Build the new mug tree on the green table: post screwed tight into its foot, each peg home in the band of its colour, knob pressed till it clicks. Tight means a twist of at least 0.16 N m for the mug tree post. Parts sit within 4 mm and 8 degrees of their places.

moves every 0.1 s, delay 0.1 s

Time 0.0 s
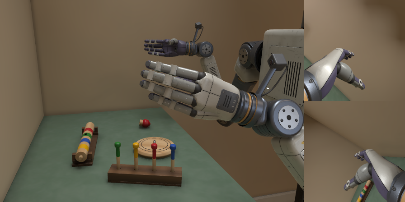C515 R508512526431488429428504569096t515488623i521606624m504606625r487607622l472604602e591594536 L509521369416485552545534583096t515512623i521394624m504394625r487393622l472396602e611601352

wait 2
Li501500500r500511501l500502501
Li502500500m501500500r500542494l502524507
Lm502500500r502564467l506554496
Li502500500r503553448l507562468
Lr502525453l504539454
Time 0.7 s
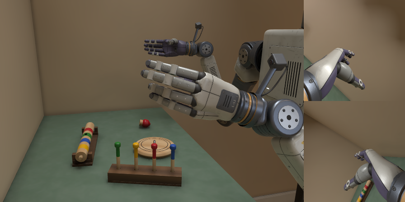C515 R508512526431488429428504569096t515488623i521606624m504606625r487607622l472604602e591594536 L509521369416485552545534583096t515512623i523395624m505394625r488448604l476435606e611601352

Ll501512464
Lr500500492l501500483
Lr500500497l501500495
Ll501501497
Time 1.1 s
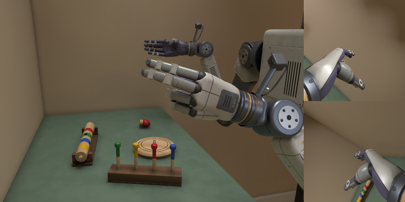C515 R508512526431488429428504569096t515488623i521606624m504606625r487607622l472604602e591594536 L509521369416485552545534583096t515512623i524395624m506394625r490460568l478461562e611601352

Ri501500500r500489501l500498501 Ll500500498
Ri502500500m501500500r500458494l502476507
Rm502500500r502436467l506446496
Rm502500500r503448447l507438468
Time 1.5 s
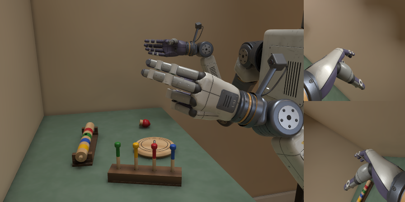C515 R508512526431488429428504569096t515488623i522605624m504606625r487579621l473591608e591594536 L509521369416485552545534583096t515512623i524395624m506394625r490460566l478461560e611601352

Ri501500500r502476454l504461454
Rr501496475l502487462
Rl500501484
Rr500500498l501500495
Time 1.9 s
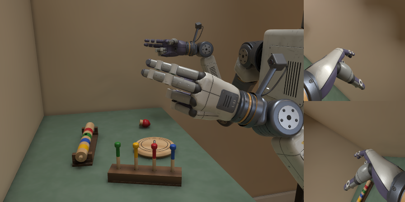C515 R508512526431488429428504569096t515488623i524605624m506606625r490540569l478539563e591594536 L509521369416485552545534583096t515512623i524395624m506394625r490460566l478461560e611601352

R500499500r500500498 L500499500
R500495500l500500498e500495500 L500495500e500495500
R500489500e500489500 L500489500e500489500
R500483500l500500499e501483499 L500483500e501482500
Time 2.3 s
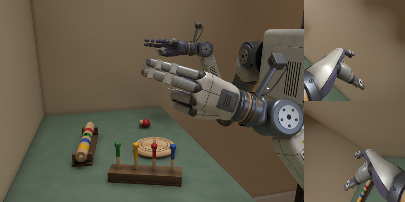C515 R507511526431488429428504569096t515488623i524605624m506606625r490540566l479539560e591592536 L508520369416485552545534583096t515512623i524395624m506394625r490460566l478461560e611599351

R500478500e500479500 L500478500e500479500
R500474500e498475503 L500474500e497476499
R500473500e497474504 L500473500e496476498
R500474500e497475503 L500474500e497477498
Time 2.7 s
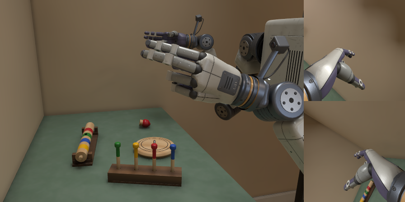C515 R507502526431488429428504569096t515488623i524605624m506606625r490540566l478539560e590583537 L508510369416485552545534583096t515512623i524395624m506394625r490460566l478461560e610590351

R500476500e499477501 L500475500e499477500
R500477500e500477500 L500477500e500477500
R500478500e500478500 L500478500e501478500
R500479500e501479499 L500479500e501478501
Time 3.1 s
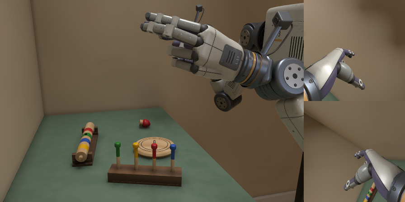C515 R507492526431488429428504569096t515488623i524605624m506606625r490540566l478539560e590573537 L508500369416485552545534583096t515512623i524395624m506394625r490460566l478461560e610580351

R500478500e500478499 L500478500e501478501
R500477500e500477500 L500477500e500477500
R500478500e500478499 L500478500e501477500
R500478500e501478499 L500478500e501478500
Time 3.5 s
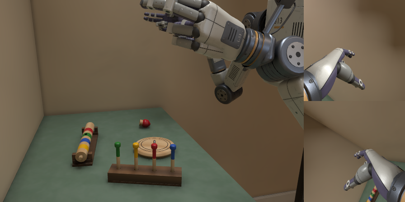C515 R507483526431488429428504569096t515488623i524605624m506606625r490540566l478539560e590564537 L508491369416485552545534583096t515512623i524395624m506394625r490460566l478461560e610571351

R500478500e501478499 L500479500e501478501
R500477500e501477500 L500477500e500477500
R500477500e500477500 L500477500e500477500
R500477500e500477500 L500476500e500477500
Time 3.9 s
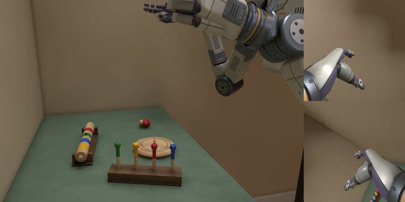C515 R507474526431488429428504569096t515488623i524605624m506606625r490540566l478539560e590555537 L508482369416485552545534583096t515512623i524395624m506394625r490460566l478461560e610562351

R500478500e500478499 L500478500e501478500
R500478500e500478500 L500477500e500478500
R500478500e500478500 L500479500e501478500
R500480500e502479498 L500480500e502479501
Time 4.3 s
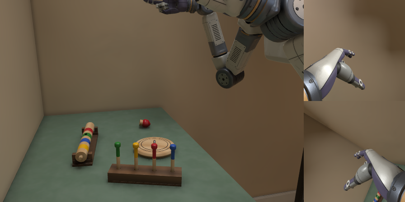C515 R507465526431488429428504569096t515488623i524605624m506606625r490540566l478539560e590546537 L508473369416485552545534583096t515512623i524395624m506394625r490460566l478461560e610553351

R500484500e505482494 L500485500e506480503
R500490500e504488495 L500489500e505486502
hold
R500499500
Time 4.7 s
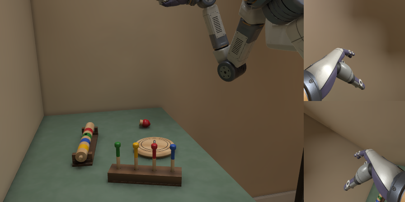C515 R508459526431488429428504569096t515488623i524605624m506606625r490540566l478539560e592541535 L509467369416485552545534583096t515512623i524395624m506394625r490460566l478461560e612547352

hold
hold
hold
L501499500
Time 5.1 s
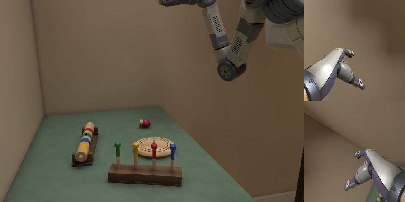C515 R507459526431488429428504569096t515488623i524605624m506606625r490540566l478539560e591541536 L508468369416485552545534583096t515512623i524395624m506394625r490460566l478461560e611547352

R498503497502499499500t500511501i500485501m500488500 L502503502499501499500t500495501i500508501m500505500
R494510492506499498500 L502511506496502498500
R487522485513497496500t500513501i500487500m500488500 L504523514491504496500i500507501m500505500
R481533476521496494500t500512500i500490500m500488500 L507536521487506493500t500493500i500505500m500505500
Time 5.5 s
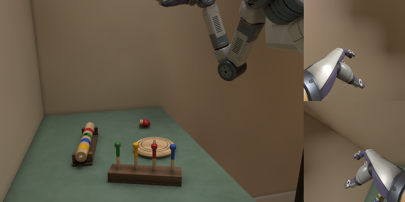C515 R506462524431493428427502569081t515498624i524591626m506596625r490540566l478539560e593541536 L509471371417488554547536581093t515508624i524402625m506398625r490460566l478461560e615547349

R475543469527494491500t500511500i500495500m500489500 L510547527483507491500i500505500m500505500
R472547465530494490500t500505500i500495500m500495500 L511552530481508490500t500494500m500505500e533487473
R470550464530493490500i500501500 L510554532480509489500t500494500i500504500m500505500
R470551463531493490500t500508500i500495500m500496500r500501499l500500499 L509554533480510489500t500493500i500504500m500505500
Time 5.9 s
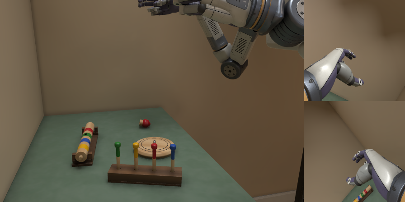C515 R496480511439528426421487560062t515508624i524584625m506586625r490540566l478539560e594537543 L513490382422512562559546566080t515501624i524407626m506404625r490460566l478461560e628543340

R470551462531493490500t500503500i500499500m500497500r500501500l501500500 L509555533480509489500t500493500i500504500m501505500
R470550462531494490500t500510499i500494499m500494499r500500499l501500499 L510554533480509490500t500494500i500504500m501505500
R470550461531494490500t500498500i500501500m501500500r500500501l501500500 L510554533480509489500t500494500i500505500m500505500
R470551461531493490500m500501500 L510554533480510489500t500495500m500505500e492490485
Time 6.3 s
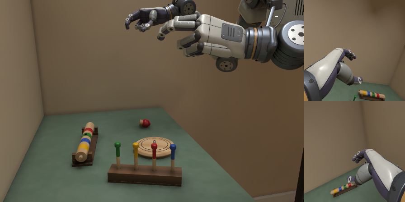C515 R484503497452565441414476544052t515514624i524581625m506582625r490540566l479539559e582528550 L518513396434540564573552543067t515493624i524412625m507410625r490460566l478461560e631539334

R470551461531493490500l500500501 L509554532481509489500t500495500i500505500m500505500e487492489
R469553460531493490500m500501500e445496476 L509555533480509489500t500495500i500505500m500505500
R469553459531494490500 L509555534480509489500t500496500i500505500m500505500
R470553457531493490500 L510554535480510489500t500496500i500505500m500505500
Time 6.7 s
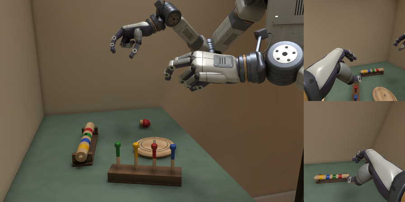C515 R473524482467590471407473524058t515511624i524583626m506583625r490540566l479539560e561526542 L522536409449565556585549520055t515487624i524419626m506416625r490460566l478461560e626538332

R470553457531493490500 L510553534481509489500t500496500i500505500m500505500
R471554457530493490500 L509551532482509490500t500496500i500505500m500505500
R471555457530493491500 L508543528484508492500t500497500i500505500m500505500
R471557457531493491500 L506532521488506494500t500497500i500505500m500505500
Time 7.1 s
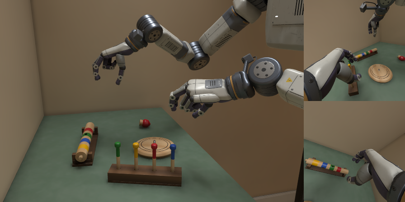C515 R461546467481598510402481505058t515510624i524583626m506583625r490540567l479539560e544527520 L526558422466584542592539497044t515483624i524425626m506422625r490460566l478461560e618542338

R472555459530493491500 L503518512493503496500t500497500i500506500m500505500
R475550462527494491500 L501508504t500496500i500505500m500505500
R479543468522495493500 Li500506500m500505500
R484534475517496495500 Lt500496500i500506500m500505500
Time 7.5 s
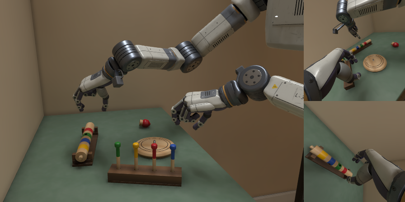C515 R450566454491588547401494491058t515510624i524583626m506583625r490540567l479539560e533524493 L528565426471589535594534490034t515479624i524431626m506428625r490460566l478461560e615543341

R490524483511497496500 Lt500496500i500506500m500505500
R495512492505498498500 Lt500496500i500506500m500505500
R499505498 Lt500496500i500506500m500505500
Lt500496500i500506500m500505500
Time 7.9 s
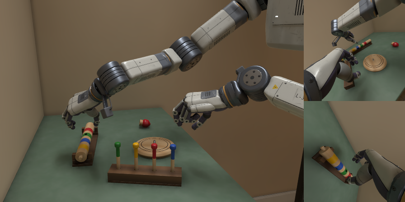C515 R446574448493581559401501487058t515510624i524583626m506583625r490540567l479539560e532521482 L528565426471589535594534490024t515475624i524438626m506434625r490460566l478461560e615543341

Lt500496500i500506500m500505500
Lt500496500i500506500m500505500
L500500500t500496500i500506500m500505500
Lt500496500i500505499m500505500
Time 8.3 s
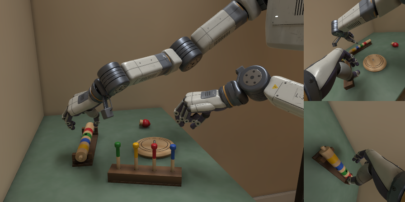C515 R447574448493581558401500487058t515510624i524583626m506583625r490540567l479539560e532521482 L528565426471589536594534490013t515470624i524445626m506440625r490460566l478461560e615543341

Lt500495500m500505500
Lt499495500m500505500
Lt499495500m500505500
Rt500504500i500497500m500496500 Lt500495500
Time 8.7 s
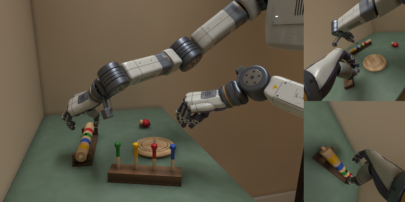C515 R447574448493581558401500487058t515510624i524583626m506583625r490540567l479539560e532521482 L528565426471589535594534490002t515465624i524450625m506446626r490460566l478461560e615543341

R499505502t500507500m500497500r500500499l500500499 Lt500495500
R499512505t500502500i500498500 Lt500495500
R498522509t500508499i500496499m500496499 Li500499501
R496530512t500500499i500498500m500498500 Lt501492497i499504499m500505498r500500499l501500499
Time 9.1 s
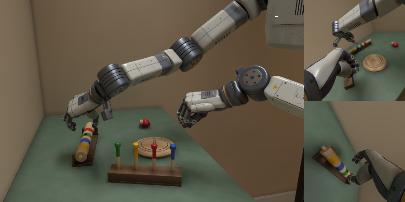C515 R446577450493581558401500487051t515515625i524581626m506580625r490540566l479539559e532522482 L528565426471589536594534490000t515460625i524449625m506449626r490460566l478461560e615543341

R496533513t500504500i500498500m500498500 Lt502478491i497511496m499511494r500500497l501500497
R497530511i500497500m500497500l500500501 Lt504470485i495516493m498515491
R498521507t500503500i500495500m500495500 Lt502479490i497510495m498510494r500500497
R499512504t500504500i500495500 Lt501490496i497504498m498504498r500500497l501499497
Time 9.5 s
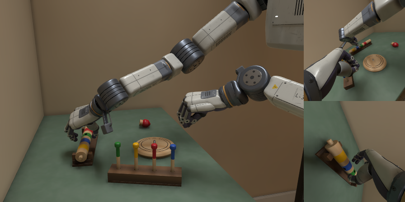C515 R445589454493581558401500487043t515519624i524577625m506577625r490540566l478539559e534523479 L528565426471589535594534490000t516455623i526452625m507451625r490460564l479461557e615543341

R500505502t500504500i500496500m500496500 Lt500500499i497499500m500500499r500500497
Ri500495500m500496500 Lt501503500i499500500m502499500r500500497
Rt500503500m500496500 Lm501499500r500499497l500500498
R500500500t500504500i500496500m500496500 Li500501500r500499499l500499499
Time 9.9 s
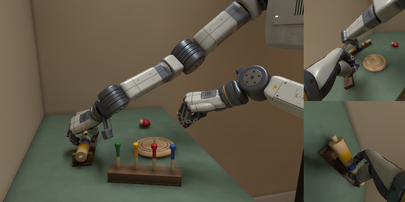C515 R445592455493581558401500487034t515522624i524571625m506571625r490540566l478539560e534523479 L528565426471589536594534490000t515456623i524450625m506451624r490460560l479460555e615543341

Rt500499500i500496500m500496500 Lr500498500
Ri500495500m500495500 Ll500500501
Rt500505499i500499499m500499499
Rt501520495i499495498m500495497r500500498l501500498
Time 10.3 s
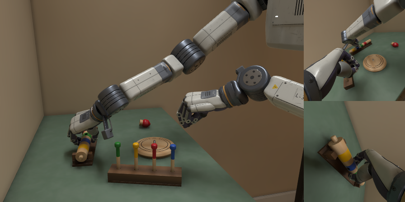C515 R445592455493581558401500487031t515521624i524567625m506567625r490540566l478539560e534523479 L528565426471589536594534490000t516457622i524449626m506450624r490459560l479460554e615543341

Rt503533490i499490497m499490496r500500497
Rt503534488i498485496m499486495l501500497
Ri498484495m499484494r500500497l501500497
Ri498483495m500483494r500500497
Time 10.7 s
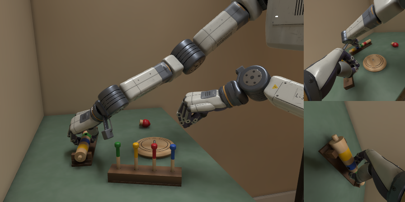C515 R445592455493581558401500487027t516527624i524568625m506569625r490540563l479539557e534523479 L528565426471589536594534490000t516457622i524449626m506450624r490458560l479460555e615543341

Rl501500498
R500494500r500500497l500500498
R500487500
R501478500499501500500r500501497l500500498e496498517
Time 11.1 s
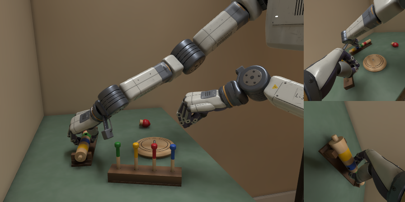C515 R445590455493581558401500487026t516526624i524567625m507568625r490540560l479539555e534523481 L528565426471589536594534490000t516457622i524449626m506450624r490458560l479460555e615543341

R504472500497501500500e497499523 Le497498498
R509471501493501500500i497485495l500501498
R516475502489501500500
R521478503484502500500r499501499
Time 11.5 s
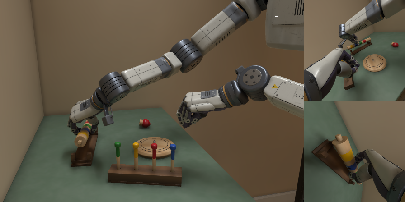C515 R447580455493585553401499488026t516526624i524567625m507568625r490541558l479540552e534524492 L528565426471589536594534490000t516457622i524449626m506450624r490458560l479460555e615542340

R525481503481502500500
R526482504480502499500l500501499 Lt500501500
R526483504480503499500r500501499
R525483503480503499500
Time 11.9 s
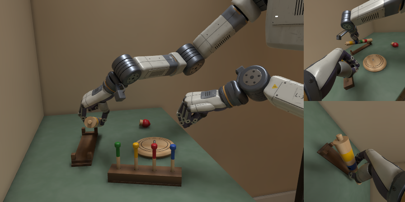C515 R457573455494595530400497491026t516526624i524567625m507568625r490542557l478541552e541529507 L528565426471589536594534490000t515457622i524449626m506450624r490458560l479460555e615542340

R526484502480503500500
R526485503480502500500e521507531
R526485503480502500500e522505530
R526485504480502499500
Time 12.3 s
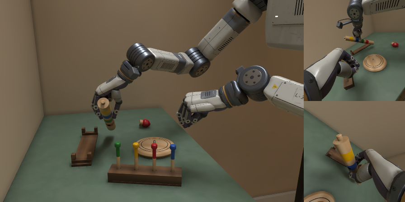C515 R468567455495600502400495496026t516526624i524567625m506568625r490542556l478541551e550533520 L528565426472589536594534490000t516457622i524449626m506450624r490458560l479460555e615543340

R526485503480502499500 L499501501
R526486503480502499500 L497504504
R526486503481502500500 L494509508t500499500i499502499
R526486504481503500500 L488516515
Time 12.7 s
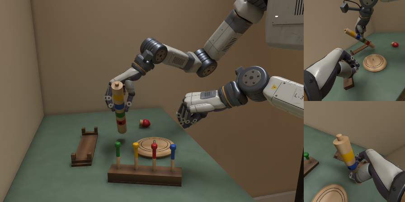C515 R478561455495597475400495501026t516526624i524567625m506568625r490542556l478541551e561535530 L527566427472589536594534490000t516457622i524449626m506450624r490458560l479460555e614543342

R526486503480503499500 L483523520
R526486503480502499500 L480527525
R526487503480502500500 L479529526
R526487503480502500500 L480529525
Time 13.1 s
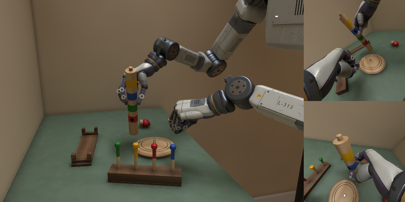C515 R489555456494586450400496505026t516526624i524567625m506568625r490542556l478541551e574536538 L520575435472589536594534490000t515457623i524449625m506450624r490458560l479460555e609547353

R526487503480502499500 L481526523
R526488503480502499500 L485520518e488504521
R525491502481502500500 L490513512
R521498501485502500500 L495507506t500500499i500501500
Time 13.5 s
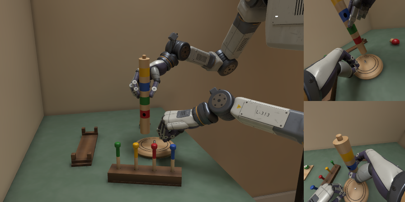C515 R499550456492569428400499509026t516526624i524567625m506568625r490542556l478541551e589535544 L513585444472589536594534490000t515457623i524449625m506450624r490458560l479460555e605549362

R515505500489501500500
R508511500494501500500e514498503
R503512501497500500500e507498502 Lt500500501
R500509500e502499501 Li499502499
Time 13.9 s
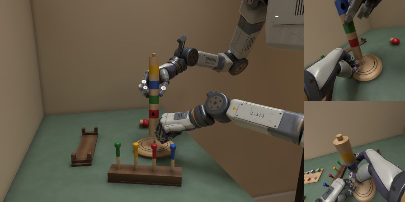C515 R504551456491559420401500511026t516526624i524567625m506568625r490542556l478541551e596535545 L513586445471589536594534490000t516457622i524449626m506450624r490458560l479460555e605549363

R500503500 Lt500499500
hold
hold
hold
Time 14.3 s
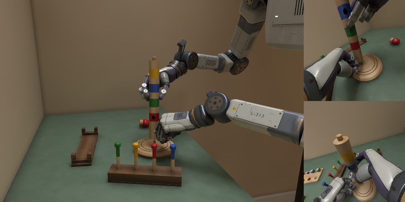C515 R504553456491558419401500511026t516526624i524567625m506568625r490542556l478541551e597535545 L512586445471589536594534490000t516457622i524449625m506450624r490458560l479460555e605549363

R500502499503500500500 L501503499
R500504499506500500500 L501507499
R501505498507500500500 L501512499
R501505499507500500500 L500513500
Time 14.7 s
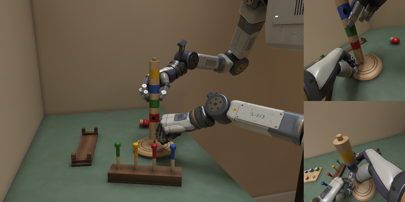C515 R504554456491562422401499511026t516526624i524567625m506568625r490542556l478541551e596536544 L513588444471589535594534490000t516457622i524449625m506450624r490458560l479460555e606550363

R501506499 L500513500
R500506500502500500500 L500510500
R500507500t502532487r500501499l500501500 L501507500
R500508500 L501505499m500500501
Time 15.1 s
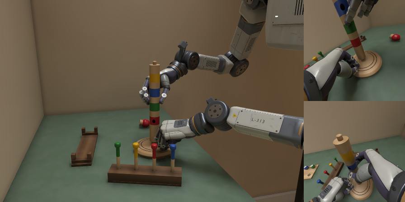C515 R504557455491566426401499511026t516526624i524567625m506568625r490542556l478541551e596537542 L513592444471589536593534491000t516457622i524449625m506451624r490458560l479460555e607550365

hold
L500505499
hold
hold
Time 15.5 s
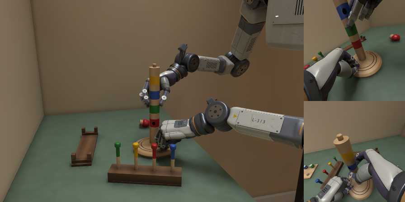C515 R504558456491566426401499511026t515527624i524567625m506568625r490543556l478542551e596537542 L513592445471589536593535490000t516457622i524449625m506450624r490458560l479460555e607550365

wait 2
R501501498500507499500 Lm500501500
R502501498500515499500
R503501498500519500500
R502501498501519500500
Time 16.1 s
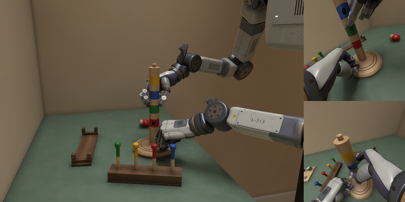C515 R504558456482566427403499523026t515527624i524567625m506569625r490543556l478542551e604543531 L512592445471589536593535490000t516457622i524450625m506450624r490458560l479460555e607550365

R502501498501519500500
R502501498500520500500e528515448
R502502498500520500500e522510454
R501502498500519499500e516507460
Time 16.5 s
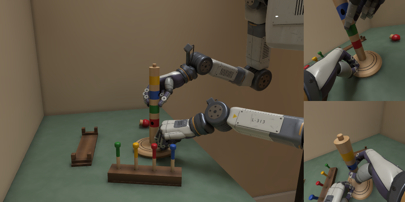C515 R505558456464567435412498547026t515527624i524567625m506569625r490543556l478542551e615550512 L513592445471589536593535490000t516457622i524450625m506450624r490458560l479460555e607550365

R501502498500519499500e512505464
R501502497500519500500e510503466
R501502497500520500500e507502468
R500502497500518500500t502524492i498488497m499487495e503502473
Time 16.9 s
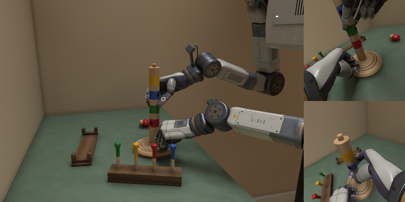C515 R505558455448567446427499568026t515527624i524567625m506569625r490543556l478542551e619551499 L513592445471589536593535490000t516457622i524450625m506450624r490458560l479460555e607550365

R500501498500512499500t500508498i499496499m500495499e498502486
Rt500499500i500501500m500501500e496501499 Lm500502500
Rt500497500i500503500m500503500
R499501499500500500500t500495500i500504500m500504500
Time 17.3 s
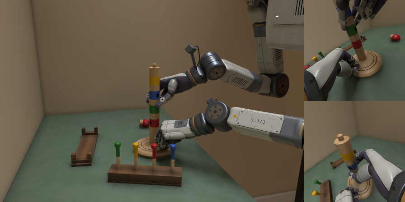C515 R505558455442567454437499578030t515525624i524569625m506570625r490543556l478542551e618551497 L513592444471589536593535490000t516457622i524450625m506450624r490458560l479460555e607550365

Rt500488500i500511500m500511500r500498504l501498503
Rt500490500m500509500l500499503 Lt500499500
Rt500494501i500506500m500504500r500498507l500499504
Rt500499500i500501500r500500504l500499502
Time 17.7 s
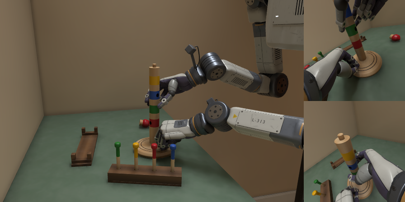C515 R505558455442567454437499578050t515515624i524579625m506580625r490541559l478541554e618551496 L513592444471589536593535490000t516458622i524450625m506450625r490458560l479460555e607550365

Ri500499500r500500503l501498504
Rr500500502
Rr500500502l501499503e497501506
Rr500500502e494501510
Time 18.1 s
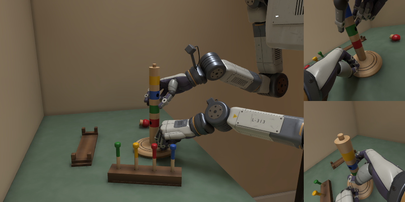C515 R505558455442567454437499578049t515515624i524579625m506579625r490541564l479539558e618551497 L513592444471589536593535490000t516458623i524450625m506450625r490458560l479460555e607550365

R499499500r500500502l500500502e492501512
R499496500501499499500e489501512
R499489500503496496500r500499501e478502516
R498481501506493493500e465502521
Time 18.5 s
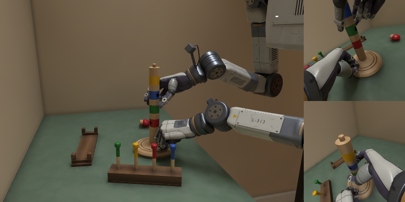C515 R505556455444569454436499577049t515515624i524579625m506579625r490541566l478539560e613552502 L513592444471589536593535491000t516458623i524450625m506450625r490458560l479460555e607550365

R497474500509491491500e453501520
R497473500511489489500e451500510
R498473500511489488500e452500500
R498475499511489489500e453498497
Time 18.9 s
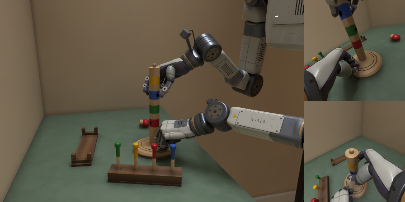C515 R504546456460581458426499567049t515515624i524579625m506579625r490540566l478539560e594552507 L512592444471589536593535490000t516458623i524450625m506451624r490458560l479460555e607550365

R499483498507493493500e458493511
R499494499503497497500e464487529
Re467483538
Re467480538
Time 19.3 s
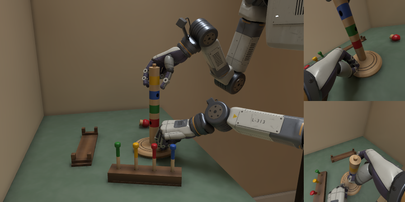C515 R505542455468586461422499562049t515515624i524579625m506579625r490540566l478539560e579548516 L513592444471589536593535491000t516458623i524450625m506450625r490458560l479460555e607550365

R499500500e467477535
Re467474532 Li499502499
Re468472529
Re469471526
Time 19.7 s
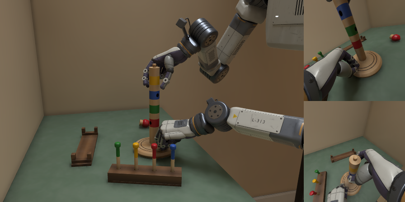C515 R505542455468586461422499562049t515515624i524579625m506579625r490540566l478539560e566538528 L513592444471589536593535490000t515458623i524450625m506451625r490458560l479460555e607550365

Re470470523
Re471469519
Re472469516
Re474468514
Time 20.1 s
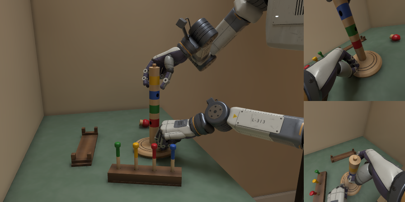C515 R505542455468586461422499563049t515515624i524579625m506579625r490540566l478539560e554526536 L513592444471589536593535491000t515458623i524449625m506451625r490458560l479460555e607550365

Re475468511
Re476468509
Re477469507
Re479469505
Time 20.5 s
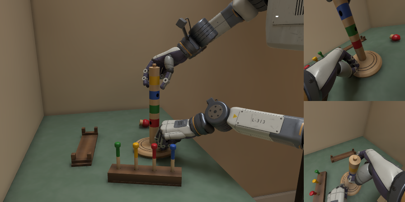C515 R505542455468586461422499562049t515515624i524579625m506579625r490540566l478539560e545513540 L513592444471589536593535491000t515458623i524449625m506451625r490458560l479460555e607550365

Re480469503
Re481468501
Re482469500
Re483469498
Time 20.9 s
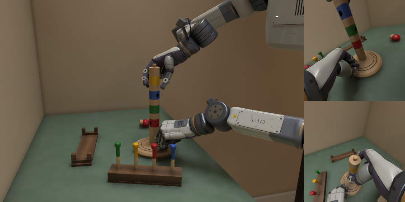C515 R505542455468586461422499562049t515515624i524579625m506579625r490540566l478539560e537501541 L513592444471589536593535490000t515458623i524449625m506451625r490458560l479460555e607550365

Re483469496
Re484468495
Re485469493
Re485467491
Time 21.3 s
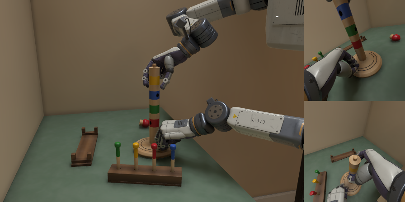C515 R505542455468586460422499562049t515515624i524579625m506579625r490540566l478539560e531488539 L513592444471589536593535490000t515458623i524449625m506451625r490458560l479460555e607550365

Re485466489
R499498500503498498500t500503500i500499500m500498500e488468490
R499493500508495495500t501507500i500496500m500496499r500500499l501501498
R498489499512492493500t500502500i500499500m500499500r499500500l501500500e494477492
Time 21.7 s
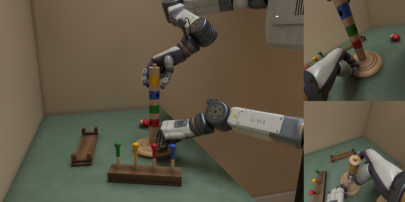C515 R505541455471588463420499560045t515518624i524577625m506577625r490540566l479539559e526476535 L513592444471589536593535490000t515458623i524449625m506451625r490458560l479460555e607550365

R498488498514491492500t500499500r500500501e493477491
R497488498515491491500r500500501l500500501e493479490
R497488497515491491500e494481489
R497487497515490491500e494478486
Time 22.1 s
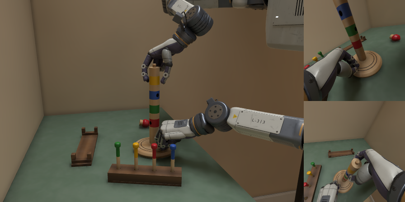C515 R504537455486597479413498549046t515517624i524577625m506577625r490540566l479539560e523468531 L513592444471589536593535490000t515458623i524449625m506450625r490458560l479460555e607550365

R498489498515490491500e494476485
R498490498514491492500e495480486
R498491498511493494500e496486488
R498494499508487496500t500502500i500499500m500499500e501489499
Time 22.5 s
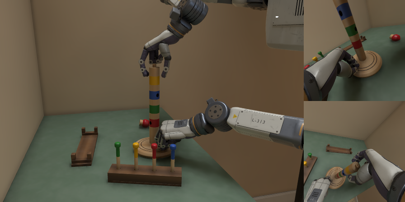C515 R505532455498600497407499538046t515517624i524577625m506577625r490540566l479539560e521460526 L513592444471589536593535490000t515458623i524449625m506450625r490458560l479460555e606550365

R499498500504470498500t501511499i499495499m500495499r500500498l500500499e511493520
R500500502501453499500t500503500i500498500m500498500r500500499l500500499
R500500503500445500500t501512498i499493499m500493498r500500498l500500498
R499501502499445501500t500496501i500500501m500500501r500500501l500500501e534500547
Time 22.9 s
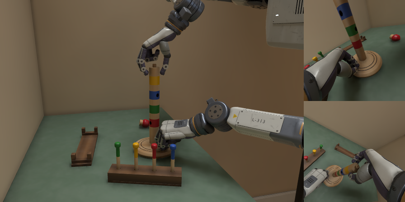C515 R505532456501600501401501484036t515523624i523574625m506574625r490540565l479539559e529458539 L513592444471589536593535490000t515458623i524449625m506451625r490458560l479460555e607549365

R499500500499448501500m500501500
R499500500499452500500t499493501m500503501e524489524
R499500500499459500500t500497500
R498500500499465500500t500499500
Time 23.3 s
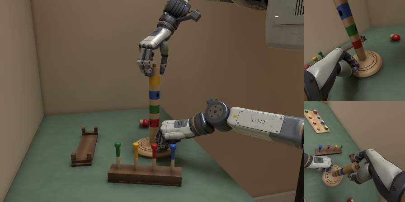C515 R505532456500600501432500427040t515519624i523574626m506574625r490540566l478539560e538455549 L513592444471589536593535491000t515458623i524449625m506451625r490458560l479460555e607550365

R499500500499469499500
R498500501500471500500e501497500
R498500500500470500500e499512502
R499500500500469500500e498524504
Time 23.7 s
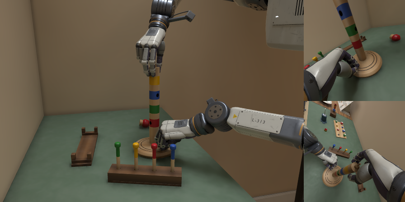C515 R504532456500600501467500405041t515519624i523574626m506574625r490540566l478539560e539454550 L513592444471589536593535491000t515458623i524449625m506450625r490458560l479460555e606550365

R499501500499468500500e495529500
R499501500499464500500e492533496
R499501500500455500500
R499500500500448500500
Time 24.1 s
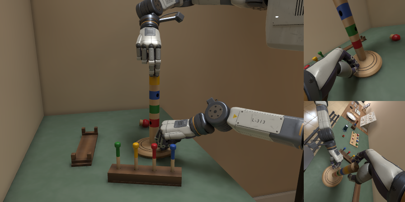C515 R504532456500600500517500401041t515519624i523574626m506574625r490540566l478539560e535466548 L513592444471589536593535491000t515458623i524449625m506451625r490458560l479460555e606551364

R499500499500445500500
R499501498500444499500
R499501499500443500500e472503456
R499500499500443500500
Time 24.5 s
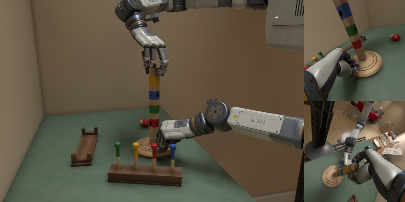C515 R504532456500600499581499441041t515519624i523574626m506574625r490540566l478539560e525470534 L513592444471589536593535490000t515458623i524449625m506451624r490458560l479460555e606550365

R499500499501444500500e478495454
R499501499501453500500e484492461
R498501500501474501500
hold
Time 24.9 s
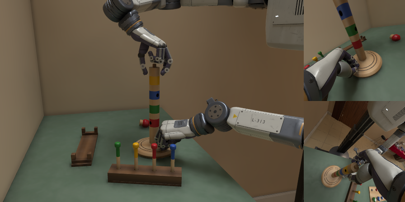C515 R504532455501600499600499498041t515519624i523574626m506574625r490540566l478539560e518468519 L513592444471589536593535491000t515458623i524449625m506451625r490458560l479460555e607550365

R499500502501499500500
hold
hold
R499501499
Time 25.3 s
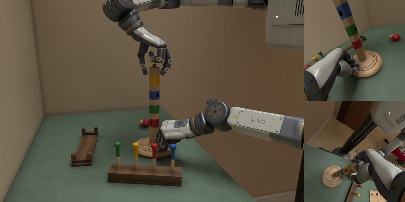C515 R504532456501600500600499499041t515519624i523574626m506574625r490540566l478539560e518468519 L513592444471589536593535490000t515458623i524449625m506451624r490458560l479460555e606550365

hold
hold
R499502500
hold
hold
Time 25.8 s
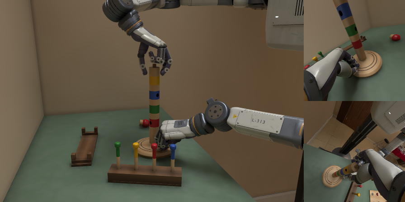C515 R504532455501600500600499499041t515519624i523574626m506574625r490540566l478539560e518468519 L513592444471589536593535490000t515458623i524449625m506451624r490458560l479460555e606550365

R499500500
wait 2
R500500500500498500500
R500499500500497500500t500505500i500494500m500495500
R500499499500497500500
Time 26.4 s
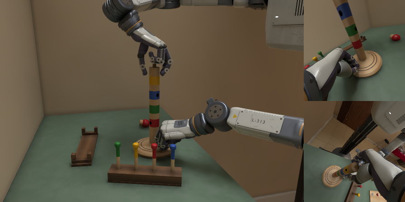C515 R504532455501600500600499502039t515520624i523573626m506574625r490540566l478539560e518468518 L513592444471589536593535490000t515458623i524449625m506451624r490458560l479460555e606550365

Rt500505500i500493500m500495500
R499501500t500505500i500498499m500495500
Rt500504500m500495500
Rt499500500i500497499m500499500
Rt500506499i500493499m500497499r500500499l501500499
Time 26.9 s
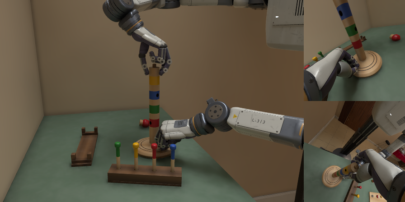C515 R504532455501600500600499503030t515524625i524569625m506568626r490540566l478539560e518468518 L513592444471589536593535490000t515458623i524449625m506450625r490458560l479460555e606550365

Rt501512496i499490498m500494497r500500497l501500497
R499501500500502500500t502518495i499489498m500492497
R499501500500520500500r500500497
R499500501500542500500i498489498r500500497l501500497e514500534
R499501502500557500500i498489497m499492497
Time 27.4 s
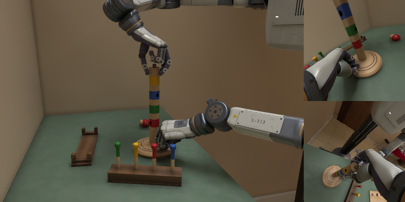C515 R504532455500600500599500485027t515526624i525567626m507567625r490540563l479539557e520468524 L513592444471589536593535490000t515458623i524449625m506450625r490458560l479460555e606550365

R499501502500559500500r500500497e525497548
R499501501500560501500r500500497l500500498
R499501501500559501500
R499500501499556501500t504517496r500501497l500500498e530491539
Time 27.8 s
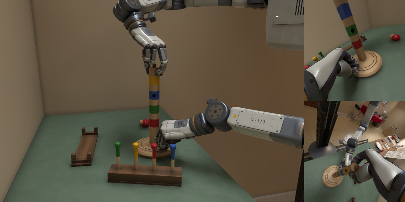C515 R504532455500600501557501418027t514526624i524567626m506567625r490540559l479539554e530467542 L513592444471589536593535490000t515458623i524449625m506450625r490458560l479460555e607550365

R499501501499552501500e524483527
R499501501499546500500
R500501500500539500500r499501499l500501499
R500501500500535500500e509486508
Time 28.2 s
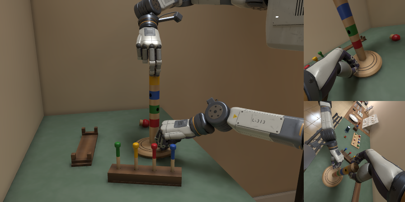C515 R504532456500600500492500400027t515526624i524567626m506567625r491540557l479539552e538461551 L513592444471589536593535490000t515458623i524449625m506450625r490458560l479460555e606550365

R500501500500534500500e505484503
R501501500500533500500r500502499l500501499
R501501500500534500500
R500501500500534500500
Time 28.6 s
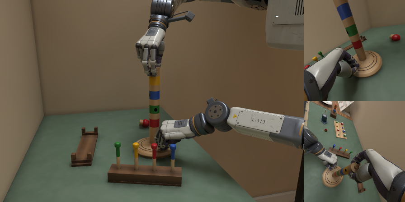C515 R504532456500600500449500414027t515526624i524567626m506567625r490542556l478541551e539458551 L513592444471589536593535490000t515458623i524449625m506451625r490458560l479460555e607550365

R500501500500537500500
R500501499501543500500e482504483
R500501499501550500500
R499501498500555500500e467502458 Lm500501500
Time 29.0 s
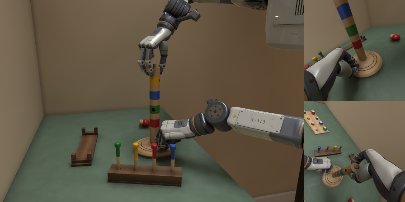C515 R504532456500600500412500453027t515526624i524567626m506567625r490543556l478541551e534460545 L513592444471589536593535490000t515458623i524449625m506451624r490458560l479460555e607550365

R499501498500559500500
R499501499501560500500e465503442
R499501498501560500500t503513497i499492498m500495498l500501500
R499501498501560499500t501505499i500497499m500498499l500501500e477504446
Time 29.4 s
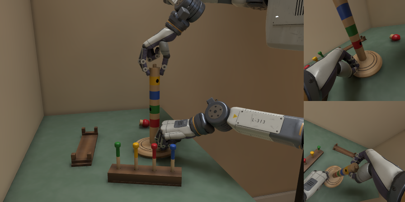C515 R504532456499600499405500530027t514525624i524567626m506567625r490543556l478541551e521462526 L513592444471589536593535490000t515458623i524449625m506450624r490458560l479460555e607550365

R499501499501553499500t500499500i500501500m500501500l500499500
R499500499502515499500t501497500i500503500m500503500l500499500
R500501499502472499500t501495500i500505500m500505500e506493516
R501501501501447499500t501494500i500507500m500506500r500498504l501499503
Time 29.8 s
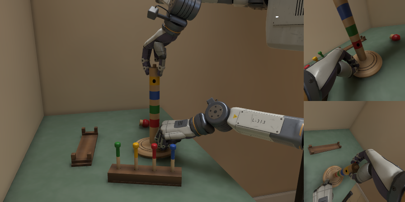C515 R504532455500600500426500568032t514523624i524569626m506570625r490543556l478541551e518462519 L513592444471589536593535491000t515458623i524449625m506451624r490458560l479460555e607550365

R501500503500441500500t501496500m500506500r500499504e523488549
R500500502500440500500t501499500i499503500m500502500r500498507l501499506
R500500501500441500500
R499501501500443499500r500499505
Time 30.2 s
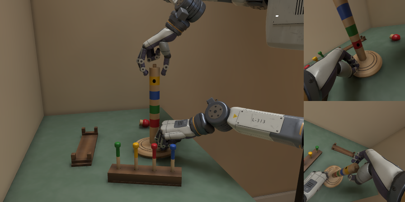C515 R504532455500600501400500494042t515519624i524575626m506576625r490541562l479539556e529459539 L513592444471589536593535490000t515458623i524449625m506450624r490458560l479460555e607550365

R499500501499446499500r500500502l500500502e532497539
R498500501499452500500r500500502l500500502
R498500500499459500500i500499500
R498500500499465500500
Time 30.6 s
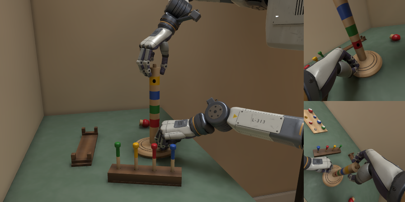C515 R505532456499600501428500430041t515519624i523575626m506575625r490540565l478539559e538457550 L513592444471589536593535491000t515458623i524449625m506450624r490458560l479460555e607550365

R498500500499467499500
R498500501500468500500
R498500500500468500500e497510499
R498500500500469500500e496522500
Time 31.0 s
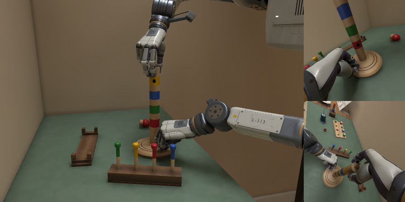C515 R504532456500600500466500406040t515519624i523574626m506575625r490540566l478539559e539456550 L513592444471589536593535491000t515458623i524449625m506450624r490458560l479460555e607550365

R499501500500465500500e493530497
R499501500499458500500e488534491
R499501500499451499500
R499500500500447499500
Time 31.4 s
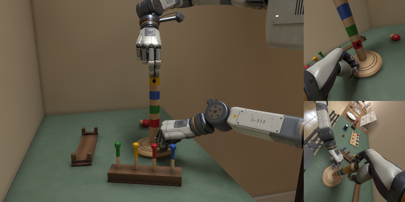C515 R504532456500600500517500402040t515519624i523574626m506575625r490540566l478539559e534469547 L513592444471589536593535490000t515458623i524449625m506450624r490458560l479460555e607550365

R499500498500443500500t500505500i500495500m501496500
R499500498500440500500
R499501499500440500500i500494500m500496500e471502451
R498500499500440501500t500504500i500494500m500496500
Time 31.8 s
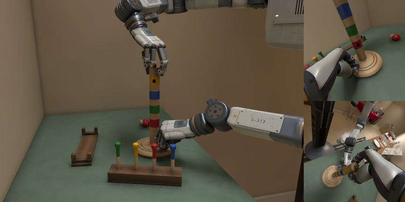C515 R504532455501600499582499443033t515523624i523570626m507571625r490540566l478539559e523472531 L513592444471589536593535491000t515458623i524449625m506451624r490458560l479460555e607550365

R498500499501444501500t500501500i500499499m500496500e481497456
R499500500501463500500t500499500i500500499m500496500
R499501501501488500500m500496500
R498501502501520501500t500506499i500494499m500499499e505498514
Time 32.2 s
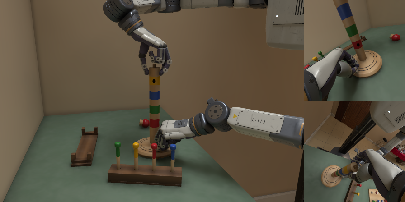C515 R504532455501600499600499502030t515524624i524570625m506568625r490540566l478539559e518472519 L513592444471589536593535490000t515458623i524449625m506450625r490458560l479460555e607550365

R498501502501544501500t501512498i499491499m500497499r500500497l501500498
R498501503501557500500t501518495i499489498m500494497e520499544
R499501502500560500500m499492498r500500497l501500497
R500501501500561500500t504516496i498489497m499492497r500500497
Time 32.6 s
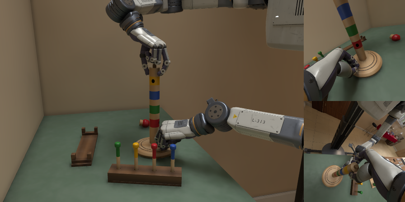C515 R504532455500600500585500447027t513526624i524568625m506568625r490540563l479539557e525471534 L513592444471589536593535490000t515458623i524449625m506450624r490458560l479460555e607550365

R500501501500560500500l500500498e531493546
R500500501499555500500r500500497l500500498
R500501501499550501500r500500497l500501498e526486530
R500501501500546501500
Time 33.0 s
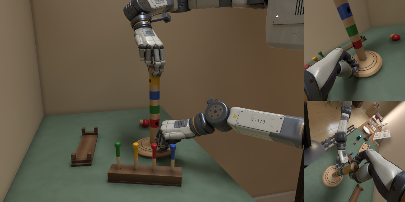C515 R504532456500600500523500403027t514526624i524568625m505566624r490540560l479540555e536468549 L513592444471589536593535491000t515458623i524449625m506450624r490458560l479460555e607550365

R500501500500541500500m500494498r500501497l500501498
R501501500500538500500
R501501500499536500500e506490504
R501501500500536500500r499501499l500501498
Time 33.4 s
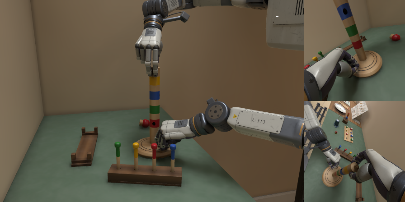C515 R504532456500600501468501405026t514526624i524568625m505566624r490541557l479541552e540464553 L513592444471589536593535490000t515458623i524449625m506450624r490458560l479460555e607550365

R501501499500537500500
R501501499500538500500
R501501499500542501500t504517496r500502499e486503486
R500501498500547501500
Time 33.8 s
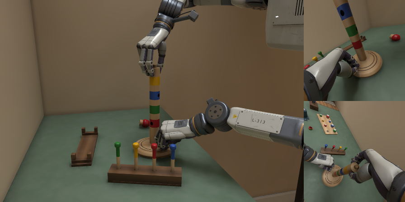C515 R504532456500600500426501433026t514526624i524568625m505566624r490542556l478542551e538465551 L513592444471589536593535490000t515458623i524449625m506450624r490458560l479460555e607550365

R500501498500553501500
R500501498500557500500e465506454
R499501497500559500500
R499501497501560500500e467508441
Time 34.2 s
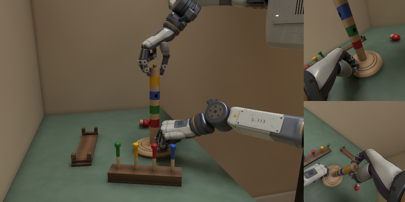C515 R504532456500600500400500500026t514526624i523568625m505566624r490543556l478542551e526467535 L513592444471589536593535491000t515458623i524449625m506450624r490458560l479460555e607550365

R499501497501560500500t503509498i499495499m500497499e472500442 Le501500501
R499501498501560500500t501500500i500501500m500499500e478481442
R499500498501548500500t500498500i500502500m500502500e486475455
R499500498501526501500t501496500i500504500m500504500
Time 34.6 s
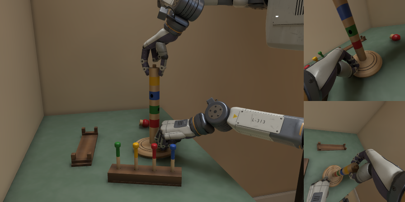C515 R504532455500600500431500573029t513525624i523569625m505567625r490543556l478542551e517463515 L513592444471589536593535491000t515458623i524449625m506450624r490458560l479460555e607550365

Rt501495500i500506500m500506500r500499502l500499501
Rm501506500r500496504l501498505
Rt501497500i500502500r500499505l500499504
Rt501499500m501501500r500499503l501498504
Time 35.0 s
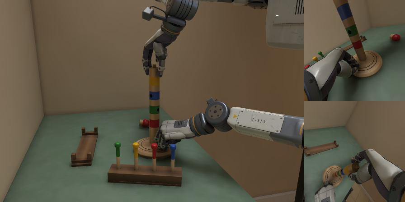C515 R504532455499600500442499581040t514520624i523575625m506574625r490541559l478540553e516462512 L513592444471589536593535491000t515458623i524449625m506450624r490458560l479460555e607550365

Rr500501505l500499504
R499500500500488500500l501499504e503484503
R499500501500466499500e508476517
R500500502500448499500r500500502
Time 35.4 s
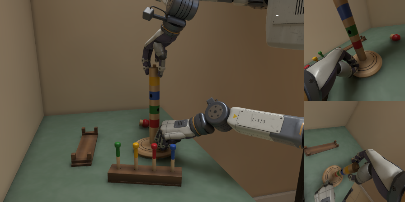C515 R504532455499600500433499574040t515519624i523574625m507574625r490541564l479539558e518457515 L512592444471589536593535491000t515458623i524449625m506451624r490458560l479460555e607550365

R501500502500442500500l500500501
R500500502499440500500r500499501
R499500501499440500500r500499501
R499500501500442500500e534500554
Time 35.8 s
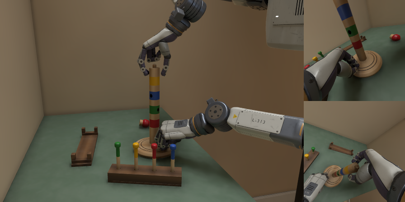C515 R504532455500600500400500504040t515519624i523574625m507574625r490541565l479539559e527455535 L513592444471589536593535491000t515458623i524449625m506450624r490458560l479460555e607550365

R500500501500445500500
R499500501499449500500e527495531
R499500500499457500500
R498500500499464500500
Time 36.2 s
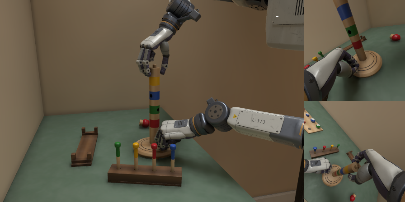C515 R505532456500600501423501436040t515519624i523574625m507574625r490540566l479539560e537453548 L513592444471589536593535490000t515458623i524449625m506450624r490458560l479460555e607550365

R498500500499468499500
R498500501499470500500
R497500500499471500500e500502501
R498501500500471500500e498519503
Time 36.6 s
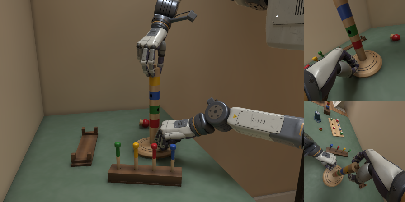C515 R505532456500600500458500409040t515519624i523574625m507574625r490540566l479539560e539451549 L513592444471589536593535491000t515458623i524449625m506450624r490458560l479460555e607550365

R499501500500471500500e498527505
R499501501500469500500e496530502
R499500500500462500500e490531494
R499500500500454499500
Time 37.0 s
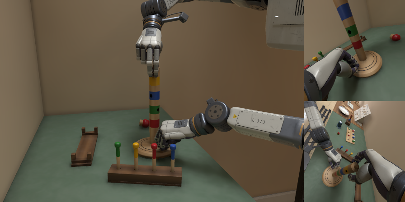C515 R504532456500600500498500400040t515519624i523574625m507574625r490540566l479539560e536462549 L513592444471589536593535491000t515458623i524449625m506450624r490458560l479460555e607550365

R499500499499447499500
R499500498499443500500t500503500i500497500m500497500
R499501498500441500500t500505500i500495500m500496500e470506456
R499501499500440500500m500496500
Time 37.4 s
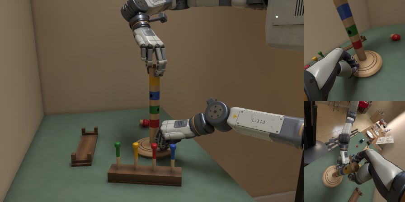C515 R504532456500600499565499424038t515520624i523573625m507573625r490540566l479539560e526468536 L512592444471589536593535491000t515458623i524449625m506451624r490458560l479460555e607550365

R499501499500440500500t500504500i500495500m500496500e475500452
R499501500501441500500t500504500i500495500m500496500
R498500500501459501500t500499500i500498500m500496500
Rt500501500m499500500
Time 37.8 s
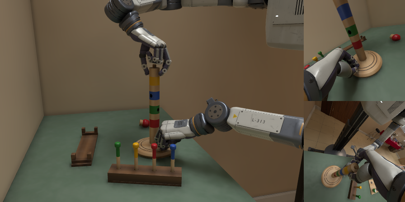C515 R504532455501600499600499494030t515524624i524568626m506568625r490540566l479539560e518469520 L513592444471589536593535491000t515458623i524449625m506451624r490458560l479460555e607550365

R498501502501514501500t500508498i500496499m500498499r500500499l500500499e503497509 Le501501500
R499502502501540501500t501514497i499492498m500495498r500500497l501500497
R499501502501555500500t501515496i499491498m500494498e519500544
R499501502500559500500t503515496i498491497m500492497r500500497e525497547
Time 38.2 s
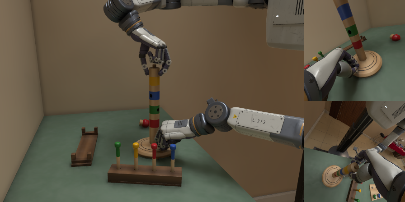C515 R504532455500600500595500469027t514526624i524568625m506568625r490540564l479539558e522469528 L513592444471589536593535491000t515458623i524449625m506450624r490458560l479460555e607550365

R499501501500561500500r500500497l501501497
R500501501500560500500
R500500501500557500500i499491498r500500497e530492539 Le501501501
R500500501500553501500r500500497l500500498e526484530 Le498501498
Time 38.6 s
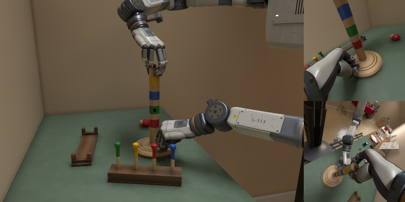C515 R504532456500600500542500409027t514526624i524568625m506568624r490540561l479540555e533466545 L513592444471589536593535491000t515458623i524449625m506450624r490458560l479460555e607550365

R500501501500547501500
R500501501499541501500e516484515
R500501501499536500500m499493498r500501498l500501498
R500501500499534500500e505485502
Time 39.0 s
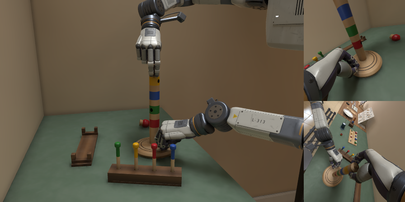C515 R504532456500600500482500402027t515526624i524568625m507568624r490540558l479540553e539460551 L513592444471589536593535490000t515458623i524449625m506450625r490458560l479460555e606550364

R501501500500534500500
R501501500500534500500r499501499l500501499
R500501500500534500500
R500501500500536500500
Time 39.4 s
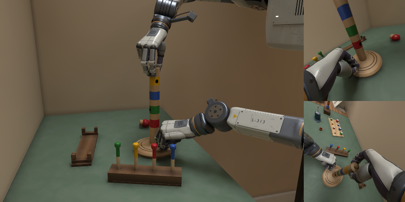C515 R504532456500600500440500420027t514526624i524568625m506568625r490541557l479541551e539459551 L513592444471589536593535490000t515458623i524449625m506450624r490458560l479460555e606550364

R500501500500543500500t504514497r500502499
R500501499500549500500e475502473
R499501499500555500500
R499501498500558500500
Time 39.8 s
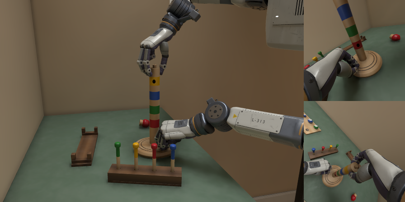C515 R504532456500600500405500468027t515526624i524568625m506567625r490543556l478541551e531461542 L513592444471589536593535490000t515458623i524449625m506450624r490458560l479460555e606550364

R499501498501560500500e464503443
R499501499501560499500t502512497i499493498m500495498
R499501499501560499500t501505499i500497499m500498499e477505446
R500501499501555500500t500499500i500501500m500501500 Le500504499
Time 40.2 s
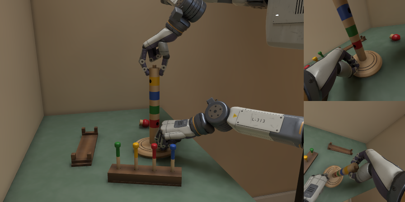C515 R504532456500600499412500547027t515525624i524567625m506567624r490543556l478541551e519463521 L513592444471589536593535490000t515458623i524449625m506450624r490458560l479460555e606550364

R500500499501519500500t501497500i500504500m500503500
R499500500501475499500t501495500i500505500m500505500
R500501502501447499500i500505500e515489539
R501500502500441499500
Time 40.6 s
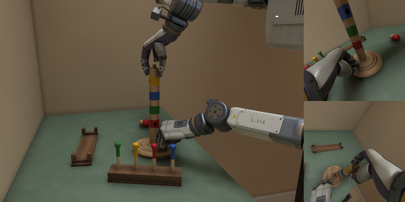C515 R504532455500600500416499555035t516522624i524572625m506571624r490543556l478541551e520462523 L513592444471589536593535490000t515458623i524450625m506450624r490458560l479460555e606550364

R501500501500440500500m500502500r500499502l501498503e529491555
R500501500500439500500m500501501r500498506l500498505
R499500500500442500500r500498505l500499504
R499500501499445499500r500497504l500499506e533497541 Lt500498500
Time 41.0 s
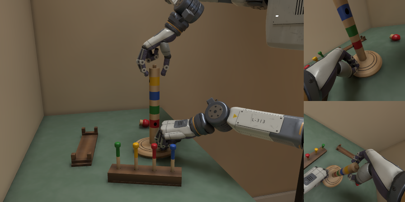C515 R504532455500600501403500476039t516520624i524574625m506574625r490541560l478540554e532460543 L513592444471589536593535490000t515458623i524450625m506450624r490458560l479460555e606550364

R499500502499452499500t499499500m501501500r500498503
R499499501499459500500r500499503
R498499500499463500500r500500502e509489507
R498500500499466500500r500500502
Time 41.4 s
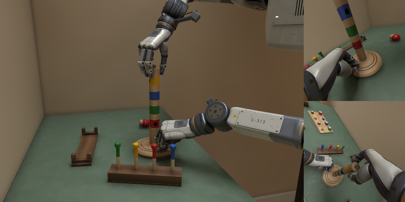C515 R505532456500600501436501423040t515519624i524574625m507575625r490539564l478539559e539457551 L513592444471589536593535490000t515458623i524449625m506450624r490458560l479460555e606550364

R497500500499467500500r500500502
R498500500499469500500r500501501e498511500
R498500500500469500500r500501501e496523500
R499501501500466500500e494531498
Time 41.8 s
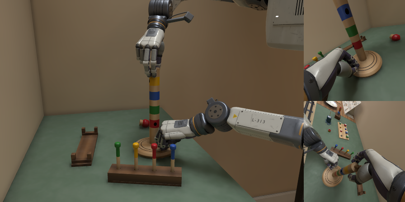C515 R504532456500600500475500403040t515519624i524574625m507575625r490540565l478539559e539459551 L513592444471589536593535490000t515458623i524449625m506450625r490458560l479460555e606550364

R499501500500459500500e489534492
R499500499499452499500
R499500499500446499500
R499500499500442500500t500504500i500496500m500495500
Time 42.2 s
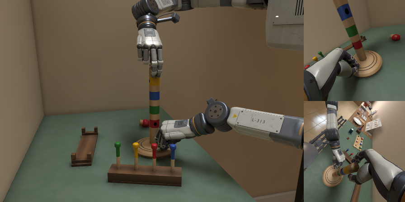C515 R504532456500600500532500405040t515519624i524574625m507575625r490540566l478539559e532470544 L513592444471589536593535490000t515458623i524449625m506450624r490458560l479460555e606550364

R499501499500440500500t500505500
R499501499500440500500i500495500m500495500e472502453
R499501499500441500500t500504500i500495500m500495500
R499500499501443501500t500503500m500495500e479495454
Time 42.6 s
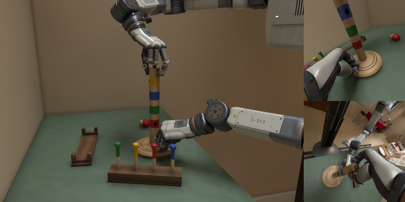C515 R504532456500600499591499459031t515524624i524569625m507570625r490540566l478539559e521472527 L513592444471589536593535490000t515458623i524449625m506450624r490458560l479460555e606550364

R499500500501461500500t500499500i499500500m500499500
R498500500501482500500t500506499i499498499m500498499r500500499
Rt501513497i499495499m499496498r500500497l501501498
Rt501517496i499491498m499493497
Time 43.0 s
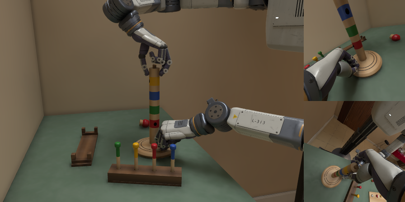C515 R504532455501600499600499503029t515524624i524569625m507568625r490540565l479539559e518471519 L513592444471589536593535490000t515458623i524449625m506450625r490458560l479460555e606551364

Rr500500497l501501497
Rt501516496i499490498m500492498r500500497
Rl500500498
Rr500500497l500500498
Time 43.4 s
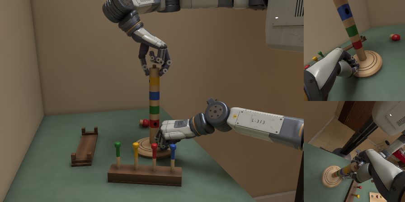C515 R504532455501600500600499503027t515526624i524568625m506567625r490540562l479540556e518471519 L513592444471589536593535490000t515458623i524449625m506450625r490458560l479460555e606551364

Rl500500498
R499500502r500500497l500501498
hold
Rr500501498l500501498
hold
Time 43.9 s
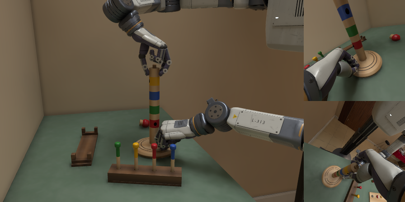C515 R504532455501600500600499503027t514526624i524568626m506567625r490540558l479541552e518471519 L513592444471589536593535490000t515458623i524449625m506450625r490458560l479460555e606551364

hold
R498501501500523501500r499501499l500501499
R498501502500546501500e515501536
R499500503500559500500
R499501503500560500500m500492497r500502499e525498547
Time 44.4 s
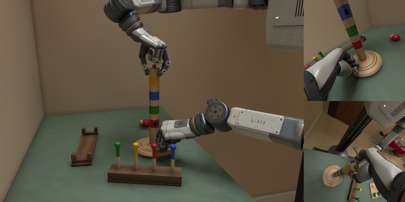C515 R504532456500600500594500465027t513526624i524568626m506567626r490541557l478542551e523472530 L513592444471589536593535490000t515458623i524449625m506450625r490458560l479460555e606550364

R499501501500560500500
R499501501500560500500
R499501502499555500500e529493538
R499500502499550500500t504516496e526486530
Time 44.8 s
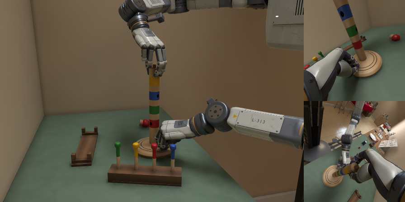C515 R504532456500600501539501408027t513526624i524567625m506567625r490543556l478542551e534470546 L513592444471589536593535490000t515458623i524449625m506450625r490458560l479460555e606550364

R500501501500546500500
R500501501500541500500
R500501501500537500500e511491511
R500501501500536500500e506489505
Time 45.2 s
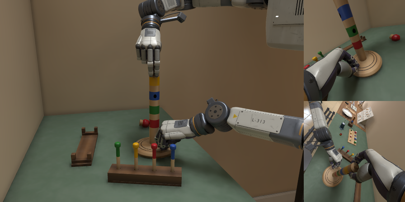C515 R504532456500600500480500402027t514526624i524568626m506567625r490543556l478542551e540465553 L513592444471589536593535490000t515458623i524449625m506450625r490458560l479460555e606550364

R501501500500536500500
R501501500500537500500
R500501500500538500500
R500501500500543500500e486503486
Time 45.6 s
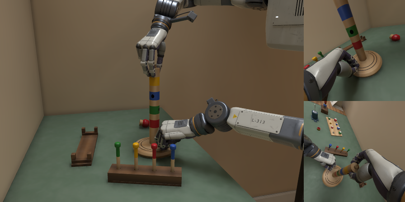C515 R504532456500600500436500423027t514526624i524568626m506567625r490543556l478542551e540465552 L513592444471589536593535490000t515458623i524449625m506450625r490458560l479460555e606550364

R500501500500548500500
R500501499500553501500
R500501499501557500500e464506453
R499501499501559500500
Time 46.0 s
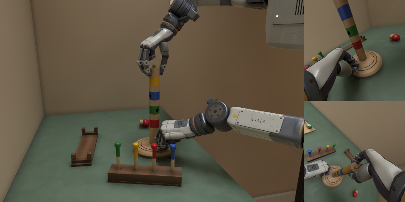C515 R504532456500600500402500479027t514526624i524568626m506567625r490543556l478542551e529467541 L513592444471589536593535490000t515458623i524449625m506450625r490458560l479460555e606550364

R499501498501560500500e466508443
R500501498501560500500t502508498i499495499m500496499e472500442 Le500502500
R499501499501561500500t501500500i500501500m500501500e478493445
R499500499501536500500t500498500i500503500m500502500
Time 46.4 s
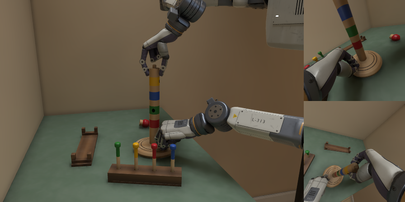C515 R504532456500600500418500558027t514525624i524567626m506567625r490543556l478542551e518467519 L513592444471589536593535490000t515458623i524449625m506450625r490458560l479460555e606550364

R499501499501492500500t501497500i500505500m500504500
R500501501500457499500t501494500i500507500m500506500r500499502l500499501e512488530
R501500503500443499500t501495500i500505500m500506500r500497503l501498505
R500500502500440500500t501497500m500503500r500499505l500499503
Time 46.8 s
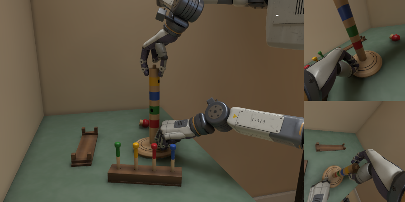C515 R504533455500600500410500545038t514521624i524573626m506573625r490542557l478542552e521463527 L513592444471589536593535490000t515458623i524449625m506450625r490458560l479460555e606550364

R500500501500439500500r500499503l501498506e534495558
R499500500500441500500i500499500r500500502
R500500501499445500500r500501504e534495542
R499501501499448500500r500500504l500500502
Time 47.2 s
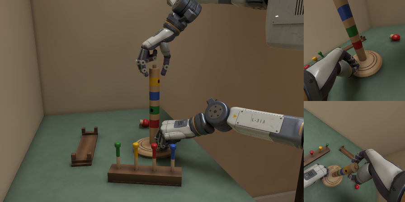C515 R504532456500600501406500465041t515519624i524575626m506575625r490541561l479539558e534462546 L513592444471589536593535490000t515458623i524449625m506450625r490458560l479460555e606550364

R499500501499456500500
R498500500499461500500
R498500500499465499500r500499501
R498500500499466499500r500499501
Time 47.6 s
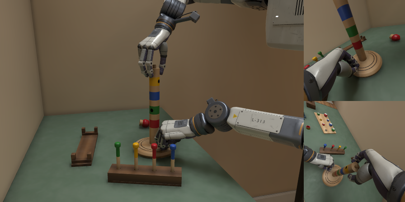C515 R505533456500600501442500418041t515519624i524574626m506575625r490541565l478539559e540459552 L513592444471589536593535490000t515458623i524449625m506450625r490458560l479460555e606550364

R497500500499466500500
R498500500500467501500r500500501e496513498
R498500500500465500500e493525496
R499501500500459499500e488533491
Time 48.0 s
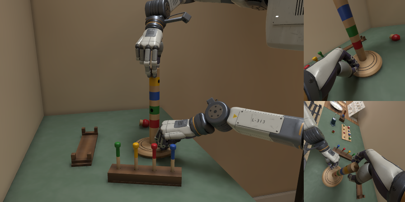C515 R504532456499600500484500401041t515519624i524574626m506575625r490540566l478539559e538463551 L513592444471589536593535490000t515458623i524449625m506450625r490458560l479460555e606550364

R499500499499453499500
R500501499499447500500
R499500499500443500500t500503500i500496500m500496500
R499501499500441500500t500505500i500494500m500495500e469504455
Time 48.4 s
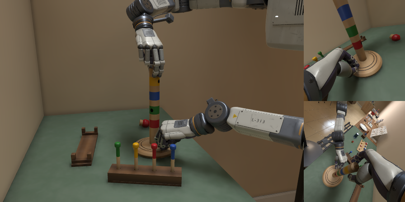C515 R504532456500600499549500413041t515519624i524574626m506575625r490540566l478539559e530471541 L513592444471589536593535490000t515458623i524449625m506450625r490458560l479460555e606550364

R498500499500440500500m500495500
R498500499500440501500t500504500i500494500m500495500
R499501499501441501500t500504500i499499500m500497500e478498452
R499501500501459500500m500500499
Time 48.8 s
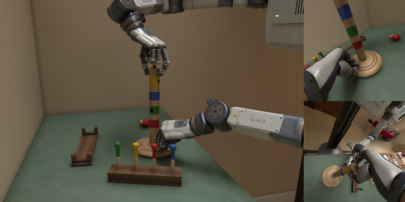C515 R504532456500600499597499476030t515524624i524569626m506569626r490540566l478539559e520472523 L513592444471589536593535490000t515458623i524449625m506450625r490458560l479460555e606550364

Rt500502500i499496499m500498499
R498501502501514500500t500507498i499491498m500495498r500500498l501500499
R499501502501540501500t500513497i499488497m500492498r500500497l501500497e512499530
R499501502500556501500t501511497i499491498m500493498
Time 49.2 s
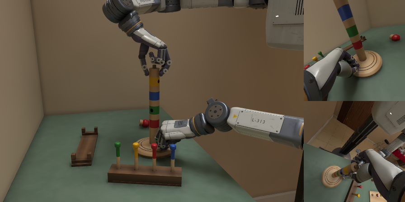C515 R504532455501600500599499488028t515525624i524568626m506568625r490540565l479539559e520472524 L513592444471589536593535490000t515458623i524449625m506450625r490458560l479460555e606550364

R499500502500560500500t502513497i499491498r500500497
R499500501500561500500t503514497i499490498m499492498r500500497l500500498e529496549
R499501501500561500500t503515496l500500498
R499501501499557501500t504515496r500500497l500501498
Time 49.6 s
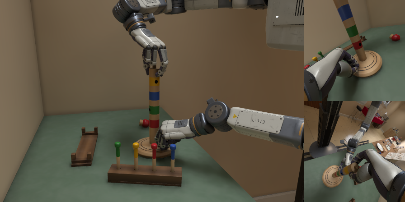C515 R504532456500600501560501420027t514525624i524567626m506567625r490540562l479539556e530470542 L513592444471589536593535490000t515458623i524449625m506450625r490458560l479460555e606550364

R499501502499552500500i498490497r500500497l501501498e526489531 Le501500500
R499501501500546500500
R499501501500542500500r500501497l500501498
R500501501500538501500e511489510
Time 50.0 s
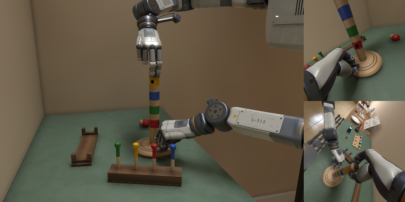C515 R504533456500600501496501400027t515526624i524567626m506567625r491540559l479540553e538466551 L513592444471589536593535490000t515458623i524449625m506450625r490458560l479460555e606550364

R500501501499537501500
R501501500499536500500t502515496r499501499l500501499e504491504
R501501500499536500500
R500501500500536500500 Lt501498499
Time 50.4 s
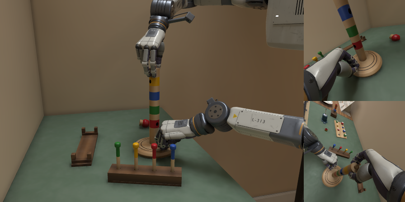C515 R504533456500600500448500414027t515526624i524567626m506567625r490541557l478542552e540463553 L513592444471589536593535490000t515458623i524449625m506450625r490458560l479460555e606550364

R500501500500540500500r500502499
R500501500500546500500
R500501499500551500500e472503468
R500501499500556500500
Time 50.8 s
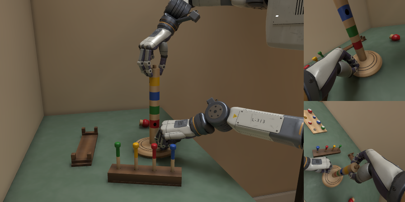C515 R504533456500600500410500456027t515526624i524567626m506567625r490543556l478542551e534466547 L513592445471589536593535490000t515458623i524449625m506450625r490458560l479460555e606550364

R500501498501559500500
R499501498501559500500e465509444
R500501498501560499500t501510498i499494499m500496499e471503442 Le501501500
R500501499500560499500t501503500i500499500m500499500e477486443
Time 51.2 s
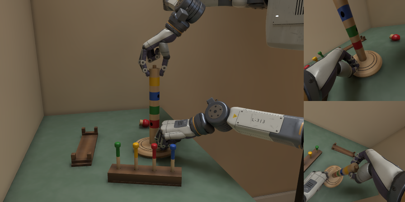C515 R504533456499600500406500534027t515525624i524567626m506566625r490543556l478542551e521468526 L513592445471589536593535490000t515458623i524449625m506450625r490458560l479460555e606550364

R500500498501553499500t501499500i500502500m500502500e483476451
R499500499501533500500t501497500i500504500m500504500 Le500500500
Rt501494500i500507500m500506500r500499501l500500501e497491488
Ri500506500m500506500r500498504l500498503
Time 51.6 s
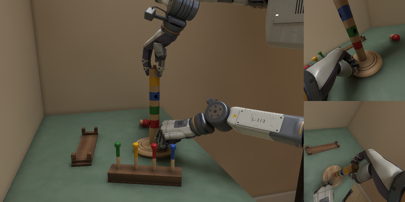C515 R504533455499600500441499581032t515523624i524570626m506570625r490543556l478542551e516463513 L513592444471589536593535490000t515458623i524449625m506450624r490458560l479460555e606550364

R500499500500500499500t500497500m500504500r500499503l501497504
Ri500501500m501501500r500498506l500499504
R499501499l500500502
R499501500500484500500r500500504l500500502e504484506
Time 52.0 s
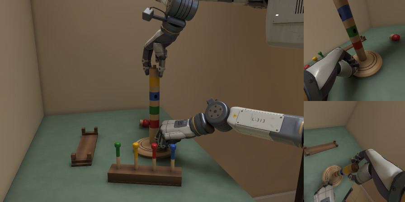C515 R504533455500600500442500581041t515519624i524575626m506575626r490541561l478540555e516462513 L513592444471589536593535490000t515458623i524449625m506450625r490458560l479460555e606549365

R499501501500461500500r500501503l500500502e509477520
R501499501500446500500r500500502
R501499501500441500500r500500502l500500502
R501501502500440500500
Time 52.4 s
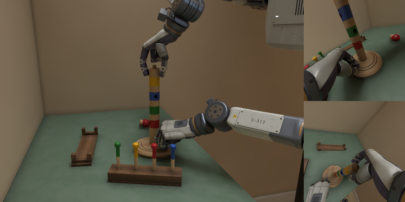C515 R504533455500600501408500540041t515519624i524575626m507574626r490541565l478540558e521455525 L513592444471589536593535490000t515458623i524449625m506450625r490458560l479460555e606550364

R500501501499440500500r500500501
R500500500499442500500
R500500501499446500500l501499501e533498543
R499500501500452500500
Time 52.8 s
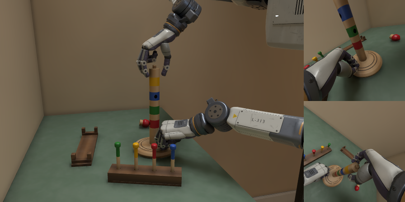C515 R505533456500600501408500461041t515519624i524575626m507574625r490541566l478540559e534455545 L513592444471589536593535490000t515458623i524449625m506450625r490458560l479460555e606550364

R498500500499459500500
R498500500499465499500
R498500501499469499500e504484499
R498500500500470500500e500489497
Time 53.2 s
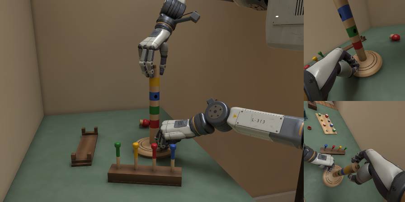C515 R505533456500600500442500419041t515519624i524575626m507574626r490541566l479539560e539451549 L513592444471589536593535490000t515458623i524449625m506450625r490458560l479460555e606550364

R497500500500471501500e499504500
R498501500500472500500e499519505
R499501501499472500500e499527506
R499501500500469500500e494532500
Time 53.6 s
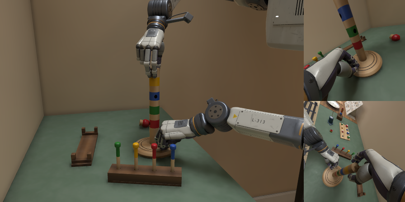C515 R504533456500600500477500403041t515519624i524575626m507574625r490541566l479539560e538456550 L513592444471589536593535490000t515458623i524449625m506450625r490458560l479460555e606550364

R499501500500461500500e490534495
R499500499500453500500
R499500499499446499500
R499500498500443500500t500504501i500494500m500495500
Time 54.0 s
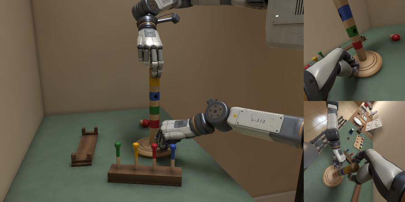C515 R504533456500600500533500406041t515519624i524575626m507574625r490541566l479539560e532467544 L513592444471589536593535490000t515458623i524449625m506450625r490458560l479460555e606550364

R499501499500441500500t500505501i500493500e471505456
R499501499500441500500t500505500i500493500m500494500
R499500499500440500500t500506500i500493500m500494500e475498451
R499500499501442500500t500502500i500493500m500494500
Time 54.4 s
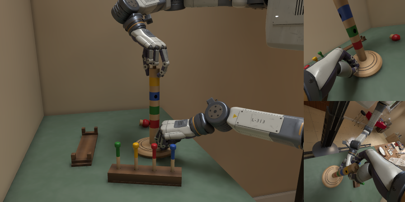C515 R504533456500600499591499459031t515523625i524568626m507569626r490541566l479539560e521469527 L513592444471589536593535490000t515458623i524449625m506450625r490458560l479460555e606550364

R498500500501461501500i500498500m500497500
R498500500501485501500t499508498i499495498m500498498l500500499
R498501501501517501500t499516496i498493497m499496497r500500497l500500498e505497511
R498501502501542500500t500520494i498489496m499493496l501500497
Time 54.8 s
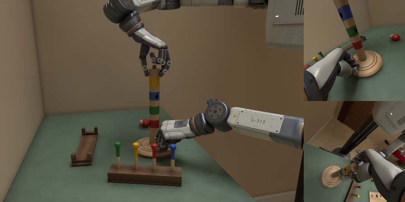C515 R504533455501600499600499500028t516523625i524567626m507567625r490541566l479539559e519468521 L513592444471589536593535490000t515458623i524449625m506450625r490458560l479460555e606550364

R499500502500556500500i498489497e521499545
R500500501500560500500t503517495r500500497l501501497
R500500501500560500500e528494546
R500500501500560500500m500492498r500500497l500500498
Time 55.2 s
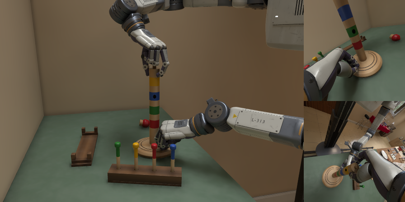C515 R504533456500600500573500432027t513525624i524566626m506567625r490541562l479539556e527468538 L513592444471589536593535490000t515458623i524449625m506450625r490458560l479460555e606550364

R500500501500555501500t504517496r500500497l500500498
R500500501500550501500e525486529
R500500501500545501500t505517496r500501497l500501498
R500500501500540500500
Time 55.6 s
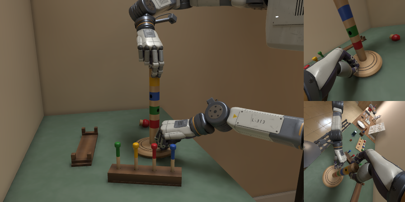C515 R504533456500600500508500400027t514525624i524566626m506567625r491540559l479540553e537463550 L513592444471589536593535490000t515458623i524449625m506450625r490458560l479460555e606550364

R501500501500535500500e509485507
R501500501500533500500r499501498l500501499
R502500500500533501500e503490502
R502501500500534501500
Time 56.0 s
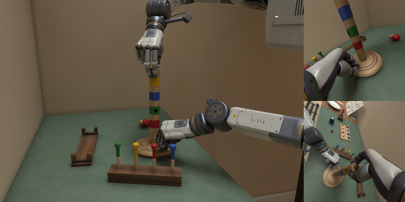C515 R504533456500600500460500408027t514525624i524567626m506567625r490542557l479541552e540458552 L513592445471589536593535490000t515458623i524449625m506450625r490458560l479460555e606550364

R501500500501534500500
R501501500501536500500
R500501499501543500500e483506484
R501500498500549501500
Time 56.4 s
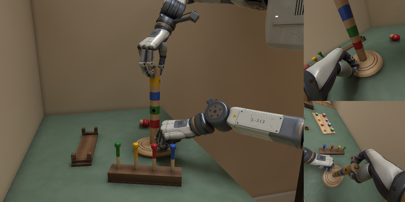C515 R505533456500600500422500438027t514525624i524567626m506566625r490542556l478541551e537461549 L513592445471589536593535490000t515458623i524449625m506450625r490458560l479460555e606550364

R500500498501555501500e466502458
R500500498501557500500
R499500498501560500500e465502442
R500500498501560500500t503514496i498491497m500494498r500501500
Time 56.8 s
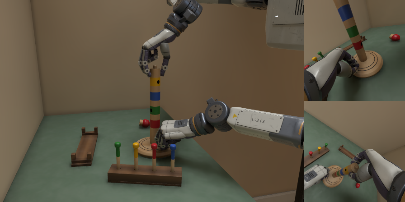C515 R505533456501600499400501509027t514525624i524566626m506566625r490542556l478541551e524462532 L513592445471589536593535490000t515458623i524449625m506450625r490458560l479460555e606550364

R500500497501559500500t501506499i499497499m500498499e476503445
R499501497501557500500t500499500i500501500m500501500r500499500e482488447
R499500498502539500500t501497500i500503500m500503500r500499500
R500500499502518500500t501495500i500505500m500504500e496490482
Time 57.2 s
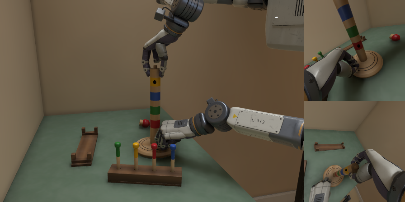C515 R504533455500600499436501577029t513524624i524567626m506569625r490542556l478541551e517460513 L513592445471589536593535490000t515458623i524449625m506450624r490458560l479460555e606550364

R500500500t501494500i500509500m500506500r500500503l500499503
Rt500497500m500505500r500499503
Ri500503500m500503500r500499507l501497504
R499501500500490500500t500498500i500502500m500502500l501499505
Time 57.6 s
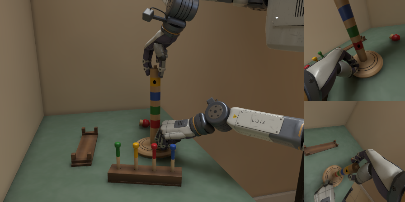C515 R505533455500600500442500581042t515519624i524576626m506575625r490541559l478540554e517459512 L513592445471589536593535490000t515458623i524449625m506450624r490458560l479460555e606551364

R500501500500471500500
R500500502500455500500i500501500r500500502e511490531
R501499503500449500500r500500502l500500502
R501499502499447500500r500500502e521491546
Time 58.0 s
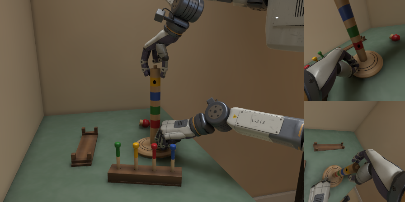C515 R505533456500600501413500550045t514517624i524577626m506576625r490540564l479539558e520456522 L513592444471589536593535490000t515458623i524449625m506450625r490458560l479460555e606550364

R501500501499447500500
R500500502500448500500
R500501502500448500500e533499549
R499500502499448500500
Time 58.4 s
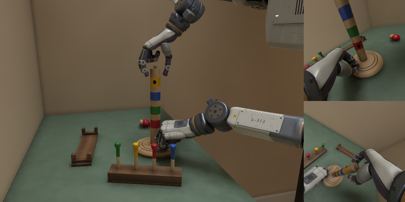C515 R505533456500600501402500480045t515517624i524577626m506576625r490540566l479539560e531455542 L513592444471589536593535490000t515458623i524449625m506450624r490458560l479460555e606550364

R499500501499450500500e527494530
R499500501499454499500e518484516
R498500500499462499500
R497499500499470500500e503479496
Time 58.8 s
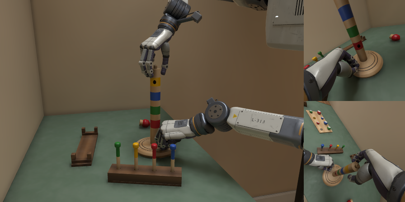C515 R506533457500600501436501423045t515517624i524577626m506576625r490540566l479539560e539450549 L513592445471589536593535490000t515458623i524449625m506450624r490458560l479460555e606550364

R498500500499474500500e500487495
R498500500500474500500e499503500
R498501500500473500500e499524507
R499501500500471500500e498533508
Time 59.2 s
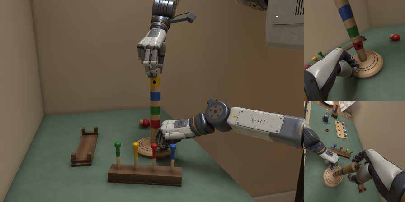C515 R505533457500600500468500405045t515517624i524577626m506576625r490540566l479539560e539451549 L513592444471589536593535490000t515458623i524449625m506450625r490458560l479460555e606550364

R499501501500469500500e496534504
R499500500500464500500e492533498
R499500500500457500500
R499501499500461497500
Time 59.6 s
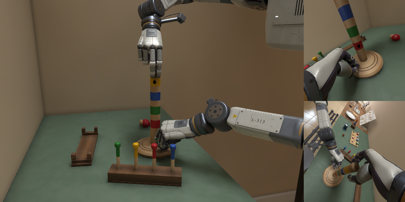C515 R505532457500600500513500401045t515517624i524577626m506576625r490540566l479539560e535463548 L513592444471589536593535490000t515458623i524449625m506450625r490458560l479460555e606550364

R499502499501477492500
R500504500505492488500
R501505501507499484500
R501507501509501482500e484503477
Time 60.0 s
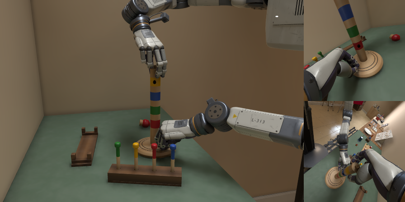C515 R506533457511599505541500409045t515517624i524577626m506576625r490540566l479539560e529466540 L513592445471589536593535490000t515458623i524449625m506450624r490458560l479460555e606550364

R500507500509501481500e484502475
R501507500509500481500t500505500i500494500m500495500
R501507501508500481500
R501508501508500481500t500505500i500494500m500495500
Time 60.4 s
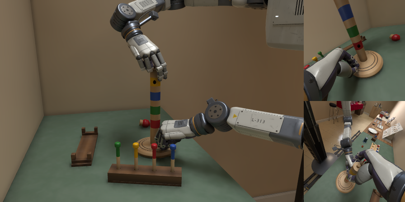C515 R508536458537592516540500408040t515519624i524574626m506574625r490540566l479539560e523468531 L513592444471589536593535490000t515458623i524449625m506450624r490458560l479460555e606550364

R501508501509500481500t500505500i500494500m500495500
R501508501509500481500t500504500i500494500m500495500
R502508501509500481500t500504500i500494500m500495500e493521478
R502508501508500483500t500505500i500494500m500495500
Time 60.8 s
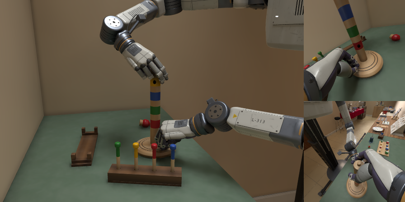C515 R509538459559576525540500408028t515524625i524566626m506568625r490540566l479539560e519475521 L513592444471589536593535490000t515458623i524449625m506450624r490458560l479460555e606550364

R502507501507499485500t500505500i500494500m500495500
R502505501505500490500t500505500i500494500m500495500
R501503501502500495500t500505500i500493500m500495500
Rt500505500i500493500m500495500
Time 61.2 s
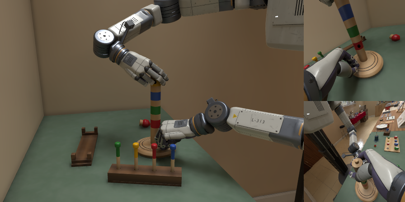C515 R510539459572562531540500408016t515530625i524559626m506562625r490540565l479539560e518480515 L513592445471589536593535490000t515458623i524449625m506450624r490458560l479460555e606550364

Rt500505500i500493500m500495500
Rt500505500i499498499m500494500
Rt500501500m500494500
Rm500494499
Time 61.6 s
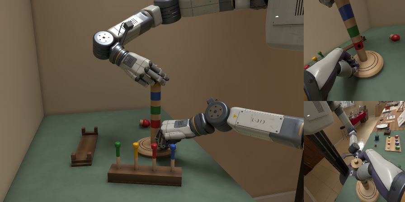C515 R510539458572562531540500408009t515533625i525557627m506556626r490540565l479539560e517480515 L513592445471589536593535490000t515458623i524449625m506450624r490458560l479460555e606550364

Rt501509497i499493498m500496497
Rt502523491i498487496m499491494r500500499l500501498
R501502502500501500500t504534484i496482493m499485490r500500497l501500497
R501504501500508500500t504534483i495482492m499483490l501501497 L501501498
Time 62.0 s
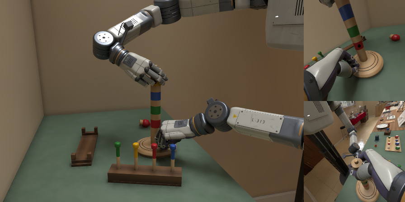C515 R510539459572562531540500408001t516537623i524553625m506554625r490541564l478539559e518481515 L513592445471589536593535490000t515458623i524449625m506450624r490458560l479460555e606550364

R500507500500515500500r500501497l501501497e510510523 L503495495499500499500
R500507500500520501500t502531485i496485494e514513532 L504484489498500498500
R500506500500520501500i494489495r500501497l500500498e516513533 L503476485497500497500
R500505501500513501500m500486491l500500498e515517525 L502482488497500497500
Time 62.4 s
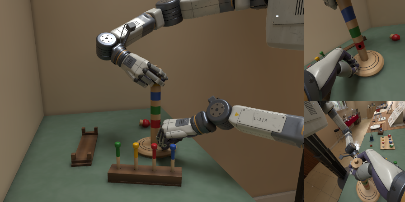C515 R511540458577561517521500402000t518538623i527549624m505552624r490542560l479541555e522484525 L514588442472590534594533490000t515458623i524449625m506450625r490458560l479460555e605549359

Re511521513
Rt500531485r500501498l500501498e510524506 L499500500
R499505501e510524504
Ri495488495m499489493r500500498l500501498e510525502
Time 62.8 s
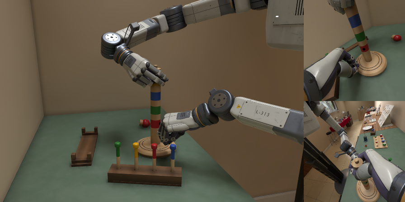C515 R511540457578561511514500401000t518540622i525549624m506550623r490544558l478541553e525492528 L515585439474591532595531489000t515458623i524449625m506450625r490458560l479460555e604548357

Re509524500
Re510525499
R498505501500501501500t499529486m502486492r500499499l500500499e511526498
Re511525497
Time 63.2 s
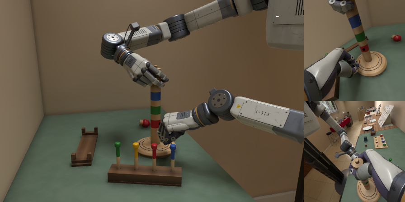C515 R511540457579561511514500401000t518540622i524550624m502551624r490544556l478542551e529502527 L515585439474591533595531489000t515458623i524449625m506450625r490458560l479460555e604548357

Re510524495
Rt497530485m499490493e510524492
Rm499492494e510524490
R498505501500505500500e512520498 L499493489497499497500t501500500i500501500m500499500r500500501l500500501
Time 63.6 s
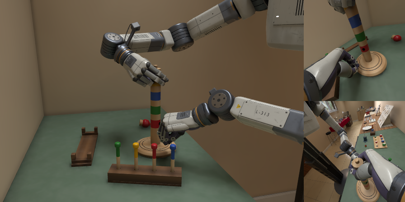C515 R511540457578562511514500401000t518540622i524550624m508548622r490544556l478542551e532511524 L515585439474591533595531489000t515458623i524449625m506450625r490458560l479460555e604548357

R498504500500513500500m498494497 L500482473492498493500t500507501i501493501m500492501r500501503l500500502
R499504499500519500500 L500472459487498490500t500514501i501485501m500485500r500502504l500500503
R499504499499521500500 L501470454485498488500t500515501i500488499m500484500
R498504499499521500500t496529486m498493496 L501470453485498487500i499489500r500501503
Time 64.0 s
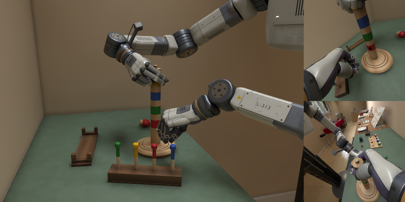C515 R511540456578562498496501400000t518540622i524550624m507548623r490544556l478542551e538515530 L515577427482596521597521489011t516466624i525440626m506440625r490460563l478460557e599543348

R499504499499521500500 L501472454486498487500t499505500r500500502l500500501e477477475
R499504499500521500500 L500477462488499489500l500500501
R499505499500521500500 L499483472491499492500
R499505499500521500500 L500491485495499495500l501501502
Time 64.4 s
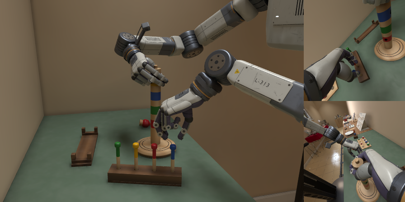C515 R511540454575562476469501405000t518540622i524550624m506548623r490544556l478542551e546515540 L517567410497600503599503489026t515474624i524433626m506433625r490460566l478460558e592535340

R499505499499521500500t495529486i496488495m499492495 L500496494l501501501
R499505499499521500500 L499500499499500499500i500500499
R499505499500521500500
R499505499500521500500t494529485i497486493m498495496
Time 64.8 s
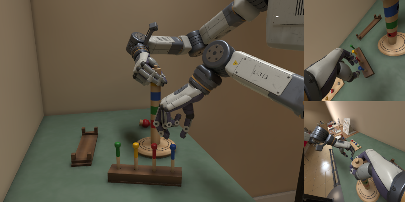C515 R510540453565562456444500417000t518540622i522551625m508548622r490544556l478542551e555514548 L517565407500600500599500489026t515474624i524433625m506433625r490460566l479461559e591534339

R499505499499521500500
R499505499499521500500
R498505499500521500500
R498505499500521500500
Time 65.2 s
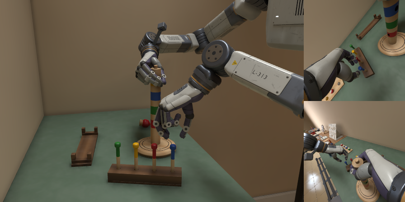C515 R509540452550562440423500436000t517540622i520550624m507548622r490544556l478542551e562511555 L517565407500600500599500489026t515474624i524433625m506433625r490460566l479461559e591534339

R498505499500521500500
R498505499499521500500t493529486i499485494m498493496
R498505499499521500500
R499505499499521500500
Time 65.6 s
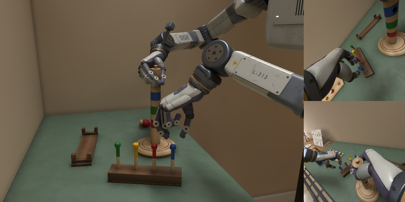C515 R508540451532563429409500459000t516539622i522550624m506548623r490545557l478542551e566506560 L517565407500600500599500489026t515474624i524433625m506433625r490460566l479461559e591534339

R500505498499521500500t495531485i498488495m500492495
R500505498498521500500i498491496m500493495r500499499e522524495
R499505498498523500500t506533484i496487493m500492493e527537488
R498505497498523500500e532546481
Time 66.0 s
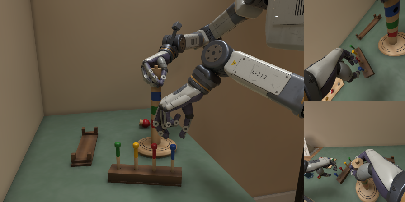C515 R507540450513563423401500484000t513538623i523548624m505548623r490545558l478542551e572511560 L517565407500600500599500489026t515474624i524433625m506433625r490460566l479461559e591534340

R498505498499523500500e534551474
R497505498499523500500i496492497m501490493e534551468
R497505499499524500500i496494498e531549463
R497504499499524500500e530546459
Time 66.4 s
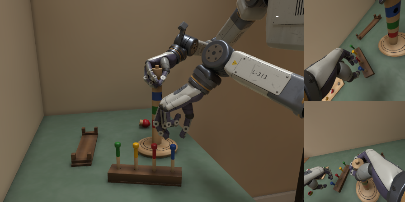C515 R505540450491562422401500511000t516536623i525545623m505547623r489545557l478542551e582528550 L517565407500600500599500489026t515474624i524433625m506433625r490460566l479461559e591534339

R496504499499524500500t502534484i495490495m499493494e528543456
R497503499498519500500e522531464
hold
Ri496488494m498495496r500498499
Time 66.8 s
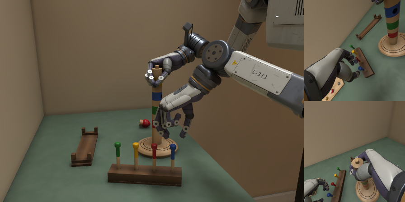C515 R504541450472563427407500536000t517538623i523548624m507545622r489545558l478542551e589539539 L517565407500600500599500489026t515474624i524433625m506433625r490460566l479461559e591534339

hold
R498502499499502501500
Rt500533484i495491495m499493494
hold
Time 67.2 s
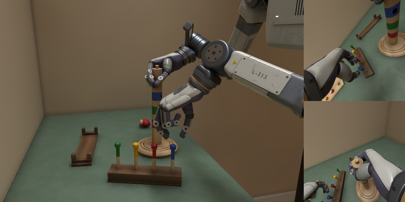C515 R504541450471563427407500537000t517538623i525546623m505547622r489545558l478542551e589539538 L517565407500600500599500489026t515474624i524433625m506433625r490460566l479461559e591534339

hold
Rm498494496
L498501500
hold
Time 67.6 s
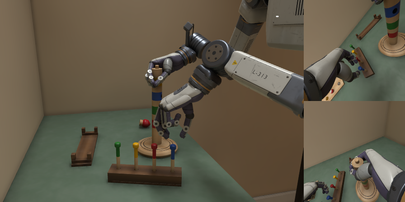C515 R504541450471563428407500538000t517538623i524547623m506547622r489545558l478542551e589539538 L517565407500600500599500489026t515474624i524433625m506433625r490460566l479461559e591534339

Rt498532485m499492495 L498501500
L498501500
hold
Ri496490496m500490492
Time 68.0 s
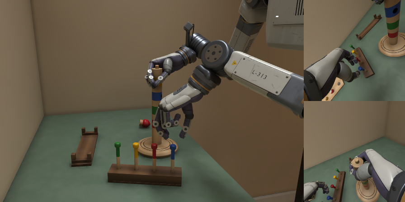C515 R504541450470562427407500538000t517538623i524547623m504548623r489545558l478542551e590540538 L517565407500600500599500489026t515474624i524433625m506433625r490460566l479461559e591534340

R498503499500502500500
R497504499500509500500
R496504499499515500500t497532484i495489495m499493495
R496504500499519501500
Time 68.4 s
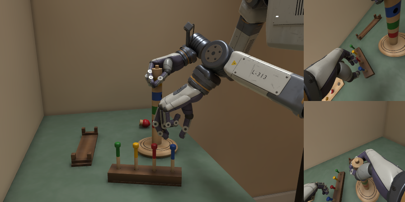C515 R503541451466563430410500544000t517538623i524548624m507546622r489545558l478542551e592543532 L517565407500600500599500489026t515474624i524433625m506433625r490460566l479461559e591534340

R496504501499520501500i497488494m498495496
R497504501499521501500i500486493m498496497r500499499
R497504501499522500500e514516456
R497505501499522500500m500493495r500499499e510513457
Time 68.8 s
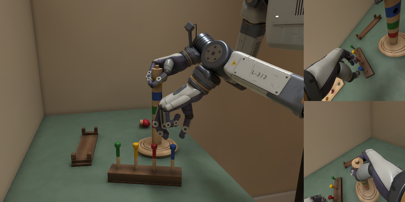C515 R502541452450562440423500564000t514536623i520547623m505547622r489546559l478542551e597550516 L517565407500600500599500489026t515474624i524433625m506433625r490460566l479461559e591534340

R497504501499522500500i499490495m500492494e502509464
R497504501499522501500i498491496e495506472
R497503501499520501500i497493497e490503479
R497503501500514502500i497494498
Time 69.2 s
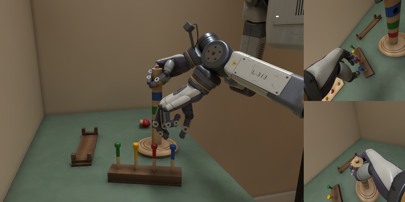C515 R501541453436563455443501582000t513537622i524546623m506547623r489546559l478542551e595553506 L517565407500600500599500489026t515474624i524433625m506433625r490460566l479461559e591534340

R497502500500508502500i497491496
Ri497488495r501498499
hold
Rt501531486i496490495m499493494
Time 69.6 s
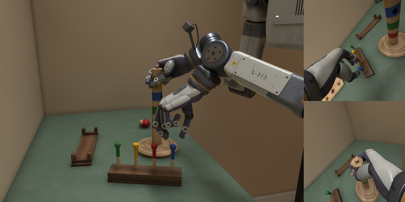C515 R501541453433563459448501586000t513537622i523549624m506547623r489546559l478542551e595553504 L517565407500600500599500489026t515474624i524433625m506433625r490460566l479461559e591534340

Rt500516494i499494497m499496497r500499500
Rt500499500i502499499m499500500r499500500
Rt500498500i502502500m499502500
Rt500496500i502504500m500504500
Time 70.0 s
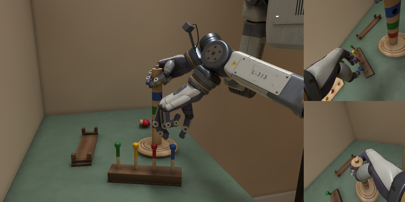C515 R501541453433562460449500586000t514535623i523549624m506549624r489546559l478542551e595553504 L517565407500600500599500489026t515474624i524433625m506433625r490460566l479461559e591534340

R497501500t500489500i502514501m501516500r501499502l500499502
Rt500485501i501518502m500520501r501497505l500499503
Rt501487501m500519501r502495507l501498506
Rt501497501i499508501m500508501r501496507l501500504
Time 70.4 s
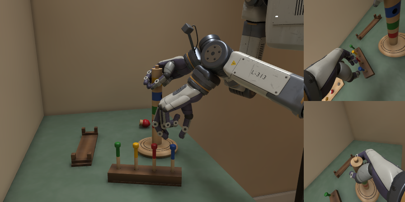C515 R501542453432563461451500587027t514523623i525564625m507566624r489544561l478540553e595553504 L516566407500600500599500489026t515474624i524433625m506433625r490460566l479461559e591534340

R498498499t501503501m500501501l501500502
Ri499501500r500498506l500500502
Re495499504
Re492499507
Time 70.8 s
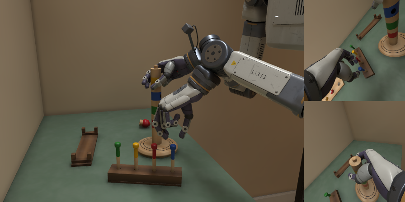C515 R501543453432562461451500587031t515523624i524569625m507570625r490540567l478540557e595553504 L516565407500600500599500489026t515474624i524433625m506433625r490460566l479461559e591534340

Rr500499503l501499502e490498509
Rr500500502e490498509
Rr500501501
Rr500501500l500500501
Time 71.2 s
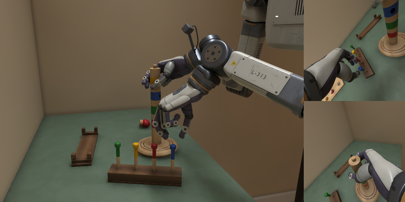C515 R501543454432562462451500587031t515524625i524569625m507569625r490538569l479539559e592552507 L516565407500600500599500489026t515474624i524433625m506433625r490460566l479461559e591534340

hold
Rr500501500
Rr499500500
Re493498505
R498497499r499500500e479494517
Rr500500499e466488528
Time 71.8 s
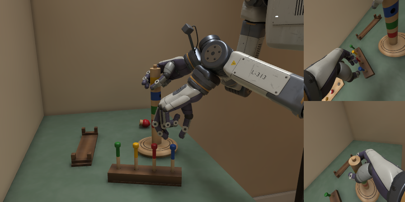C515 R501543453432562462451500587031t515524625i524569625m507569625r490539568l479539560e589551509 L516565407500600500599500489026t515474624i524433625m506433625r490460566l479461559e591534340

Re458483532
Rr501501499e457480529
Re458478526
Rr500501499e459476523
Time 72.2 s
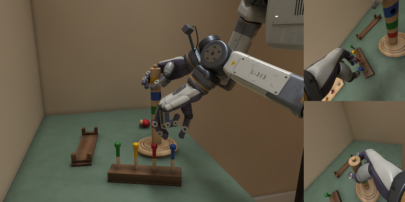C515 R501543453432562462451500587031t515524625i524569625m507569625r490540566l479539560e573544521 L516566407500600500599500489026t515474624i524433625m506433625r490460566l479461559e591534340

Re460475520
Re461473517
Rt500499500i500501500m500501500e463472514
Rt500492500i500508500m500508500e471476510
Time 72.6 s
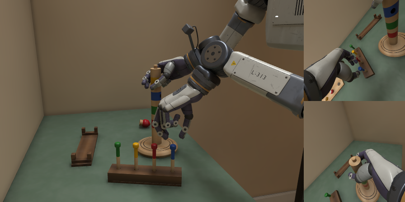C515 R501543453431562462451500587031t515524625i524569625m507569625r490540566l479539560e558534528 L516566407500600500599500489026t515474624i524433625m506433625r490460566l479461559e591534340

R499497499e481484506
Rt500494500r500500501e490492503
R499497499
hold
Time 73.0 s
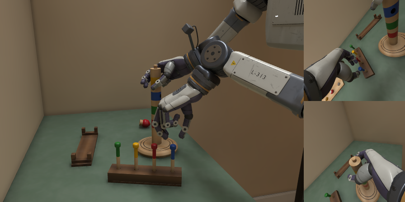C515 R501542453431562462451500587046t515517625i524577625m507577625r490540566l479539560e554530529 L516566407500600500599500489026t515474624i524433625m506433625r490460566l479461559e591534340

hold
hold
R499498499
R499497499
R499497500501499499500
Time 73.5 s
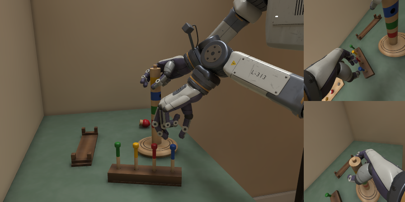C515 R500542453431562461451500587046t515516625i524577625m507577625r490540566l479539560e553530529 L516566407500600500599500489026t515474624i524433625m506433625r490460566l479461559e591534340

R500497500503497496500
R501495501507495493500
R502494501510493490500
R502493501512491488500
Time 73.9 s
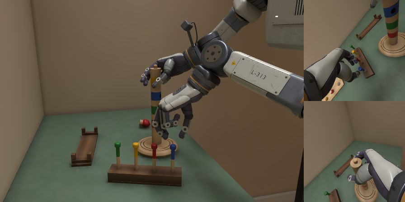C515 R501540454437568462447498585046t515516625i524577625m507577625r490540566l479539560e551528529 L516566407500600500599500489026t515474624i524433625m506433625r490460566l479461559e591534340

R502493500512490488500
R502494500513490488500e484487498
R502494497511490489500e471471500
R501495499510493490500e457448505
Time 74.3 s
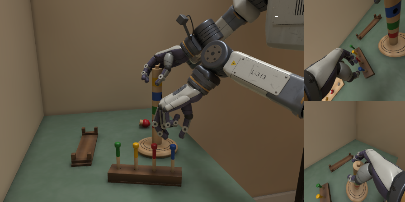C515 R503538454454583468435494576046t515516625i524577625m507577625r490540566l479539560e544522529 L516566407500600500599500489026t515474624i524433625m506433625r490460566l479461559e591534340

R501496502508495492500e462446506
R500496504509495491500e474458503
R502496502510493489500e481469499
R502494501512492488500e482471496
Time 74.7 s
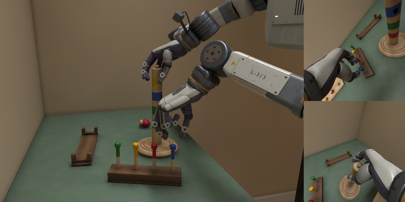C515 R504537455467591475428494569046t515516625i524577625m507577625r490540566l479539560e532504530 L516566407500600500599500489026t515474624i524433625m506433625r490460566l479461559e591534340

R503494500512491488500e484471495
R503494500512491487500e486473494
R502495500512491487500e487475493
R502495500512491488500e488477492
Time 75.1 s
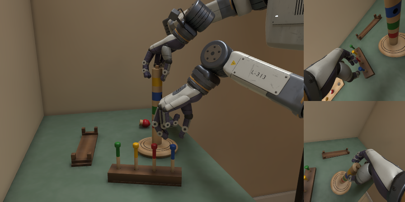C515 R505535455486598488420496559046t515516625i524577625m507577625r490540566l479539560e526493528 L516566407500600500599500489026t515474624i524433625m506433625r490460566l479461559e591534340

R502496500510492490500e489475492
R502497500508489493500t500503500i500499500e492472498 L500501500i500499500
R501498500505477496500t500508499i500496500m500497500r500500499l500500499e500470514 L500505500t501495499i500502500m500503499r500499499l500500499
R500499501502466498500t500506500i500495500m500495500 L501510500t501500500i500499500m500501500r500499500l500500501
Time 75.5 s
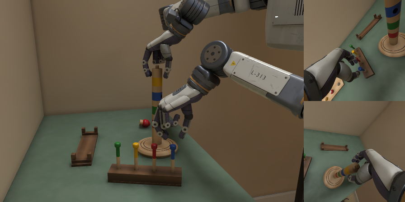C515 R507533456499600500411499546045t515517625i524577625m507577625r490540566l479539560e523483528 L516566407500600500599500489026t515474624i524433625m506433625r490460566l479461559e591534340

R500500502500460500500t500505500i500495500e519483539 L501515501t501494499i500502500m500503499r500500499l500500499
R501500502499463500500t500503500i500495500m500495500 L501517501t500496501i500506501m500506501r500500501l500500501
R501499501499477500500t500504500i500495500m500495500r500500501l500500501 L500516500t500501500i500499500m501500500
Rt500504500i500495500m500495500 L500511500t500495499i500503499m500503499r500500499l500500499
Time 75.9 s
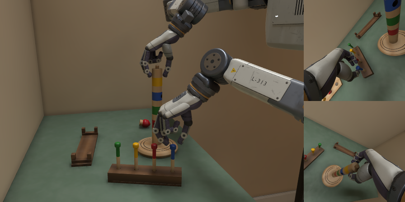C515 R507533456500600501400500498032t515524624i524571626m507571625r490540565l479539559e530478540 L517572407500600500599500489017t516469624i524436626m506437625r490460566l479461559e593536340

R500500498t500504500i500499500m500495500 Lt500497501i500506500m500505500r499500500l501500500
Rt500503499i499497499m500498499 L500502499t500498501i500504501m500504501l501500500
R500498500t502517495i499491497m499493497r500500498l501501498 Lt499499501i500504500m500503501r500500501l500500501
R500496500t504530489i498484495m499487494r500500497 Lt500497499m500500499
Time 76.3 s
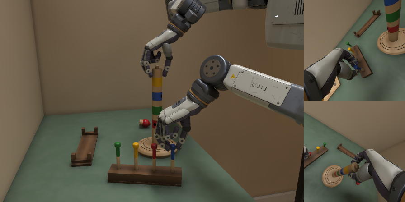C515 R507533456500600500400500495029t514525624i524569626m506569625r490540566l478539560e530478541 L516574407500600500599500489012t515468625i524440626m506440626r490460566l479461559e594536340

R500494499t505535486i498481494m499483493l501500497 L500500500t501491497i499504498m500503498r500500498l500500498
R500493499500504501500r500500497l501500497 L500498500t501488496i499505498m500504498r500500497
R500494499500515501500t504534486i497480494m500483493r500500497 L501492500m500505498l501500497
R500495499500526501500r500500497l500500498e484503476 L501485501501500500500i499506498m500506498r500500497l501499497
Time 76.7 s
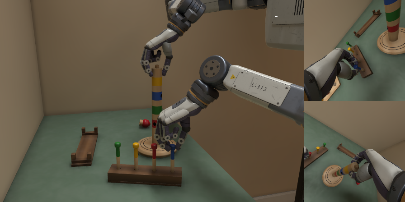C515 R507532456500600500400500499025t515528624i525568625m506568625r490540563l479539556e528478539 L516573407500600500599500489009t515465624i524441625m506441625r490460564l479461558e593536340

R500496499500532500500r500500497l500500498e482504470 L501477501503500501500r500500497
R500497499500533500500e482496467 L501472503507500503500t501490497l500500498
R501498499501533500500r500501497l500501498e482486467 L503470506511500505500t501489497r500500497l500500498
R501497499501529500500e484477471 L504471509515500507500i499506498l500500498
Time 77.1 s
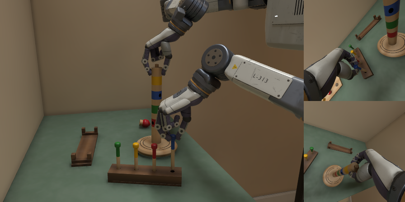C515 R506532456500600500409500540026t515527624i524568625m506567625r490540560l479540554e522477527 L516564408498600506599503490009t515465624i524441625m507441625r490460561l479460555e594534338

R501498500501518500500r500501498l500501498e490481481 L505472511518500508500t501488496r500499497l500499498e516503491
R500500500500507500500e496487492 L505475511519500508500i499507498m499506497l500499498
R500501500r500501498l500501498 L504474512519500509500t501487496m499507497r500499498l500499498e521500493
R501503501 L505476513519500509500r500499498e522502496
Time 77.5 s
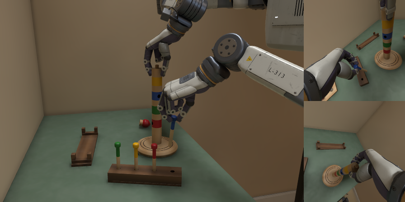C515 R506533456500600500420500560026t515527624i524568625m506567625r490541557l478541552e519471521 L517553414487595530598516492008t515465624i524441625m506441625r490459558l478459552e600537335

R501503500e499494498 L504474512519500509500t502486495i498507498l500499499e523501498
R501505500r499502499e499494497 L504478511519500508500t502485495i498509498m500508497r499499499
R500506499e498493497 L503477511520500508500r499498499
R500507499e499494496 L502477511519500508500i498509497
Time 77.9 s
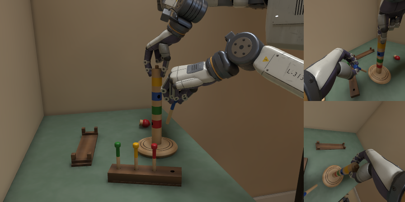C515 R507533456499600500420499560025t515528624i524568625m506568625r490543556l478542551e519468521 L519542420477581553596529498008t516464624i524441626m506442625r490458556l478458551e608538335

R500507499e498497496 L502478513519500508500
Re499502497 L501483514517500508500
L498491514514500506500
L496500514509500504500
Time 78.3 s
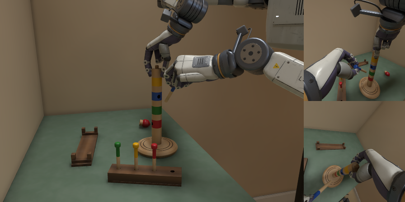C515 R507533456499600500420499560025t515528624i524568625m506568625r490543556l478542551e519467520 L520534426469563571592539506008t516465624i523442626m506442625r490457556l478458551e614542339

L495505512505500502500
L496507509
L497505504
hold
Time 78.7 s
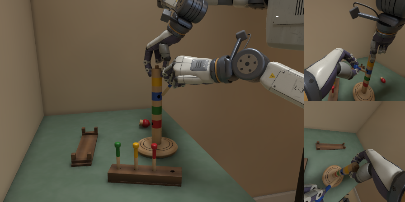C515 R507533456499600500420499560025t515528624i524568625m506568625r490543556l478542551e519467520 L519535430467557575591541509008t516465624i523442626m506442625r490457556l478458551e615544344

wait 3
L498501499
L498501498
hold
hold
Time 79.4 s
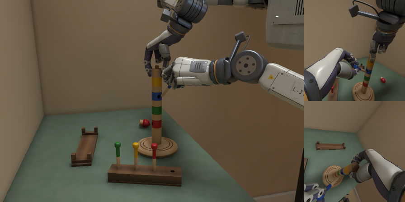C515 R507533456499600500420499560025t515528624i524568625m506568625r490543556l478542551e519467520 L518535430467557575591541509008t516465624i523442626m506442625r490457556l478458551e615544343

hold
L498501501
L497502501501500501500t501484495i499508497
L496504503502500501500
L496505503503499501500
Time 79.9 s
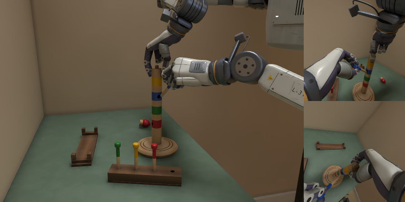C515 R507533456499600500420499560025t515528624i524568625m506568625r490543556l478542551e519467520 L518536431466556576590542509008t516465624i524442625m506442625r490457556l478458551e615545344

L495505504503499501500
L495505505
L495506506501500501500
L496506507t500485494
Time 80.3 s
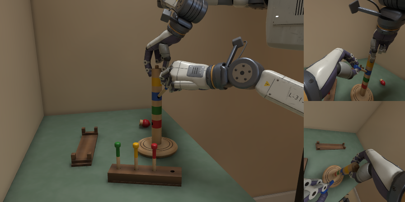C515 R507533456499600500420499560025t515528624i524568625m506568625r490543556l478542551e519467520 L516538433465554577590543511008t516464624i524442625m506442625r490457556l478458551e616546348

L496506506
L496505504
L497504502
hold
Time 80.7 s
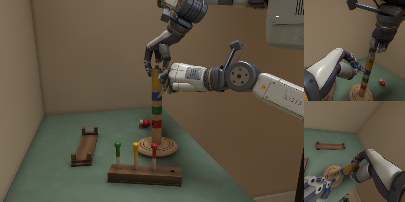C515 R507533456499600500420499560025t514528624i524568626m506568625r490543556l478542551e519467521 L516539434465553577589543511008t515465624i524442625m506442625r490457556l478458551e616547349

hold
L499502501t501492498i499504499m500504499
L499501500t501500500i500500501m500501500
L499501499t500502500i500498500m500498500
L499500498t500504500i500496500m500496500
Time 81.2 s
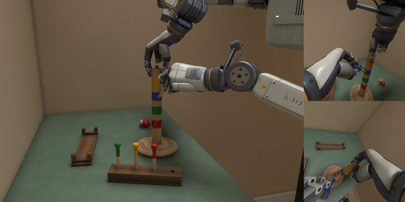C515 R507533456499600500420499560025t514528624i524568625m506568625r490543556l478542551e519467521 L516539434465553577590543511010t516466624i524441626m506441625r490457556l478458551e616547349

L499497496498501498500t499505500i500493499m500493500r500501502l500501501
L500494493496502496500t500498500i499503499m500501500r500503510l501503509
Rt506534485 L500492492497502497500t501490498i499508498m500506498r500502508l501503507
L501494493t501483496i498512498m500511497r500500503l501501503
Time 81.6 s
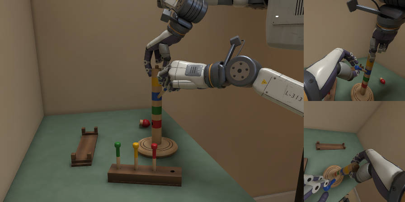C515 R507533456499600500420499560025t515528624i524568625m506568625r490543556l478542551e519467520 L516537432468557576591540508011t515466624i524441625m506440625r490460563l479461557e613545345

L500496496t500499500i500501500m500501500r500500503l500500502
Lt500499500i500499500m500500501r500500502l500500501
Lt499505502i501497501m500498502r500501503l500500502
Lt500501500i500501500m500501500
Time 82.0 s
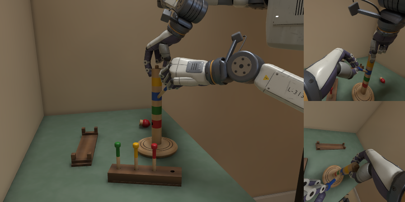C515 R507533456499600500420499560025t515528624i524568625m506568625r490543556l478542551e519467520 L517535431468557576591540508003t515462623i523443625m506443625r490460566l478461559e613544344

Lt499500501i500501501m500504500
Lt500498501i500503501m500504500
Li500503500m500504500
Lt500497500i500505500m500504500
Li500502500m500500501
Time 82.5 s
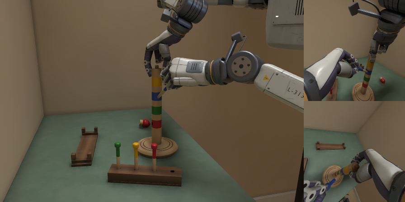C515 R507533456499600500420499560025t515528624i524568625m506568625r490543556l478542551e519467520 L517536431468557576591540508000t515460624i523446625m506447625r490460566l478461559e613544344

Lt500493498i499504499m500503499r500500499l501500499
L498502500t501487495i499506497m499506497r500500497l501500497
L497503502t502484494i498508497m499508496
L497505505t501493497i499504498m500503498r500500497
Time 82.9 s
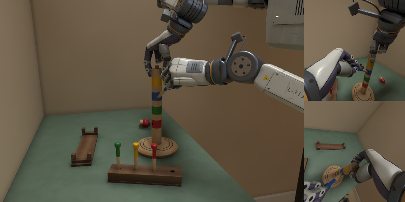C515 R507533456499600500420499560025t515528624i524568625m506568625r490543556l478542551e519467520 L517536431468557576591540508000t515457623i523449625m506449625r490460564l479461557e613544344

L496506507t500499500i500501500m501500500r500500497l501499498
L495509509t500497499i500502499m500501499l500500498
L494511512t501491497i499506498m499505498r500499497l500499498
Rt505533486i497479493 L494511512t502486495i498508497m499507497l500500498
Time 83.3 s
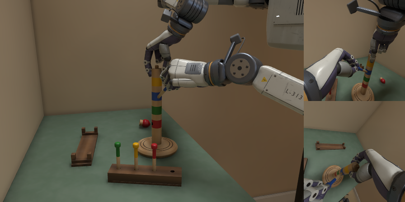C515 R507533456499600500420499560025t515529623i524569626m506568625r490543556l478542551e519467521 L516537433468557576591541508000t515456623i524448625m506449624r490460561l479460555e612545346

L495510511r500499497l500499498
Ll500499498
Lr500499498l500499498
Lr500499498
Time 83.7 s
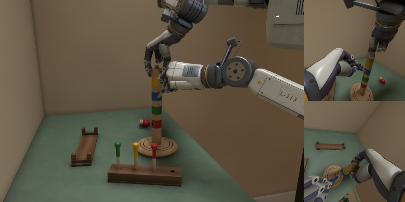C515 R507533456499600500420499560025t515528623i524569626m506568625r490543556l478542551e519467521 L515538435468557576591541508000t516455623i524449625m506450624r490459557l478459552e612546348

Ll500499499
Lr500499499
L497506505r500499499
L496507507
L495508509
L495508509
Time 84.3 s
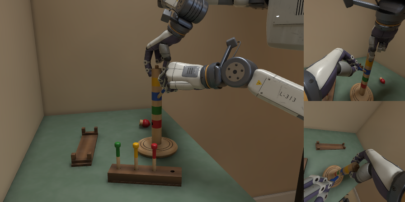C515 R507533456499600500420499560025t515528623i524569626m506568625r490543556l478542551e519467521 L515539435468557576591541508000t516455623i524449625m506450624r490458556l478458551e612546349

L496508508
hold
R499507499500499499500
hold
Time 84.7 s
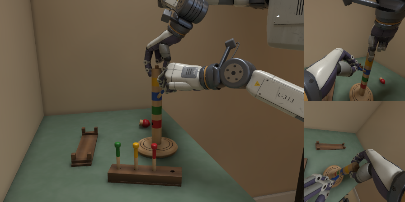C515 R507533456499600501420498560025t514529623i524569626m506568625r490543556l478542551e519467520 L514539436468557576591541508000t516455623i524449625m506450624r490458556l478458551e611546350

hold
L498503503t501488495
Rt505525491i498484495m500486495 L499500497499500499500t501493497i498504498m500503498r500500502l500501501
R499505500t501509498i499494499m500495499 L496498489496500498500t500504500i500497500m500496500r500502506l501501503
R499503500t500499500i500501500m500501500e500496499 L492497481493500496500t500509501i501494500m500493501l501502507
R499502499t500498500i500504500m500504500e500495499 L485504479488500494500t500518502i501486501m500484501r500502508l501502506
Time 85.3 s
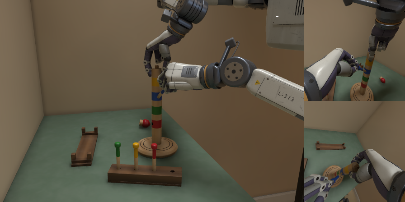C515 R507533456499600500420499559027t515527624i524569625m506568625r490543556l478542551e518466520 L514539434469560574592540506000t515457623i524447625m506447624r490459559l478459553e609544345

R500501499500497499500t500497499i500506500m500506500e501496502 L478512482485500493500t500516501i500487500
R500501501500479499500t500492500i500508500m500508500r500498504l500499504e507494517 L473518485482500493500i499490500r500500503l500501502
R499500502500459500500i500504500m500508500l500499503 L472519487481500492500r500500501l500500502
R501500503500446500500t500495501i500501500m500503500r500498507l501498506e524489548 L473519488481500492500
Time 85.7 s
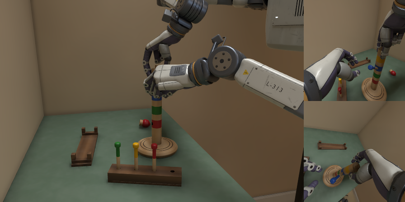C515 R506534456500600501410500544040t514521624i524576626m506576625r490542557l478541553e521463526 L505545425475577559595531499025t515473624i524434625m506433625r490460566l479461559e596538341

R502500502500443500500m500498501r500500504l501499503 L473520488481500492500
R501499501499443500500r500500503l500500503 L472520487481500492500
R500501501499444500500t501506500i500495500m500495500r500499504l500500503 L471521486481499492500
R499500501499448500500t501505500i500495500m500494500e532494537 L473519487482499493500
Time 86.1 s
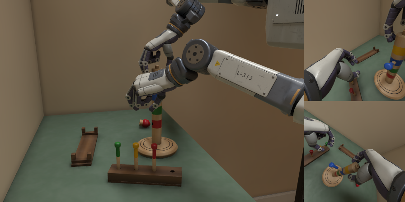C515 R507533456500600501405500470043t514518624i524575626m506575626r490541563l478540557e534462546 L494553420485592537598519492026t516474624i524433625m506433625r490460566l479461560e583531344

R500500501499453500500i500494500m500494500l501499502e522487522 L476517489484500493500e470486510
R499499500499464500500t500504500i500494500m500495500r500500501 L478517490485500493500e472486511
R499499500499480500500i500494500m500494500 L476517488484500494500e472484515
R500500500499493500500t500504500i500500499m500500499 L479517490485500494500
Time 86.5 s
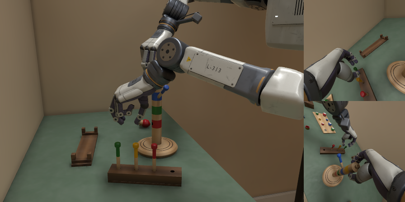C515 R506533456500600500437500422031t515524624i524569626m506569626r490540566l479539560e540457552 L485561414494599515599507490026t516474624i524433625m506433625r490460566l479461560e571526349

Rt500504499i499496499m500497499 L483513493488500496500
Rt501519495i499490497m500491496r500501498l500500498 L490508496492500497500
Rt503530489i498483495m500484494r500500497l501500497 L496504498
Rt503534487i498480494m499482493
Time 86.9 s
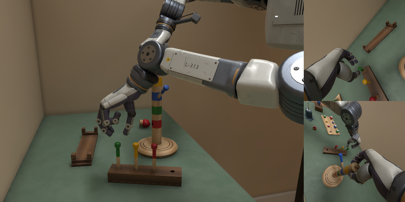C515 R506533456500600500439500421027t515526624i524568625m506568625r490540565l479539559e540458552 L479565411500600500599500489026t516474624i524433625m506433625r490460566l479461560e566523353

Rt503534486m499482492r500500497l501501497
Rt502528490i497484495m499485494r500500497 L500500500
Rt502524492i497487496m500488495l500500498
Rr500500497l500500498
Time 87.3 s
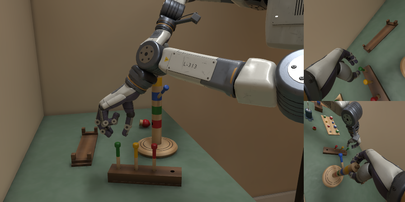C515 R506533456500600500439499421026t515526624i524567625m506567625r490540561l479540555e540458552 L479566411500600500599500489026t516474624i524433625m506433625r490460566l479461560e566523353

Ri498486496l500500498 L501499501
R501499500
Rr500501497l500501498
L501500500
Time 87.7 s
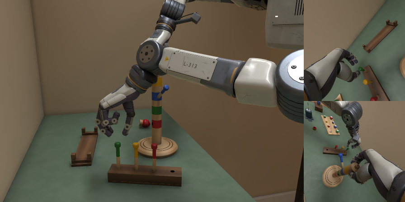C515 R506533456500600500439500421026t515526624i524567625m506567625r490540559l479540553e540458552 L479565411500600500599500489026t516474624i524433625m506433625r490460566l479461560e566523353

hold
hold
R501497500t503524492r500501499l500501499 L501504500m500501500
R501495500 L501509500t500496499i500502499m500503499l500500499
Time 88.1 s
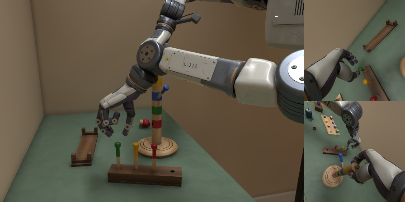C515 R506533456500600500439500421026t515526624i524567625m506567625r490541557l478541551e540457552 L479566411500600500599500489026t516474624i524433625m506433625r490460566l479461560e566523353

R501494500 L501516501500499500500t499500500i500501500m500501500l501500500
R500493499500502500500t503528490i497484495m500486495r499502499 L501518501t500495499i500502499m500502499r500499499l500500499
R501493499500514500500t503531488i497482494m500484494 L501517500t500498501i500503501m500504501r500499500l500500501
R501495499500528501500t503534486i497480494m500483493 L501511499t500491500i500509500m500505500
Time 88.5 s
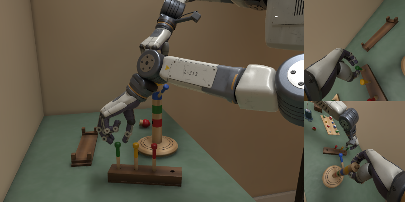C515 R507532456500600500434500425026t516526624i524567625m506567625r490543556l478542551e540457552 L479572411500600500599500490020t515470624i524435625m506435625r490460565l479461559e567525354

R501496499500536501500 L501506499t500493501r500500501
R500497499500537501500 Lt500497500m500506500
R500497498500537500500i497481493 L500500500t500501500i499500500m500501500l500500499
R500498498500537500500e475498468 Lt500494498i499502499m500503499r500500499
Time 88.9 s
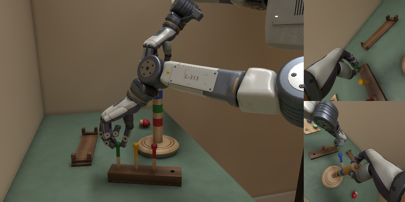C515 R507532456500600500406500466026t515526624i524567626m507567625r490543556l478542551e534460545 L479574411500600500599500490011t515467625i524442625m506440626r490460566l478461560e568526355

R500497499500538500500 Lt501486495i499505498m500504497r500500497l501500497
R500497499501538500500 L501499500t501488496i499505498
R501497499501537500500 L501494500i499505499m500506498r500500497l501499497
R501498499501537500500e480500463 L501487500r500500497l501500497
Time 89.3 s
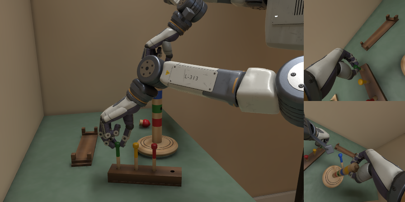C515 R506532456499600500401499517026t515526624i524566626m507567625r490543556l478542551e524461532 L479573411500600500599500490009t515464624i523442625m507440625r491460563l479461557e568525355

R501498500500537500500 L505479501502500501500
R501498500501535500500 L510475502505500503500r499500497l500500498
R501499500501523500500 L518475504510500505500
R501501499 L525477507515500506500r500500497l500500498e524510477
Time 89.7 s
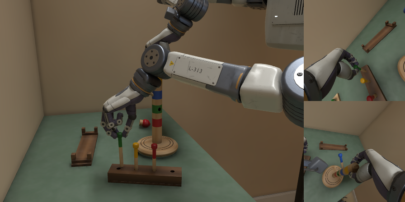C515 R506532456500600500419499558026t515526624i524566626m507567625r490543556l478542551e519463520 L482564412496600507599504490009t515465624i523442625m507440625r490460560l479460554e570526350

R501502500500502500500 L531481508518500507500t501489497i499506498m499506497r500499497l500499498e531514476
R501502501 L532482509519500508500t501487496m499507497l500499498e536515478
R501501501 L532484509519500508500t501486495i499507497m499508496
R500502500t505535485 L532484509519500509500t501485495r500499499l500499499
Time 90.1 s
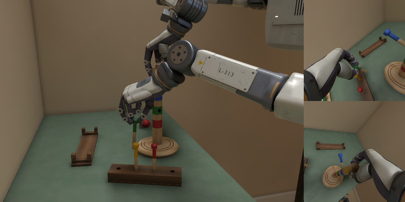C515 R507533456499600500420499560025t515526624i524566626m507567625r490543556l478542551e518464520 L495556417486594532598517493008t515464624i523442625m506441625r490459557l478459552e584532342

R500503499 L531485509519500509500i499508497l500499499
R500504499 L531485509520501508500t501485495r500499499
L530486509520501508500
L530486509519500508500
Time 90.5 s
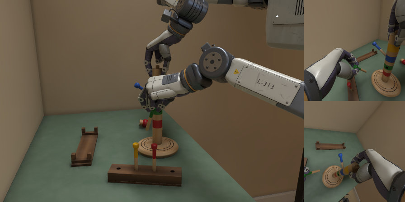C515 R507533456499600500420499560025t515527624i524566625m507567625r490543556l478542551e518464520 L507550421476580555595530499007t515464624i524443625m506441625r490458556l478458551e601538338

R499504499 L530487510518500508500
L527489511517500508500
L519496512515500506500t501487496i499505498m500507497r499499499
L511503514511500504500t500490497i499504499m500506498
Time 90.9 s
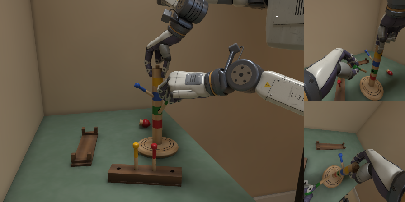C515 R507533456499600500420499560025t515527624i524566625m507567625r490543556l478542551e518464520 L518544426468562572592539507007t515464624i524443625m506441625r490458556l478458551e617543341

L503508512506500502500
L499509510
hold
L498503502
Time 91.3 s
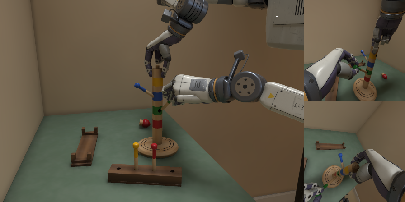C515 R507534456499600500420499560025t515526624i524566625m507567625r490543556l478542551e518464520 L519547431467557575591541509008t515464624i524443625m506440626r489457556l478458551e620546345

hold
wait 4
L498501498
Rt506534486
hold
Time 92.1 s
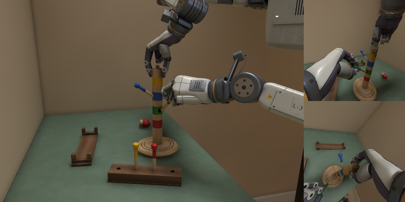C515 R507534456499600500420499560025t515526624i524566625m507567625r490543556l478542551e518464520 L518547430467557575591541509008t515464624i524443625m506440626r489457556l478458551e619545345

hold
L499501501500500501500
R500504500 L499502502501499501500
L499503503502498502500
L499504503
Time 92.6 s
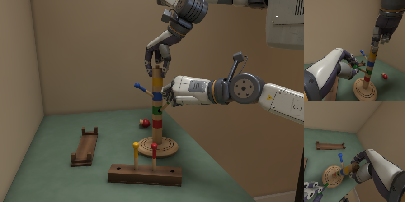C515 R507534456499600500420499560025t515526624i524566625m507567625r490543556l478542551e518464520 L518548431466556575590542510008t515464624i524443625m506440626r489457556l478458551e621546347

L498503503501499502500
L498503503501499501500
L498504505
L497505506
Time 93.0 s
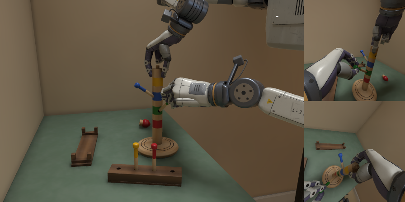C515 R507534456499600500420499560025t515526624i524566625m507567625r490543556l478542551e518464520 L518549432463554575589543512008t515464624i524443625m506440626r489457556l478458551e622548350

L496506506
L496506506
hold
Lt501489496m500507496
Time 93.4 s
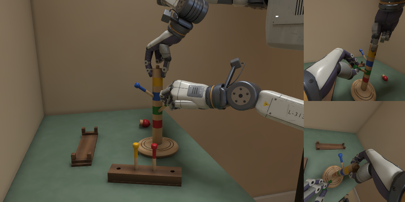C515 R507534456499600500420499560025t515526624i524566625m507567625r490543556l478542551e518464520 L517550435463554576589544513008t515464624i524443625m506440625r489457556l478458551e622549353

Lt502487496i498506498m500508496
Lt502486495m500509496
Lt502485495i498507497
Lt501492498i499504499m500505498
L499502500t500501500i501500500m499500500
Rt507535486 L499501499t500502500i500498500m500498500
Lt500504500i500496500m500496500
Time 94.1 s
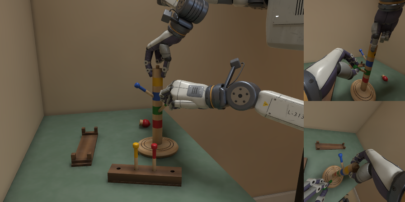C515 R507534456499600500420499560025t515526624i524566625m507567625r490543556l478542551e518464520 L517550435463554576589544513009t515465624i524442625m505440625r489457556l478458551e622549352

L499498498499500499500t500504500i500495500m500495500
L500495494498502498500
L500493492497502497500t500496500i500504500m501505500r501503510l501503509
L500494491t500496500i500505500m501505500
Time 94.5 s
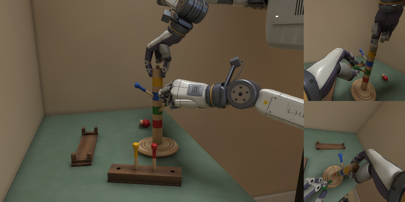C515 R507534456499600500420499559025t516526624i524566625m507567625r490543556l478542551e518464520 L517549433465556575590542510018t515469624i524438625m505435625r490457556l478458551e620547349

L500496495m501505500
Lt500501500i500501500m500501500l500500502
R499504500 L499500499t501494499i499503499m500503499r500499500l500499499
Lt500497500i500505500m500505500r500500501l500499500
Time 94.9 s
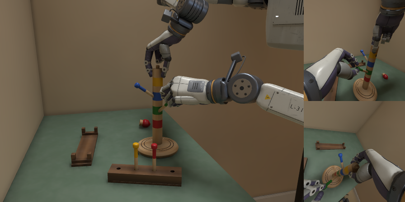C515 R507534456499600500420499559025t516526624i524566625m507567625r490543556l478542551e518464520 L517548432466558574591541510009t515466624i524443625m507440625r490460565l479461560e619546347

hold
Lt500498501i500504501m500504501l500500501
Lt500497501i500503500m500505500
L499501500m500505500
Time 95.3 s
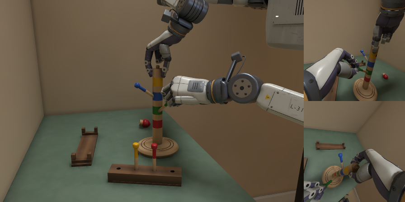C515 R507534456499600500420499559025t516526624i524566625m507567625r490543556l478542551e518464520 L517548431466558574591541510000t515462624i524447626m507445626r491460566l479460560e619546347

L499502501t500497500m500501500
L498503503t500494498i499504499m499503499r500499499l500500499
L498505506t501487496i498506498m499506497r500500497l500500497
L497507508t502483493i497509497m499508496l501500497
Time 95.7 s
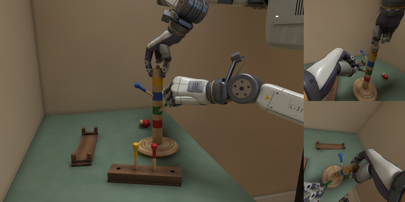C515 R507534456499600500420499559025t516526624i524566625m507567625r490543556l478542551e518464520 L517548432466557574591541510000t515459625i524450626m506450625r491460566l478461560e619547348

L496509511t501488495m500505498r500500497
L495509512t501494498i499505499m500501500r500500497l501499498
L495510512l500500498
L495510511r499499498l500500498
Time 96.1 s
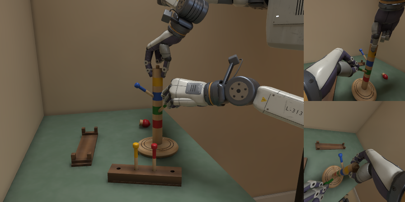C515 R507534456499600500420499559025t516526624i524566625m507567625r490543556l478542551e518464520 L516550435466558574591541510000t515459624i523451625m506452623r491460562l479460556e618548352

L495508510l500500499
L496507508
Lt501491497i499504499
Lt501490496m500501500
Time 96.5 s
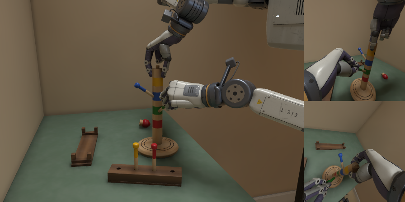C515 R507533456499600501420499560025t516527624i524567625m507567625r490543556l478542551e518464520 L515552437465557574590542510000t515459624i523452625m506453623r490459561l479460555e618549353

Lt501489496i499505498r500499499l500500499
Lt501488496i498506498m500502500
hold
L497504504t501490496i498505498m500500501
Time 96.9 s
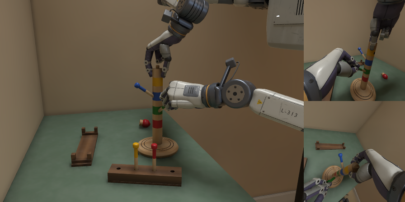C515 R507533456499600501420499560025t516527624i524567625m507567625r490543556l478542551e518464520 L515552437466557574590542510000t515458624i524452625m506453622r490459560l478460554e618549353

L499501499t500497498i500498500m500495502r500500502l501500502e497497492
R499503500t503518495i498490497m499491497 L499497492498501499500t500506500i500490501m501488502r500502504l501502503e495494485
R500502500t500501500i500501500m500500501 L497494484495501497500t500508500i500488501m501487502l501502503e491491480
R500501499t500498500i500503500m500502500 L493496480490500495500t500511501i500488500m500487502r500502503l500501503e484489479
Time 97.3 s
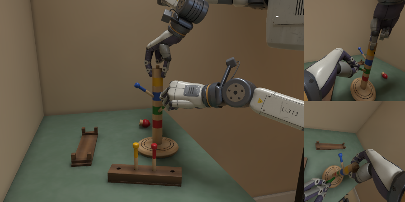C515 R507533456499600500420499559026t516526624i524567625m506567625r490543556l478542551e518464520 L516551435467559574591541508000t515460623i524448626m506446624r490460562l479461556e616547349

R501500499t500497500i500504500m501505500 L488502481486500494500t500512501i500487500m500489501r500500502
R501500500500488499500t500492500i500508500m500509499r500499502l500499501e504495508 L483507483483500493500
R500500501500467499500m500508499r501496503l501497503 L480509484482500492500i500494500r500499501l500499501
R500501502500451500500t500496500i499504500m499505500r500499505l501498505e520489543 L480510485481500491500r500499501
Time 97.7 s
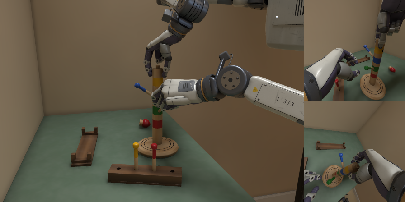C515 R507533456500600500414500551039t515520624i524573626m507574625r490543556l478541551e520463524 L510553427473575560594533501024t515473625i524434626m506434625r490460565l479461559e604542342

R501500502500444500500i499500500m500499500r500499504 L480510486481500491500
R502500501499442500500r500500507 L481511487481501492500
R501501501499442500500m500498500r500499505l500501503e538497553 L481512486481501492500
R500500501499445500500t500505500i500494500m500495500r500499504l500500504 L481510486482500492500
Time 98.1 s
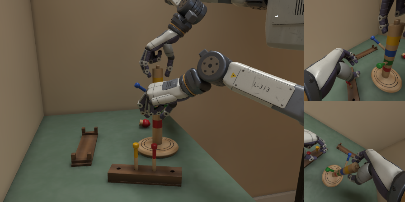C515 R507534456500600501403500477042t515518624i524575626m507575625r490540563l478539556e532460544 L503558420483591539597521493026t515474625i524433626m506433625r490460566l478461559e591536341

R499500501499451500500r500500502e526490526 L482509487483500492500
R500499500499456500500i500494500m500495500 L484509489485500493500
R499499500499471500500t500504500i500494500m500495500 L484510489485500494500
R499499500499487500500t500504500i500499500m500499500 L484511488484500493500
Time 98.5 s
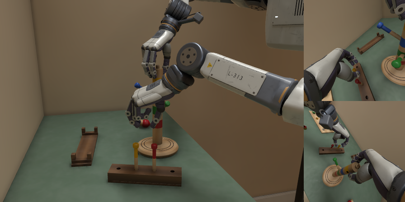C515 R507533456500600501437500423033t515523624i524570626m506571625r490540566l478539559e540456551 L496562414493598517599509490026t515474625i524433626m506433625r490460566l478461559e580531345

R500500500m500501500 L485508489486500494500
Ri500496499m500498499e501507502 L489506493490500496500
Rt501516496i499488497m499490497r500500498l501500498 L495503497495500498500
Rt502529490i498481495m499484495r500500497
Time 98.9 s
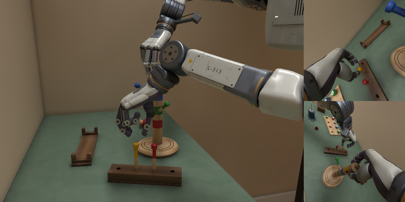C515 R507533456500600500441500419030t515525625i524568626m506570625r490540566l478539560e540458552 L491565410500600500599500489026t515474625i524433626m506433625r490460566l478461559e574528348

Rt503534486i497479493m499482493l501500497
Rr500500497
Rt504535486i497480493m500483493r500500497l501500498 L500500500
Rr500500497l500500498
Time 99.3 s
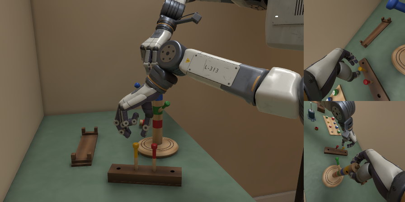C515 R507533456500600500441500419025t515527624i524566626m506567625r490540563l479539556e540458552 L491565410500600500599500489026t515474625i524433626m506433625r490460566l478461559e574528348

Rr500500497l500500498
L501500500
Rr500501497l500501498
hold
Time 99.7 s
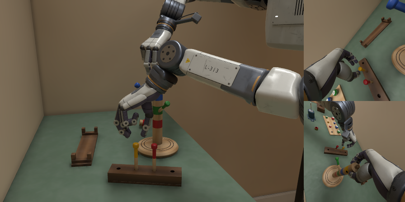C515 R507533456500600500441500419025t515527624i525566626m507567625r490540559l479540554e540458552 L491565410500600500599500489026t515474625i524433626m506433625r490460566l478461559e574528348

hold
R500498500r500501498l500501498 L500505500t500498500i500502500m500501500
R500496500 L501510500
R500494500 L502516501
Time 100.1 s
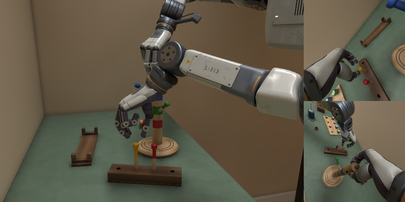C515 R507533456500600500441500419025t515526624i525566626m507567625r490541557l478541552e540458552 L491567410500600500599500489024t515473625i524434626m506433625r490460566l478461559e574528348

R501493500500502500500t504535485r499501499 L502517501t500494500i500506500m500505500
R501494500500514500500 L502516500i500506500m500505500
R501495499500528500500 L501511500t500495500i500506500m500505500
R501496498500536501500 L500506499t500495500i500505500m500505500
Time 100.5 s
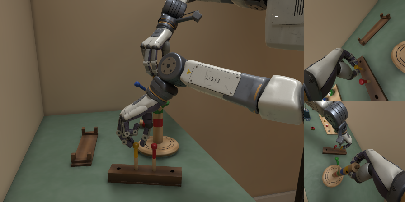C515 R507532457501600500427501431025t515527624i525566626m507567625r490542556l478541551e539459552 L492573410501600500599499489013t515467625i524440626m506438625r490460566l478461559e576530349

R500496498500538501500 L500502500t500498499i500502499m500501499
R500497499500539501500e477498473 Lt500492497i499504498m500504498r500500499l501500499
R500497499500538501500 Lt501485495i498507497m500506497r500500497l501500497
R501497499500538500500 Lt501483494i498508497m499508497
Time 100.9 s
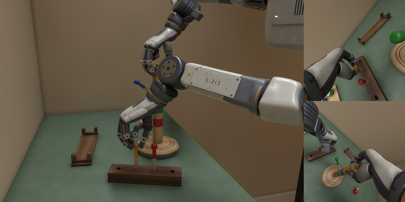C515 R507532456499600500403499477025t515527624i525566626m507567625r490542556l478541551e531459542 L492574410500600500599500489009t515465624i524442625m506440625r490460565l479461558e576530349

R501498499500538500500 L501498500t501487496i499506498m499506498r500500497
R500497499501538500500e477500461 L501494500t501490497i499505499m500505498r500500497l501500498
R500495499501537500500 L501487500l501499498e497495496
R501494499501538500500 L503477501503500502500r500500497l500500498e498494492
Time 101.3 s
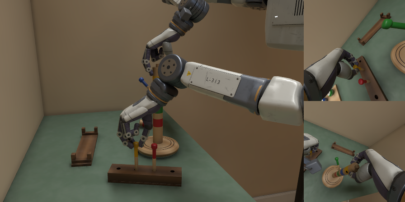C515 R507532456500600500404500529025t515527624i525566626m507567625r490542556l478541551e522460528 L492572410500600500599500489008t515465624i524442625m506440625r490460561l479460555e576530349

R501496499501536500500t505535486i496479493r500501500 L507469502506500503500r500500497l500500498
R501499500501523500500 L514465505511500504500
R501501500500509500500 L518464508514500506500r500499497l500499498
R501502501 L522465509517500508500i499505498m499506498
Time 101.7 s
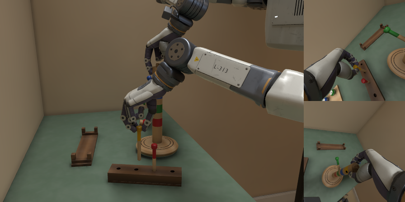C515 R507532456500600500419499559026t516526624i524566626m507567625r490543556l478541551e519463520 L496559412494599513599507490008t515465624i524442625m507440625r490460558l479460553e579529343

R501502501 L523465511519500508500t501488496i499506498m499507497
R501502500 L524466510519500508500t501486495i499507497r499499499l500499499
R501501499 L523466510519500508500t502485495m500508497
R501502500 L523467509519500508500t502484494i498507497r499499499l500499499e527507490
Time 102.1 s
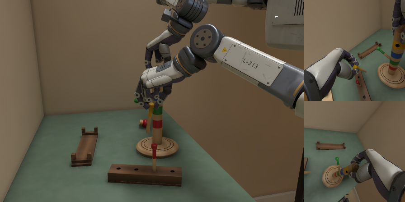C515 R507533456499600500419499559025t516527624i524566626m507567625r490543556l478541551e518463520 L505545417483591537598521493007t515464624i524444625m506440625r490458557l478459551e590533338

R501503500 L523466510520500508500r500498499e527507492
L522467510519500509500t501486495i499506498e527509495
L522468511519500509500t501485495i499507498m500509496
L521470512519500508500
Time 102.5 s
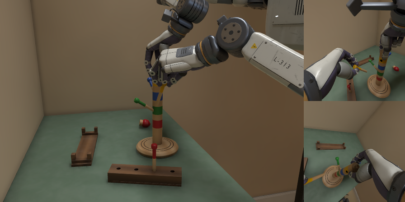C515 R507533456499600500419499559025t516527624i524566626m507567625r490543556l478541551e518463520 L513530422473576560594533500007t515464624i524443625m506440625r490457556l478458551e600537336

L519472512518500507500t501488496i498506498m500508496
L514482513514500506500t501486495m499509496
L508492514510500505500t501488496m499508496
L502502513506500503500t500490497i499504498m500507497
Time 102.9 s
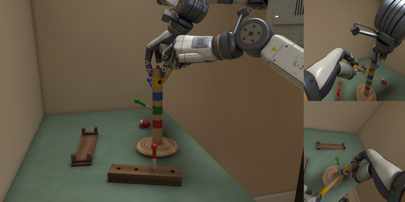C515 R507533456499600500419499559025t516527624i524566626m507567625r490543556l478541551e518464520 L519522428467560573591540508007t515464624i524443625m506440625r490457556l478458551e609542341

L498506510
L497506506
Li499504499
hold
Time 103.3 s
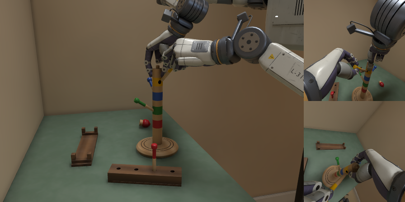C515 R507533456499600500419499559025t516527624i524566626m507567625r490543556l478541551e518463520 L519524431467557575591541509008t515465624i524443625m506440625r490457556l478458551e610544344

hold
L499501501
L498502502
L497503503
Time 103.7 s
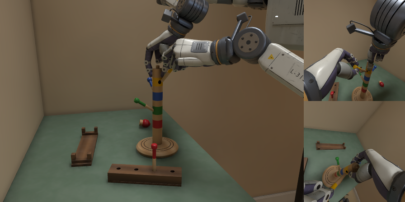C515 R507533456499600500419499559025t516527624i524566626m507567625r490543556l478541551e518463520 L518524431467558575591541509008t515465624i524443625m506440625r490457556l478458551e609544344

L497503503
L497504504
L497504506
L496506507
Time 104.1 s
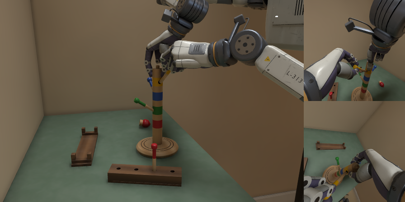C515 R507533456499600500419499559025t516527624i524566626m507567625r490543556l478541551e518463520 L517525433467558575591541509008t515465624i524443625m506440625r490457556l478458551e609545346

L497506507
L498504504
Lt501489496
R501502500500500499500 Lt501487496i499505498m499508497
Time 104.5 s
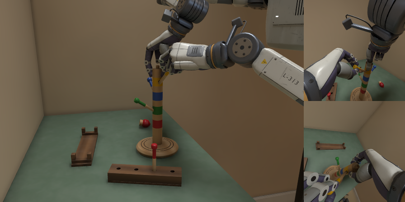C515 R507533456499600500419499559025t516527624i524567626m507567625r490543556l478541551e518464520 L517526434466557575591542509008t515465624i524443625m506440625r490457556l478458551e609545348

Lt501485495i499506498m499508496
Lm500509496
L500502502t500492498i499503499m500504498
L500501501t500501500i499500500m501500500
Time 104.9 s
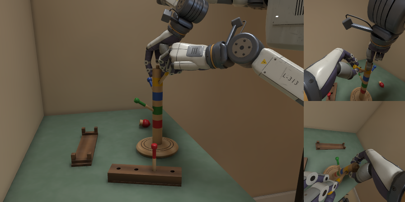C515 R507533456499600500420499559025t516527624i524567626m507567625r490543556l478541551e518463520 L517526434466557575591541509007t515464624i524443625m506440625r490457556l478458551e609545348

L500500500t500503500i500497500m500498500
L500500499t500504500i500495500m500496500
L501498497t500504500i500495500m500495500
L502495493501501499500
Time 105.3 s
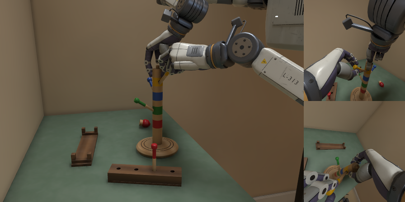C515 R507533456499600500420499559025t516527624i524566626m507567625r490543556l478541551e518463520 L517526434467558575591541509016t515468624i524439625m506436625r490457556l478458551e609545347

L502493491501502499500t500495500i500504500m500504500r500503510l501503509
L502494491t500495500i500504500m500504500
L501496494i500504500m500504500r500502509
L501498497t500497500i500502500m500504500
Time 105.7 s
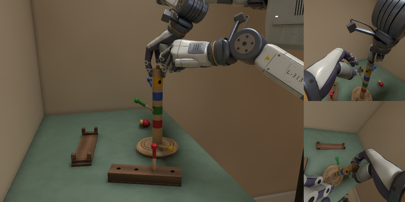C515 R507533456499600500420499559025t516527624i524567626m507567625r490543556l478541551e518463520 L518524431469557576591540508010t515465624i524442625m506439625r490460565l479461559e608543343

Lt500501500i500499500m500499500
Lt500494498i499503499m500502499r500500499l500500499
Lt500497500i500504500m500504500r500501500l500499500
Lm500504501r500501500
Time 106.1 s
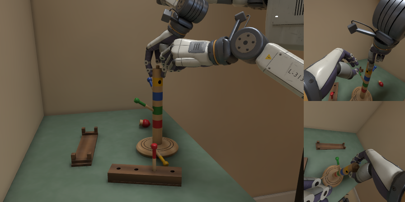C515 R507533456499600500420499559025t516527624i524567626m507567625r490543556l478541551e518463520 L518524430468557576591540508004t515461623i523444625m506441624r490460566l479461559e608543342

Lt500499501i501503501m500503501r500500501
Lt500497500i500504500m500505500
Li500504500m500505500l500501500
Li500502500m500503500
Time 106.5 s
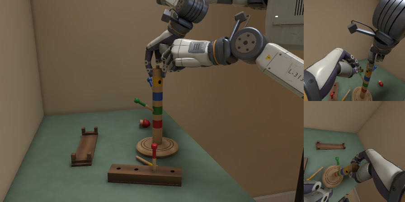C515 R507533456499600500420499559025t516527624i524567626m507567625r490543556l478541551e518463520 L518524430468557576591540508000t515459624i524448626m506447625r490460566l479460560e608543342

Rt503535485 L500500501t500495499i499504499m500502499r500500499l500500499
L499501502t501488496i498507497m500505497r500500497l501500497
L498503503t502483493i497509496m499507495
L498505505t501492497i499505498m500503498r500500497l501499497
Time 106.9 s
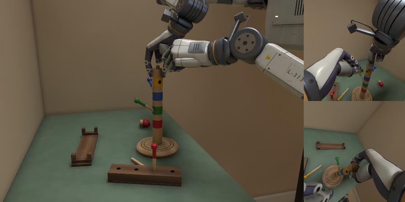C515 R507533456499600500420499559025t516527624i524567626m507567625r490543556l478541551e518463520 L517524431468557576591540508000t515456623i524450625m506449624r490460564l479461558e608543343

L498505507t500498500i500502500m500501500r500500497l501499497
L497506508m500500501r500500497
L496506509m500501500l500500498
L496507509m500502499r500499498
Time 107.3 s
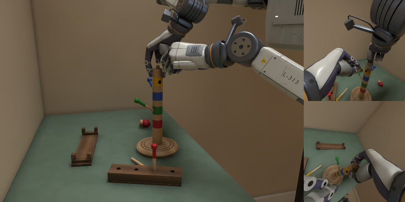C515 R507533456499600500420499559025t516527624i524567626m507567625r490543556l478541551e518463520 L516527434469557576591540508000t515458624i524450626m506448625r490460561l479460555e608544346

L497506508i499502499m500502499r500499499
L497506507r500499500l500500501
L498504506r500499501
L498504505r500500502l500500502
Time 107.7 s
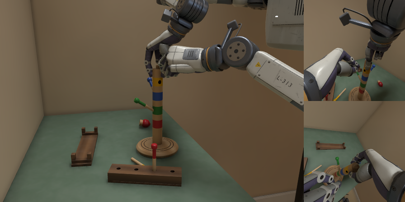C515 R507533456499600500420499559025t516527624i524567626m507567625r490543556l478541551e518463520 L515529437469557576591540508000t514458625i523452625m506449625r490459560l479460555e607546350

L498503503
L499501501i500499500
Lt501497499
hold
hold
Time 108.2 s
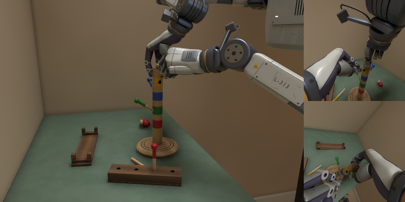C515 R507533456499600500420499559025t516527624i524567626m507567625r490543556l478541551e518463520 L514529438468557576591540508000t514459624i524452625m506449625r490459562l478460556e607546350

hold
hold
Lt500496498i501499500
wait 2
Lr499500499
Ll500500499
L498500499
L495501498r500499499
L492501497
L490502496e491495494
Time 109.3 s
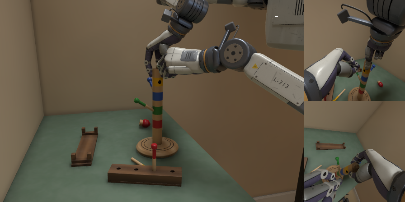C515 R507533456499600500420499559025t516527624i524567626m507567625r490543556l478541551e518463520 L513530437468557576591540508000t514459624i524452625m506449625r490459561l478460555e606545350

L489502495
L489502495
L491503498
L493503501
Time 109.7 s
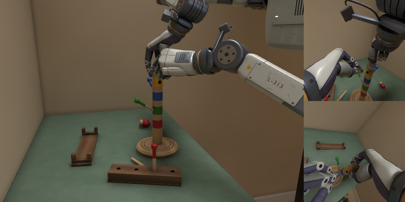C515 R507533456499600500420499559025t516527624i524567626m507567625r490543556l478541551e518463520 L509530436469557576591540508000t514459624i524452625m506449625r490459561l478460555e602544348

L496503503
L498502503
hold
hold
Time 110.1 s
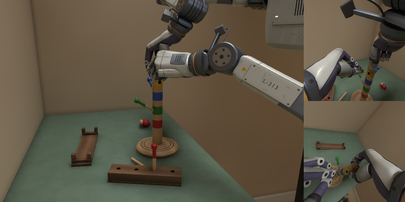C515 R507533456499600500420499559025t516527624i524567626m507567625r490543556l478541551e518463520 L507531437469557576591540508000t514459624i524452625m506449625r490459561l478460555e602544349

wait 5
L500501502
L499502503
L498504505
L498503504
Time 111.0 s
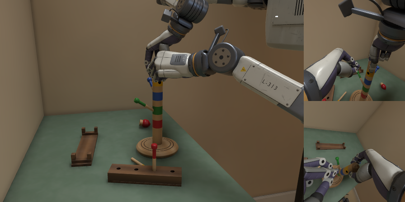C515 R507533456499600500420499559025t516527624i524567626m507567625r490543556l478541551e518463520 L507532437468557576591540508000t514459624i524452625m506449625r490459561l478460555e602544350

L499502503
hold
hold
hold
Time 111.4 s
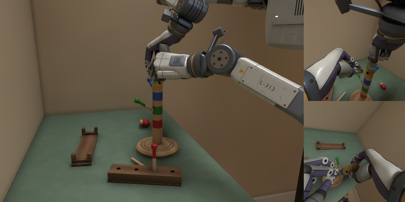C515 R507533456499600500420499559025t516527624i524567626m507567625r490543556l478541551e518463520 L507533438468557576591540508000t514459624i524452625m506449625r490459561l478460555e601545351

L499501502
L499503504
L498503505i501498500
L499503504
L499502503
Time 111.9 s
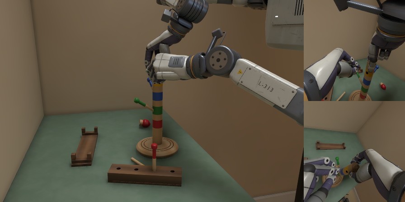C515 R507533456499600500420499559025t516527624i524567626m507567625r490543556l478541551e518463520 L506534440468557576591540508000t514459624i524452625m506449625r490459561l478460555e601545352

Li500498500
hold
hold
L499501501
L499502503
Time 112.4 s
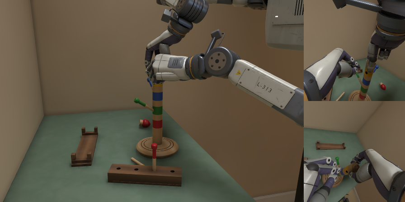C515 R507533456499600500420499559025t516527624i524567626m507567625r490543556l478541551e518463520 L506534441468557576591540508000t514459624i524452625m506449625r490459561l478460555e601545353

L498503505
L499503505i501498500
Rt502534485i497478492m499483493 L499502503
Lt500497499
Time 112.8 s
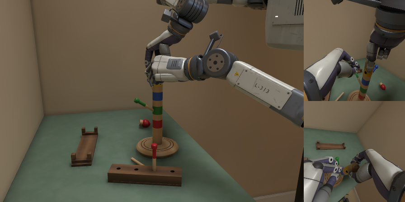C515 R507533456499600500420499559025t516527624i524566626m507567625r490543556l478541551e518463520 L506535442468557576591540508000t514459624i524452625m506449625r490459561l478460555e601546355

hold
L500500500
hold
R501502500 L500501501
L499502503
L499503504
L498503505
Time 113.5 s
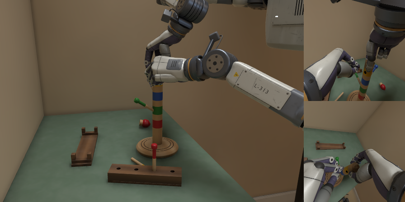C515 R507533456499600500420499560025t516527624i525566626m506567625r490543556l478541551e518464519 L505536443468557576591540508000t514459624i524452625m506449625r490459561l478460555e601546356

hold
L499501502
Lt500496499
hold
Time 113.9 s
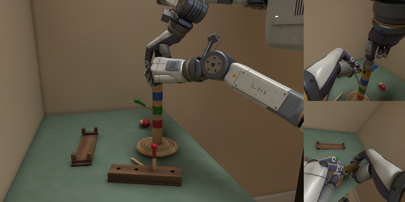C515 R507533456499600500420499560025t516527624i525566626m506567625r490543556l478541551e518464519 L505537444468557576591540508000t514459624i524452625m506449625r490459561l478460555e600546357

hold
L500501502
L499502503
L498503505
L498503505l501500500
hold
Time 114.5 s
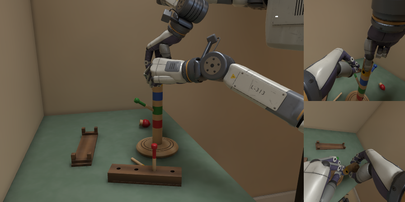C515 R507533456499600500420499560025t516527624i525566626m506567625r490543556l478541551e518464519 L504537446468557576591540508000t514459624i524452625m506449625r490459561l478460555e600547359

L500501501
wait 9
Rt503534486i495478491
hold
hold
hold
hold
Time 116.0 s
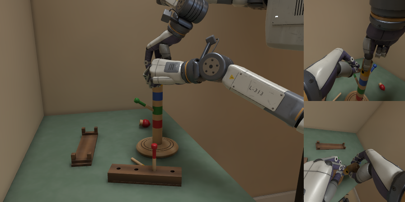C515 R507533456499600500419499559025t515527624i523566626m506567625r490543556l478541551e518464519 L504538446468557576591540508000t514459624i524452625m506449625r490459561l479460555e600547359

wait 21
Li500499500
hold
Li501497501
R501499500 L500501496t500498499i501497500m500500499r500500501
R501494500 L501501492t500503500i501493501m500496500r500501503l500500502
R501492500 L501503486499499499500t500507500i501490501m500493501r500502504l500501504
R501491500t502535486i498478492 L501505482498498498500t500504500i501493500m500496501l500501504
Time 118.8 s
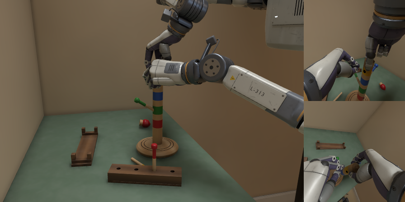C515 R507533456500600500419500559026t515526624i523566626m506567625r490543556l478541551e518463520 L504538443468558575591540508000t514461624i524448626m506446625r490460563l479460557e601547356

R501493502500502500500 L500509481495495495500t500513500i500485500m500488500r500500502
R500494505500504500500e501495503 L498511483492493493500t501510500i500487500m500490500r500500502
R498496509500507500500e502492502 L496513487490491491500i499491500e497502509
R498497513500510501500e502487502 L495515490489490490500r500500501e493503513
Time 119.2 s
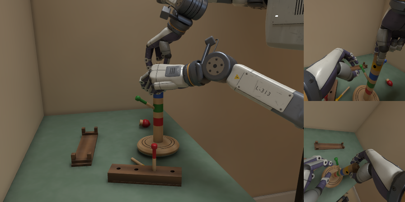C515 R507531458500600500423500563025t513526624i525565625m506567625r490543556l478541551e519461520 L503543436468567567594533512023t515472624i524434626m506434625r490460566l478461560e602546356

R498498516500512500500e503490504 L495516491488489489500e491505516
R498496517500513500500t506535486e503494507 L494514490488489489500e486499512
R498497516500513500500e503500508 L495516490488488489500e481495506
R499498514500511500500e503501507 L494516490488489489500e480494507
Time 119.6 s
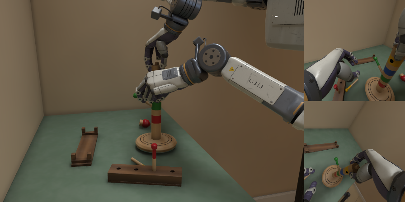C515 R506531464500600500435500576025t514526624i525565625m506567625r490543556l478541551e520459523 L501550431470582550595521523025t515473624i524434626m506434625r490460566l478461560e597546361

R499499510500508500500e502501505 L494516489488489489500e482496512
R499500507500506500500e501501503 L494516489488489489500e483497516
R500501504e501502502 L495517490488489489500
R500501502e501501501 L494516491488489489500
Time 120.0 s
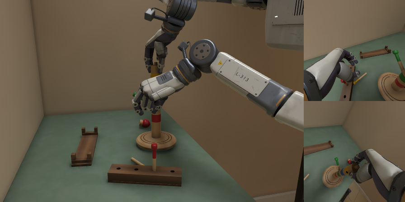C515 R505532468500600500442500581025t514526624i525565625m506567625r490543556l478541551e521460525 L499557426477592531593511535025t515473624i524434626m506434625r490460566l478461560e590545366

R501502500e500502500 L494519492488489489500
R501501500e500501499 L494520494489490490500
R501502500t506536485e499500497 L495526497490491491500
R501503500 L496531501491491491500
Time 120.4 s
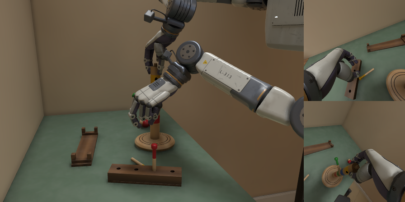C515 R505533467500600500442500581025t514526624i525565625m506567625r490543556l478541551e521461525 L496566423488598514588504547025t515473624i524434626m506434625r490460566l478461560e584543373

L497534505492492492500e486492516
L497536506492493492500e479491510
L496534505492493493500e475487506
L496533505493493494500e475484509
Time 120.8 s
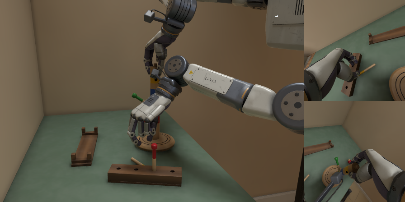C515 R505533467499600500442500581025t515526624i525565625m506567625r490543556l478541551e521461525 L495580425498600502583500556025t515473624i524434626m506434625r490460566l478461560e577539379

L497526504494495495500e481486510
L498518503496496496500e487490510
L499509502e493495506
Rt507536485i495479492
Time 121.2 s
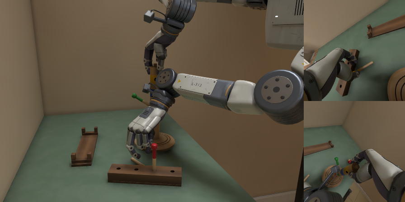C515 R505533467499600500442500581025t515526624i525565625m506567625r490543556l478541551e521461525 L495589425504600496579500561025t515473624i524434626m506434625r490460566l478461560e571535382

hold
hold
hold
hold
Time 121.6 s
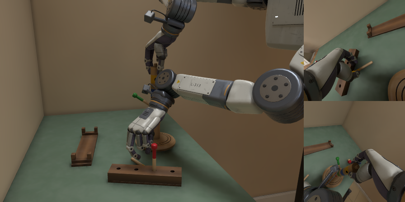C515 R505533468500600500442500581026t516526624i522566626m506566625r490543556l478541551e521461525 L495588426504600496579500561025t515473624i524434626m506434625r490460566l478461560e571535382

L500504499i500502500m500501500
R501502500 L500509500t501495499i500504499m500503499r500499499l500500499e497497498
L500514500500501500500t500498501i500501500m500501500r500499500l501500500e495495497
L499515500t500495499i500502499m500502499r500500499e493494497
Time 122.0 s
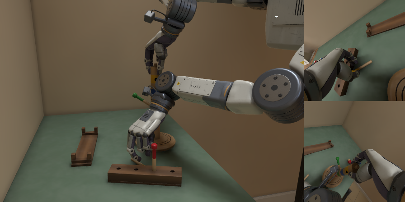C515 R505533468500600500442500581026t516526624i522566626m506566625r490543556l478541551e521461525 L495591426503600496580500560020t515471624i524436625m506436625r490460566l479461559e570534382

L500515500t500501501i500498501m500499501r500500501e495495498
L500512500500500501500i500499500e495496499
Rt504536485i498479492 L500508500e496497499
L500506500e497497499
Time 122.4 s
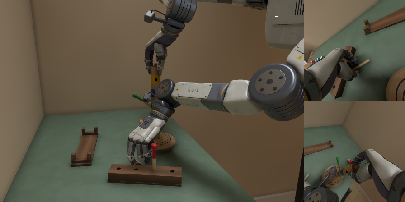C515 R505533468500600500442500581025t516526624i522566626m506566625r490543556l478541551e521461525 L495597426503600496580500560021t515471624i524435625m506435626r490460566l479461560e568532381

hold
hold
hold
Lt500494500i500505500m500506500
hold
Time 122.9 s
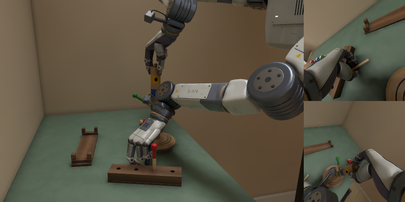C515 R505533468500600500442500581025t516526624i523566626m506566625r490543556l478541551e521461525 L495597426503600496580500560020t515471625i524436625m506436626r490460566l479461560e568531381

Li500505500m500506500
Lt500495500i500505500m500506500
Lt500495500i500505500m500506500
Lt500495500i500505500m500506499
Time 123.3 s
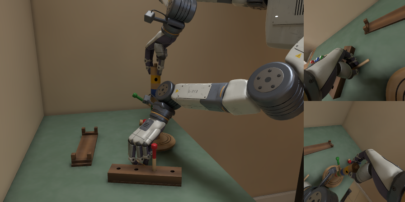C515 R505533468500600500442500581025t516526624i523566626m506566625r490543556l478541551e521461525 L495597426503600496580500560007t515465625i524442626m506443626r490460566l479461560e568531381

Lt500500499m500501499
Lt501487495i499505498m499506496r500500498l500500499
Lt502475490i497510496m499511494r500500497l500500497
Lt504467485i497513494m499515492
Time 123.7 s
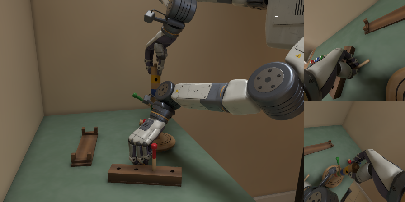C515 R505533468500600500442500581025t516526624i523566626m506566625r490543556l478541551e521461525 L495597426503600496580500560004t515464624i524444625m506444625r490460565l479461559e568531381

Li497514494r500500497
Lm499515492r500500497l501499497e497497498
Rt503535485
Lr500500497e494495497
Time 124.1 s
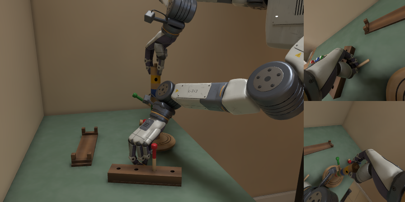C515 R505533468500600500442500581025t516526624i523566626m506566625r490543556l478541551e521461525 L495597426503600496580500560002t516462624i524445625m510445625r490460561l479460555e567531380

Lr500500497l500500498
Le495495498
Lr500499497l500500498
Le495494498
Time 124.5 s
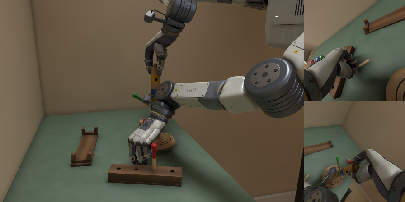C515 R505533468500600500442500581025t516526624i523566626m506567625r490543556l478541551e521461525 L495597426503600496580500560002t516462624i524445625m510445625r490460558l479460553e565529380

L500500500
L500499500r499499499l500499499e494494497
L500495499e493493495
L499489498e492491492
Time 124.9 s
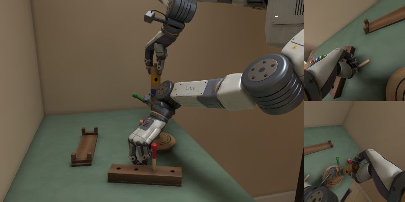C515 R505533468500600500442500581025t516526624i523566626m506567625r490543556l478541551e521461525 L495596426503600496580500560002t516462624i524445625m509445625r490458557l479459552e563527378

L499483497m496515492r500499499l500499499e493492491
L499480497t503478489m497512494e494493490
L498479497i497511495r500499499
L498483497t503477488
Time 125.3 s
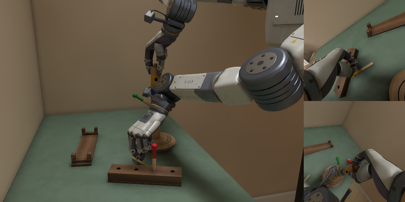C515 R505533468500600500442500581025t516526624i523566626m506567625r490543556l478541551e521461525 L494589425502600496580500560000t516455622i523448624m509449624r490458556l478458551e560524374

Rt502535486i498479493 L499489497r500499500
Li498512495
Lm497512494
Lt502480491i498510496m497510495r500499499
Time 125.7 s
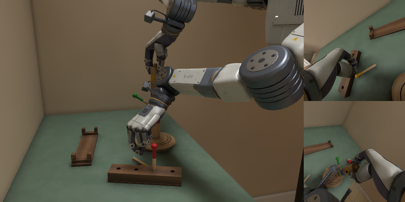C515 R505533468500600500442500581025t516526624i524566626m506567625r490543556l478541551e521461525 L494586424503600496580500560000t516455622i523448624m507449624r490457556l478458551e560523373

Lt502488495i499505498m498506497r500499498l500499498
Lt501495497i500503498m501501499l500500499
Lt500501500i501496502m500502499l500499499
Lt499520505i500477505m499509485r500501501l500501500
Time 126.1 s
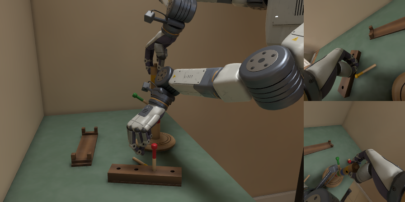C515 R505533468500600500442500581025t516526624i524566626m506567625r490543556l478541551e521461525 L494586424503600496580500560000t516454621i524446625m505451623r490456554l478458549e560523373

Lt498537505i498463503m499510466r500503503l500501501
Lt497548502i495459498m499504458r500503509l501501504
Lt500539498i495471495m501497470r500502507l501502507
Lt501524497i495481495
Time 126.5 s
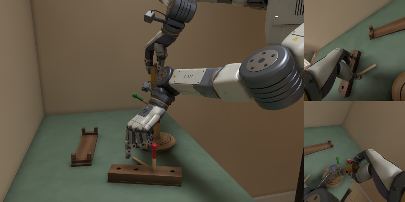C515 R505533468500600500442500581025t516526624i524566626m506567625r490543556l478541551e521461525 L494586424503600496580500560053t514499626i520403627m504459581r490459561l478459553e560523373

Lt501513497i496491497m501499496r500500502l501502506
Lt500507498m501498496r500500502
Li498499500m501499497
Lt500501500r500500502l500500501
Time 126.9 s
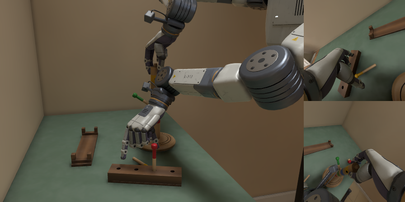C515 R505533468500600500442500581025t516526624i524566626m506567625r490543556l478541551e521461525 L494586424503600496580500560072t515512623i516394624m506456575r490459564l479461559e560523373

Lt500496501i499505501r500500502l500500501
Lt500484501i499512502
L500501501t500484500i499512501
L501502502t500487497i500508500
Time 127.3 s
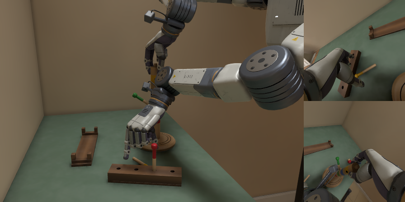C515 R505533468500600500442500581025t516526624i524566626m506567625r490543556l478541551e521461525 L494586424503600496580500560053t515500624i515406627m506456575r490460566l479461560e560523373

L501503502501500500500t500490491i500503498
L501502501t501488484i500506491
L500502501i500509486
L500502502500499501500t501489490i501511483
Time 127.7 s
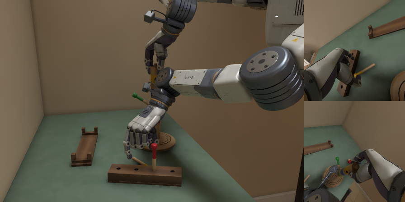C515 R505533468500600500442500581025t516526624i524566626m506567625r490543556l478541551e521461525 L494587425503600497580500560034t516485610i515417619m506456575r490460566l479461560e560523374

L501502502t500489496i501509489
L501502502501500501500t501488499i501510495
L501503502t501491500i501510499
L501503501501499500500t500499500i500501499
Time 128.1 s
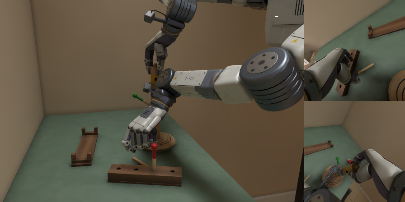C515 R505533468500600500442500581025t516526624i524566626m506567625r490543556l478541551e521461525 L495588425501600498580500560015t517473607i517429608m506456575r490460566l479461560e561524374

L502503502501499500500t500501499i501504498m500500498r500500499l500499499
L501503502t500503500i501505500m500500499r499500500l500499500
L501503503501500501500t501500500i500504501
L501503502t500497500i500504501m500500501r500500501l500500501
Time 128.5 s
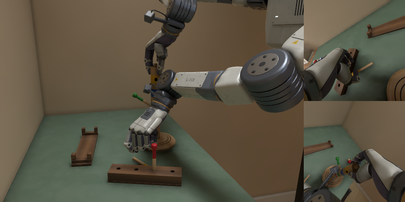C515 R505533468500600500442500581025t516526624i524566626m506567625r490543556l478541551e521461525 L495589426501600499579500561014t517474606i518434608m506456573r490460566l479460559e561525375

L502503502501500501500t500494498i500505498m500500499r500500499l500500499
L501502501t499500500i500502500m500500501r501500500l500501500
Lt500499499i500503499m500501500
Lt500502501i500498501m500500501r500500501
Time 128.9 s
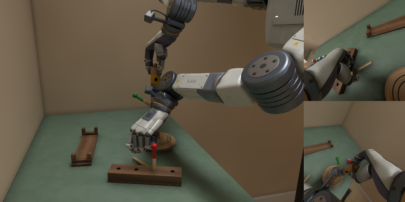C515 R505533468500600500442500581025t516526624i524566626m506567625r490543556l478541551e521461525 L496590427500600500579500561009t517471606i518437607m506457574r491460566l478461560e562525375

Rt501535486i497479492 Lt501499500
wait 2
L499505501500498500500
L498510501500496500500
L498516502501494500500
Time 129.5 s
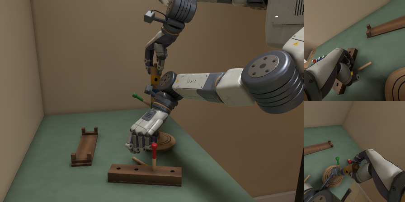C515 R505533468500600500442500582025t515526624i524566626m506567625r490543556l478541551e521461525 L495591427500600500578500563009t518470606i518435608m506456574r490460566l478461560e562526376

L498520502501493500500
L498521501500495500500
L499518500500497500500
L499514500
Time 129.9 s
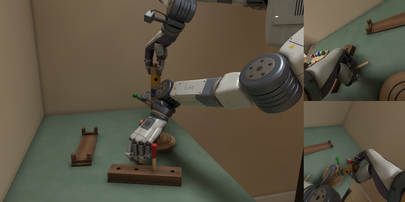C515 R505533468500600500442500582025t515526624i524566626m506566625r490543556l478541551e521461525 L494598428500600500573500568009t518470606i518435608m506456574r490460566l478461560e563528382

L500511500
L500507500
L500504500
hold
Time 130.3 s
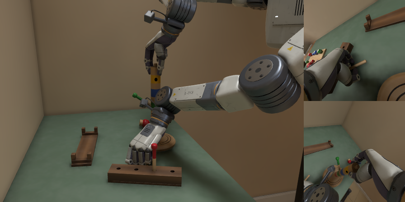C515 R505533468500600500442500582025t515526624i524566626m506567625r490543556l478541551e521461525 L495602428500600500573499569009t518470606i518435608m506456574r490460566l478461560e564528384

hold
L500501500t500496501i500504501
Le498497500
Li500505500
Lt500498500i501505500
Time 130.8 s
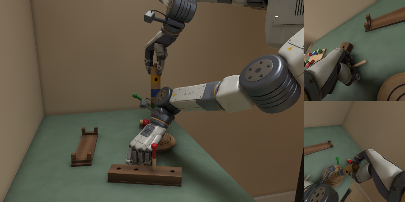C515 R505533468500600500442500582025t515526624i524566626m506567625r490543556l478541551e521461525 L494602428500600500573500569005t518467607i518438608m506456574r490460566l478461560e564527384

Lt500498500i501505500
Li501505500
Lt499503499i500505500
Lt500501499i500501500
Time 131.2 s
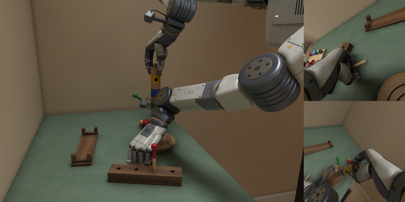C515 R505533468500600500442500582025t515526624i524566626m506567625r490543556l478541551e521461525 L494602428500600500573500569001t518465607i519443608m506456574r490460566l478461560e564527384

Lt500498498i500502499m500500498r500500498l501499498
Lt500495498m500500497r500500497
Lt500495499i500503499m500500497l501499497
Lm500500497r500500497
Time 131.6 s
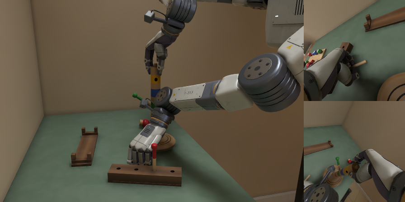C515 R505533468500600500442500582025t515526624i524566626m506567625r490543556l478541551e521461525 L494602428500600500573500569000t517465605i519444607m507456572r490460564l479460558e564527384

Lm500500497r500500497l500500498
Li501504499m500500497l500500498
Lm500500497r500500497l500500498
Lm500500497l500499498
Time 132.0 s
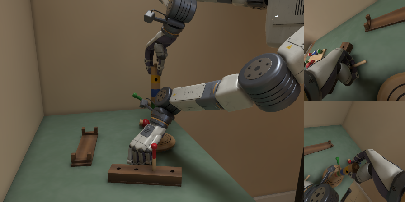C515 R505533468500600500442500582025t515526624i524566626m506567625r490543556l478541551e521461525 L494602428500600500573500569000t517465606i519444608m507456568r490460561l479460555e564527384

L500500500
L500498500t501496498m500500497r500499498l500499498
L500495500
L500492500
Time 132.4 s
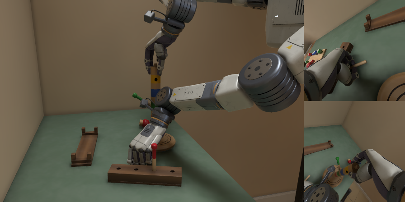C515 R505533468500600500442500582025t515526624i524566626m506566625r490543556l478541551e521461525 L495602428500600501573499569000t518465606i519444608m507456565r490459559l478459553e563527383

L500490500i500504498m500499500r500499499
L500489500
L499490500
L499490500
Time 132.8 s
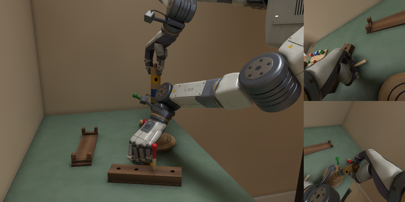C515 R505533468500600500442500582025t515526624i524566626m506566625r490543556l478541551e521461525 L495598428500600501573499569000t518465606i519444608m507455564r490458557l478459552e563527381

L500490500
L500488500
L500486499
L499483500
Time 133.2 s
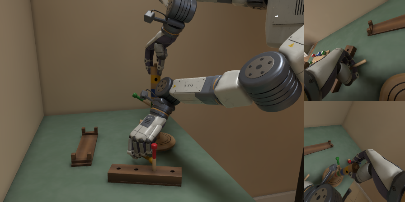C515 R505533468500600500442500582025t515526624i524566626m506567625r490543556l478541551e521461525 L495593428500600500573500569000t518465606i519444608m507455565r490458557l478459552e562526380

L500486500
L500492501
hold
hold
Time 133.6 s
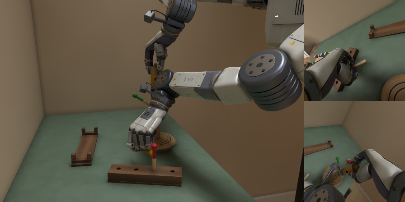C515 R505533468500600500442500582025t515526624i524566626m506567625r490543556l478541551e521461525 L495589428500600500573500569000t518465606i519444608m507455565r490458557l478459552e561525378

hold
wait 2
R501503500t500519495i498489497m500492497 L500496498t500497499i501504497e495495495
R501502500t499500500i500499500m500499500 L500489496e492490490
R500501500t500498500i500502500m500502500 L499479492e489485485
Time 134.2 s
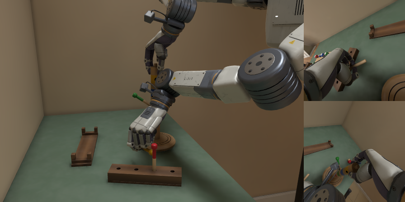C515 R505533468500600500442500582027t515525624i524566626m506567625r490543556l478541551e521461525 L495587427500600500573500569000t518465606i519444607m507455565r490458557l478459552e560523377

R500500500500496500500t500496500i500504500m500504500 L500472490499501500500e491486482
R501500500500478500500t500492500i500509500m500509500r500499502l500499501 L501467487497502502500e493488479
R501500500500459500500m500509500r500498504l500499504 L503466485495503505500e496490478
R501499501500447500500t500496500i500505500m500504500r500499503l500499503 L506466483492504508500e497489477
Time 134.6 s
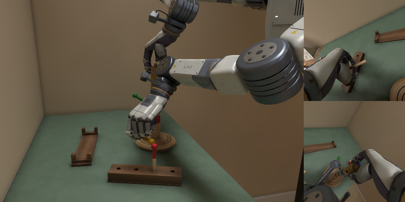C515 R505534467500600500422500563042t515518624i524574626m506575625r490542558l478541552e523460530 L495575422497600497574504567000t518465606i519444607m507455565r490458557l478459552e557518369

R501499502500444500500t500507500i499493499m500495500r500499508l501498507 L509467483490505511500
R501500502500444500500t500507500i499493499m500495500r500499507e538498552 L510472486488506512500
R500500501500447500500i500494500m500495500 L509476490487507513500
R500499500499466501500t500505500m500495500 L508481495487507513500
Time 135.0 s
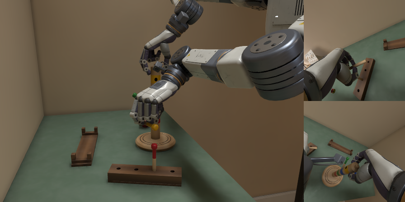C515 R506534468500600501400500492032t515523624i524570625m506571625r490540566l479539559e537458549 L498562416480596483577527558000t518465606i519444607m507455565r490458557l478459552e556514361

R500499500499486501500i500501500 L508484499487507513500
R500500499499497500500t500504500m500495500 L508486501487507513500
Rt500506499i499494499m500497499 L508486502487508514500e494490502
R500498500t501519494i499487497m500491496r500500497l500501498 L508486502487508514500
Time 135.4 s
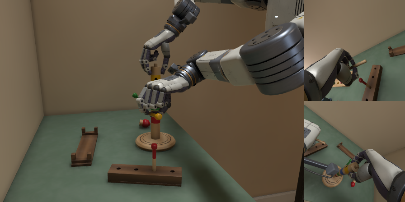C515 R506533468500600500402500479029t515525625i524570625m506568626r490540566l479539559e540459552 L500556415460586469575550543000t518465606i519444607m507455565r490458557l478459552e555512361

R500497500t502521493i499487497m500491496l501500497 L508486502487507514500
R500495500t502524492i499487497m500489496r500500497l501501497 L508487502487507513500e500501501
R500493499t502526491i498486496m500488495r500500497l501501497 L509487501487507513500e508513498
R500493497500496500500t503529489i497484495m500486494r500500497 L509487500487507513500e513519494
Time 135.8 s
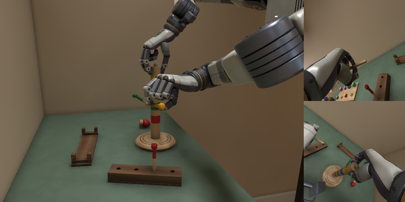C515 R505533468500600500402500479026t515527624i524568626m506568625r490540563l479540556e541459553 L503550416441570460567570525000t518465606i519444607m507455565r490458557l478459552e554512361

R501495494500491500500t504532487i497482494m499484493r500500497l500500498 L509487501487507514500e512516494
R501496491500486501500t504534486i497481494r500500497l500500498 L509486503487508514500e510512496
R501497490500483501500l500500498 L509486507487508514500e509511497
R500494490500481500500r500501497l500501498 L509486511487508514500e509512500
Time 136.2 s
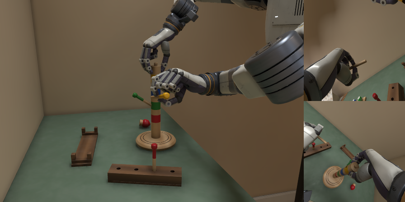C515 R506532465499600500407500463025t515527624i524568626m505567625r490540559l479540553e541458553 L505543417425550457554584505000t518465606i519444607m507455565r490458557l478459552e559517359

R501495490500482500500 L509485515487507515500e509513503
R501496492499486500500e502503502 L510484517487507515500e509513503
R501500495500491500500r500501499l500501499e501507502 L510484519487508514500e510512503
R501502498e500507501 L510484519487508514500e510511501
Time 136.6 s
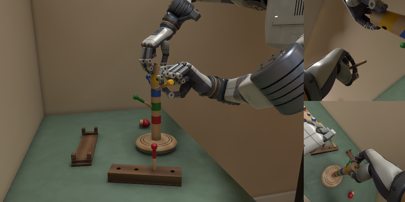C515 R506532462500600500416500445025t515527624i524568626m505567625r490541557l478541552e542459554 L509536424413527458536592484000t518465606i519444607m507455565r490458557l478459552e562522360

R501502499e499503499 L509485519487508514500e510511500
R501502499r499501499e499502499 L509485518487508514500e510511499
R501501499e499501499 L509484518487507514500e509509497
R501503500e499501499 L509485518487507514500e507507497
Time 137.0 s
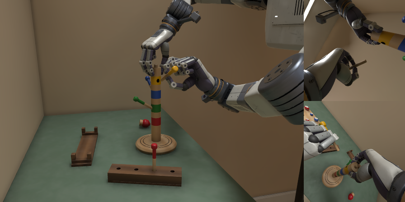C515 R506533462500600500417500444025t515527624i524568625m505567625r490542556l478542551e542460554 L512529431407502465516592465000t518465606i519444607m507455565r490458557l478459552e566526360

R500504500500500500500e499501499 L507488518488508513500e505505498
Re499501499 L503495517489507512500e504503500
L498502516490506511500e500501505
L494509516492505509500
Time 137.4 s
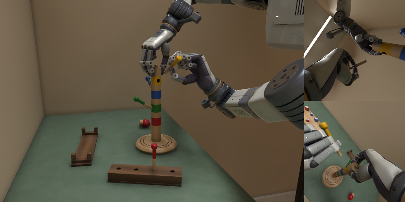C515 R506533462499600500417499444025t515527624i524568625m505567625r489542556l478542551e542460554 L514525439405481474496586450000t518465606i519444607m507455565r490458557l478459552e568528360

L492513515493504507500
L493512512495503505500
L495509507497502503500
L497505503499502501500
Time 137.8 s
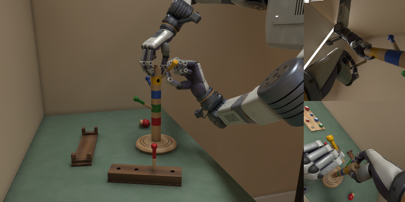C515 R506533462499600500417499444025t515527624i524568625m505567625r489542556l478542551e542460554 L512529444406472480487582444000t518465606i519444607m507455565r490458557l478459552e566528365

hold
hold
hold
hold
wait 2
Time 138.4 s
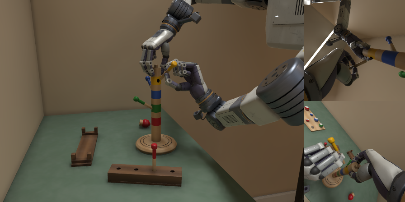C515 R506533462499600500417499444025t515527624i524568625m505567625r489542556l478542551e542460554 L511530445406472481487582444000t518465606i519444607m507455565r490458557l478459552e566528365

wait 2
L498501500
L497502501
L496503503
L496503504501501499500
L496503504
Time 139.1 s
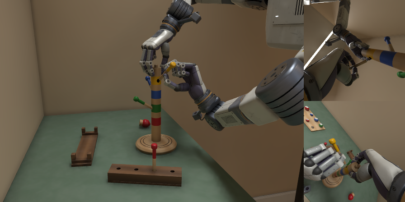C515 R506533462499600500417499444025t515527624i524568625m505567625r489542556l478542551e542460554 L510531446406472482487582444000t518465606i519444607m507455565r490458557l478459552e566528366

L497503504
L497503504501501500500
L497503504
L497503504
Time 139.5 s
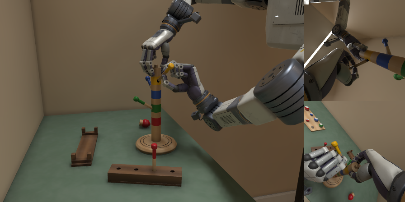C515 R506533462499600500417499444025t515527624i524568625m505567625r489542556l478542551e542460554 L509532447406472482486582445000t518465606i519444607m507455565r490458557l478459552e566529368

L497504504
L497504504
L497503503
L498503503
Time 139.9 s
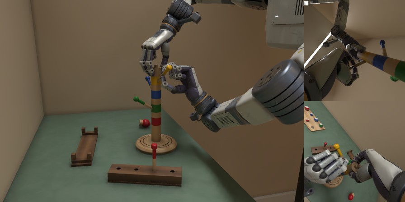C515 R506533462499600500417499444025t515527624i524568625m505567625r489542556l478542551e542460554 L508533449406472482486583445000t518465606i519444607m507455565r490458557l478459552e566529371

hold
hold
Lt502496498i500503499
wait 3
L499500498
L500499497
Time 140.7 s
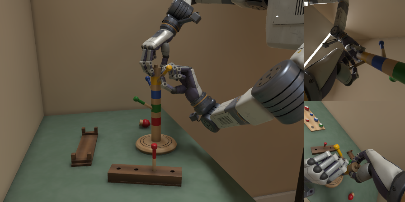C515 R506533462499600500417499444025t515527624i523568625m505567625r489542556l478542551e542460554 L508533450405472483486583445000t518465606i519444607m507455565r490458557l478459552e567530371

hold
L499499498
hold
Ri497480493m501485494r500501499
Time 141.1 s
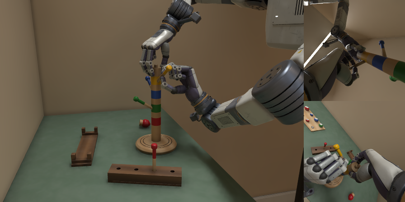C515 R506533462499600500417499444025t515527624i524568625m505567625r489542556l478542551e542460554 L508533449405473483486582445000t518465606i519444607m507455565r490458557l478459552e566529370

hold
hold
Lt500498499i500502499
Lt499500500i500501500
Lt500502500i500498500
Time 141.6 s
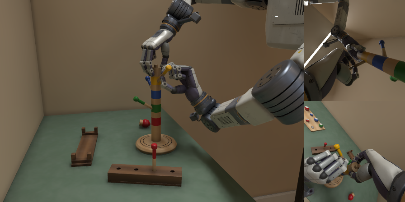C515 R506533462499600500417499444025t515527624i523568625m506567625r490543556l478542551e542460554 L508533449406472482486582445001t518465606i519444607m507455565r490458557l478459552e566529370

Lt500504501i499495500
Lt500509501i499489500m500500502r500500502l500500502
Lt499509501i499490500m500501505l500500503
Lt499504499i499494500m500500506r500502506
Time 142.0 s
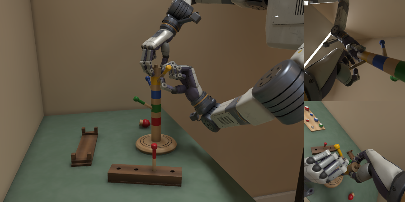C515 R506533462499600500417499444026t515527624i523568625m506567625r490543556l478542551e542460554 L508533449406472482486583445013t518473607i518435608m507456567r490458559l478459554e566529370

Lt499500499m500500506r500501505l500500503
Lm500500505r499500504l501502503
Lr500500502l501502503
Lr500500502l501501503
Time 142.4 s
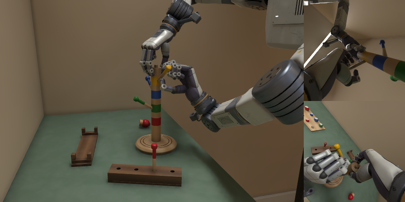C515 R506533462499600500417499444026t515527624i523568625m506567625r490543556l478542551e542460554 L508533449405472482486583445014t517473606i517433608m507456574r490459565l479461559e566529370

hold
Ll500500501
hold
R500505500t502518495i499490498m500493498 L502501500
R501504500t500501500i500499500m500499500 L506501500
R501502500t500498500i500502500m500502500 L511502500
R501501500t500497500i500505500m500504500 L516502499500500499500
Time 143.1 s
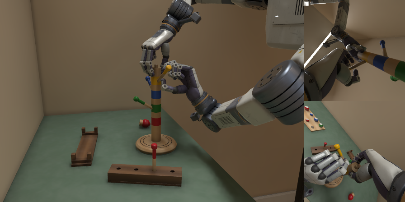C515 R506533462499600500417499444028t514525624i523568626m506567625r490543556l478542551e542461554 L510533449405472482486582445014t517473606i517433608m507456574r490459566l479461559e567530370

R501501500500512499500t501492500i500509500m500509500r500499502l500499502 L517501497502501497500t498511502i498488501e503502493
R501500500500533500500i500507500r501497503l500499504e482509484 L516497495505503494500t496516508i498485507
R501500499500550500500t501495500i500503500m500504500r500499505l500499503 L513494493507504492500t497515508i498487507
R500500498500558500500t500499500r500499503l501499505 L511493491508505490500i499492506
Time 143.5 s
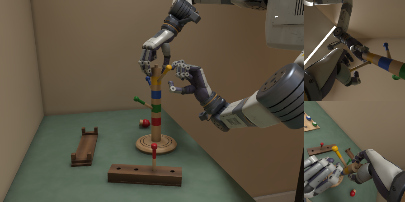C515 R506533462500600500405500469043t515518625i523576626m506576625r490541558l478541554e536463548 L517533448404479484490585449031t515485611i515421612m507456574r490459566l479461559e569531366

R500500498501559500500t500507500i501495500m501495500r500499507l501499505e458502443 L510492489509506490500t501504503
R500500498501559500500i501495500r500499506 L509492489509506490500t501502501
R500500499501547500500i500495500m500495500 L510492490509505490500
R501501500501526500500t500505500i500494500m500495500 L510493491509505489500
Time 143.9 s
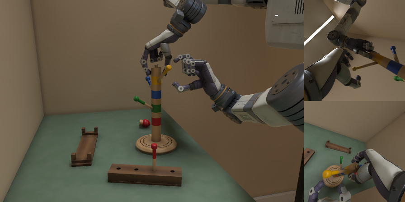C515 R506533461500600499412500547034t515523625i524572626m507572625r490540565l479539559e522466529 L520531444401494490499592460040t515491616i515416616m507456574r490459566l479461559e571530359

Rt500504500i500494500m499500500 L510492491509505489500
Rt500504500i500494500 L510491491509505489500
R501501501t500506499i499496499m500496499 L510491490509505490500
R501502500t501517495i498491497m500490497r500500497l500500498 L510492490509506490500e503497483
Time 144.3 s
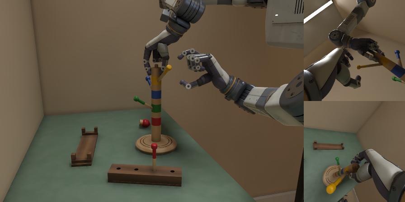C515 R506533462499600500419500558030t516526625i524568626m506572625r490540566l479539559e521466527 L524528441401511497511595472040t515491615i515416616m507456574r490459566l479461559e574529352

R501504500t501522492i498488496m500488496l501500497e500500499 L509494491508505491500
R501504501t502525491i498486496m500488496r500500497e499499498 L507495493506504493500e502498488
R501504501t502527490i498485495m500486495r500500497l501501498 L504496496504502495500
Rt503530489i498483495m500485495r500500497l501500498
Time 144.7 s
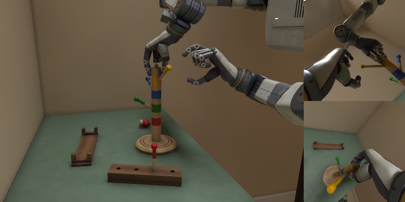C515 R506534461499600500418499558026t516528624i524568625m506569625r490540563l479540557e521466527 L528526437403522505521596480040t515491615i515416616m507456574r490459566l479461559e575528346

Rt503534486i497481494m499483494l500500498
Ri497482494r500500497l500500498 L499500500
Rl500500498 L499500500
Rr500501497l500501498 Li500500501
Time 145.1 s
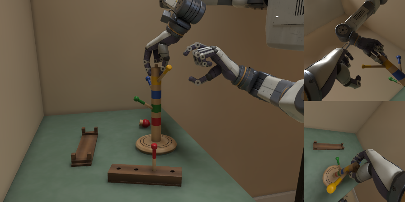C515 R506534461499600500418499558025t515528624i524567625m506569625r490540560l479540554e521466527 L528526437403524506522596481040t515491615i515416616m507456574r490459566l479461559e575528346

Lt500502502i501497503m499501504
Lt502508506i503490508m498496523
Rr500501499l500501498 Lt501515508i504486508m498472544
Lt499517506i505483505m501448545
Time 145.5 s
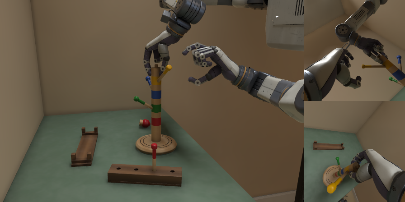C515 R506534461499600500418499558025t515528624i524567625m505569625r490541558l478541552e521466527 L528526437403523506522596481049t516496619i516408622m504456588r490459566l479461559e575528346

Lt500513502i504492502m503447528
Rt503533486r499501499 Li504498501m501465510
Lt500503499i503498499m500481500
hold
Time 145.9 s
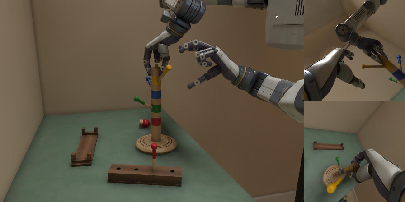C515 R506534461499600500418499558025t515528624i524567625m505569625r490542556l478542551e521466527 L528526437403523506522596481096t516512623i522397625m507400626r490459566l479461559e575528346

hold
Li501497499
Lt500498501i501499500m500502500
L499500500501501499500t500489502i501503500m500506500
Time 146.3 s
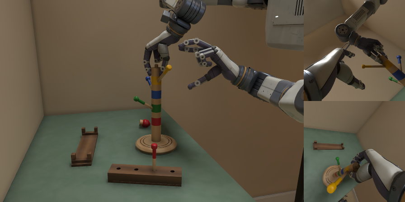C515 R506534461499600500418499558025t515528624i524567625m505569625r490542556l478542551e521466527 L528526437403523506522596481096t515512623i523397625m506394625r490459566l479461559e575528346

L499499499502502497500
L498497498504503495500t500493501i500504500m500506500
L498497497506503492500t500496500i500504500m500506501
L497496496508504491500t500497500i500504500m500506501
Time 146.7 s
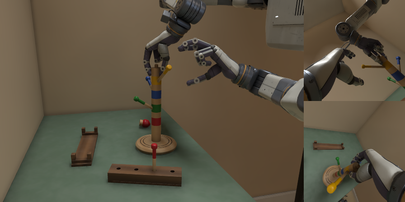C515 R506534461499600500418499558025t515528624i524567625m505569625r490542556l478542551e521466527 L528525436405529510528595485085t515502625i524402626m506402625r490459566l479461559e576527344

L497496497508505491500i500504500m500505500
L497496496508505491500t500497500i500504500m500504500
L497496497507505491500t500497500i500504500m500504500e500492490
L497496496508504491500t500497500i500504500m500505500e499491490
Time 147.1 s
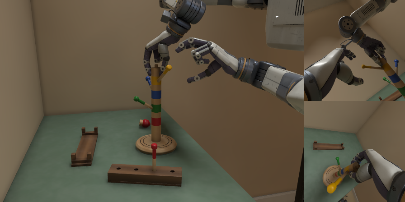C515 R506534461499600500418499558025t515528624i524567625m505569625r490542556l478542551e521466527 L527524435410540520539592493076t515498625i524408626m506407626r490459566l479461559e576525340

L497496496508504491500t500497500i500504500m500505500
L497497496508504490500t500497500i500504500m500505500
L497497496507505490500t500497500i500504500m500505500
L497496497507505491500t500497500i500504500m500505500
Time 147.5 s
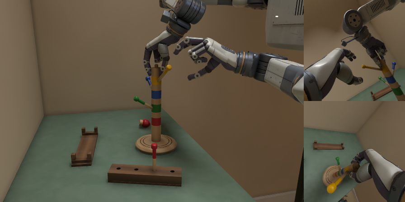C515 R506534461499600500418499558025t515528624i524567625m505569625r490542556l478542551e521466527 L526523434418548530551586500067t515495625i524413626m506414626r490459566l479461559e577522336

L497496497507505491500t500497500i500504500m500505500
L496496497508504491500t500497500i500504500m500505500
L496497496508504491500t499497500i500504500m500505500e501489488
L497497496508505491500t499496500i500505500m500505500
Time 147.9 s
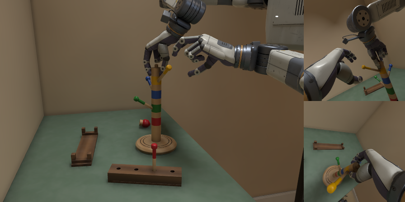C515 R506534461499600500418499558025t515528624i524567625m505569625r490542556l478542551e521466527 L525522433426554541561579506058t515492625i524417626m506420626r490459566l479461559e578518331

L497497496508505491500i500505500m500506500
L497497496508505491500t500496500i500505500m500506500
L496497496507504491500t500496500i500505500m500506500
L496497496507504490500t500496500i500506500m500506500
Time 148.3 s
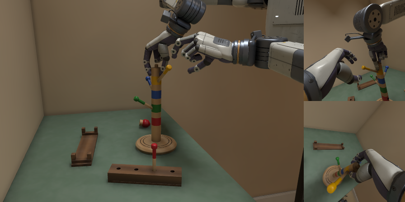C515 R506534461499600500418499558025t515528624i524567625m505569625r490542556l478542551e521466527 L524521432437558551571570509047t515487625i524423626m506427626r490459566l479461559e579514326

L496497497508505490500t500496500i500506500m500506500
L495498498508505491500t500495500i500506500m500506500e501487489
L494499499507505491500t500495500i500506500m501506500
L492501501507504491500t500495500i500506500m501506500
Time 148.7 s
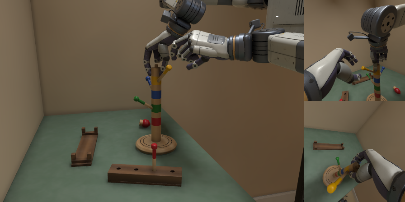C515 R506534461499600500418499558025t515528624i524567625m505569625r490542556l478542551e521466527 L523520431448560562580559511035t515482625i524431626m506434626r490459566l479461559e580509322

L491502503508504491500t500494500i500506500m500506500
L490503504508504491500t500494500i500506500m500506500
L490503504508505491500t500494500i500506500m500506500
L491503504506504492500t500494500i500506500m500506500
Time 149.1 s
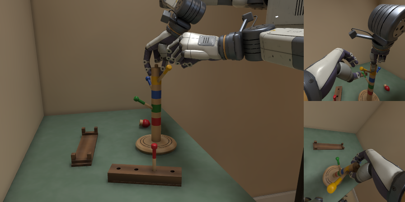C515 R506534461499600500418499558025t515528624i524567625m505569625r490542556l478542551e521466527 L520521433460558571588547512021t515476625i524438626m506441626r490459566l479461559e580507321

L493504504504503494500t500494500i500506500m500506500
L495504505t500493500i500506500m500506500
L497504505501501499500t500493499i500507499m500505499
L498503505t500493499i500506499
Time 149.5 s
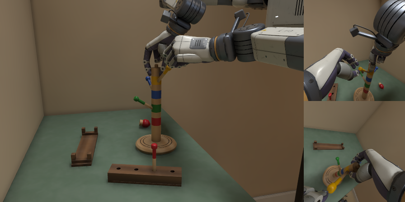C515 R506534461499600500418499558025t515528624i524567625m505569625r490542556l478542551e521466527 L518522434465557574590541511006t515468625i524445626m507449626r490459566l479461559e579507321

L498503505t500494500e496500504
L498503504i500502500
L498503504t500496500
Lt500494500
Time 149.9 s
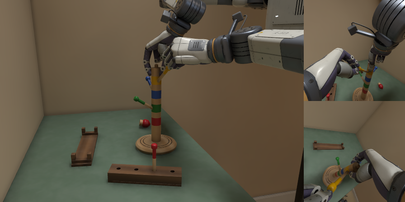C515 R506534461499600500418499558025t515528624i524567625m505569625r490542556l478542551e521466526 L517523436465557574591541511000t515462625i524449625m506450625r490459566l479461559e578507323

Lt500497499m500501500
Lt501492498i499504499m499503499r500500499l500500499
Lt501486495i498507498m499506497r500500497l500500497
Lt501488496i498506498l501500497
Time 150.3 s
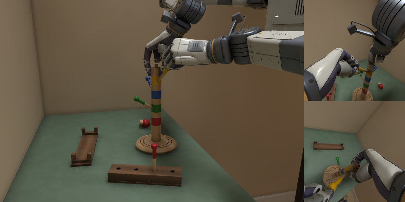C515 R506534461499600500418499558025t515528624i524567625m505569625r490542556l478542551e521466526 L517523436465557574591541511000t515458624i524450625m506451625r490459565l479461558e577508323

Lt500497499i499502499m500501499r500500497l501499497
Lr500500497l501499498
Ll500499498
Rt502532487i498481494r500501499 L500500501r500499498
hold
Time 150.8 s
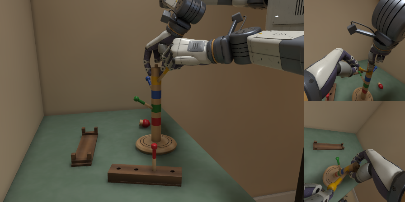C515 R506534461499600500418499558025t515528624i524567625m505569625r490542556l478542551e521466526 L517523436465557574590541511000t515459624i524450625m506450625r490459560l479460554e577508323

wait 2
L499501502
L498502504
L498503504
L498503504r500500501
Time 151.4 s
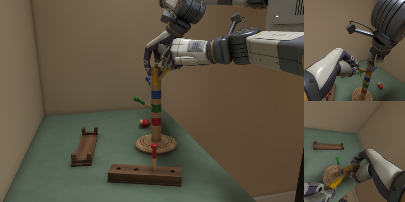C515 R506534461499600500418499558025t515528624i525567625m506569625r490543556l478542551e521466526 L517524437465557574590541510000t515459624i524450625m506450625r490459560l479460554e577508324

L499504505
L499505507
L499507509t501493498i499504499m500504500l500500501
R500504501 L497509512
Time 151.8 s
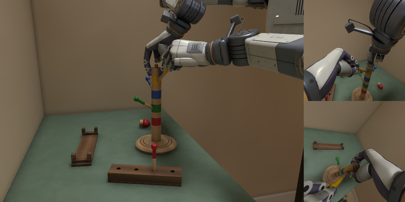C515 R506534461499600501419499558025t515528624i525567625m506569625r490543556l478542551e521466527 L517525438465557574590542511000t515459624i524450625m506451624r490459561l479460555e576510325

L495510513
L494510513
L495509512e493505510
L495508511
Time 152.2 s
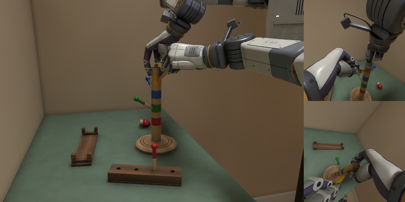C515 R506534461499600501419499558025t515528624i525567625m506569625r490543556l478542551e521466527 L515527442465557574590541511000t515460625i523451625m506454624r490459561l478460555e575512329

L495507510
L496506509
Lt501491497i499504499m500501500
Lt501489496r499500499l500500499
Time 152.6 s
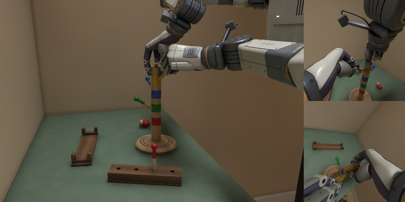C515 R506534462499600501419498558025t515529624i525568625m505570625r490543556l478542551e521466527 L515528443465557574590542511000t516459624i523451625m506455623r490459561l478460555e574512330

Lt501489496i499505498m500502500
Lt501488496r500500498l500500498
Lt501487495i498505498m500503499r500499498
Rt503531487i496480493m500482493 L498504504t500489496i498503499m500501500r500500499
L499501500t500496498i500497500m500494501r500500502l501500502
R501503500t501517495i498490497m500491497 L501499493498500498500t499505500i502491501m500488502r500501505l500500503
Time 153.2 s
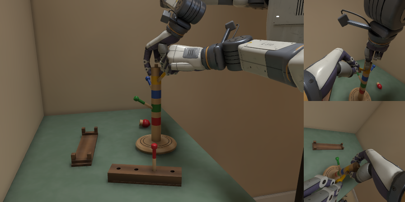C515 R506534461499600500419499558025t515528624i523567625m505570625r490543556l478542551e521466527 L515528442465557574590541510000t516459624i523451625m506454623r490459559l478460554e574512329

R501502501t500501500i501500500m500500501 L501499485495500497500t499508500i501489500m500486502r500501504l500501503
R501500502t500499500i501503500m500503500 L499505479490500496500t499511501i501488500m500487502r500500502
R501499502t500497499i501505500m500505500 L496515477486500494500t500512500i500486500m500488500r500500502l500500502e494471487
R501499502500489500500t499492500i500507500m500508500r500499502l500499501 L492523477483500492500t500508500i500491500m500492500r500500502e489468491
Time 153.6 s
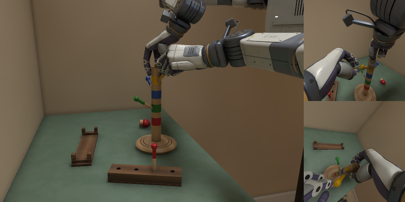C515 R506533462500600500418499558031t515526624i525571625m505572625r490543556l478542551e521466527 L515531435469568567593537506016t515469624i524438626m506437625r490459563l478460557e574505324

R500500501500468500500t500491500i499507500m500506500r500498506l501498505 L490527478482500491500i499495500r500500502e487470496
R499500501500451500500t500494501i499503500m501501500r500499504l500499504 L490528480481500491500r500500502l501500501e487474499
R500499502500444500500t500498500m501498500r500498504l501498504 L490528481481501492500e485476504
R501499502499443500500i500498500r500499505l500499504 L490528481481501492500r500501501e485478505
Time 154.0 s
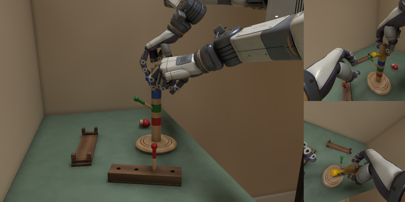C515 R506533462500600501400500506043t515518624i524576625m506576625r490541560l478540555e530463541 L511542426478585548596526497026t515474624i523433626m506433625r490459566l479460558e569494323

R501500501499443500500t500501500i500499500l501499504 L490529480481500491500l500501501e484479507
R500499500499447500500t500505500i500495500m500495500r500500504l500500504 L490527481483500492500e485482509
R499500500499454500500t500504500i500495500e525492522 L491524483485500493500
R499500500499458500500t500504500i500495500m500495500 L492521484486500494500
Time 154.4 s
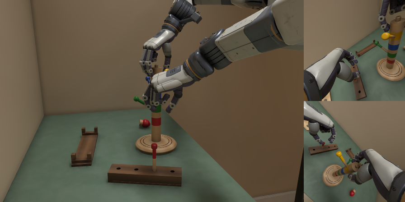C515 R507533462500600501422501438036t515521624i524572625m506572625r490540566l478539560e543462555 L508554417488596526599515492026t515474624i523433626m506433625r490460566l478461559e563487327

R499499500499468500500t500504500i500495500m500499500 L492521485486500494500
R499499500i500499500 L491524484485500493500
R499499500499495500500t500503500i500501500m500501500 L492523485486501493500
Rt500504500 L494517488489501495500
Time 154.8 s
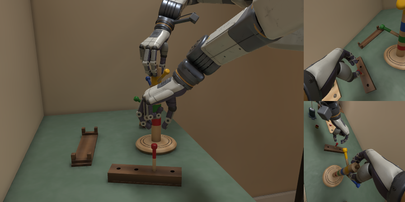C515 R506533462500600500442500418031t515524624i524570626m506571625r490540566l478539560e545460557 L505563410497600507599503490026t515474624i523433626m506433625r490460566l478461559e558484332

L497510493494500497500
Rt500506499i499495499m500496499l501500499 Le496496505
Rt502519494i499488497m500489496r500501498l501500498 L500501499499500500500
Rt503532488i498482495m499483494r500500497l501500497
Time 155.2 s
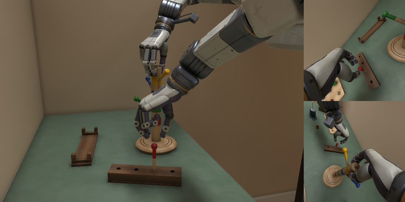C515 R506533462500600500442500418028t515527624i524569625m506570625r490540566l479539559e545460557 L504565408500600501599500489026t515474624i523433626m506433625r490460566l478461559e556483334

Rt504534486i498482495m499484494
Rt504535486i497482495m499484494r500500497l501500497 L500501501i500501500
R500498500t504535485m500484494r500500497 L500505500t501495499i500504499m500502499r500500499
R500496500l501501498 L500510500t501500500i500501500m501500500r500499500
R499495500i498482494r500500497l500500498 L500515500t501494499i500503499m500503499r500499499l501500499
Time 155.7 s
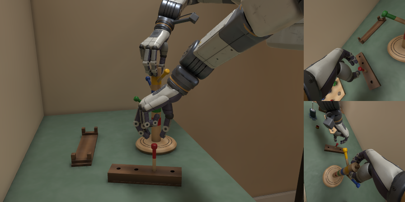C515 R506533462500600500443500418026t515528624i524568625m506569625r490540561l479539555e546460557 L504567408500600501599500489022t515472624i523435625m506434625r490460566l478461559e556484334

R500493500500503501500 L500517500t500498501i500504501m500504501r500500501l501500500
R501494500500515500500t504534485r500501497l500500498 L501516500t499492501i500504500m500509501r500501500
R502495499501528500500 L501511500499500500500t499498501i500504500m500504501r500500501l500500501
R501496498500536500500 L501505499t500496500i500505500m500505500
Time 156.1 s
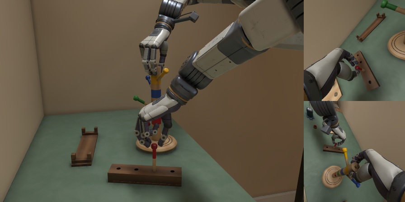C515 R506532463500600500432500426026t515528624i524568625m506569625r490540558l479539553e545460557 L504573409500600501599500489013t515467625i523439626m507440626r490460566l479461559e556488336

R500496498500538501500m499483493r500501498l500501499e481498482 Lt500497499i500503500m500502499
R500497498500539501500 L500501499t501490497i499505499m500505498r500500497l500500498
R500497498500539501500 Lt502484494i499507497m499507496
R501497499500538500500r499501499l500501499 Lt502483494i499508497l501500497
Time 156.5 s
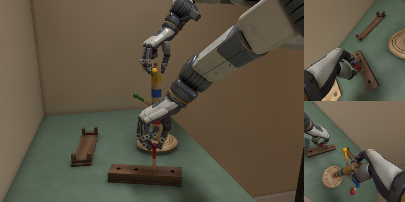C515 R506532462500600500405500470025t515528624i524568625m506569625r490541557l479540552e536461549 L504574408500600500599500489009t515466624i524441626m507442625r490460565l479461559e556488336

R501497500501538500500e472498465 L501499500t502483494i498509496m499508496r500500497l501499497
R500497499501539500500 L501494500t502485495i498510497m500507498r500500497
R500498499501539500500e474498460 L501488500501500500500i498511496m500506498r500500497l501500498
R500497499501539500500 L502481501503500501500m500505498r500500497l500500498
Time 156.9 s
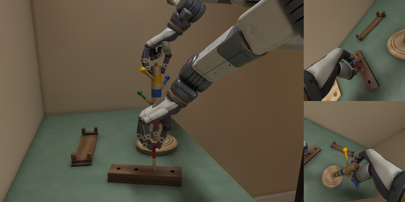C515 R506532462499600500403499523025t515528624i524568625m506569625r490542556l478541551e526461535 L504573408500600500599500489007t515464624i524440626m506444624r490460562l479460555e556487335

R501497499501535500500 L504478504506500502500t501487496i498509497m500504499l500500498
R502499499500524500500 L508480509510500505500t501489497i498508497m500502499r500500497l500500498e509499486
R502501500e496500490 L510484512514500507500l500499498
R501502501e499498498 L513489515518500508500m500503498r500499498
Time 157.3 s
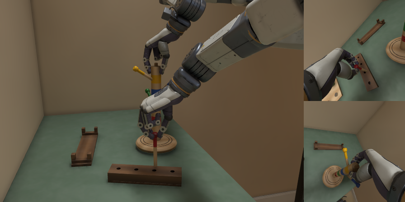C515 R506532462499600500420499559025t515528624i524568625m506569625r490542556l478541551e521463526 L506565411495599510599506490007t515464624i524441626m506444625r491460559l479460553e560487330

R500502501 L513491515519500508500
R501503500 L514494515519500508500t502488496i498509497r499499499l500499499
R500504501 L513493515519500508500t502487496m500504499r499499499
R500505501 L513494516519500509500t502485494i497510496m500505498
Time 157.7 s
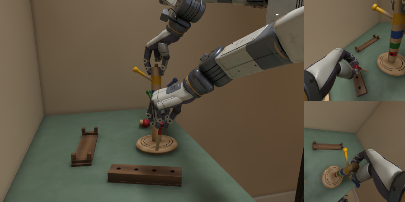C515 R506533461499600500419499559025t515528624i524568625m506569625r490542556l478541551e521463526 L510561418485592535598519493007t515464624i524441625m506444624r490459557l479459552e570497324

R500506502 L512495516520500509500t502484494i497511496r500499499e529536492
L512495517520500508500r500498499
L511495517519500508500
L510495518518500508500t502487496i498510497m500504499
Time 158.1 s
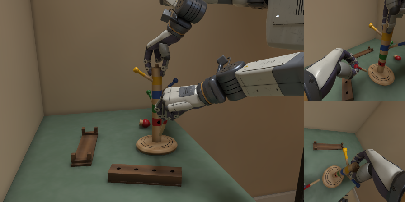C515 R507533461499600500419499559025t515528624i524567625m506568624r490542556l478541551e521464526 L515558425475577558595531500007t515464624i524440625m506444625r490457556l478458551e581511322

Rt505534486i497482494r500501500 L510497518517499508500t502486495i498511496m500504498
L507502518514499507500t502485495i498512496m500505498
L502507517511500505500e519529517
L498510515t502487496i498510497m500503499
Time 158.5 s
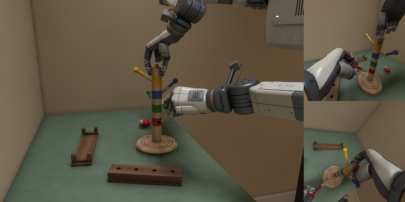C515 R507533461499600500419499559025t515527624i524567625m506568624r490543556l478541551e521463526 L519557432467560573591540508007t515464624i524441626m506444625r490457556l478458551e592525327

L496509511t502490497i498509497m500502499
R499505503 L497506507
hold
Lt501490497
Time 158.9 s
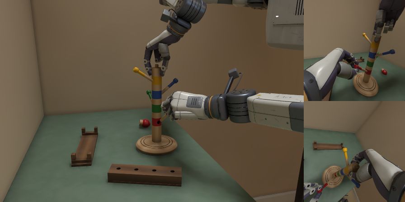C515 R506533461499600500419499559025t515527624i524567625m506568624r490543556l478541551e521463526 L518559436467557575591541509007t515464624i524441626m506444625r490457556l478458551e593528330

hold
hold
hold
Lt502490497m501501500
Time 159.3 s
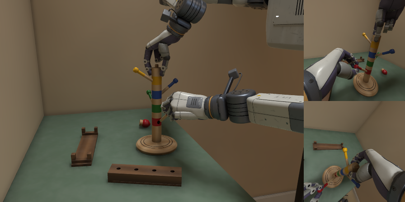C515 R506533461499600500419499559025t516527624i524567625m506568624r490543556l478541551e521463526 L518559436467557575591541509007t515465624i524441626m506444625r490457556l478458551e593528330

L498500501
hold
Rm500485495 Lt502491497
hold
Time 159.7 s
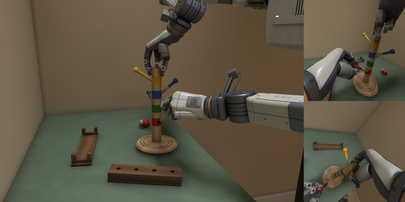C515 R506533461499600500419499559025t516527624i524567625m506568624r490543556l478541551e521463526 L518559436467557575591541509008t515465624i524441626m507443625r490457556l478458551e592528330

hold
L498502501
R500505502 L498503501501499501500
R500505501 L497504501
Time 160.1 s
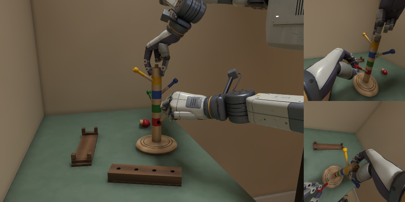C515 R506533461499600500419499559025t516527624i524567625m507568625r490543556l478541551e521463526 L517560436466557575591541509008t515465624i524441626m507443625r490457556l478458551e593529331

L498504501
L497504501500499500500t502489497
L498504502
L497504504500499501500
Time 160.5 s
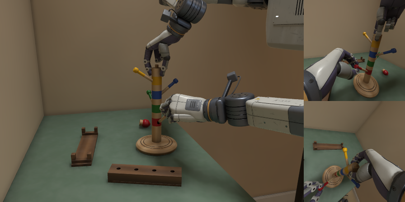C515 R506533461499600500419499559025t516527624i524567625m507568625r490543556l478541551e521463525 L517561437465556575590541511008t515465624i524441626m507443625r490457556l478458551e594530332

L496505505
L496506507
L496505507t502491497
L498503505
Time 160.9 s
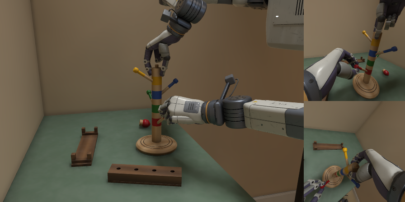C515 R506533461499600500419499559025t516527624i524567625m507568625r490543556l478541551e521463525 L516563439464556575590542511008t515465624i524441626m507443625r490457556l478458551e594533335

L499503503
Lt502488496i498510496m500502499
Lt502485495i498511496m500504499
Lt502484495
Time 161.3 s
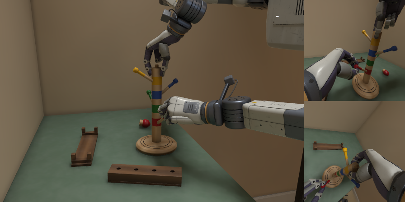C515 R506533461499600500419499559025t516527624i524567625m507568625r490543556l478541551e521463525 L516563439464556575590542511007t515465624i524441625m507444625r490457556l478458551e594533335

Li497512496
L498502503
L498503504
Lt503487496i498511496m500503499
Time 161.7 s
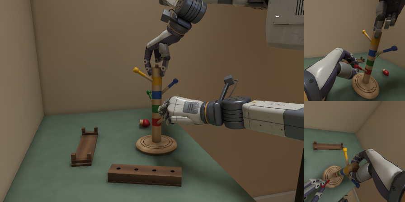C515 R506533461499600500419499559025t516527624i524567625m507568625r490543556l478541551e521463525 L515563439464556575590542511007t515464624i524441626m507444625r490457556l478458551e594533335

Lt502488496i498510496m500502499
Lt502489496
Lm500501499
Lm500502499
L498503504t503486496i498512496m500503499
L497505507t503485495
L496507509i497512495
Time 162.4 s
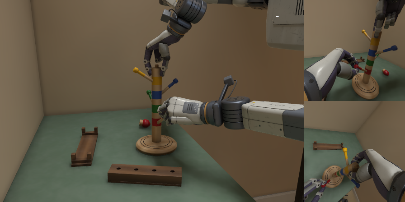C515 R506533461499600500419499559025t516527624i524567625m507568625r490543556l478541551e521463525 L515564440464556575590542511007t515464624i524441625m507443625r490457556l478458551e594534336

Rt503534485 L496507510m499504499e494502507
L496507509e494502507
L496506509
hold
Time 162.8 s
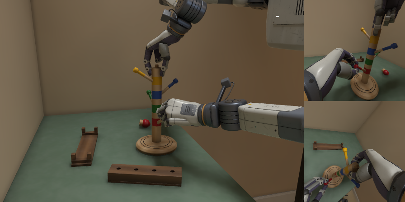C515 R506533461499600500419499559025t516527624i524567625m507568625r490543556l478541551e521464525 L514566442464556575590542511007t515464624i523441625m506444625r490457556l478458551e592535339

hold
hold
L499502502
L500501501
L500500500
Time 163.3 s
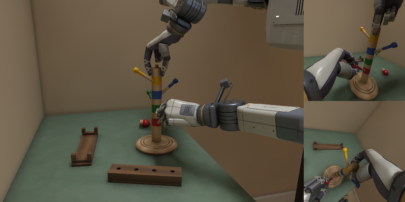C515 R506533461499600500419499559025t516527624i524567625m507568625r490543556l478541551e521464525 L514566443464556575590542511007t515464624i523440625m506444625r490457556l478458551e592535339

L500499499
hold
hold
L500499498
L501498497
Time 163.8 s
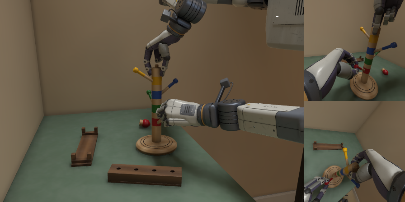C515 R506533461499600500419499559025t516527624i524567625m507568625r490543556l478541551e521463525 L514566443465556575590542511007t515464624i523440625m506444625r490457556l478458551e592535339

hold
L500498498
Lt501485495i498513495m501503498
hold
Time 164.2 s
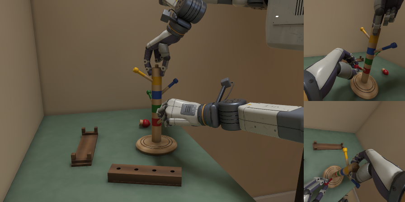C515 R506533461499600500419499559025t516527624i524567625m507568625r490543556l478541551e521463525 L514566442465556575590542511007t515464624i523440625m506444625r490457556l478458551e592534338

hold
L500498497
L501496495
L503493492
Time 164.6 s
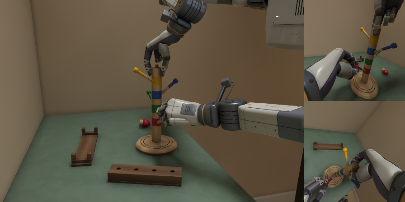C515 R506533461499600500419499559025t516527624i524567625m507568625r490543556l478541551e521463525 L515565442465556575590542511007t515464624i524441625m507444625r490457556l478458551e593534337

L504492489
L505490486
L505489486
L504490487
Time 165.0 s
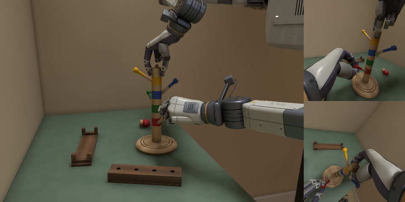C515 R506533461499600500419499559025t516527624i524567625m507568625r490543556l478541551e521463525 L516562438465556575590542511007t515464624i524441625m507444625r490457556l478458551e595531333

L503492490
L502496495t502490497i498509497m500501500
hold
hold
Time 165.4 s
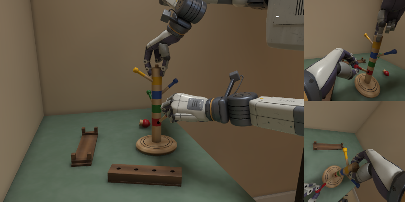C515 R506533461499600500419499559025t516527624i524567625m507568625r490543556l478541551e521464525 L518560434464556575590542511008t515465624i524441625m507443625r490457556l478458551e596530330

hold
L498502502
L498502503
L498503504500501499500e494498501
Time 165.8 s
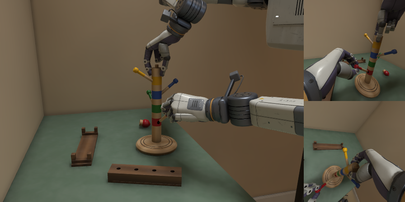C515 R506533461499600500419499559025t516527624i524567625m507568625r490543556l478541551e521464525 L517560435464556575590542511008t515465624i524440625m507443625r490457556l478458551e596530331

L497503505
L496504506
L497505507499500499500
L497506507
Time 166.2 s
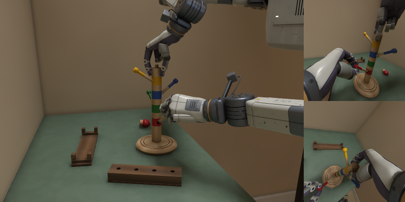C515 R506533461499600500419499559025t516527624i524567625m507568625r490543556l478541551e521464525 L517561437466557575590541510008t515465624i524440625m507443625r490457556l478458551e593530332

L496505507
L497505506
L498504505
hold
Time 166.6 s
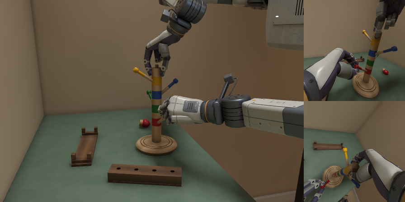C515 R506533461499600500419499559025t516527624i524567625m507568625r490543556l478541551e521464525 L516563438466557575591541510008t515465624i524440625m507443625r490457556l478458551e593531334

L499502503t502488497i498511497m500503499
Lt503487496i498511496
Lt503485495i498512495m500504498
Lt503486496i498511496m500503499
L498503504t502488496i498510496m500502499
L497505507t502487496
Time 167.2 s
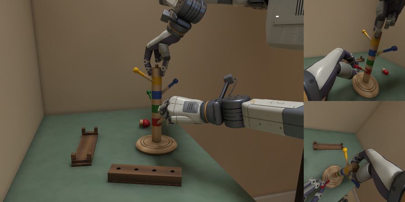C515 R506533461499600500419499559025t516527624i524567625m507568625r490543556l478541551e521464525 L515563439466557575591541510007t515465624i524441625m507444625r490457556l478458551e592532334

L496506510
L496507510
L496507510
Rt503534486 L496508510
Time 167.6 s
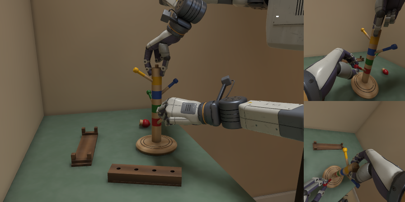C515 R506533461499600500419499559025t516527624i524567625m507568625r490543556l478541551e521464525 L514565442466557575591541510007t515465624i524441625m506444625r490457556l478458551e592533337

L496507509t503486495i498511496m500503499
hold
hold
L499502503t502489497i498509497m500502499
L499501502t501496499i499503499m500501500
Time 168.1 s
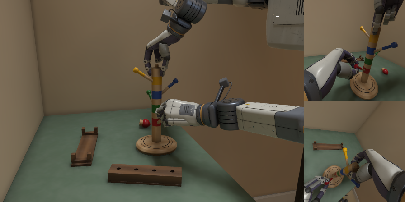C515 R506533461499600500419499559025t516527624i524567625m507568625r490543556l478541551e521464525 L514566443466557575591541510008t515465624i525441625m507444625r490457556l478458551e592534339

L500500501t500501500i500499500m500499500
L500500501500501500500t500503500i500497500m500497500
L500497498500502499500t500505500i500495500m500495500e496493494
L501494495500502498500t500498500i499501500m500501500r500503510l501502508e494489489
L501493493t501491498i499505499m500505499r500503509l501502507
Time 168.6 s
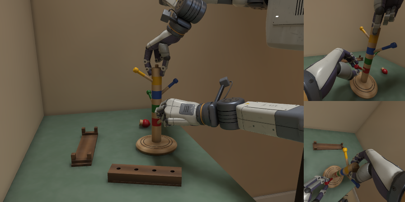C515 R506533461499600500419499559025t516527624i524567625m507568625r490543556l478541551e521463525 L514565442468557575591540509015t515468624i525437625m507440625r490458558l479459552e590532337

L501495494500501499500t501485496i498509498m499508497r500501504l500501504
L500497496t500498500i500504500m500501500r500500503l500500503
Lt500500501i499500500m500500501l500500502
Lt499506502i501499501m500497502
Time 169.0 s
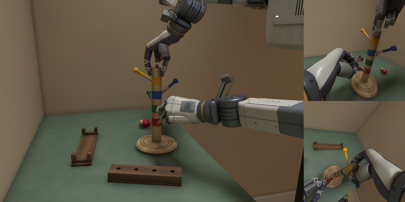C515 R506533461499600500419499559025t516527624i524567625m507568625r490543556l478541551e521464525 L515563440469557576592539508002t515461623i523443625m506445625r490460566l479461559e590531334

Lt500499500i500501500m500501500r500500501
Lt500498501i501502501m500504501
L499500501i500504500m500504500
Lt500497500i500504500m500504500
Lt500499500m500501500
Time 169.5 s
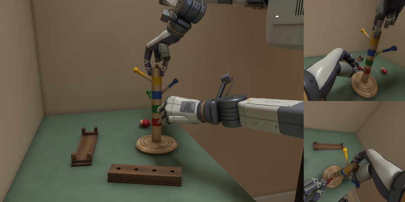C515 R506533461499600500419499559025t516527624i524567625m507568625r490543556l478541551e521464525 L515563440469557576592539508000t515459624i524446625m506448625r490460566l479461559e590531334

L498502503t501493497i499503499m500504498r500500499l500500499
L497504505t501487495i498505498m499507497r500500497l500500497
L497506507t502483493i498507497m499509495l501500497
L497506509t501491497i499503499m500505498r500500497
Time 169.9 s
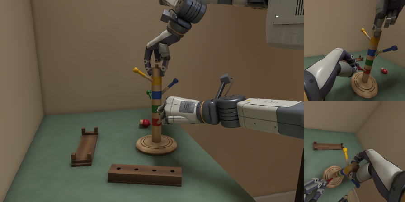C515 R506533461499600500419499559025t516527624i524567625m507568625r490543556l478541551e521464525 L514564440468557576591540508000t515457623i523448625m506451624r490460564l479460557e590531335

L497506510t500495498i500502499m500501499r500500497l501499498
Lt500495499m500501500l500500498
Lr500499498l500499498
hold
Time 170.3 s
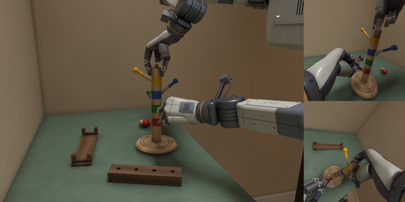C515 R506533461498600500420498560025t516528624i524567625m507568625r490543556l478541551e521464525 L514564441468557576591540508000t516456624i524446625m506452624r490459560l479459554e590532336

Lt500493498i499504499m500502500
L498504505t500495498i499503499m500501500
L500501501t499501500i499499500m500496501r500500502l500500502
Rt501518495i498490497m499492497 L504497494t499508501i500495500m501490502r499500504
R500503501t500501500i500501500m500500501 L512492484t499510501i500494500m501489501l501502504e510491482
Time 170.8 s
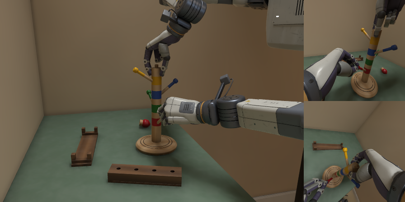C515 R506533461499600500419499559026t516527624i524567625m507568625r490543556l478541551e521464525 L515564440469558576592539508000t516458624i523445625m506448625r490459562l479459556e591531335

R501502500t500498500i500503500m500503500 L520491475r500500502l501502503e518488474
R501501499t500497499i500505500m501505500 L526494472r500500502l500501503e526489473
R501497499t500491499i500509500m500509499r500499502l500499501 L526497476t500502500
R501490500t500491500i500508500m500509500r500498504l501497503 L521499482
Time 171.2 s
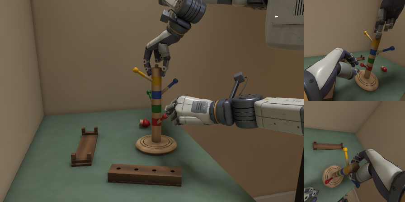C515 R506533461499600500419499559035t516523623i524573625m507573625r490543556l478541551e520463525 L524561430469558575592539508011t515466624i524440625m507440625r490459565l479461559e600527325

R500483502501499500500t499494501i500503500m499503500r500499503l501498505 L512500490r500501501
R499479504501497500500t499499501r500499506l501499503e504485507 L505501496
R499484508502493501500t500495500i499504500m500503500l500500502
R498494514503488501500r500499505l500501503
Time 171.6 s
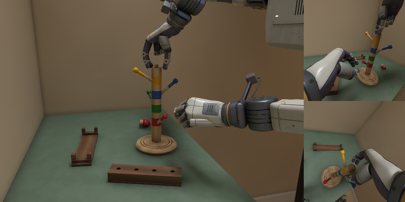C515 R506526462499600501417498556046t515516624i524577625m506577625r490541563l479539555e522459527 L527561427469557576592539508012t515467624i524440625m507440625r490460566l478461560e604526323

R498505519504484502500t500496500l500500504
R497510521505482503500r500500502
R498514522505481503500r500500501
R498515522505480503500
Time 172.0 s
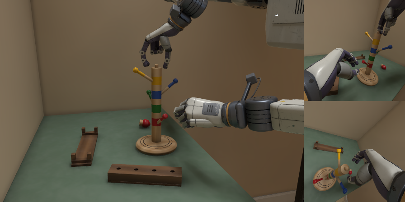C515 R505529470494600507406492534054t515512624i523581625m506581625r490540566l478539559e528460538 L527561427469557576592539508012t515467624i524440625m507440625r490460566l478461560e604526323

R498515521505480503500
R498515522505481503500
R498515522505481502500
R498515522505481502500
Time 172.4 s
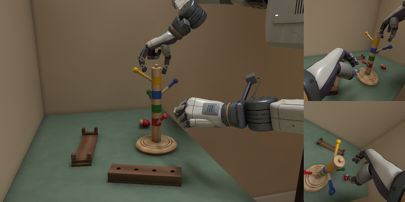C515 R504535479488599512401487507054t515512624i523581625m507581625r490540566l478539559e538463551 L527561427469557576592539508012t515467624i524440625m507440625r490460566l478461560e604526323

R498514522504481503500e538518534
R498514522504481503500e541520534
R497515523505481503500
R497514523505480503500
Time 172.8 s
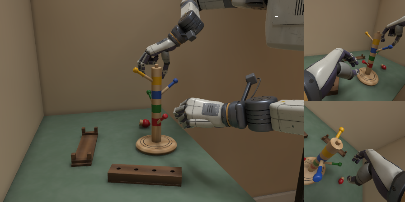C515 R503541488481597515403484480054t515512624i523581625m507581625r490540566l478539559e553469563 L527561427469557576592539508012t515467624i524440625m507440625r490460566l478461560e604526323

R498516522505480503500
R498516521504481503500
R498517518504481503500
R498519515504481503500
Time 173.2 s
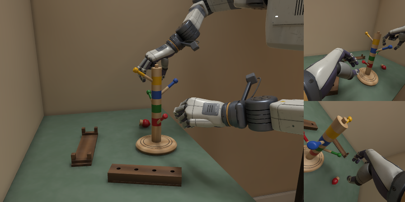C515 R502547496473595515413483453054t515512624i523581625m507581625r490540566l478539559e567471570 L527561427469557576592539508012t515467624i524440625m507440625r490460566l478461560e604526323

R499522511505481503500
R500523509505481503500
R500523508505481503500
R500524508505481503500
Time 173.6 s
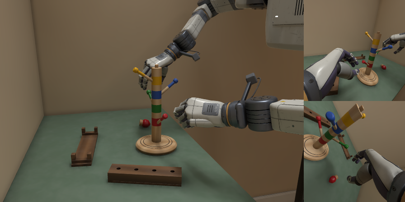C515 R501556500465593514430484431054t515512624i523581625m507581625r490540566l478539559e572472572 L527561427469557576592539508012t515467624i524440625m507440625r490460566l478461560e604526323

R500524507504481502500
R499524507504480502500
R499523508505480503500
R499523508505481503500
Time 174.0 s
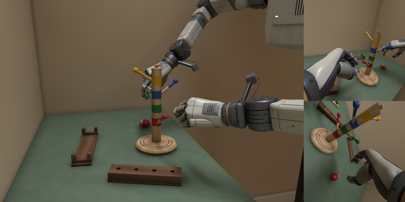C515 R501565503459591509452487413054t515512624i523581625m507581625r490540566l478539559e570473571 L527561427469558576592539508012t515467624i524440625m507440625r490460566l478461560e604526323

R499520507504484502500
R499515505503488501500
R500510503502492501500
R500508502501494501500
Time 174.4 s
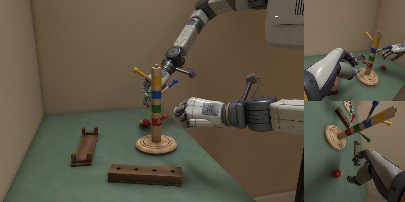C515 R500572505455589506468490406054t515512624i523581625m507581625r490540566l478539559e568474570 L527561427469558576592539508012t515467624i524440625m507440625r490460566l478461560e604526323

R500508502501494501500
R500508502502494501500
R499508503502493502500e505512501 Le500500500
R499508503501493502500e508514501
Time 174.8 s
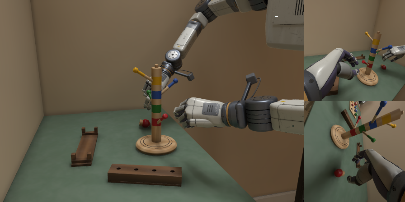C515 R500575506454589504477492403054t515512624i523581625m507581625r490540566l478539559e568477570 L527561427469557576592539508012t515467624i524440625m507440625r490460566l478461560e604526323

R500510505502492501500e507513501
R500510505502491501500
R499510504502492501500
R499512504502490502500
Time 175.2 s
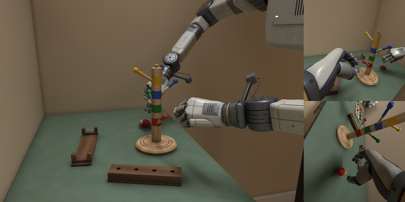C515 R500579508452588501488495401054t515512624i523581625m507581625r490540566l478539559e570482570 L527561427469557576592539508012t515467624i524440625m507440625r490460566l478461560e604526323

R499517505503487502500 L500500500
R500517506504486502500
R499513504503489502500
R500508503502494501500
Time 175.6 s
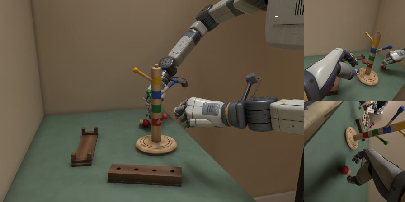C515 R500585510450586497505499400054t515512624i523581625m507581625r490540566l478539559e570487569 L527561427469558576592539508012t515467624i524440625m507440625r490460566l478461560e604526323

hold
R500500500500499500500
hold
R500500500
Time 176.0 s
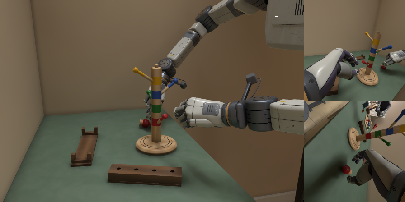C515 R500585510450586496507499400054t515512624i523581625m507581625r490540566l478539559e569488569 L527561427469557576592539508012t515467624i524440625m507440625r490460566l478461560e604526323

hold
hold
hold
L501500499
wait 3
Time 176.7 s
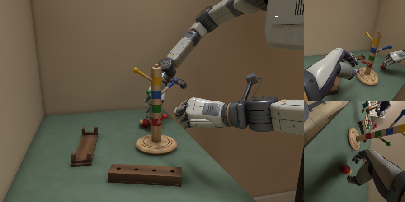C515 R500585510450586496507499400054t515512624i523581625m507581625r490540566l478539559e569488569 L527561427469557576592539508012t515467624i524440625m507440625r490460566l478461560e604526322

R498504500t500501500
R497509500t500507500i500497500m500497500r500500499
R495514500501500500500t500503500r500500501
R494517500t500507500i500496500m500496500r500500499l501500499
R493517500t500499500i500499500m500499500r500500501l501500500
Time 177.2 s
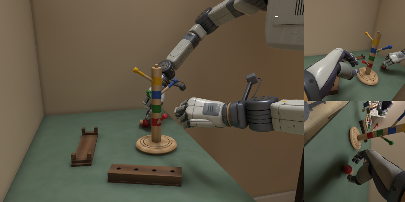C515 R498589510450586496507500400047t515516624i523579625m506579625r490540566l478539559e568492567 L527561427469557576592539508012t515467624i524440625m507440625r490460566l478461560e604526322

R494515500t500504500i500495500m500495500
R496511500t500504500
R497508500t500504500i500495500m500495500
Rt500504500i500496500m500495500
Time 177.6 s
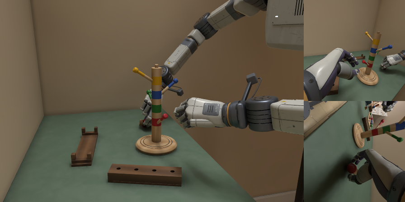C515 R496595510450586496507500400039t515520624i523574625m506574625r490540566l479539559e567497565 L527561427469558576592539508012t515467624i524440625m507440625r490460566l478461560e604526322

Rt500504500i500496500m500496500
Rt500504500i500496500m500495500
Rt500501500i500496500m500498500
Ri501500500m500499500
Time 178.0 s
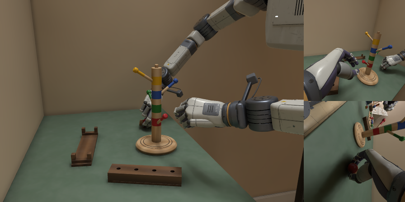C515 R496595510450586496507500400032t515523625i523570625m506570625r490540566l479539559e567497565 L527561427469557576592539508012t515467624i524440625m507440625r490460566l478461560e604526322

R500500500t500509498i500498499m500497499r500500499l500500499
Rt501517496i499495499m500494498r500500497l500500498
Rt502521494i499491498m499491497l501500497
Rt502519495r500500497
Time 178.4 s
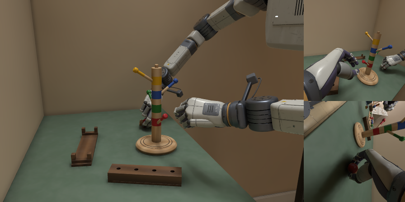C515 R496596510450586497507500400030t515525624i524570625m507570625r490540565l479539558e567497565 L527561427469557576592539508012t515467624i524440625m507440625r490460566l478461560e604526322

R500497500t502519495i499489497m499489496r500500497l501501497
R500492500m500489496r500500497
R500484499499501499500r500500497l500500498
R501476497497503496500i498490498r500500497l500500498
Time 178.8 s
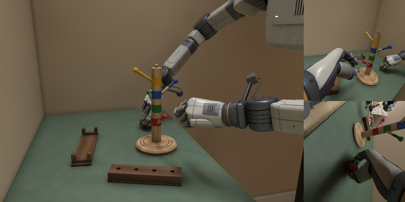C515 R496594510450586497507500400029t515526624i524569625m506569625r490540561l479540555e567495566 L527561427469557576592539508012t515467624i524440625m507440625r490460566l478461560e604526322

R500472495495505493500
R500472492493507489500m500490497r500501497l500501498
R500473489491508487500
R501474489490509486500
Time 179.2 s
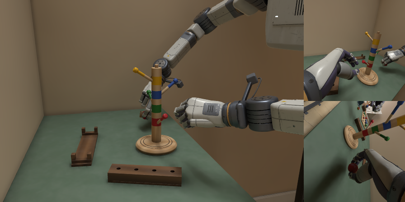C515 R496583507459591493499492400029t515525624i524569625m506569625r490540558l479540553e566488568 L527561427469557576592539508012t515467624i524440625m507440625r490460566l478461560e604526322

R501475489490509486500r500501499l500501499
R500474489490510485500
R501475488490510485500
R501475489489510485500r499501499l500501499
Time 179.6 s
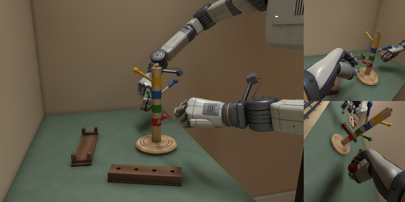C515 R497573502477596484483480403029t515525624i524569625m506569625r490541557l478541551e566484568 L527561427469557576592539508012t515467624i524440625m507440625r490460566l478461560e604526322

R500476489489509486500
R500476489490509486500
R501476489490509486500
R501476490490510486500
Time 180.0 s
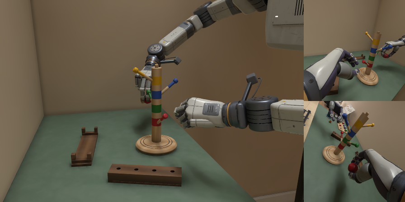C515 R498563497493596473466472410029t515525624i524569625m506569625r490542556l478542551e567482569 L527561427469557576592539508012t515467624i524440625m507440625r490460566l478461560e604526322

R501476489489510485500
R501476489489510485500
R501477489490509485500
R501477490490509486500
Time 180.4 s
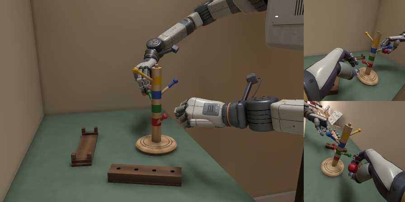C515 R499553493508591459448468421029t515525624i524569625m506569625r490542556l478542551e567480570 L527561427469557576592539508012t515467624i524440625m507440625r490460566l478461560e604526322

R501476490490510486500
R502477490490510486500
R502477489490509486500
R501478489489509486500
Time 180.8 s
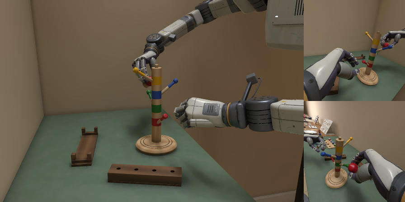C515 R500543488518581445432470433029t515525624i524569625m506569625r490542556l478542551e568478570 L527561427469557576592539508012t515467624i524440625m507440625r490460566l478461560e604526322

R501477489489510485500
R502477489490510485500
R502477489490509486500
R502477490490509486500
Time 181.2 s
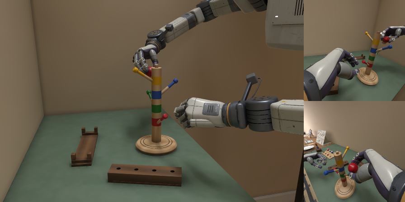C515 R501534483525568431418477447029t515525624i524569625m506569625r490542556l478542551e570476571 L527561427469557576592539508012t515467624i524440625m507440625r490460566l478461560e604526322

R503477490489509486500
R503478489490510485500
R503478489490510485500
R503477489490510485500
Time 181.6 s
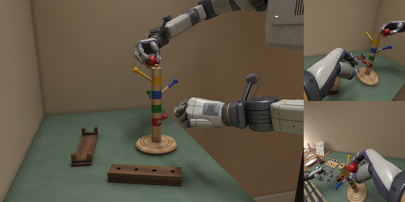C515 R502524478527552419409488461029t515525624i524569625m506569625r490542556l478542551e572473572 L527561427469557576592539508012t515467624i524440625m507440625r490460566l478461560e604526322

R503480487490509487500
R504485484491507489500
R505491479494506491500
R507499474496503495500
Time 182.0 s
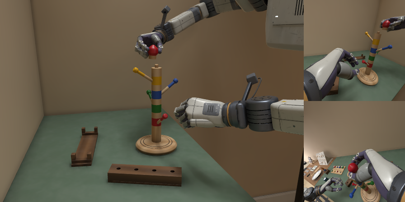C515 R504516472525536410404500473029t515525624i524569625m506569625r490542556l478542551e573472572 L527561427469557576592539508012t515467624i524440625m507440625r490460566l478461560e604526322

R507503474498502498500
R506506479
R503504488
R502502494
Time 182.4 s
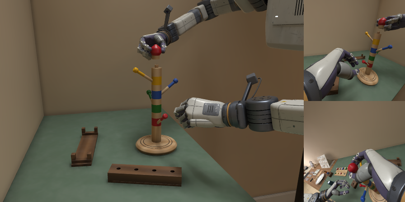C515 R506517463524533409403502476029t515525624i524569625m506569625r490542556l478542551e569476571 L527561427469557576592539508012t515467624i524440625m507440625r490460566l478461560e604526322

hold
hold
hold
R500502501
R499504501500500499500
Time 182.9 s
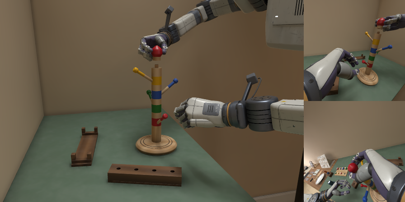C515 R506517462524533409403502476029t515525624i524569625m506569625r490542556l478542551e569476571 L527561427469557576592539508012t515467624i524440625m507440625r490460566l478461560e604526322

R499506501
R499506500
R500506500
R500506500
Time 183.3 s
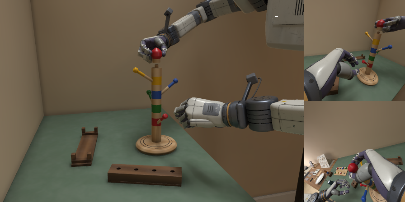C515 R506520462524533409403503476029t515525624i524569625m506569625r490542556l478542551e569477570 L527561427469557576592539508012t515467624i524440625m507440625r490460566l478461560e604526322

R501507500
R500507500
hold
hold
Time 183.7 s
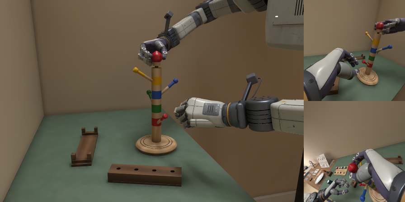C515 R506522462524533409403503476029t515525624i524569625m506569625r490542556l478542551e568479570 L527561427469557576592539508012t515467624i524440625m507440625r490460566l478461560e604526322

hold
R500501500t501514497i499492498m500492497r500501500
R500502500t500505499i500497499m500497499
R500502500t500499500i500501500m500501500r500499500
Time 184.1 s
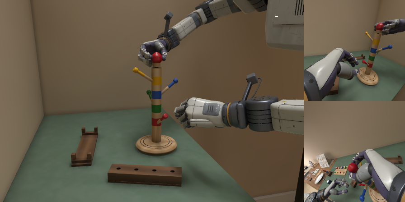C515 R506523462524533409403503476029t515525624i524569625m506569625r490543556l478542551e568479570 L527561427469557576592539508012t515467624i524440625m507440625r490460566l478461560e604526322

R500500500t500497500i500504500m500504500r500499500
R500493500498500499500t500496500i500506500m500505500
R500484501496500499500t500494500i500507500m500507500r500499504l500498504
R500473501494500499500i500504500m500504500l500499503
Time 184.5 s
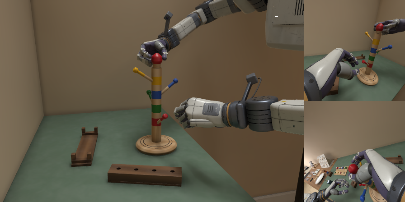C515 R506520462524530408403503476039t515520624i524575625m506574625r490541557l478542551e569478570 L527561427469557576592539508012t515467624i524440625m507440625r490460566l478461560e604526322

R501465500493500499500t500497500i500501500r500499508l501498506
R501462498492500499500l500500503
R502466494491499499500l500500503
R506477484491500498500r500500502l500500502
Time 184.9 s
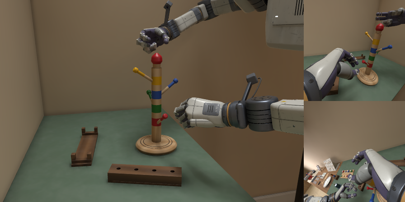C515 R506506462525520405403502475044t515517624i524576625m506576625r490540564l478540557e571475571 L527561427469557576592539508012t515467624i524440625m507440625r490460566l478461560e604526322

R511487472490500498500
R515496463490500498500r500500501
R516499460490500499500r500500501l501500501
R514501466491500499500
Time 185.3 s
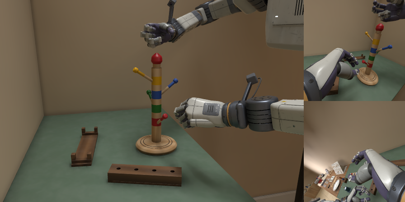C515 R512502448525507403403501475044t515517624i524576625m506576625r490540566l478540558e566485568 L527561427469557576592539508012t515467624i524440625m507440625r490460566l478461560e604526322

R510501476493500499500
R505500488l500499501
hold
hold
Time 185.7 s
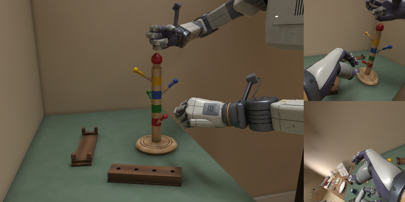C515 R514502442525501403403500475044t515517624i524576625m506576625r490540566l478539559e565495565 L527561427469557576592539508012t515467624i524440625m507440625r490460566l478461560e604526322

R500500500
hold
R500502499
R500507499
R500511500498500498500
R500512500497501497500
R500509500497501497500
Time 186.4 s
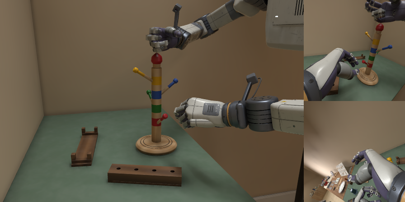C515 R514504442525499403403500475044t515517624i524576625m506576625r490540566l478539559e566497564 L527561427469557576592539508012t515467624i524440625m507440625r490460566l478461560e604526322

R499509501
hold
hold
R499507500
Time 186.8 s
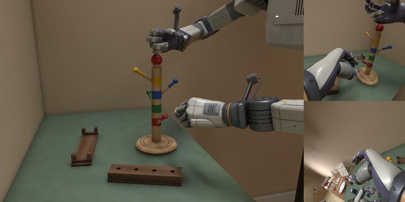C515 R514505442525500403403500475044t515517624i524576625m506576625r490540566l479539559e566497565 L528561427469557576592539508012t515467624i524440625m507440625r490460566l478461560e604526323

R499506501
R498501502498500498500
R497496505500500499500
R493492515503500500500
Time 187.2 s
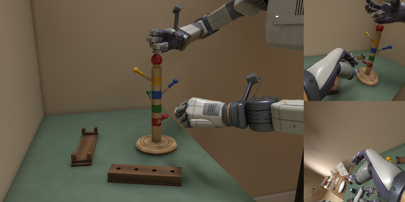C515 R514504442526501403403500474044t515517624i524576625m506576625r490540566l479539559e565495565 L527561427469557576592539508012t515467624i524440625m507440625r490460566l478461560e604526322

R489490527506500501500
R485493537509500502500
R483498540510501502500
R486507535510501501500
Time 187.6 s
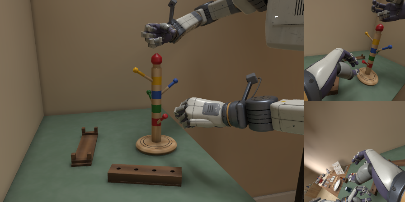C515 R509502455525513404403501475044t515517624i524576625m506576625r490540566l479539559e568478570 L527561427469557576592539508012t515467624i524440625m507440625r490460566l478461560e604526322

R490515526509500501500
R495524513508500501500
R497530504507500501500
R500534499507500501500 L500500500
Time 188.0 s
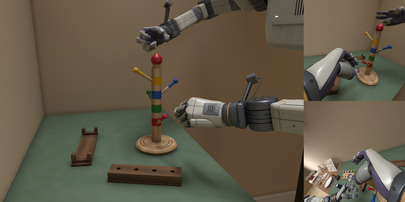C515 R506511462525524406403502475044t515517624i524576625m506576625r490540566l479539559e570475571 L527561427469558576592539508012t515467624i524440625m507440625r490460566l478461560e604526322

R500533499507500501500
R500527500506500501500
R500520500505500501500
R500511500
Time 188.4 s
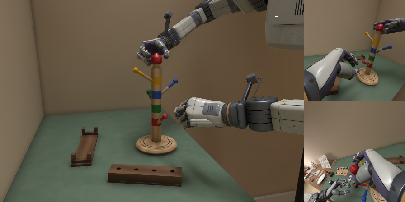C515 R506522462524532408403503475044t515517624i524576625m506576625r490540566l479539559e568479570 L527561427469557576592539508012t515467624i524440625m507440625r490460566l478461560e604526322

hold
hold
Rt500505500i500495500m500495500
hold
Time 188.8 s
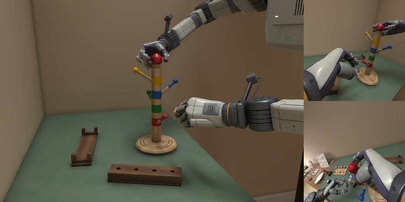C515 R506524462524533409403503475042t515518624i524575625m506575625r490540566l479539559e568479570 L527561427469557576592539508012t515467624i524440625m507440625r490460566l478461560e604526322

Rt500505500m500495500
Rt500504500i500495500m500495500
Rt500504500m500495500
Rt500504500i500495500m500495500
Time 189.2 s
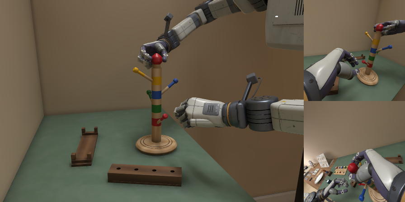C515 R506524462524533409403503475031t515523625i524569626m506569626r490540566l479539559e568479570 L527561427469557576592539508012t515467624i524440625m507440625r490460566l478461560e604526322

Rt500502499i500499499m500499499
Rt501507498i499497499m500497498r500500498l500500499
Rt501512497i499495499m500495498r500500497l501500497
Rt501513497i499494499m500494498
Rr500500497
R500499500i499493498m500493498r500500497l501501498
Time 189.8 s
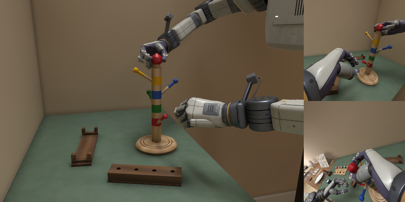C515 R506524462524533409403503475029t515525624i524569625m506569625r490540563l479539557e568479570 L527561427469557576592539508012t515467624i524440625m507440625r490460566l478461560e604526322

R500498500l501500498
Rr500500497l500500498
R500497501i499494499m500494498l500500498
hold
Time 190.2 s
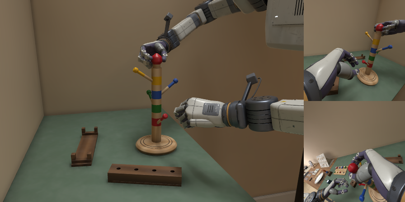C515 R506523462524533409403503475029t515524624i523568625m506568625r490540560l479539554e568479570 L527561427469557576592539508012t515467624i524440625m507440625r490460566l478461560e604526322

Rr500501497l500501498
hold
hold
R501500500t501506499i500497499m500497499r499500500
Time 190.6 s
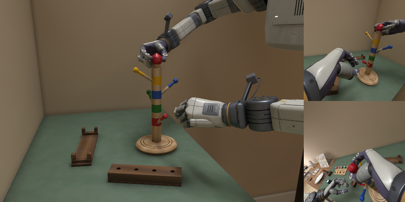C515 R506523462524533409403503475029t514524624i523568625m506569625r490541557l479540552e568479570 L527561427469557576592539508012t515467624i524440625m507440625r490460566l478461560e604526322

R501501500t501500500i500501500m500499500r500499501l500500501
Rt500498500i500502500m500502500
Rt500496500i500504500m500504500
Rt500490500i500511500m500511500r500500502l500500502
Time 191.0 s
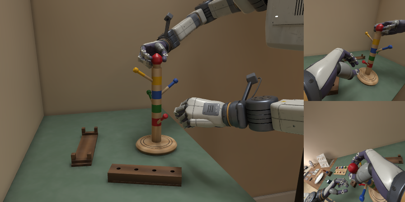C515 R506523462524533409403503475034t514522624i523571625m506571625r490540558l478540553e568479570 L527561427469557576592539508012t515467624i524440625m507440625r490460566l478461560e604526322

Rm500512500l501499504
Ri500507500m500507500r500501504
R499500501r500500504l501499504
R499497504r500500504
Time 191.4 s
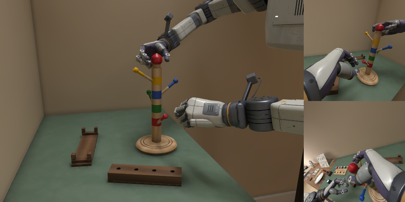C515 R506523462524533409403503475052t515513624i523580625m506581625r490540562l479539557e568479570 L527561427469557576592539508012t515467624i524440625m507440625r490460566l478461560e604526322

R497493509r500500503l500500502
R496487517
R493482525r500500502l500500501
R492475532
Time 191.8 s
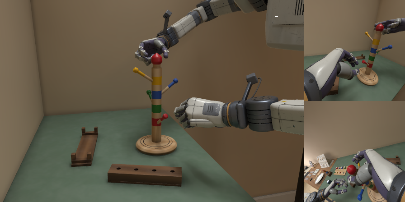C515 R504519468524533409403503475053t515513624i523580625m506581625r490540565l479539559e571474571 L527561427469557576592539508012t515467624i524440625m507440625r490460566l478461560e604526322

R491472535
R492474530
R494480523
R496490512
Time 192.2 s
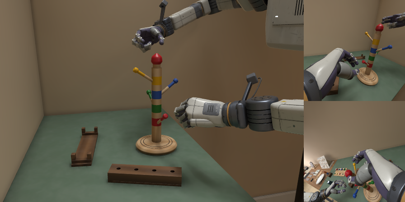C515 R502509480524533409403503476053t515513624i523580625m506581625r490540566l479539560e577467574 L528561427469557576592539508012t515467624i524440625m507440625r490460566l478461560e604526322

R498496504
hold
R500500500
hold
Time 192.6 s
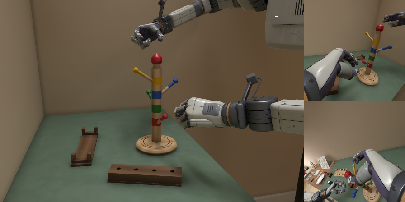C515 R501508481524533409403503475053t515513624i523580625m506581625r490540566l479539560e578467574 L527561427469557576592539508012t515467624i524440625m507440625r490460566l478461560e604526322

hold
hold
hold
hold
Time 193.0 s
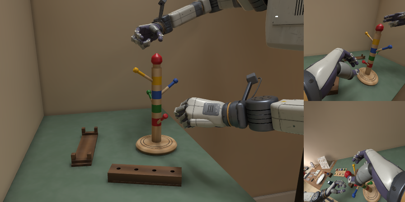C515 R501508482524533409403503475053t515513624i523580625m506581625r490540566l479539560e578467574 L527561427469557576592539508012t515467624i524440625m507440625r490460566l478461560e604526322

hold
hold
hold
hold
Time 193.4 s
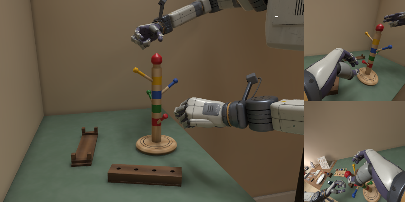C515 R501508482524533409403503475053t515513624i523580625m506581625r490540566l479539560e578467574 L527561427469557576592539508012t515467624i524440625m507440625r490460566l478461560e604526322

done
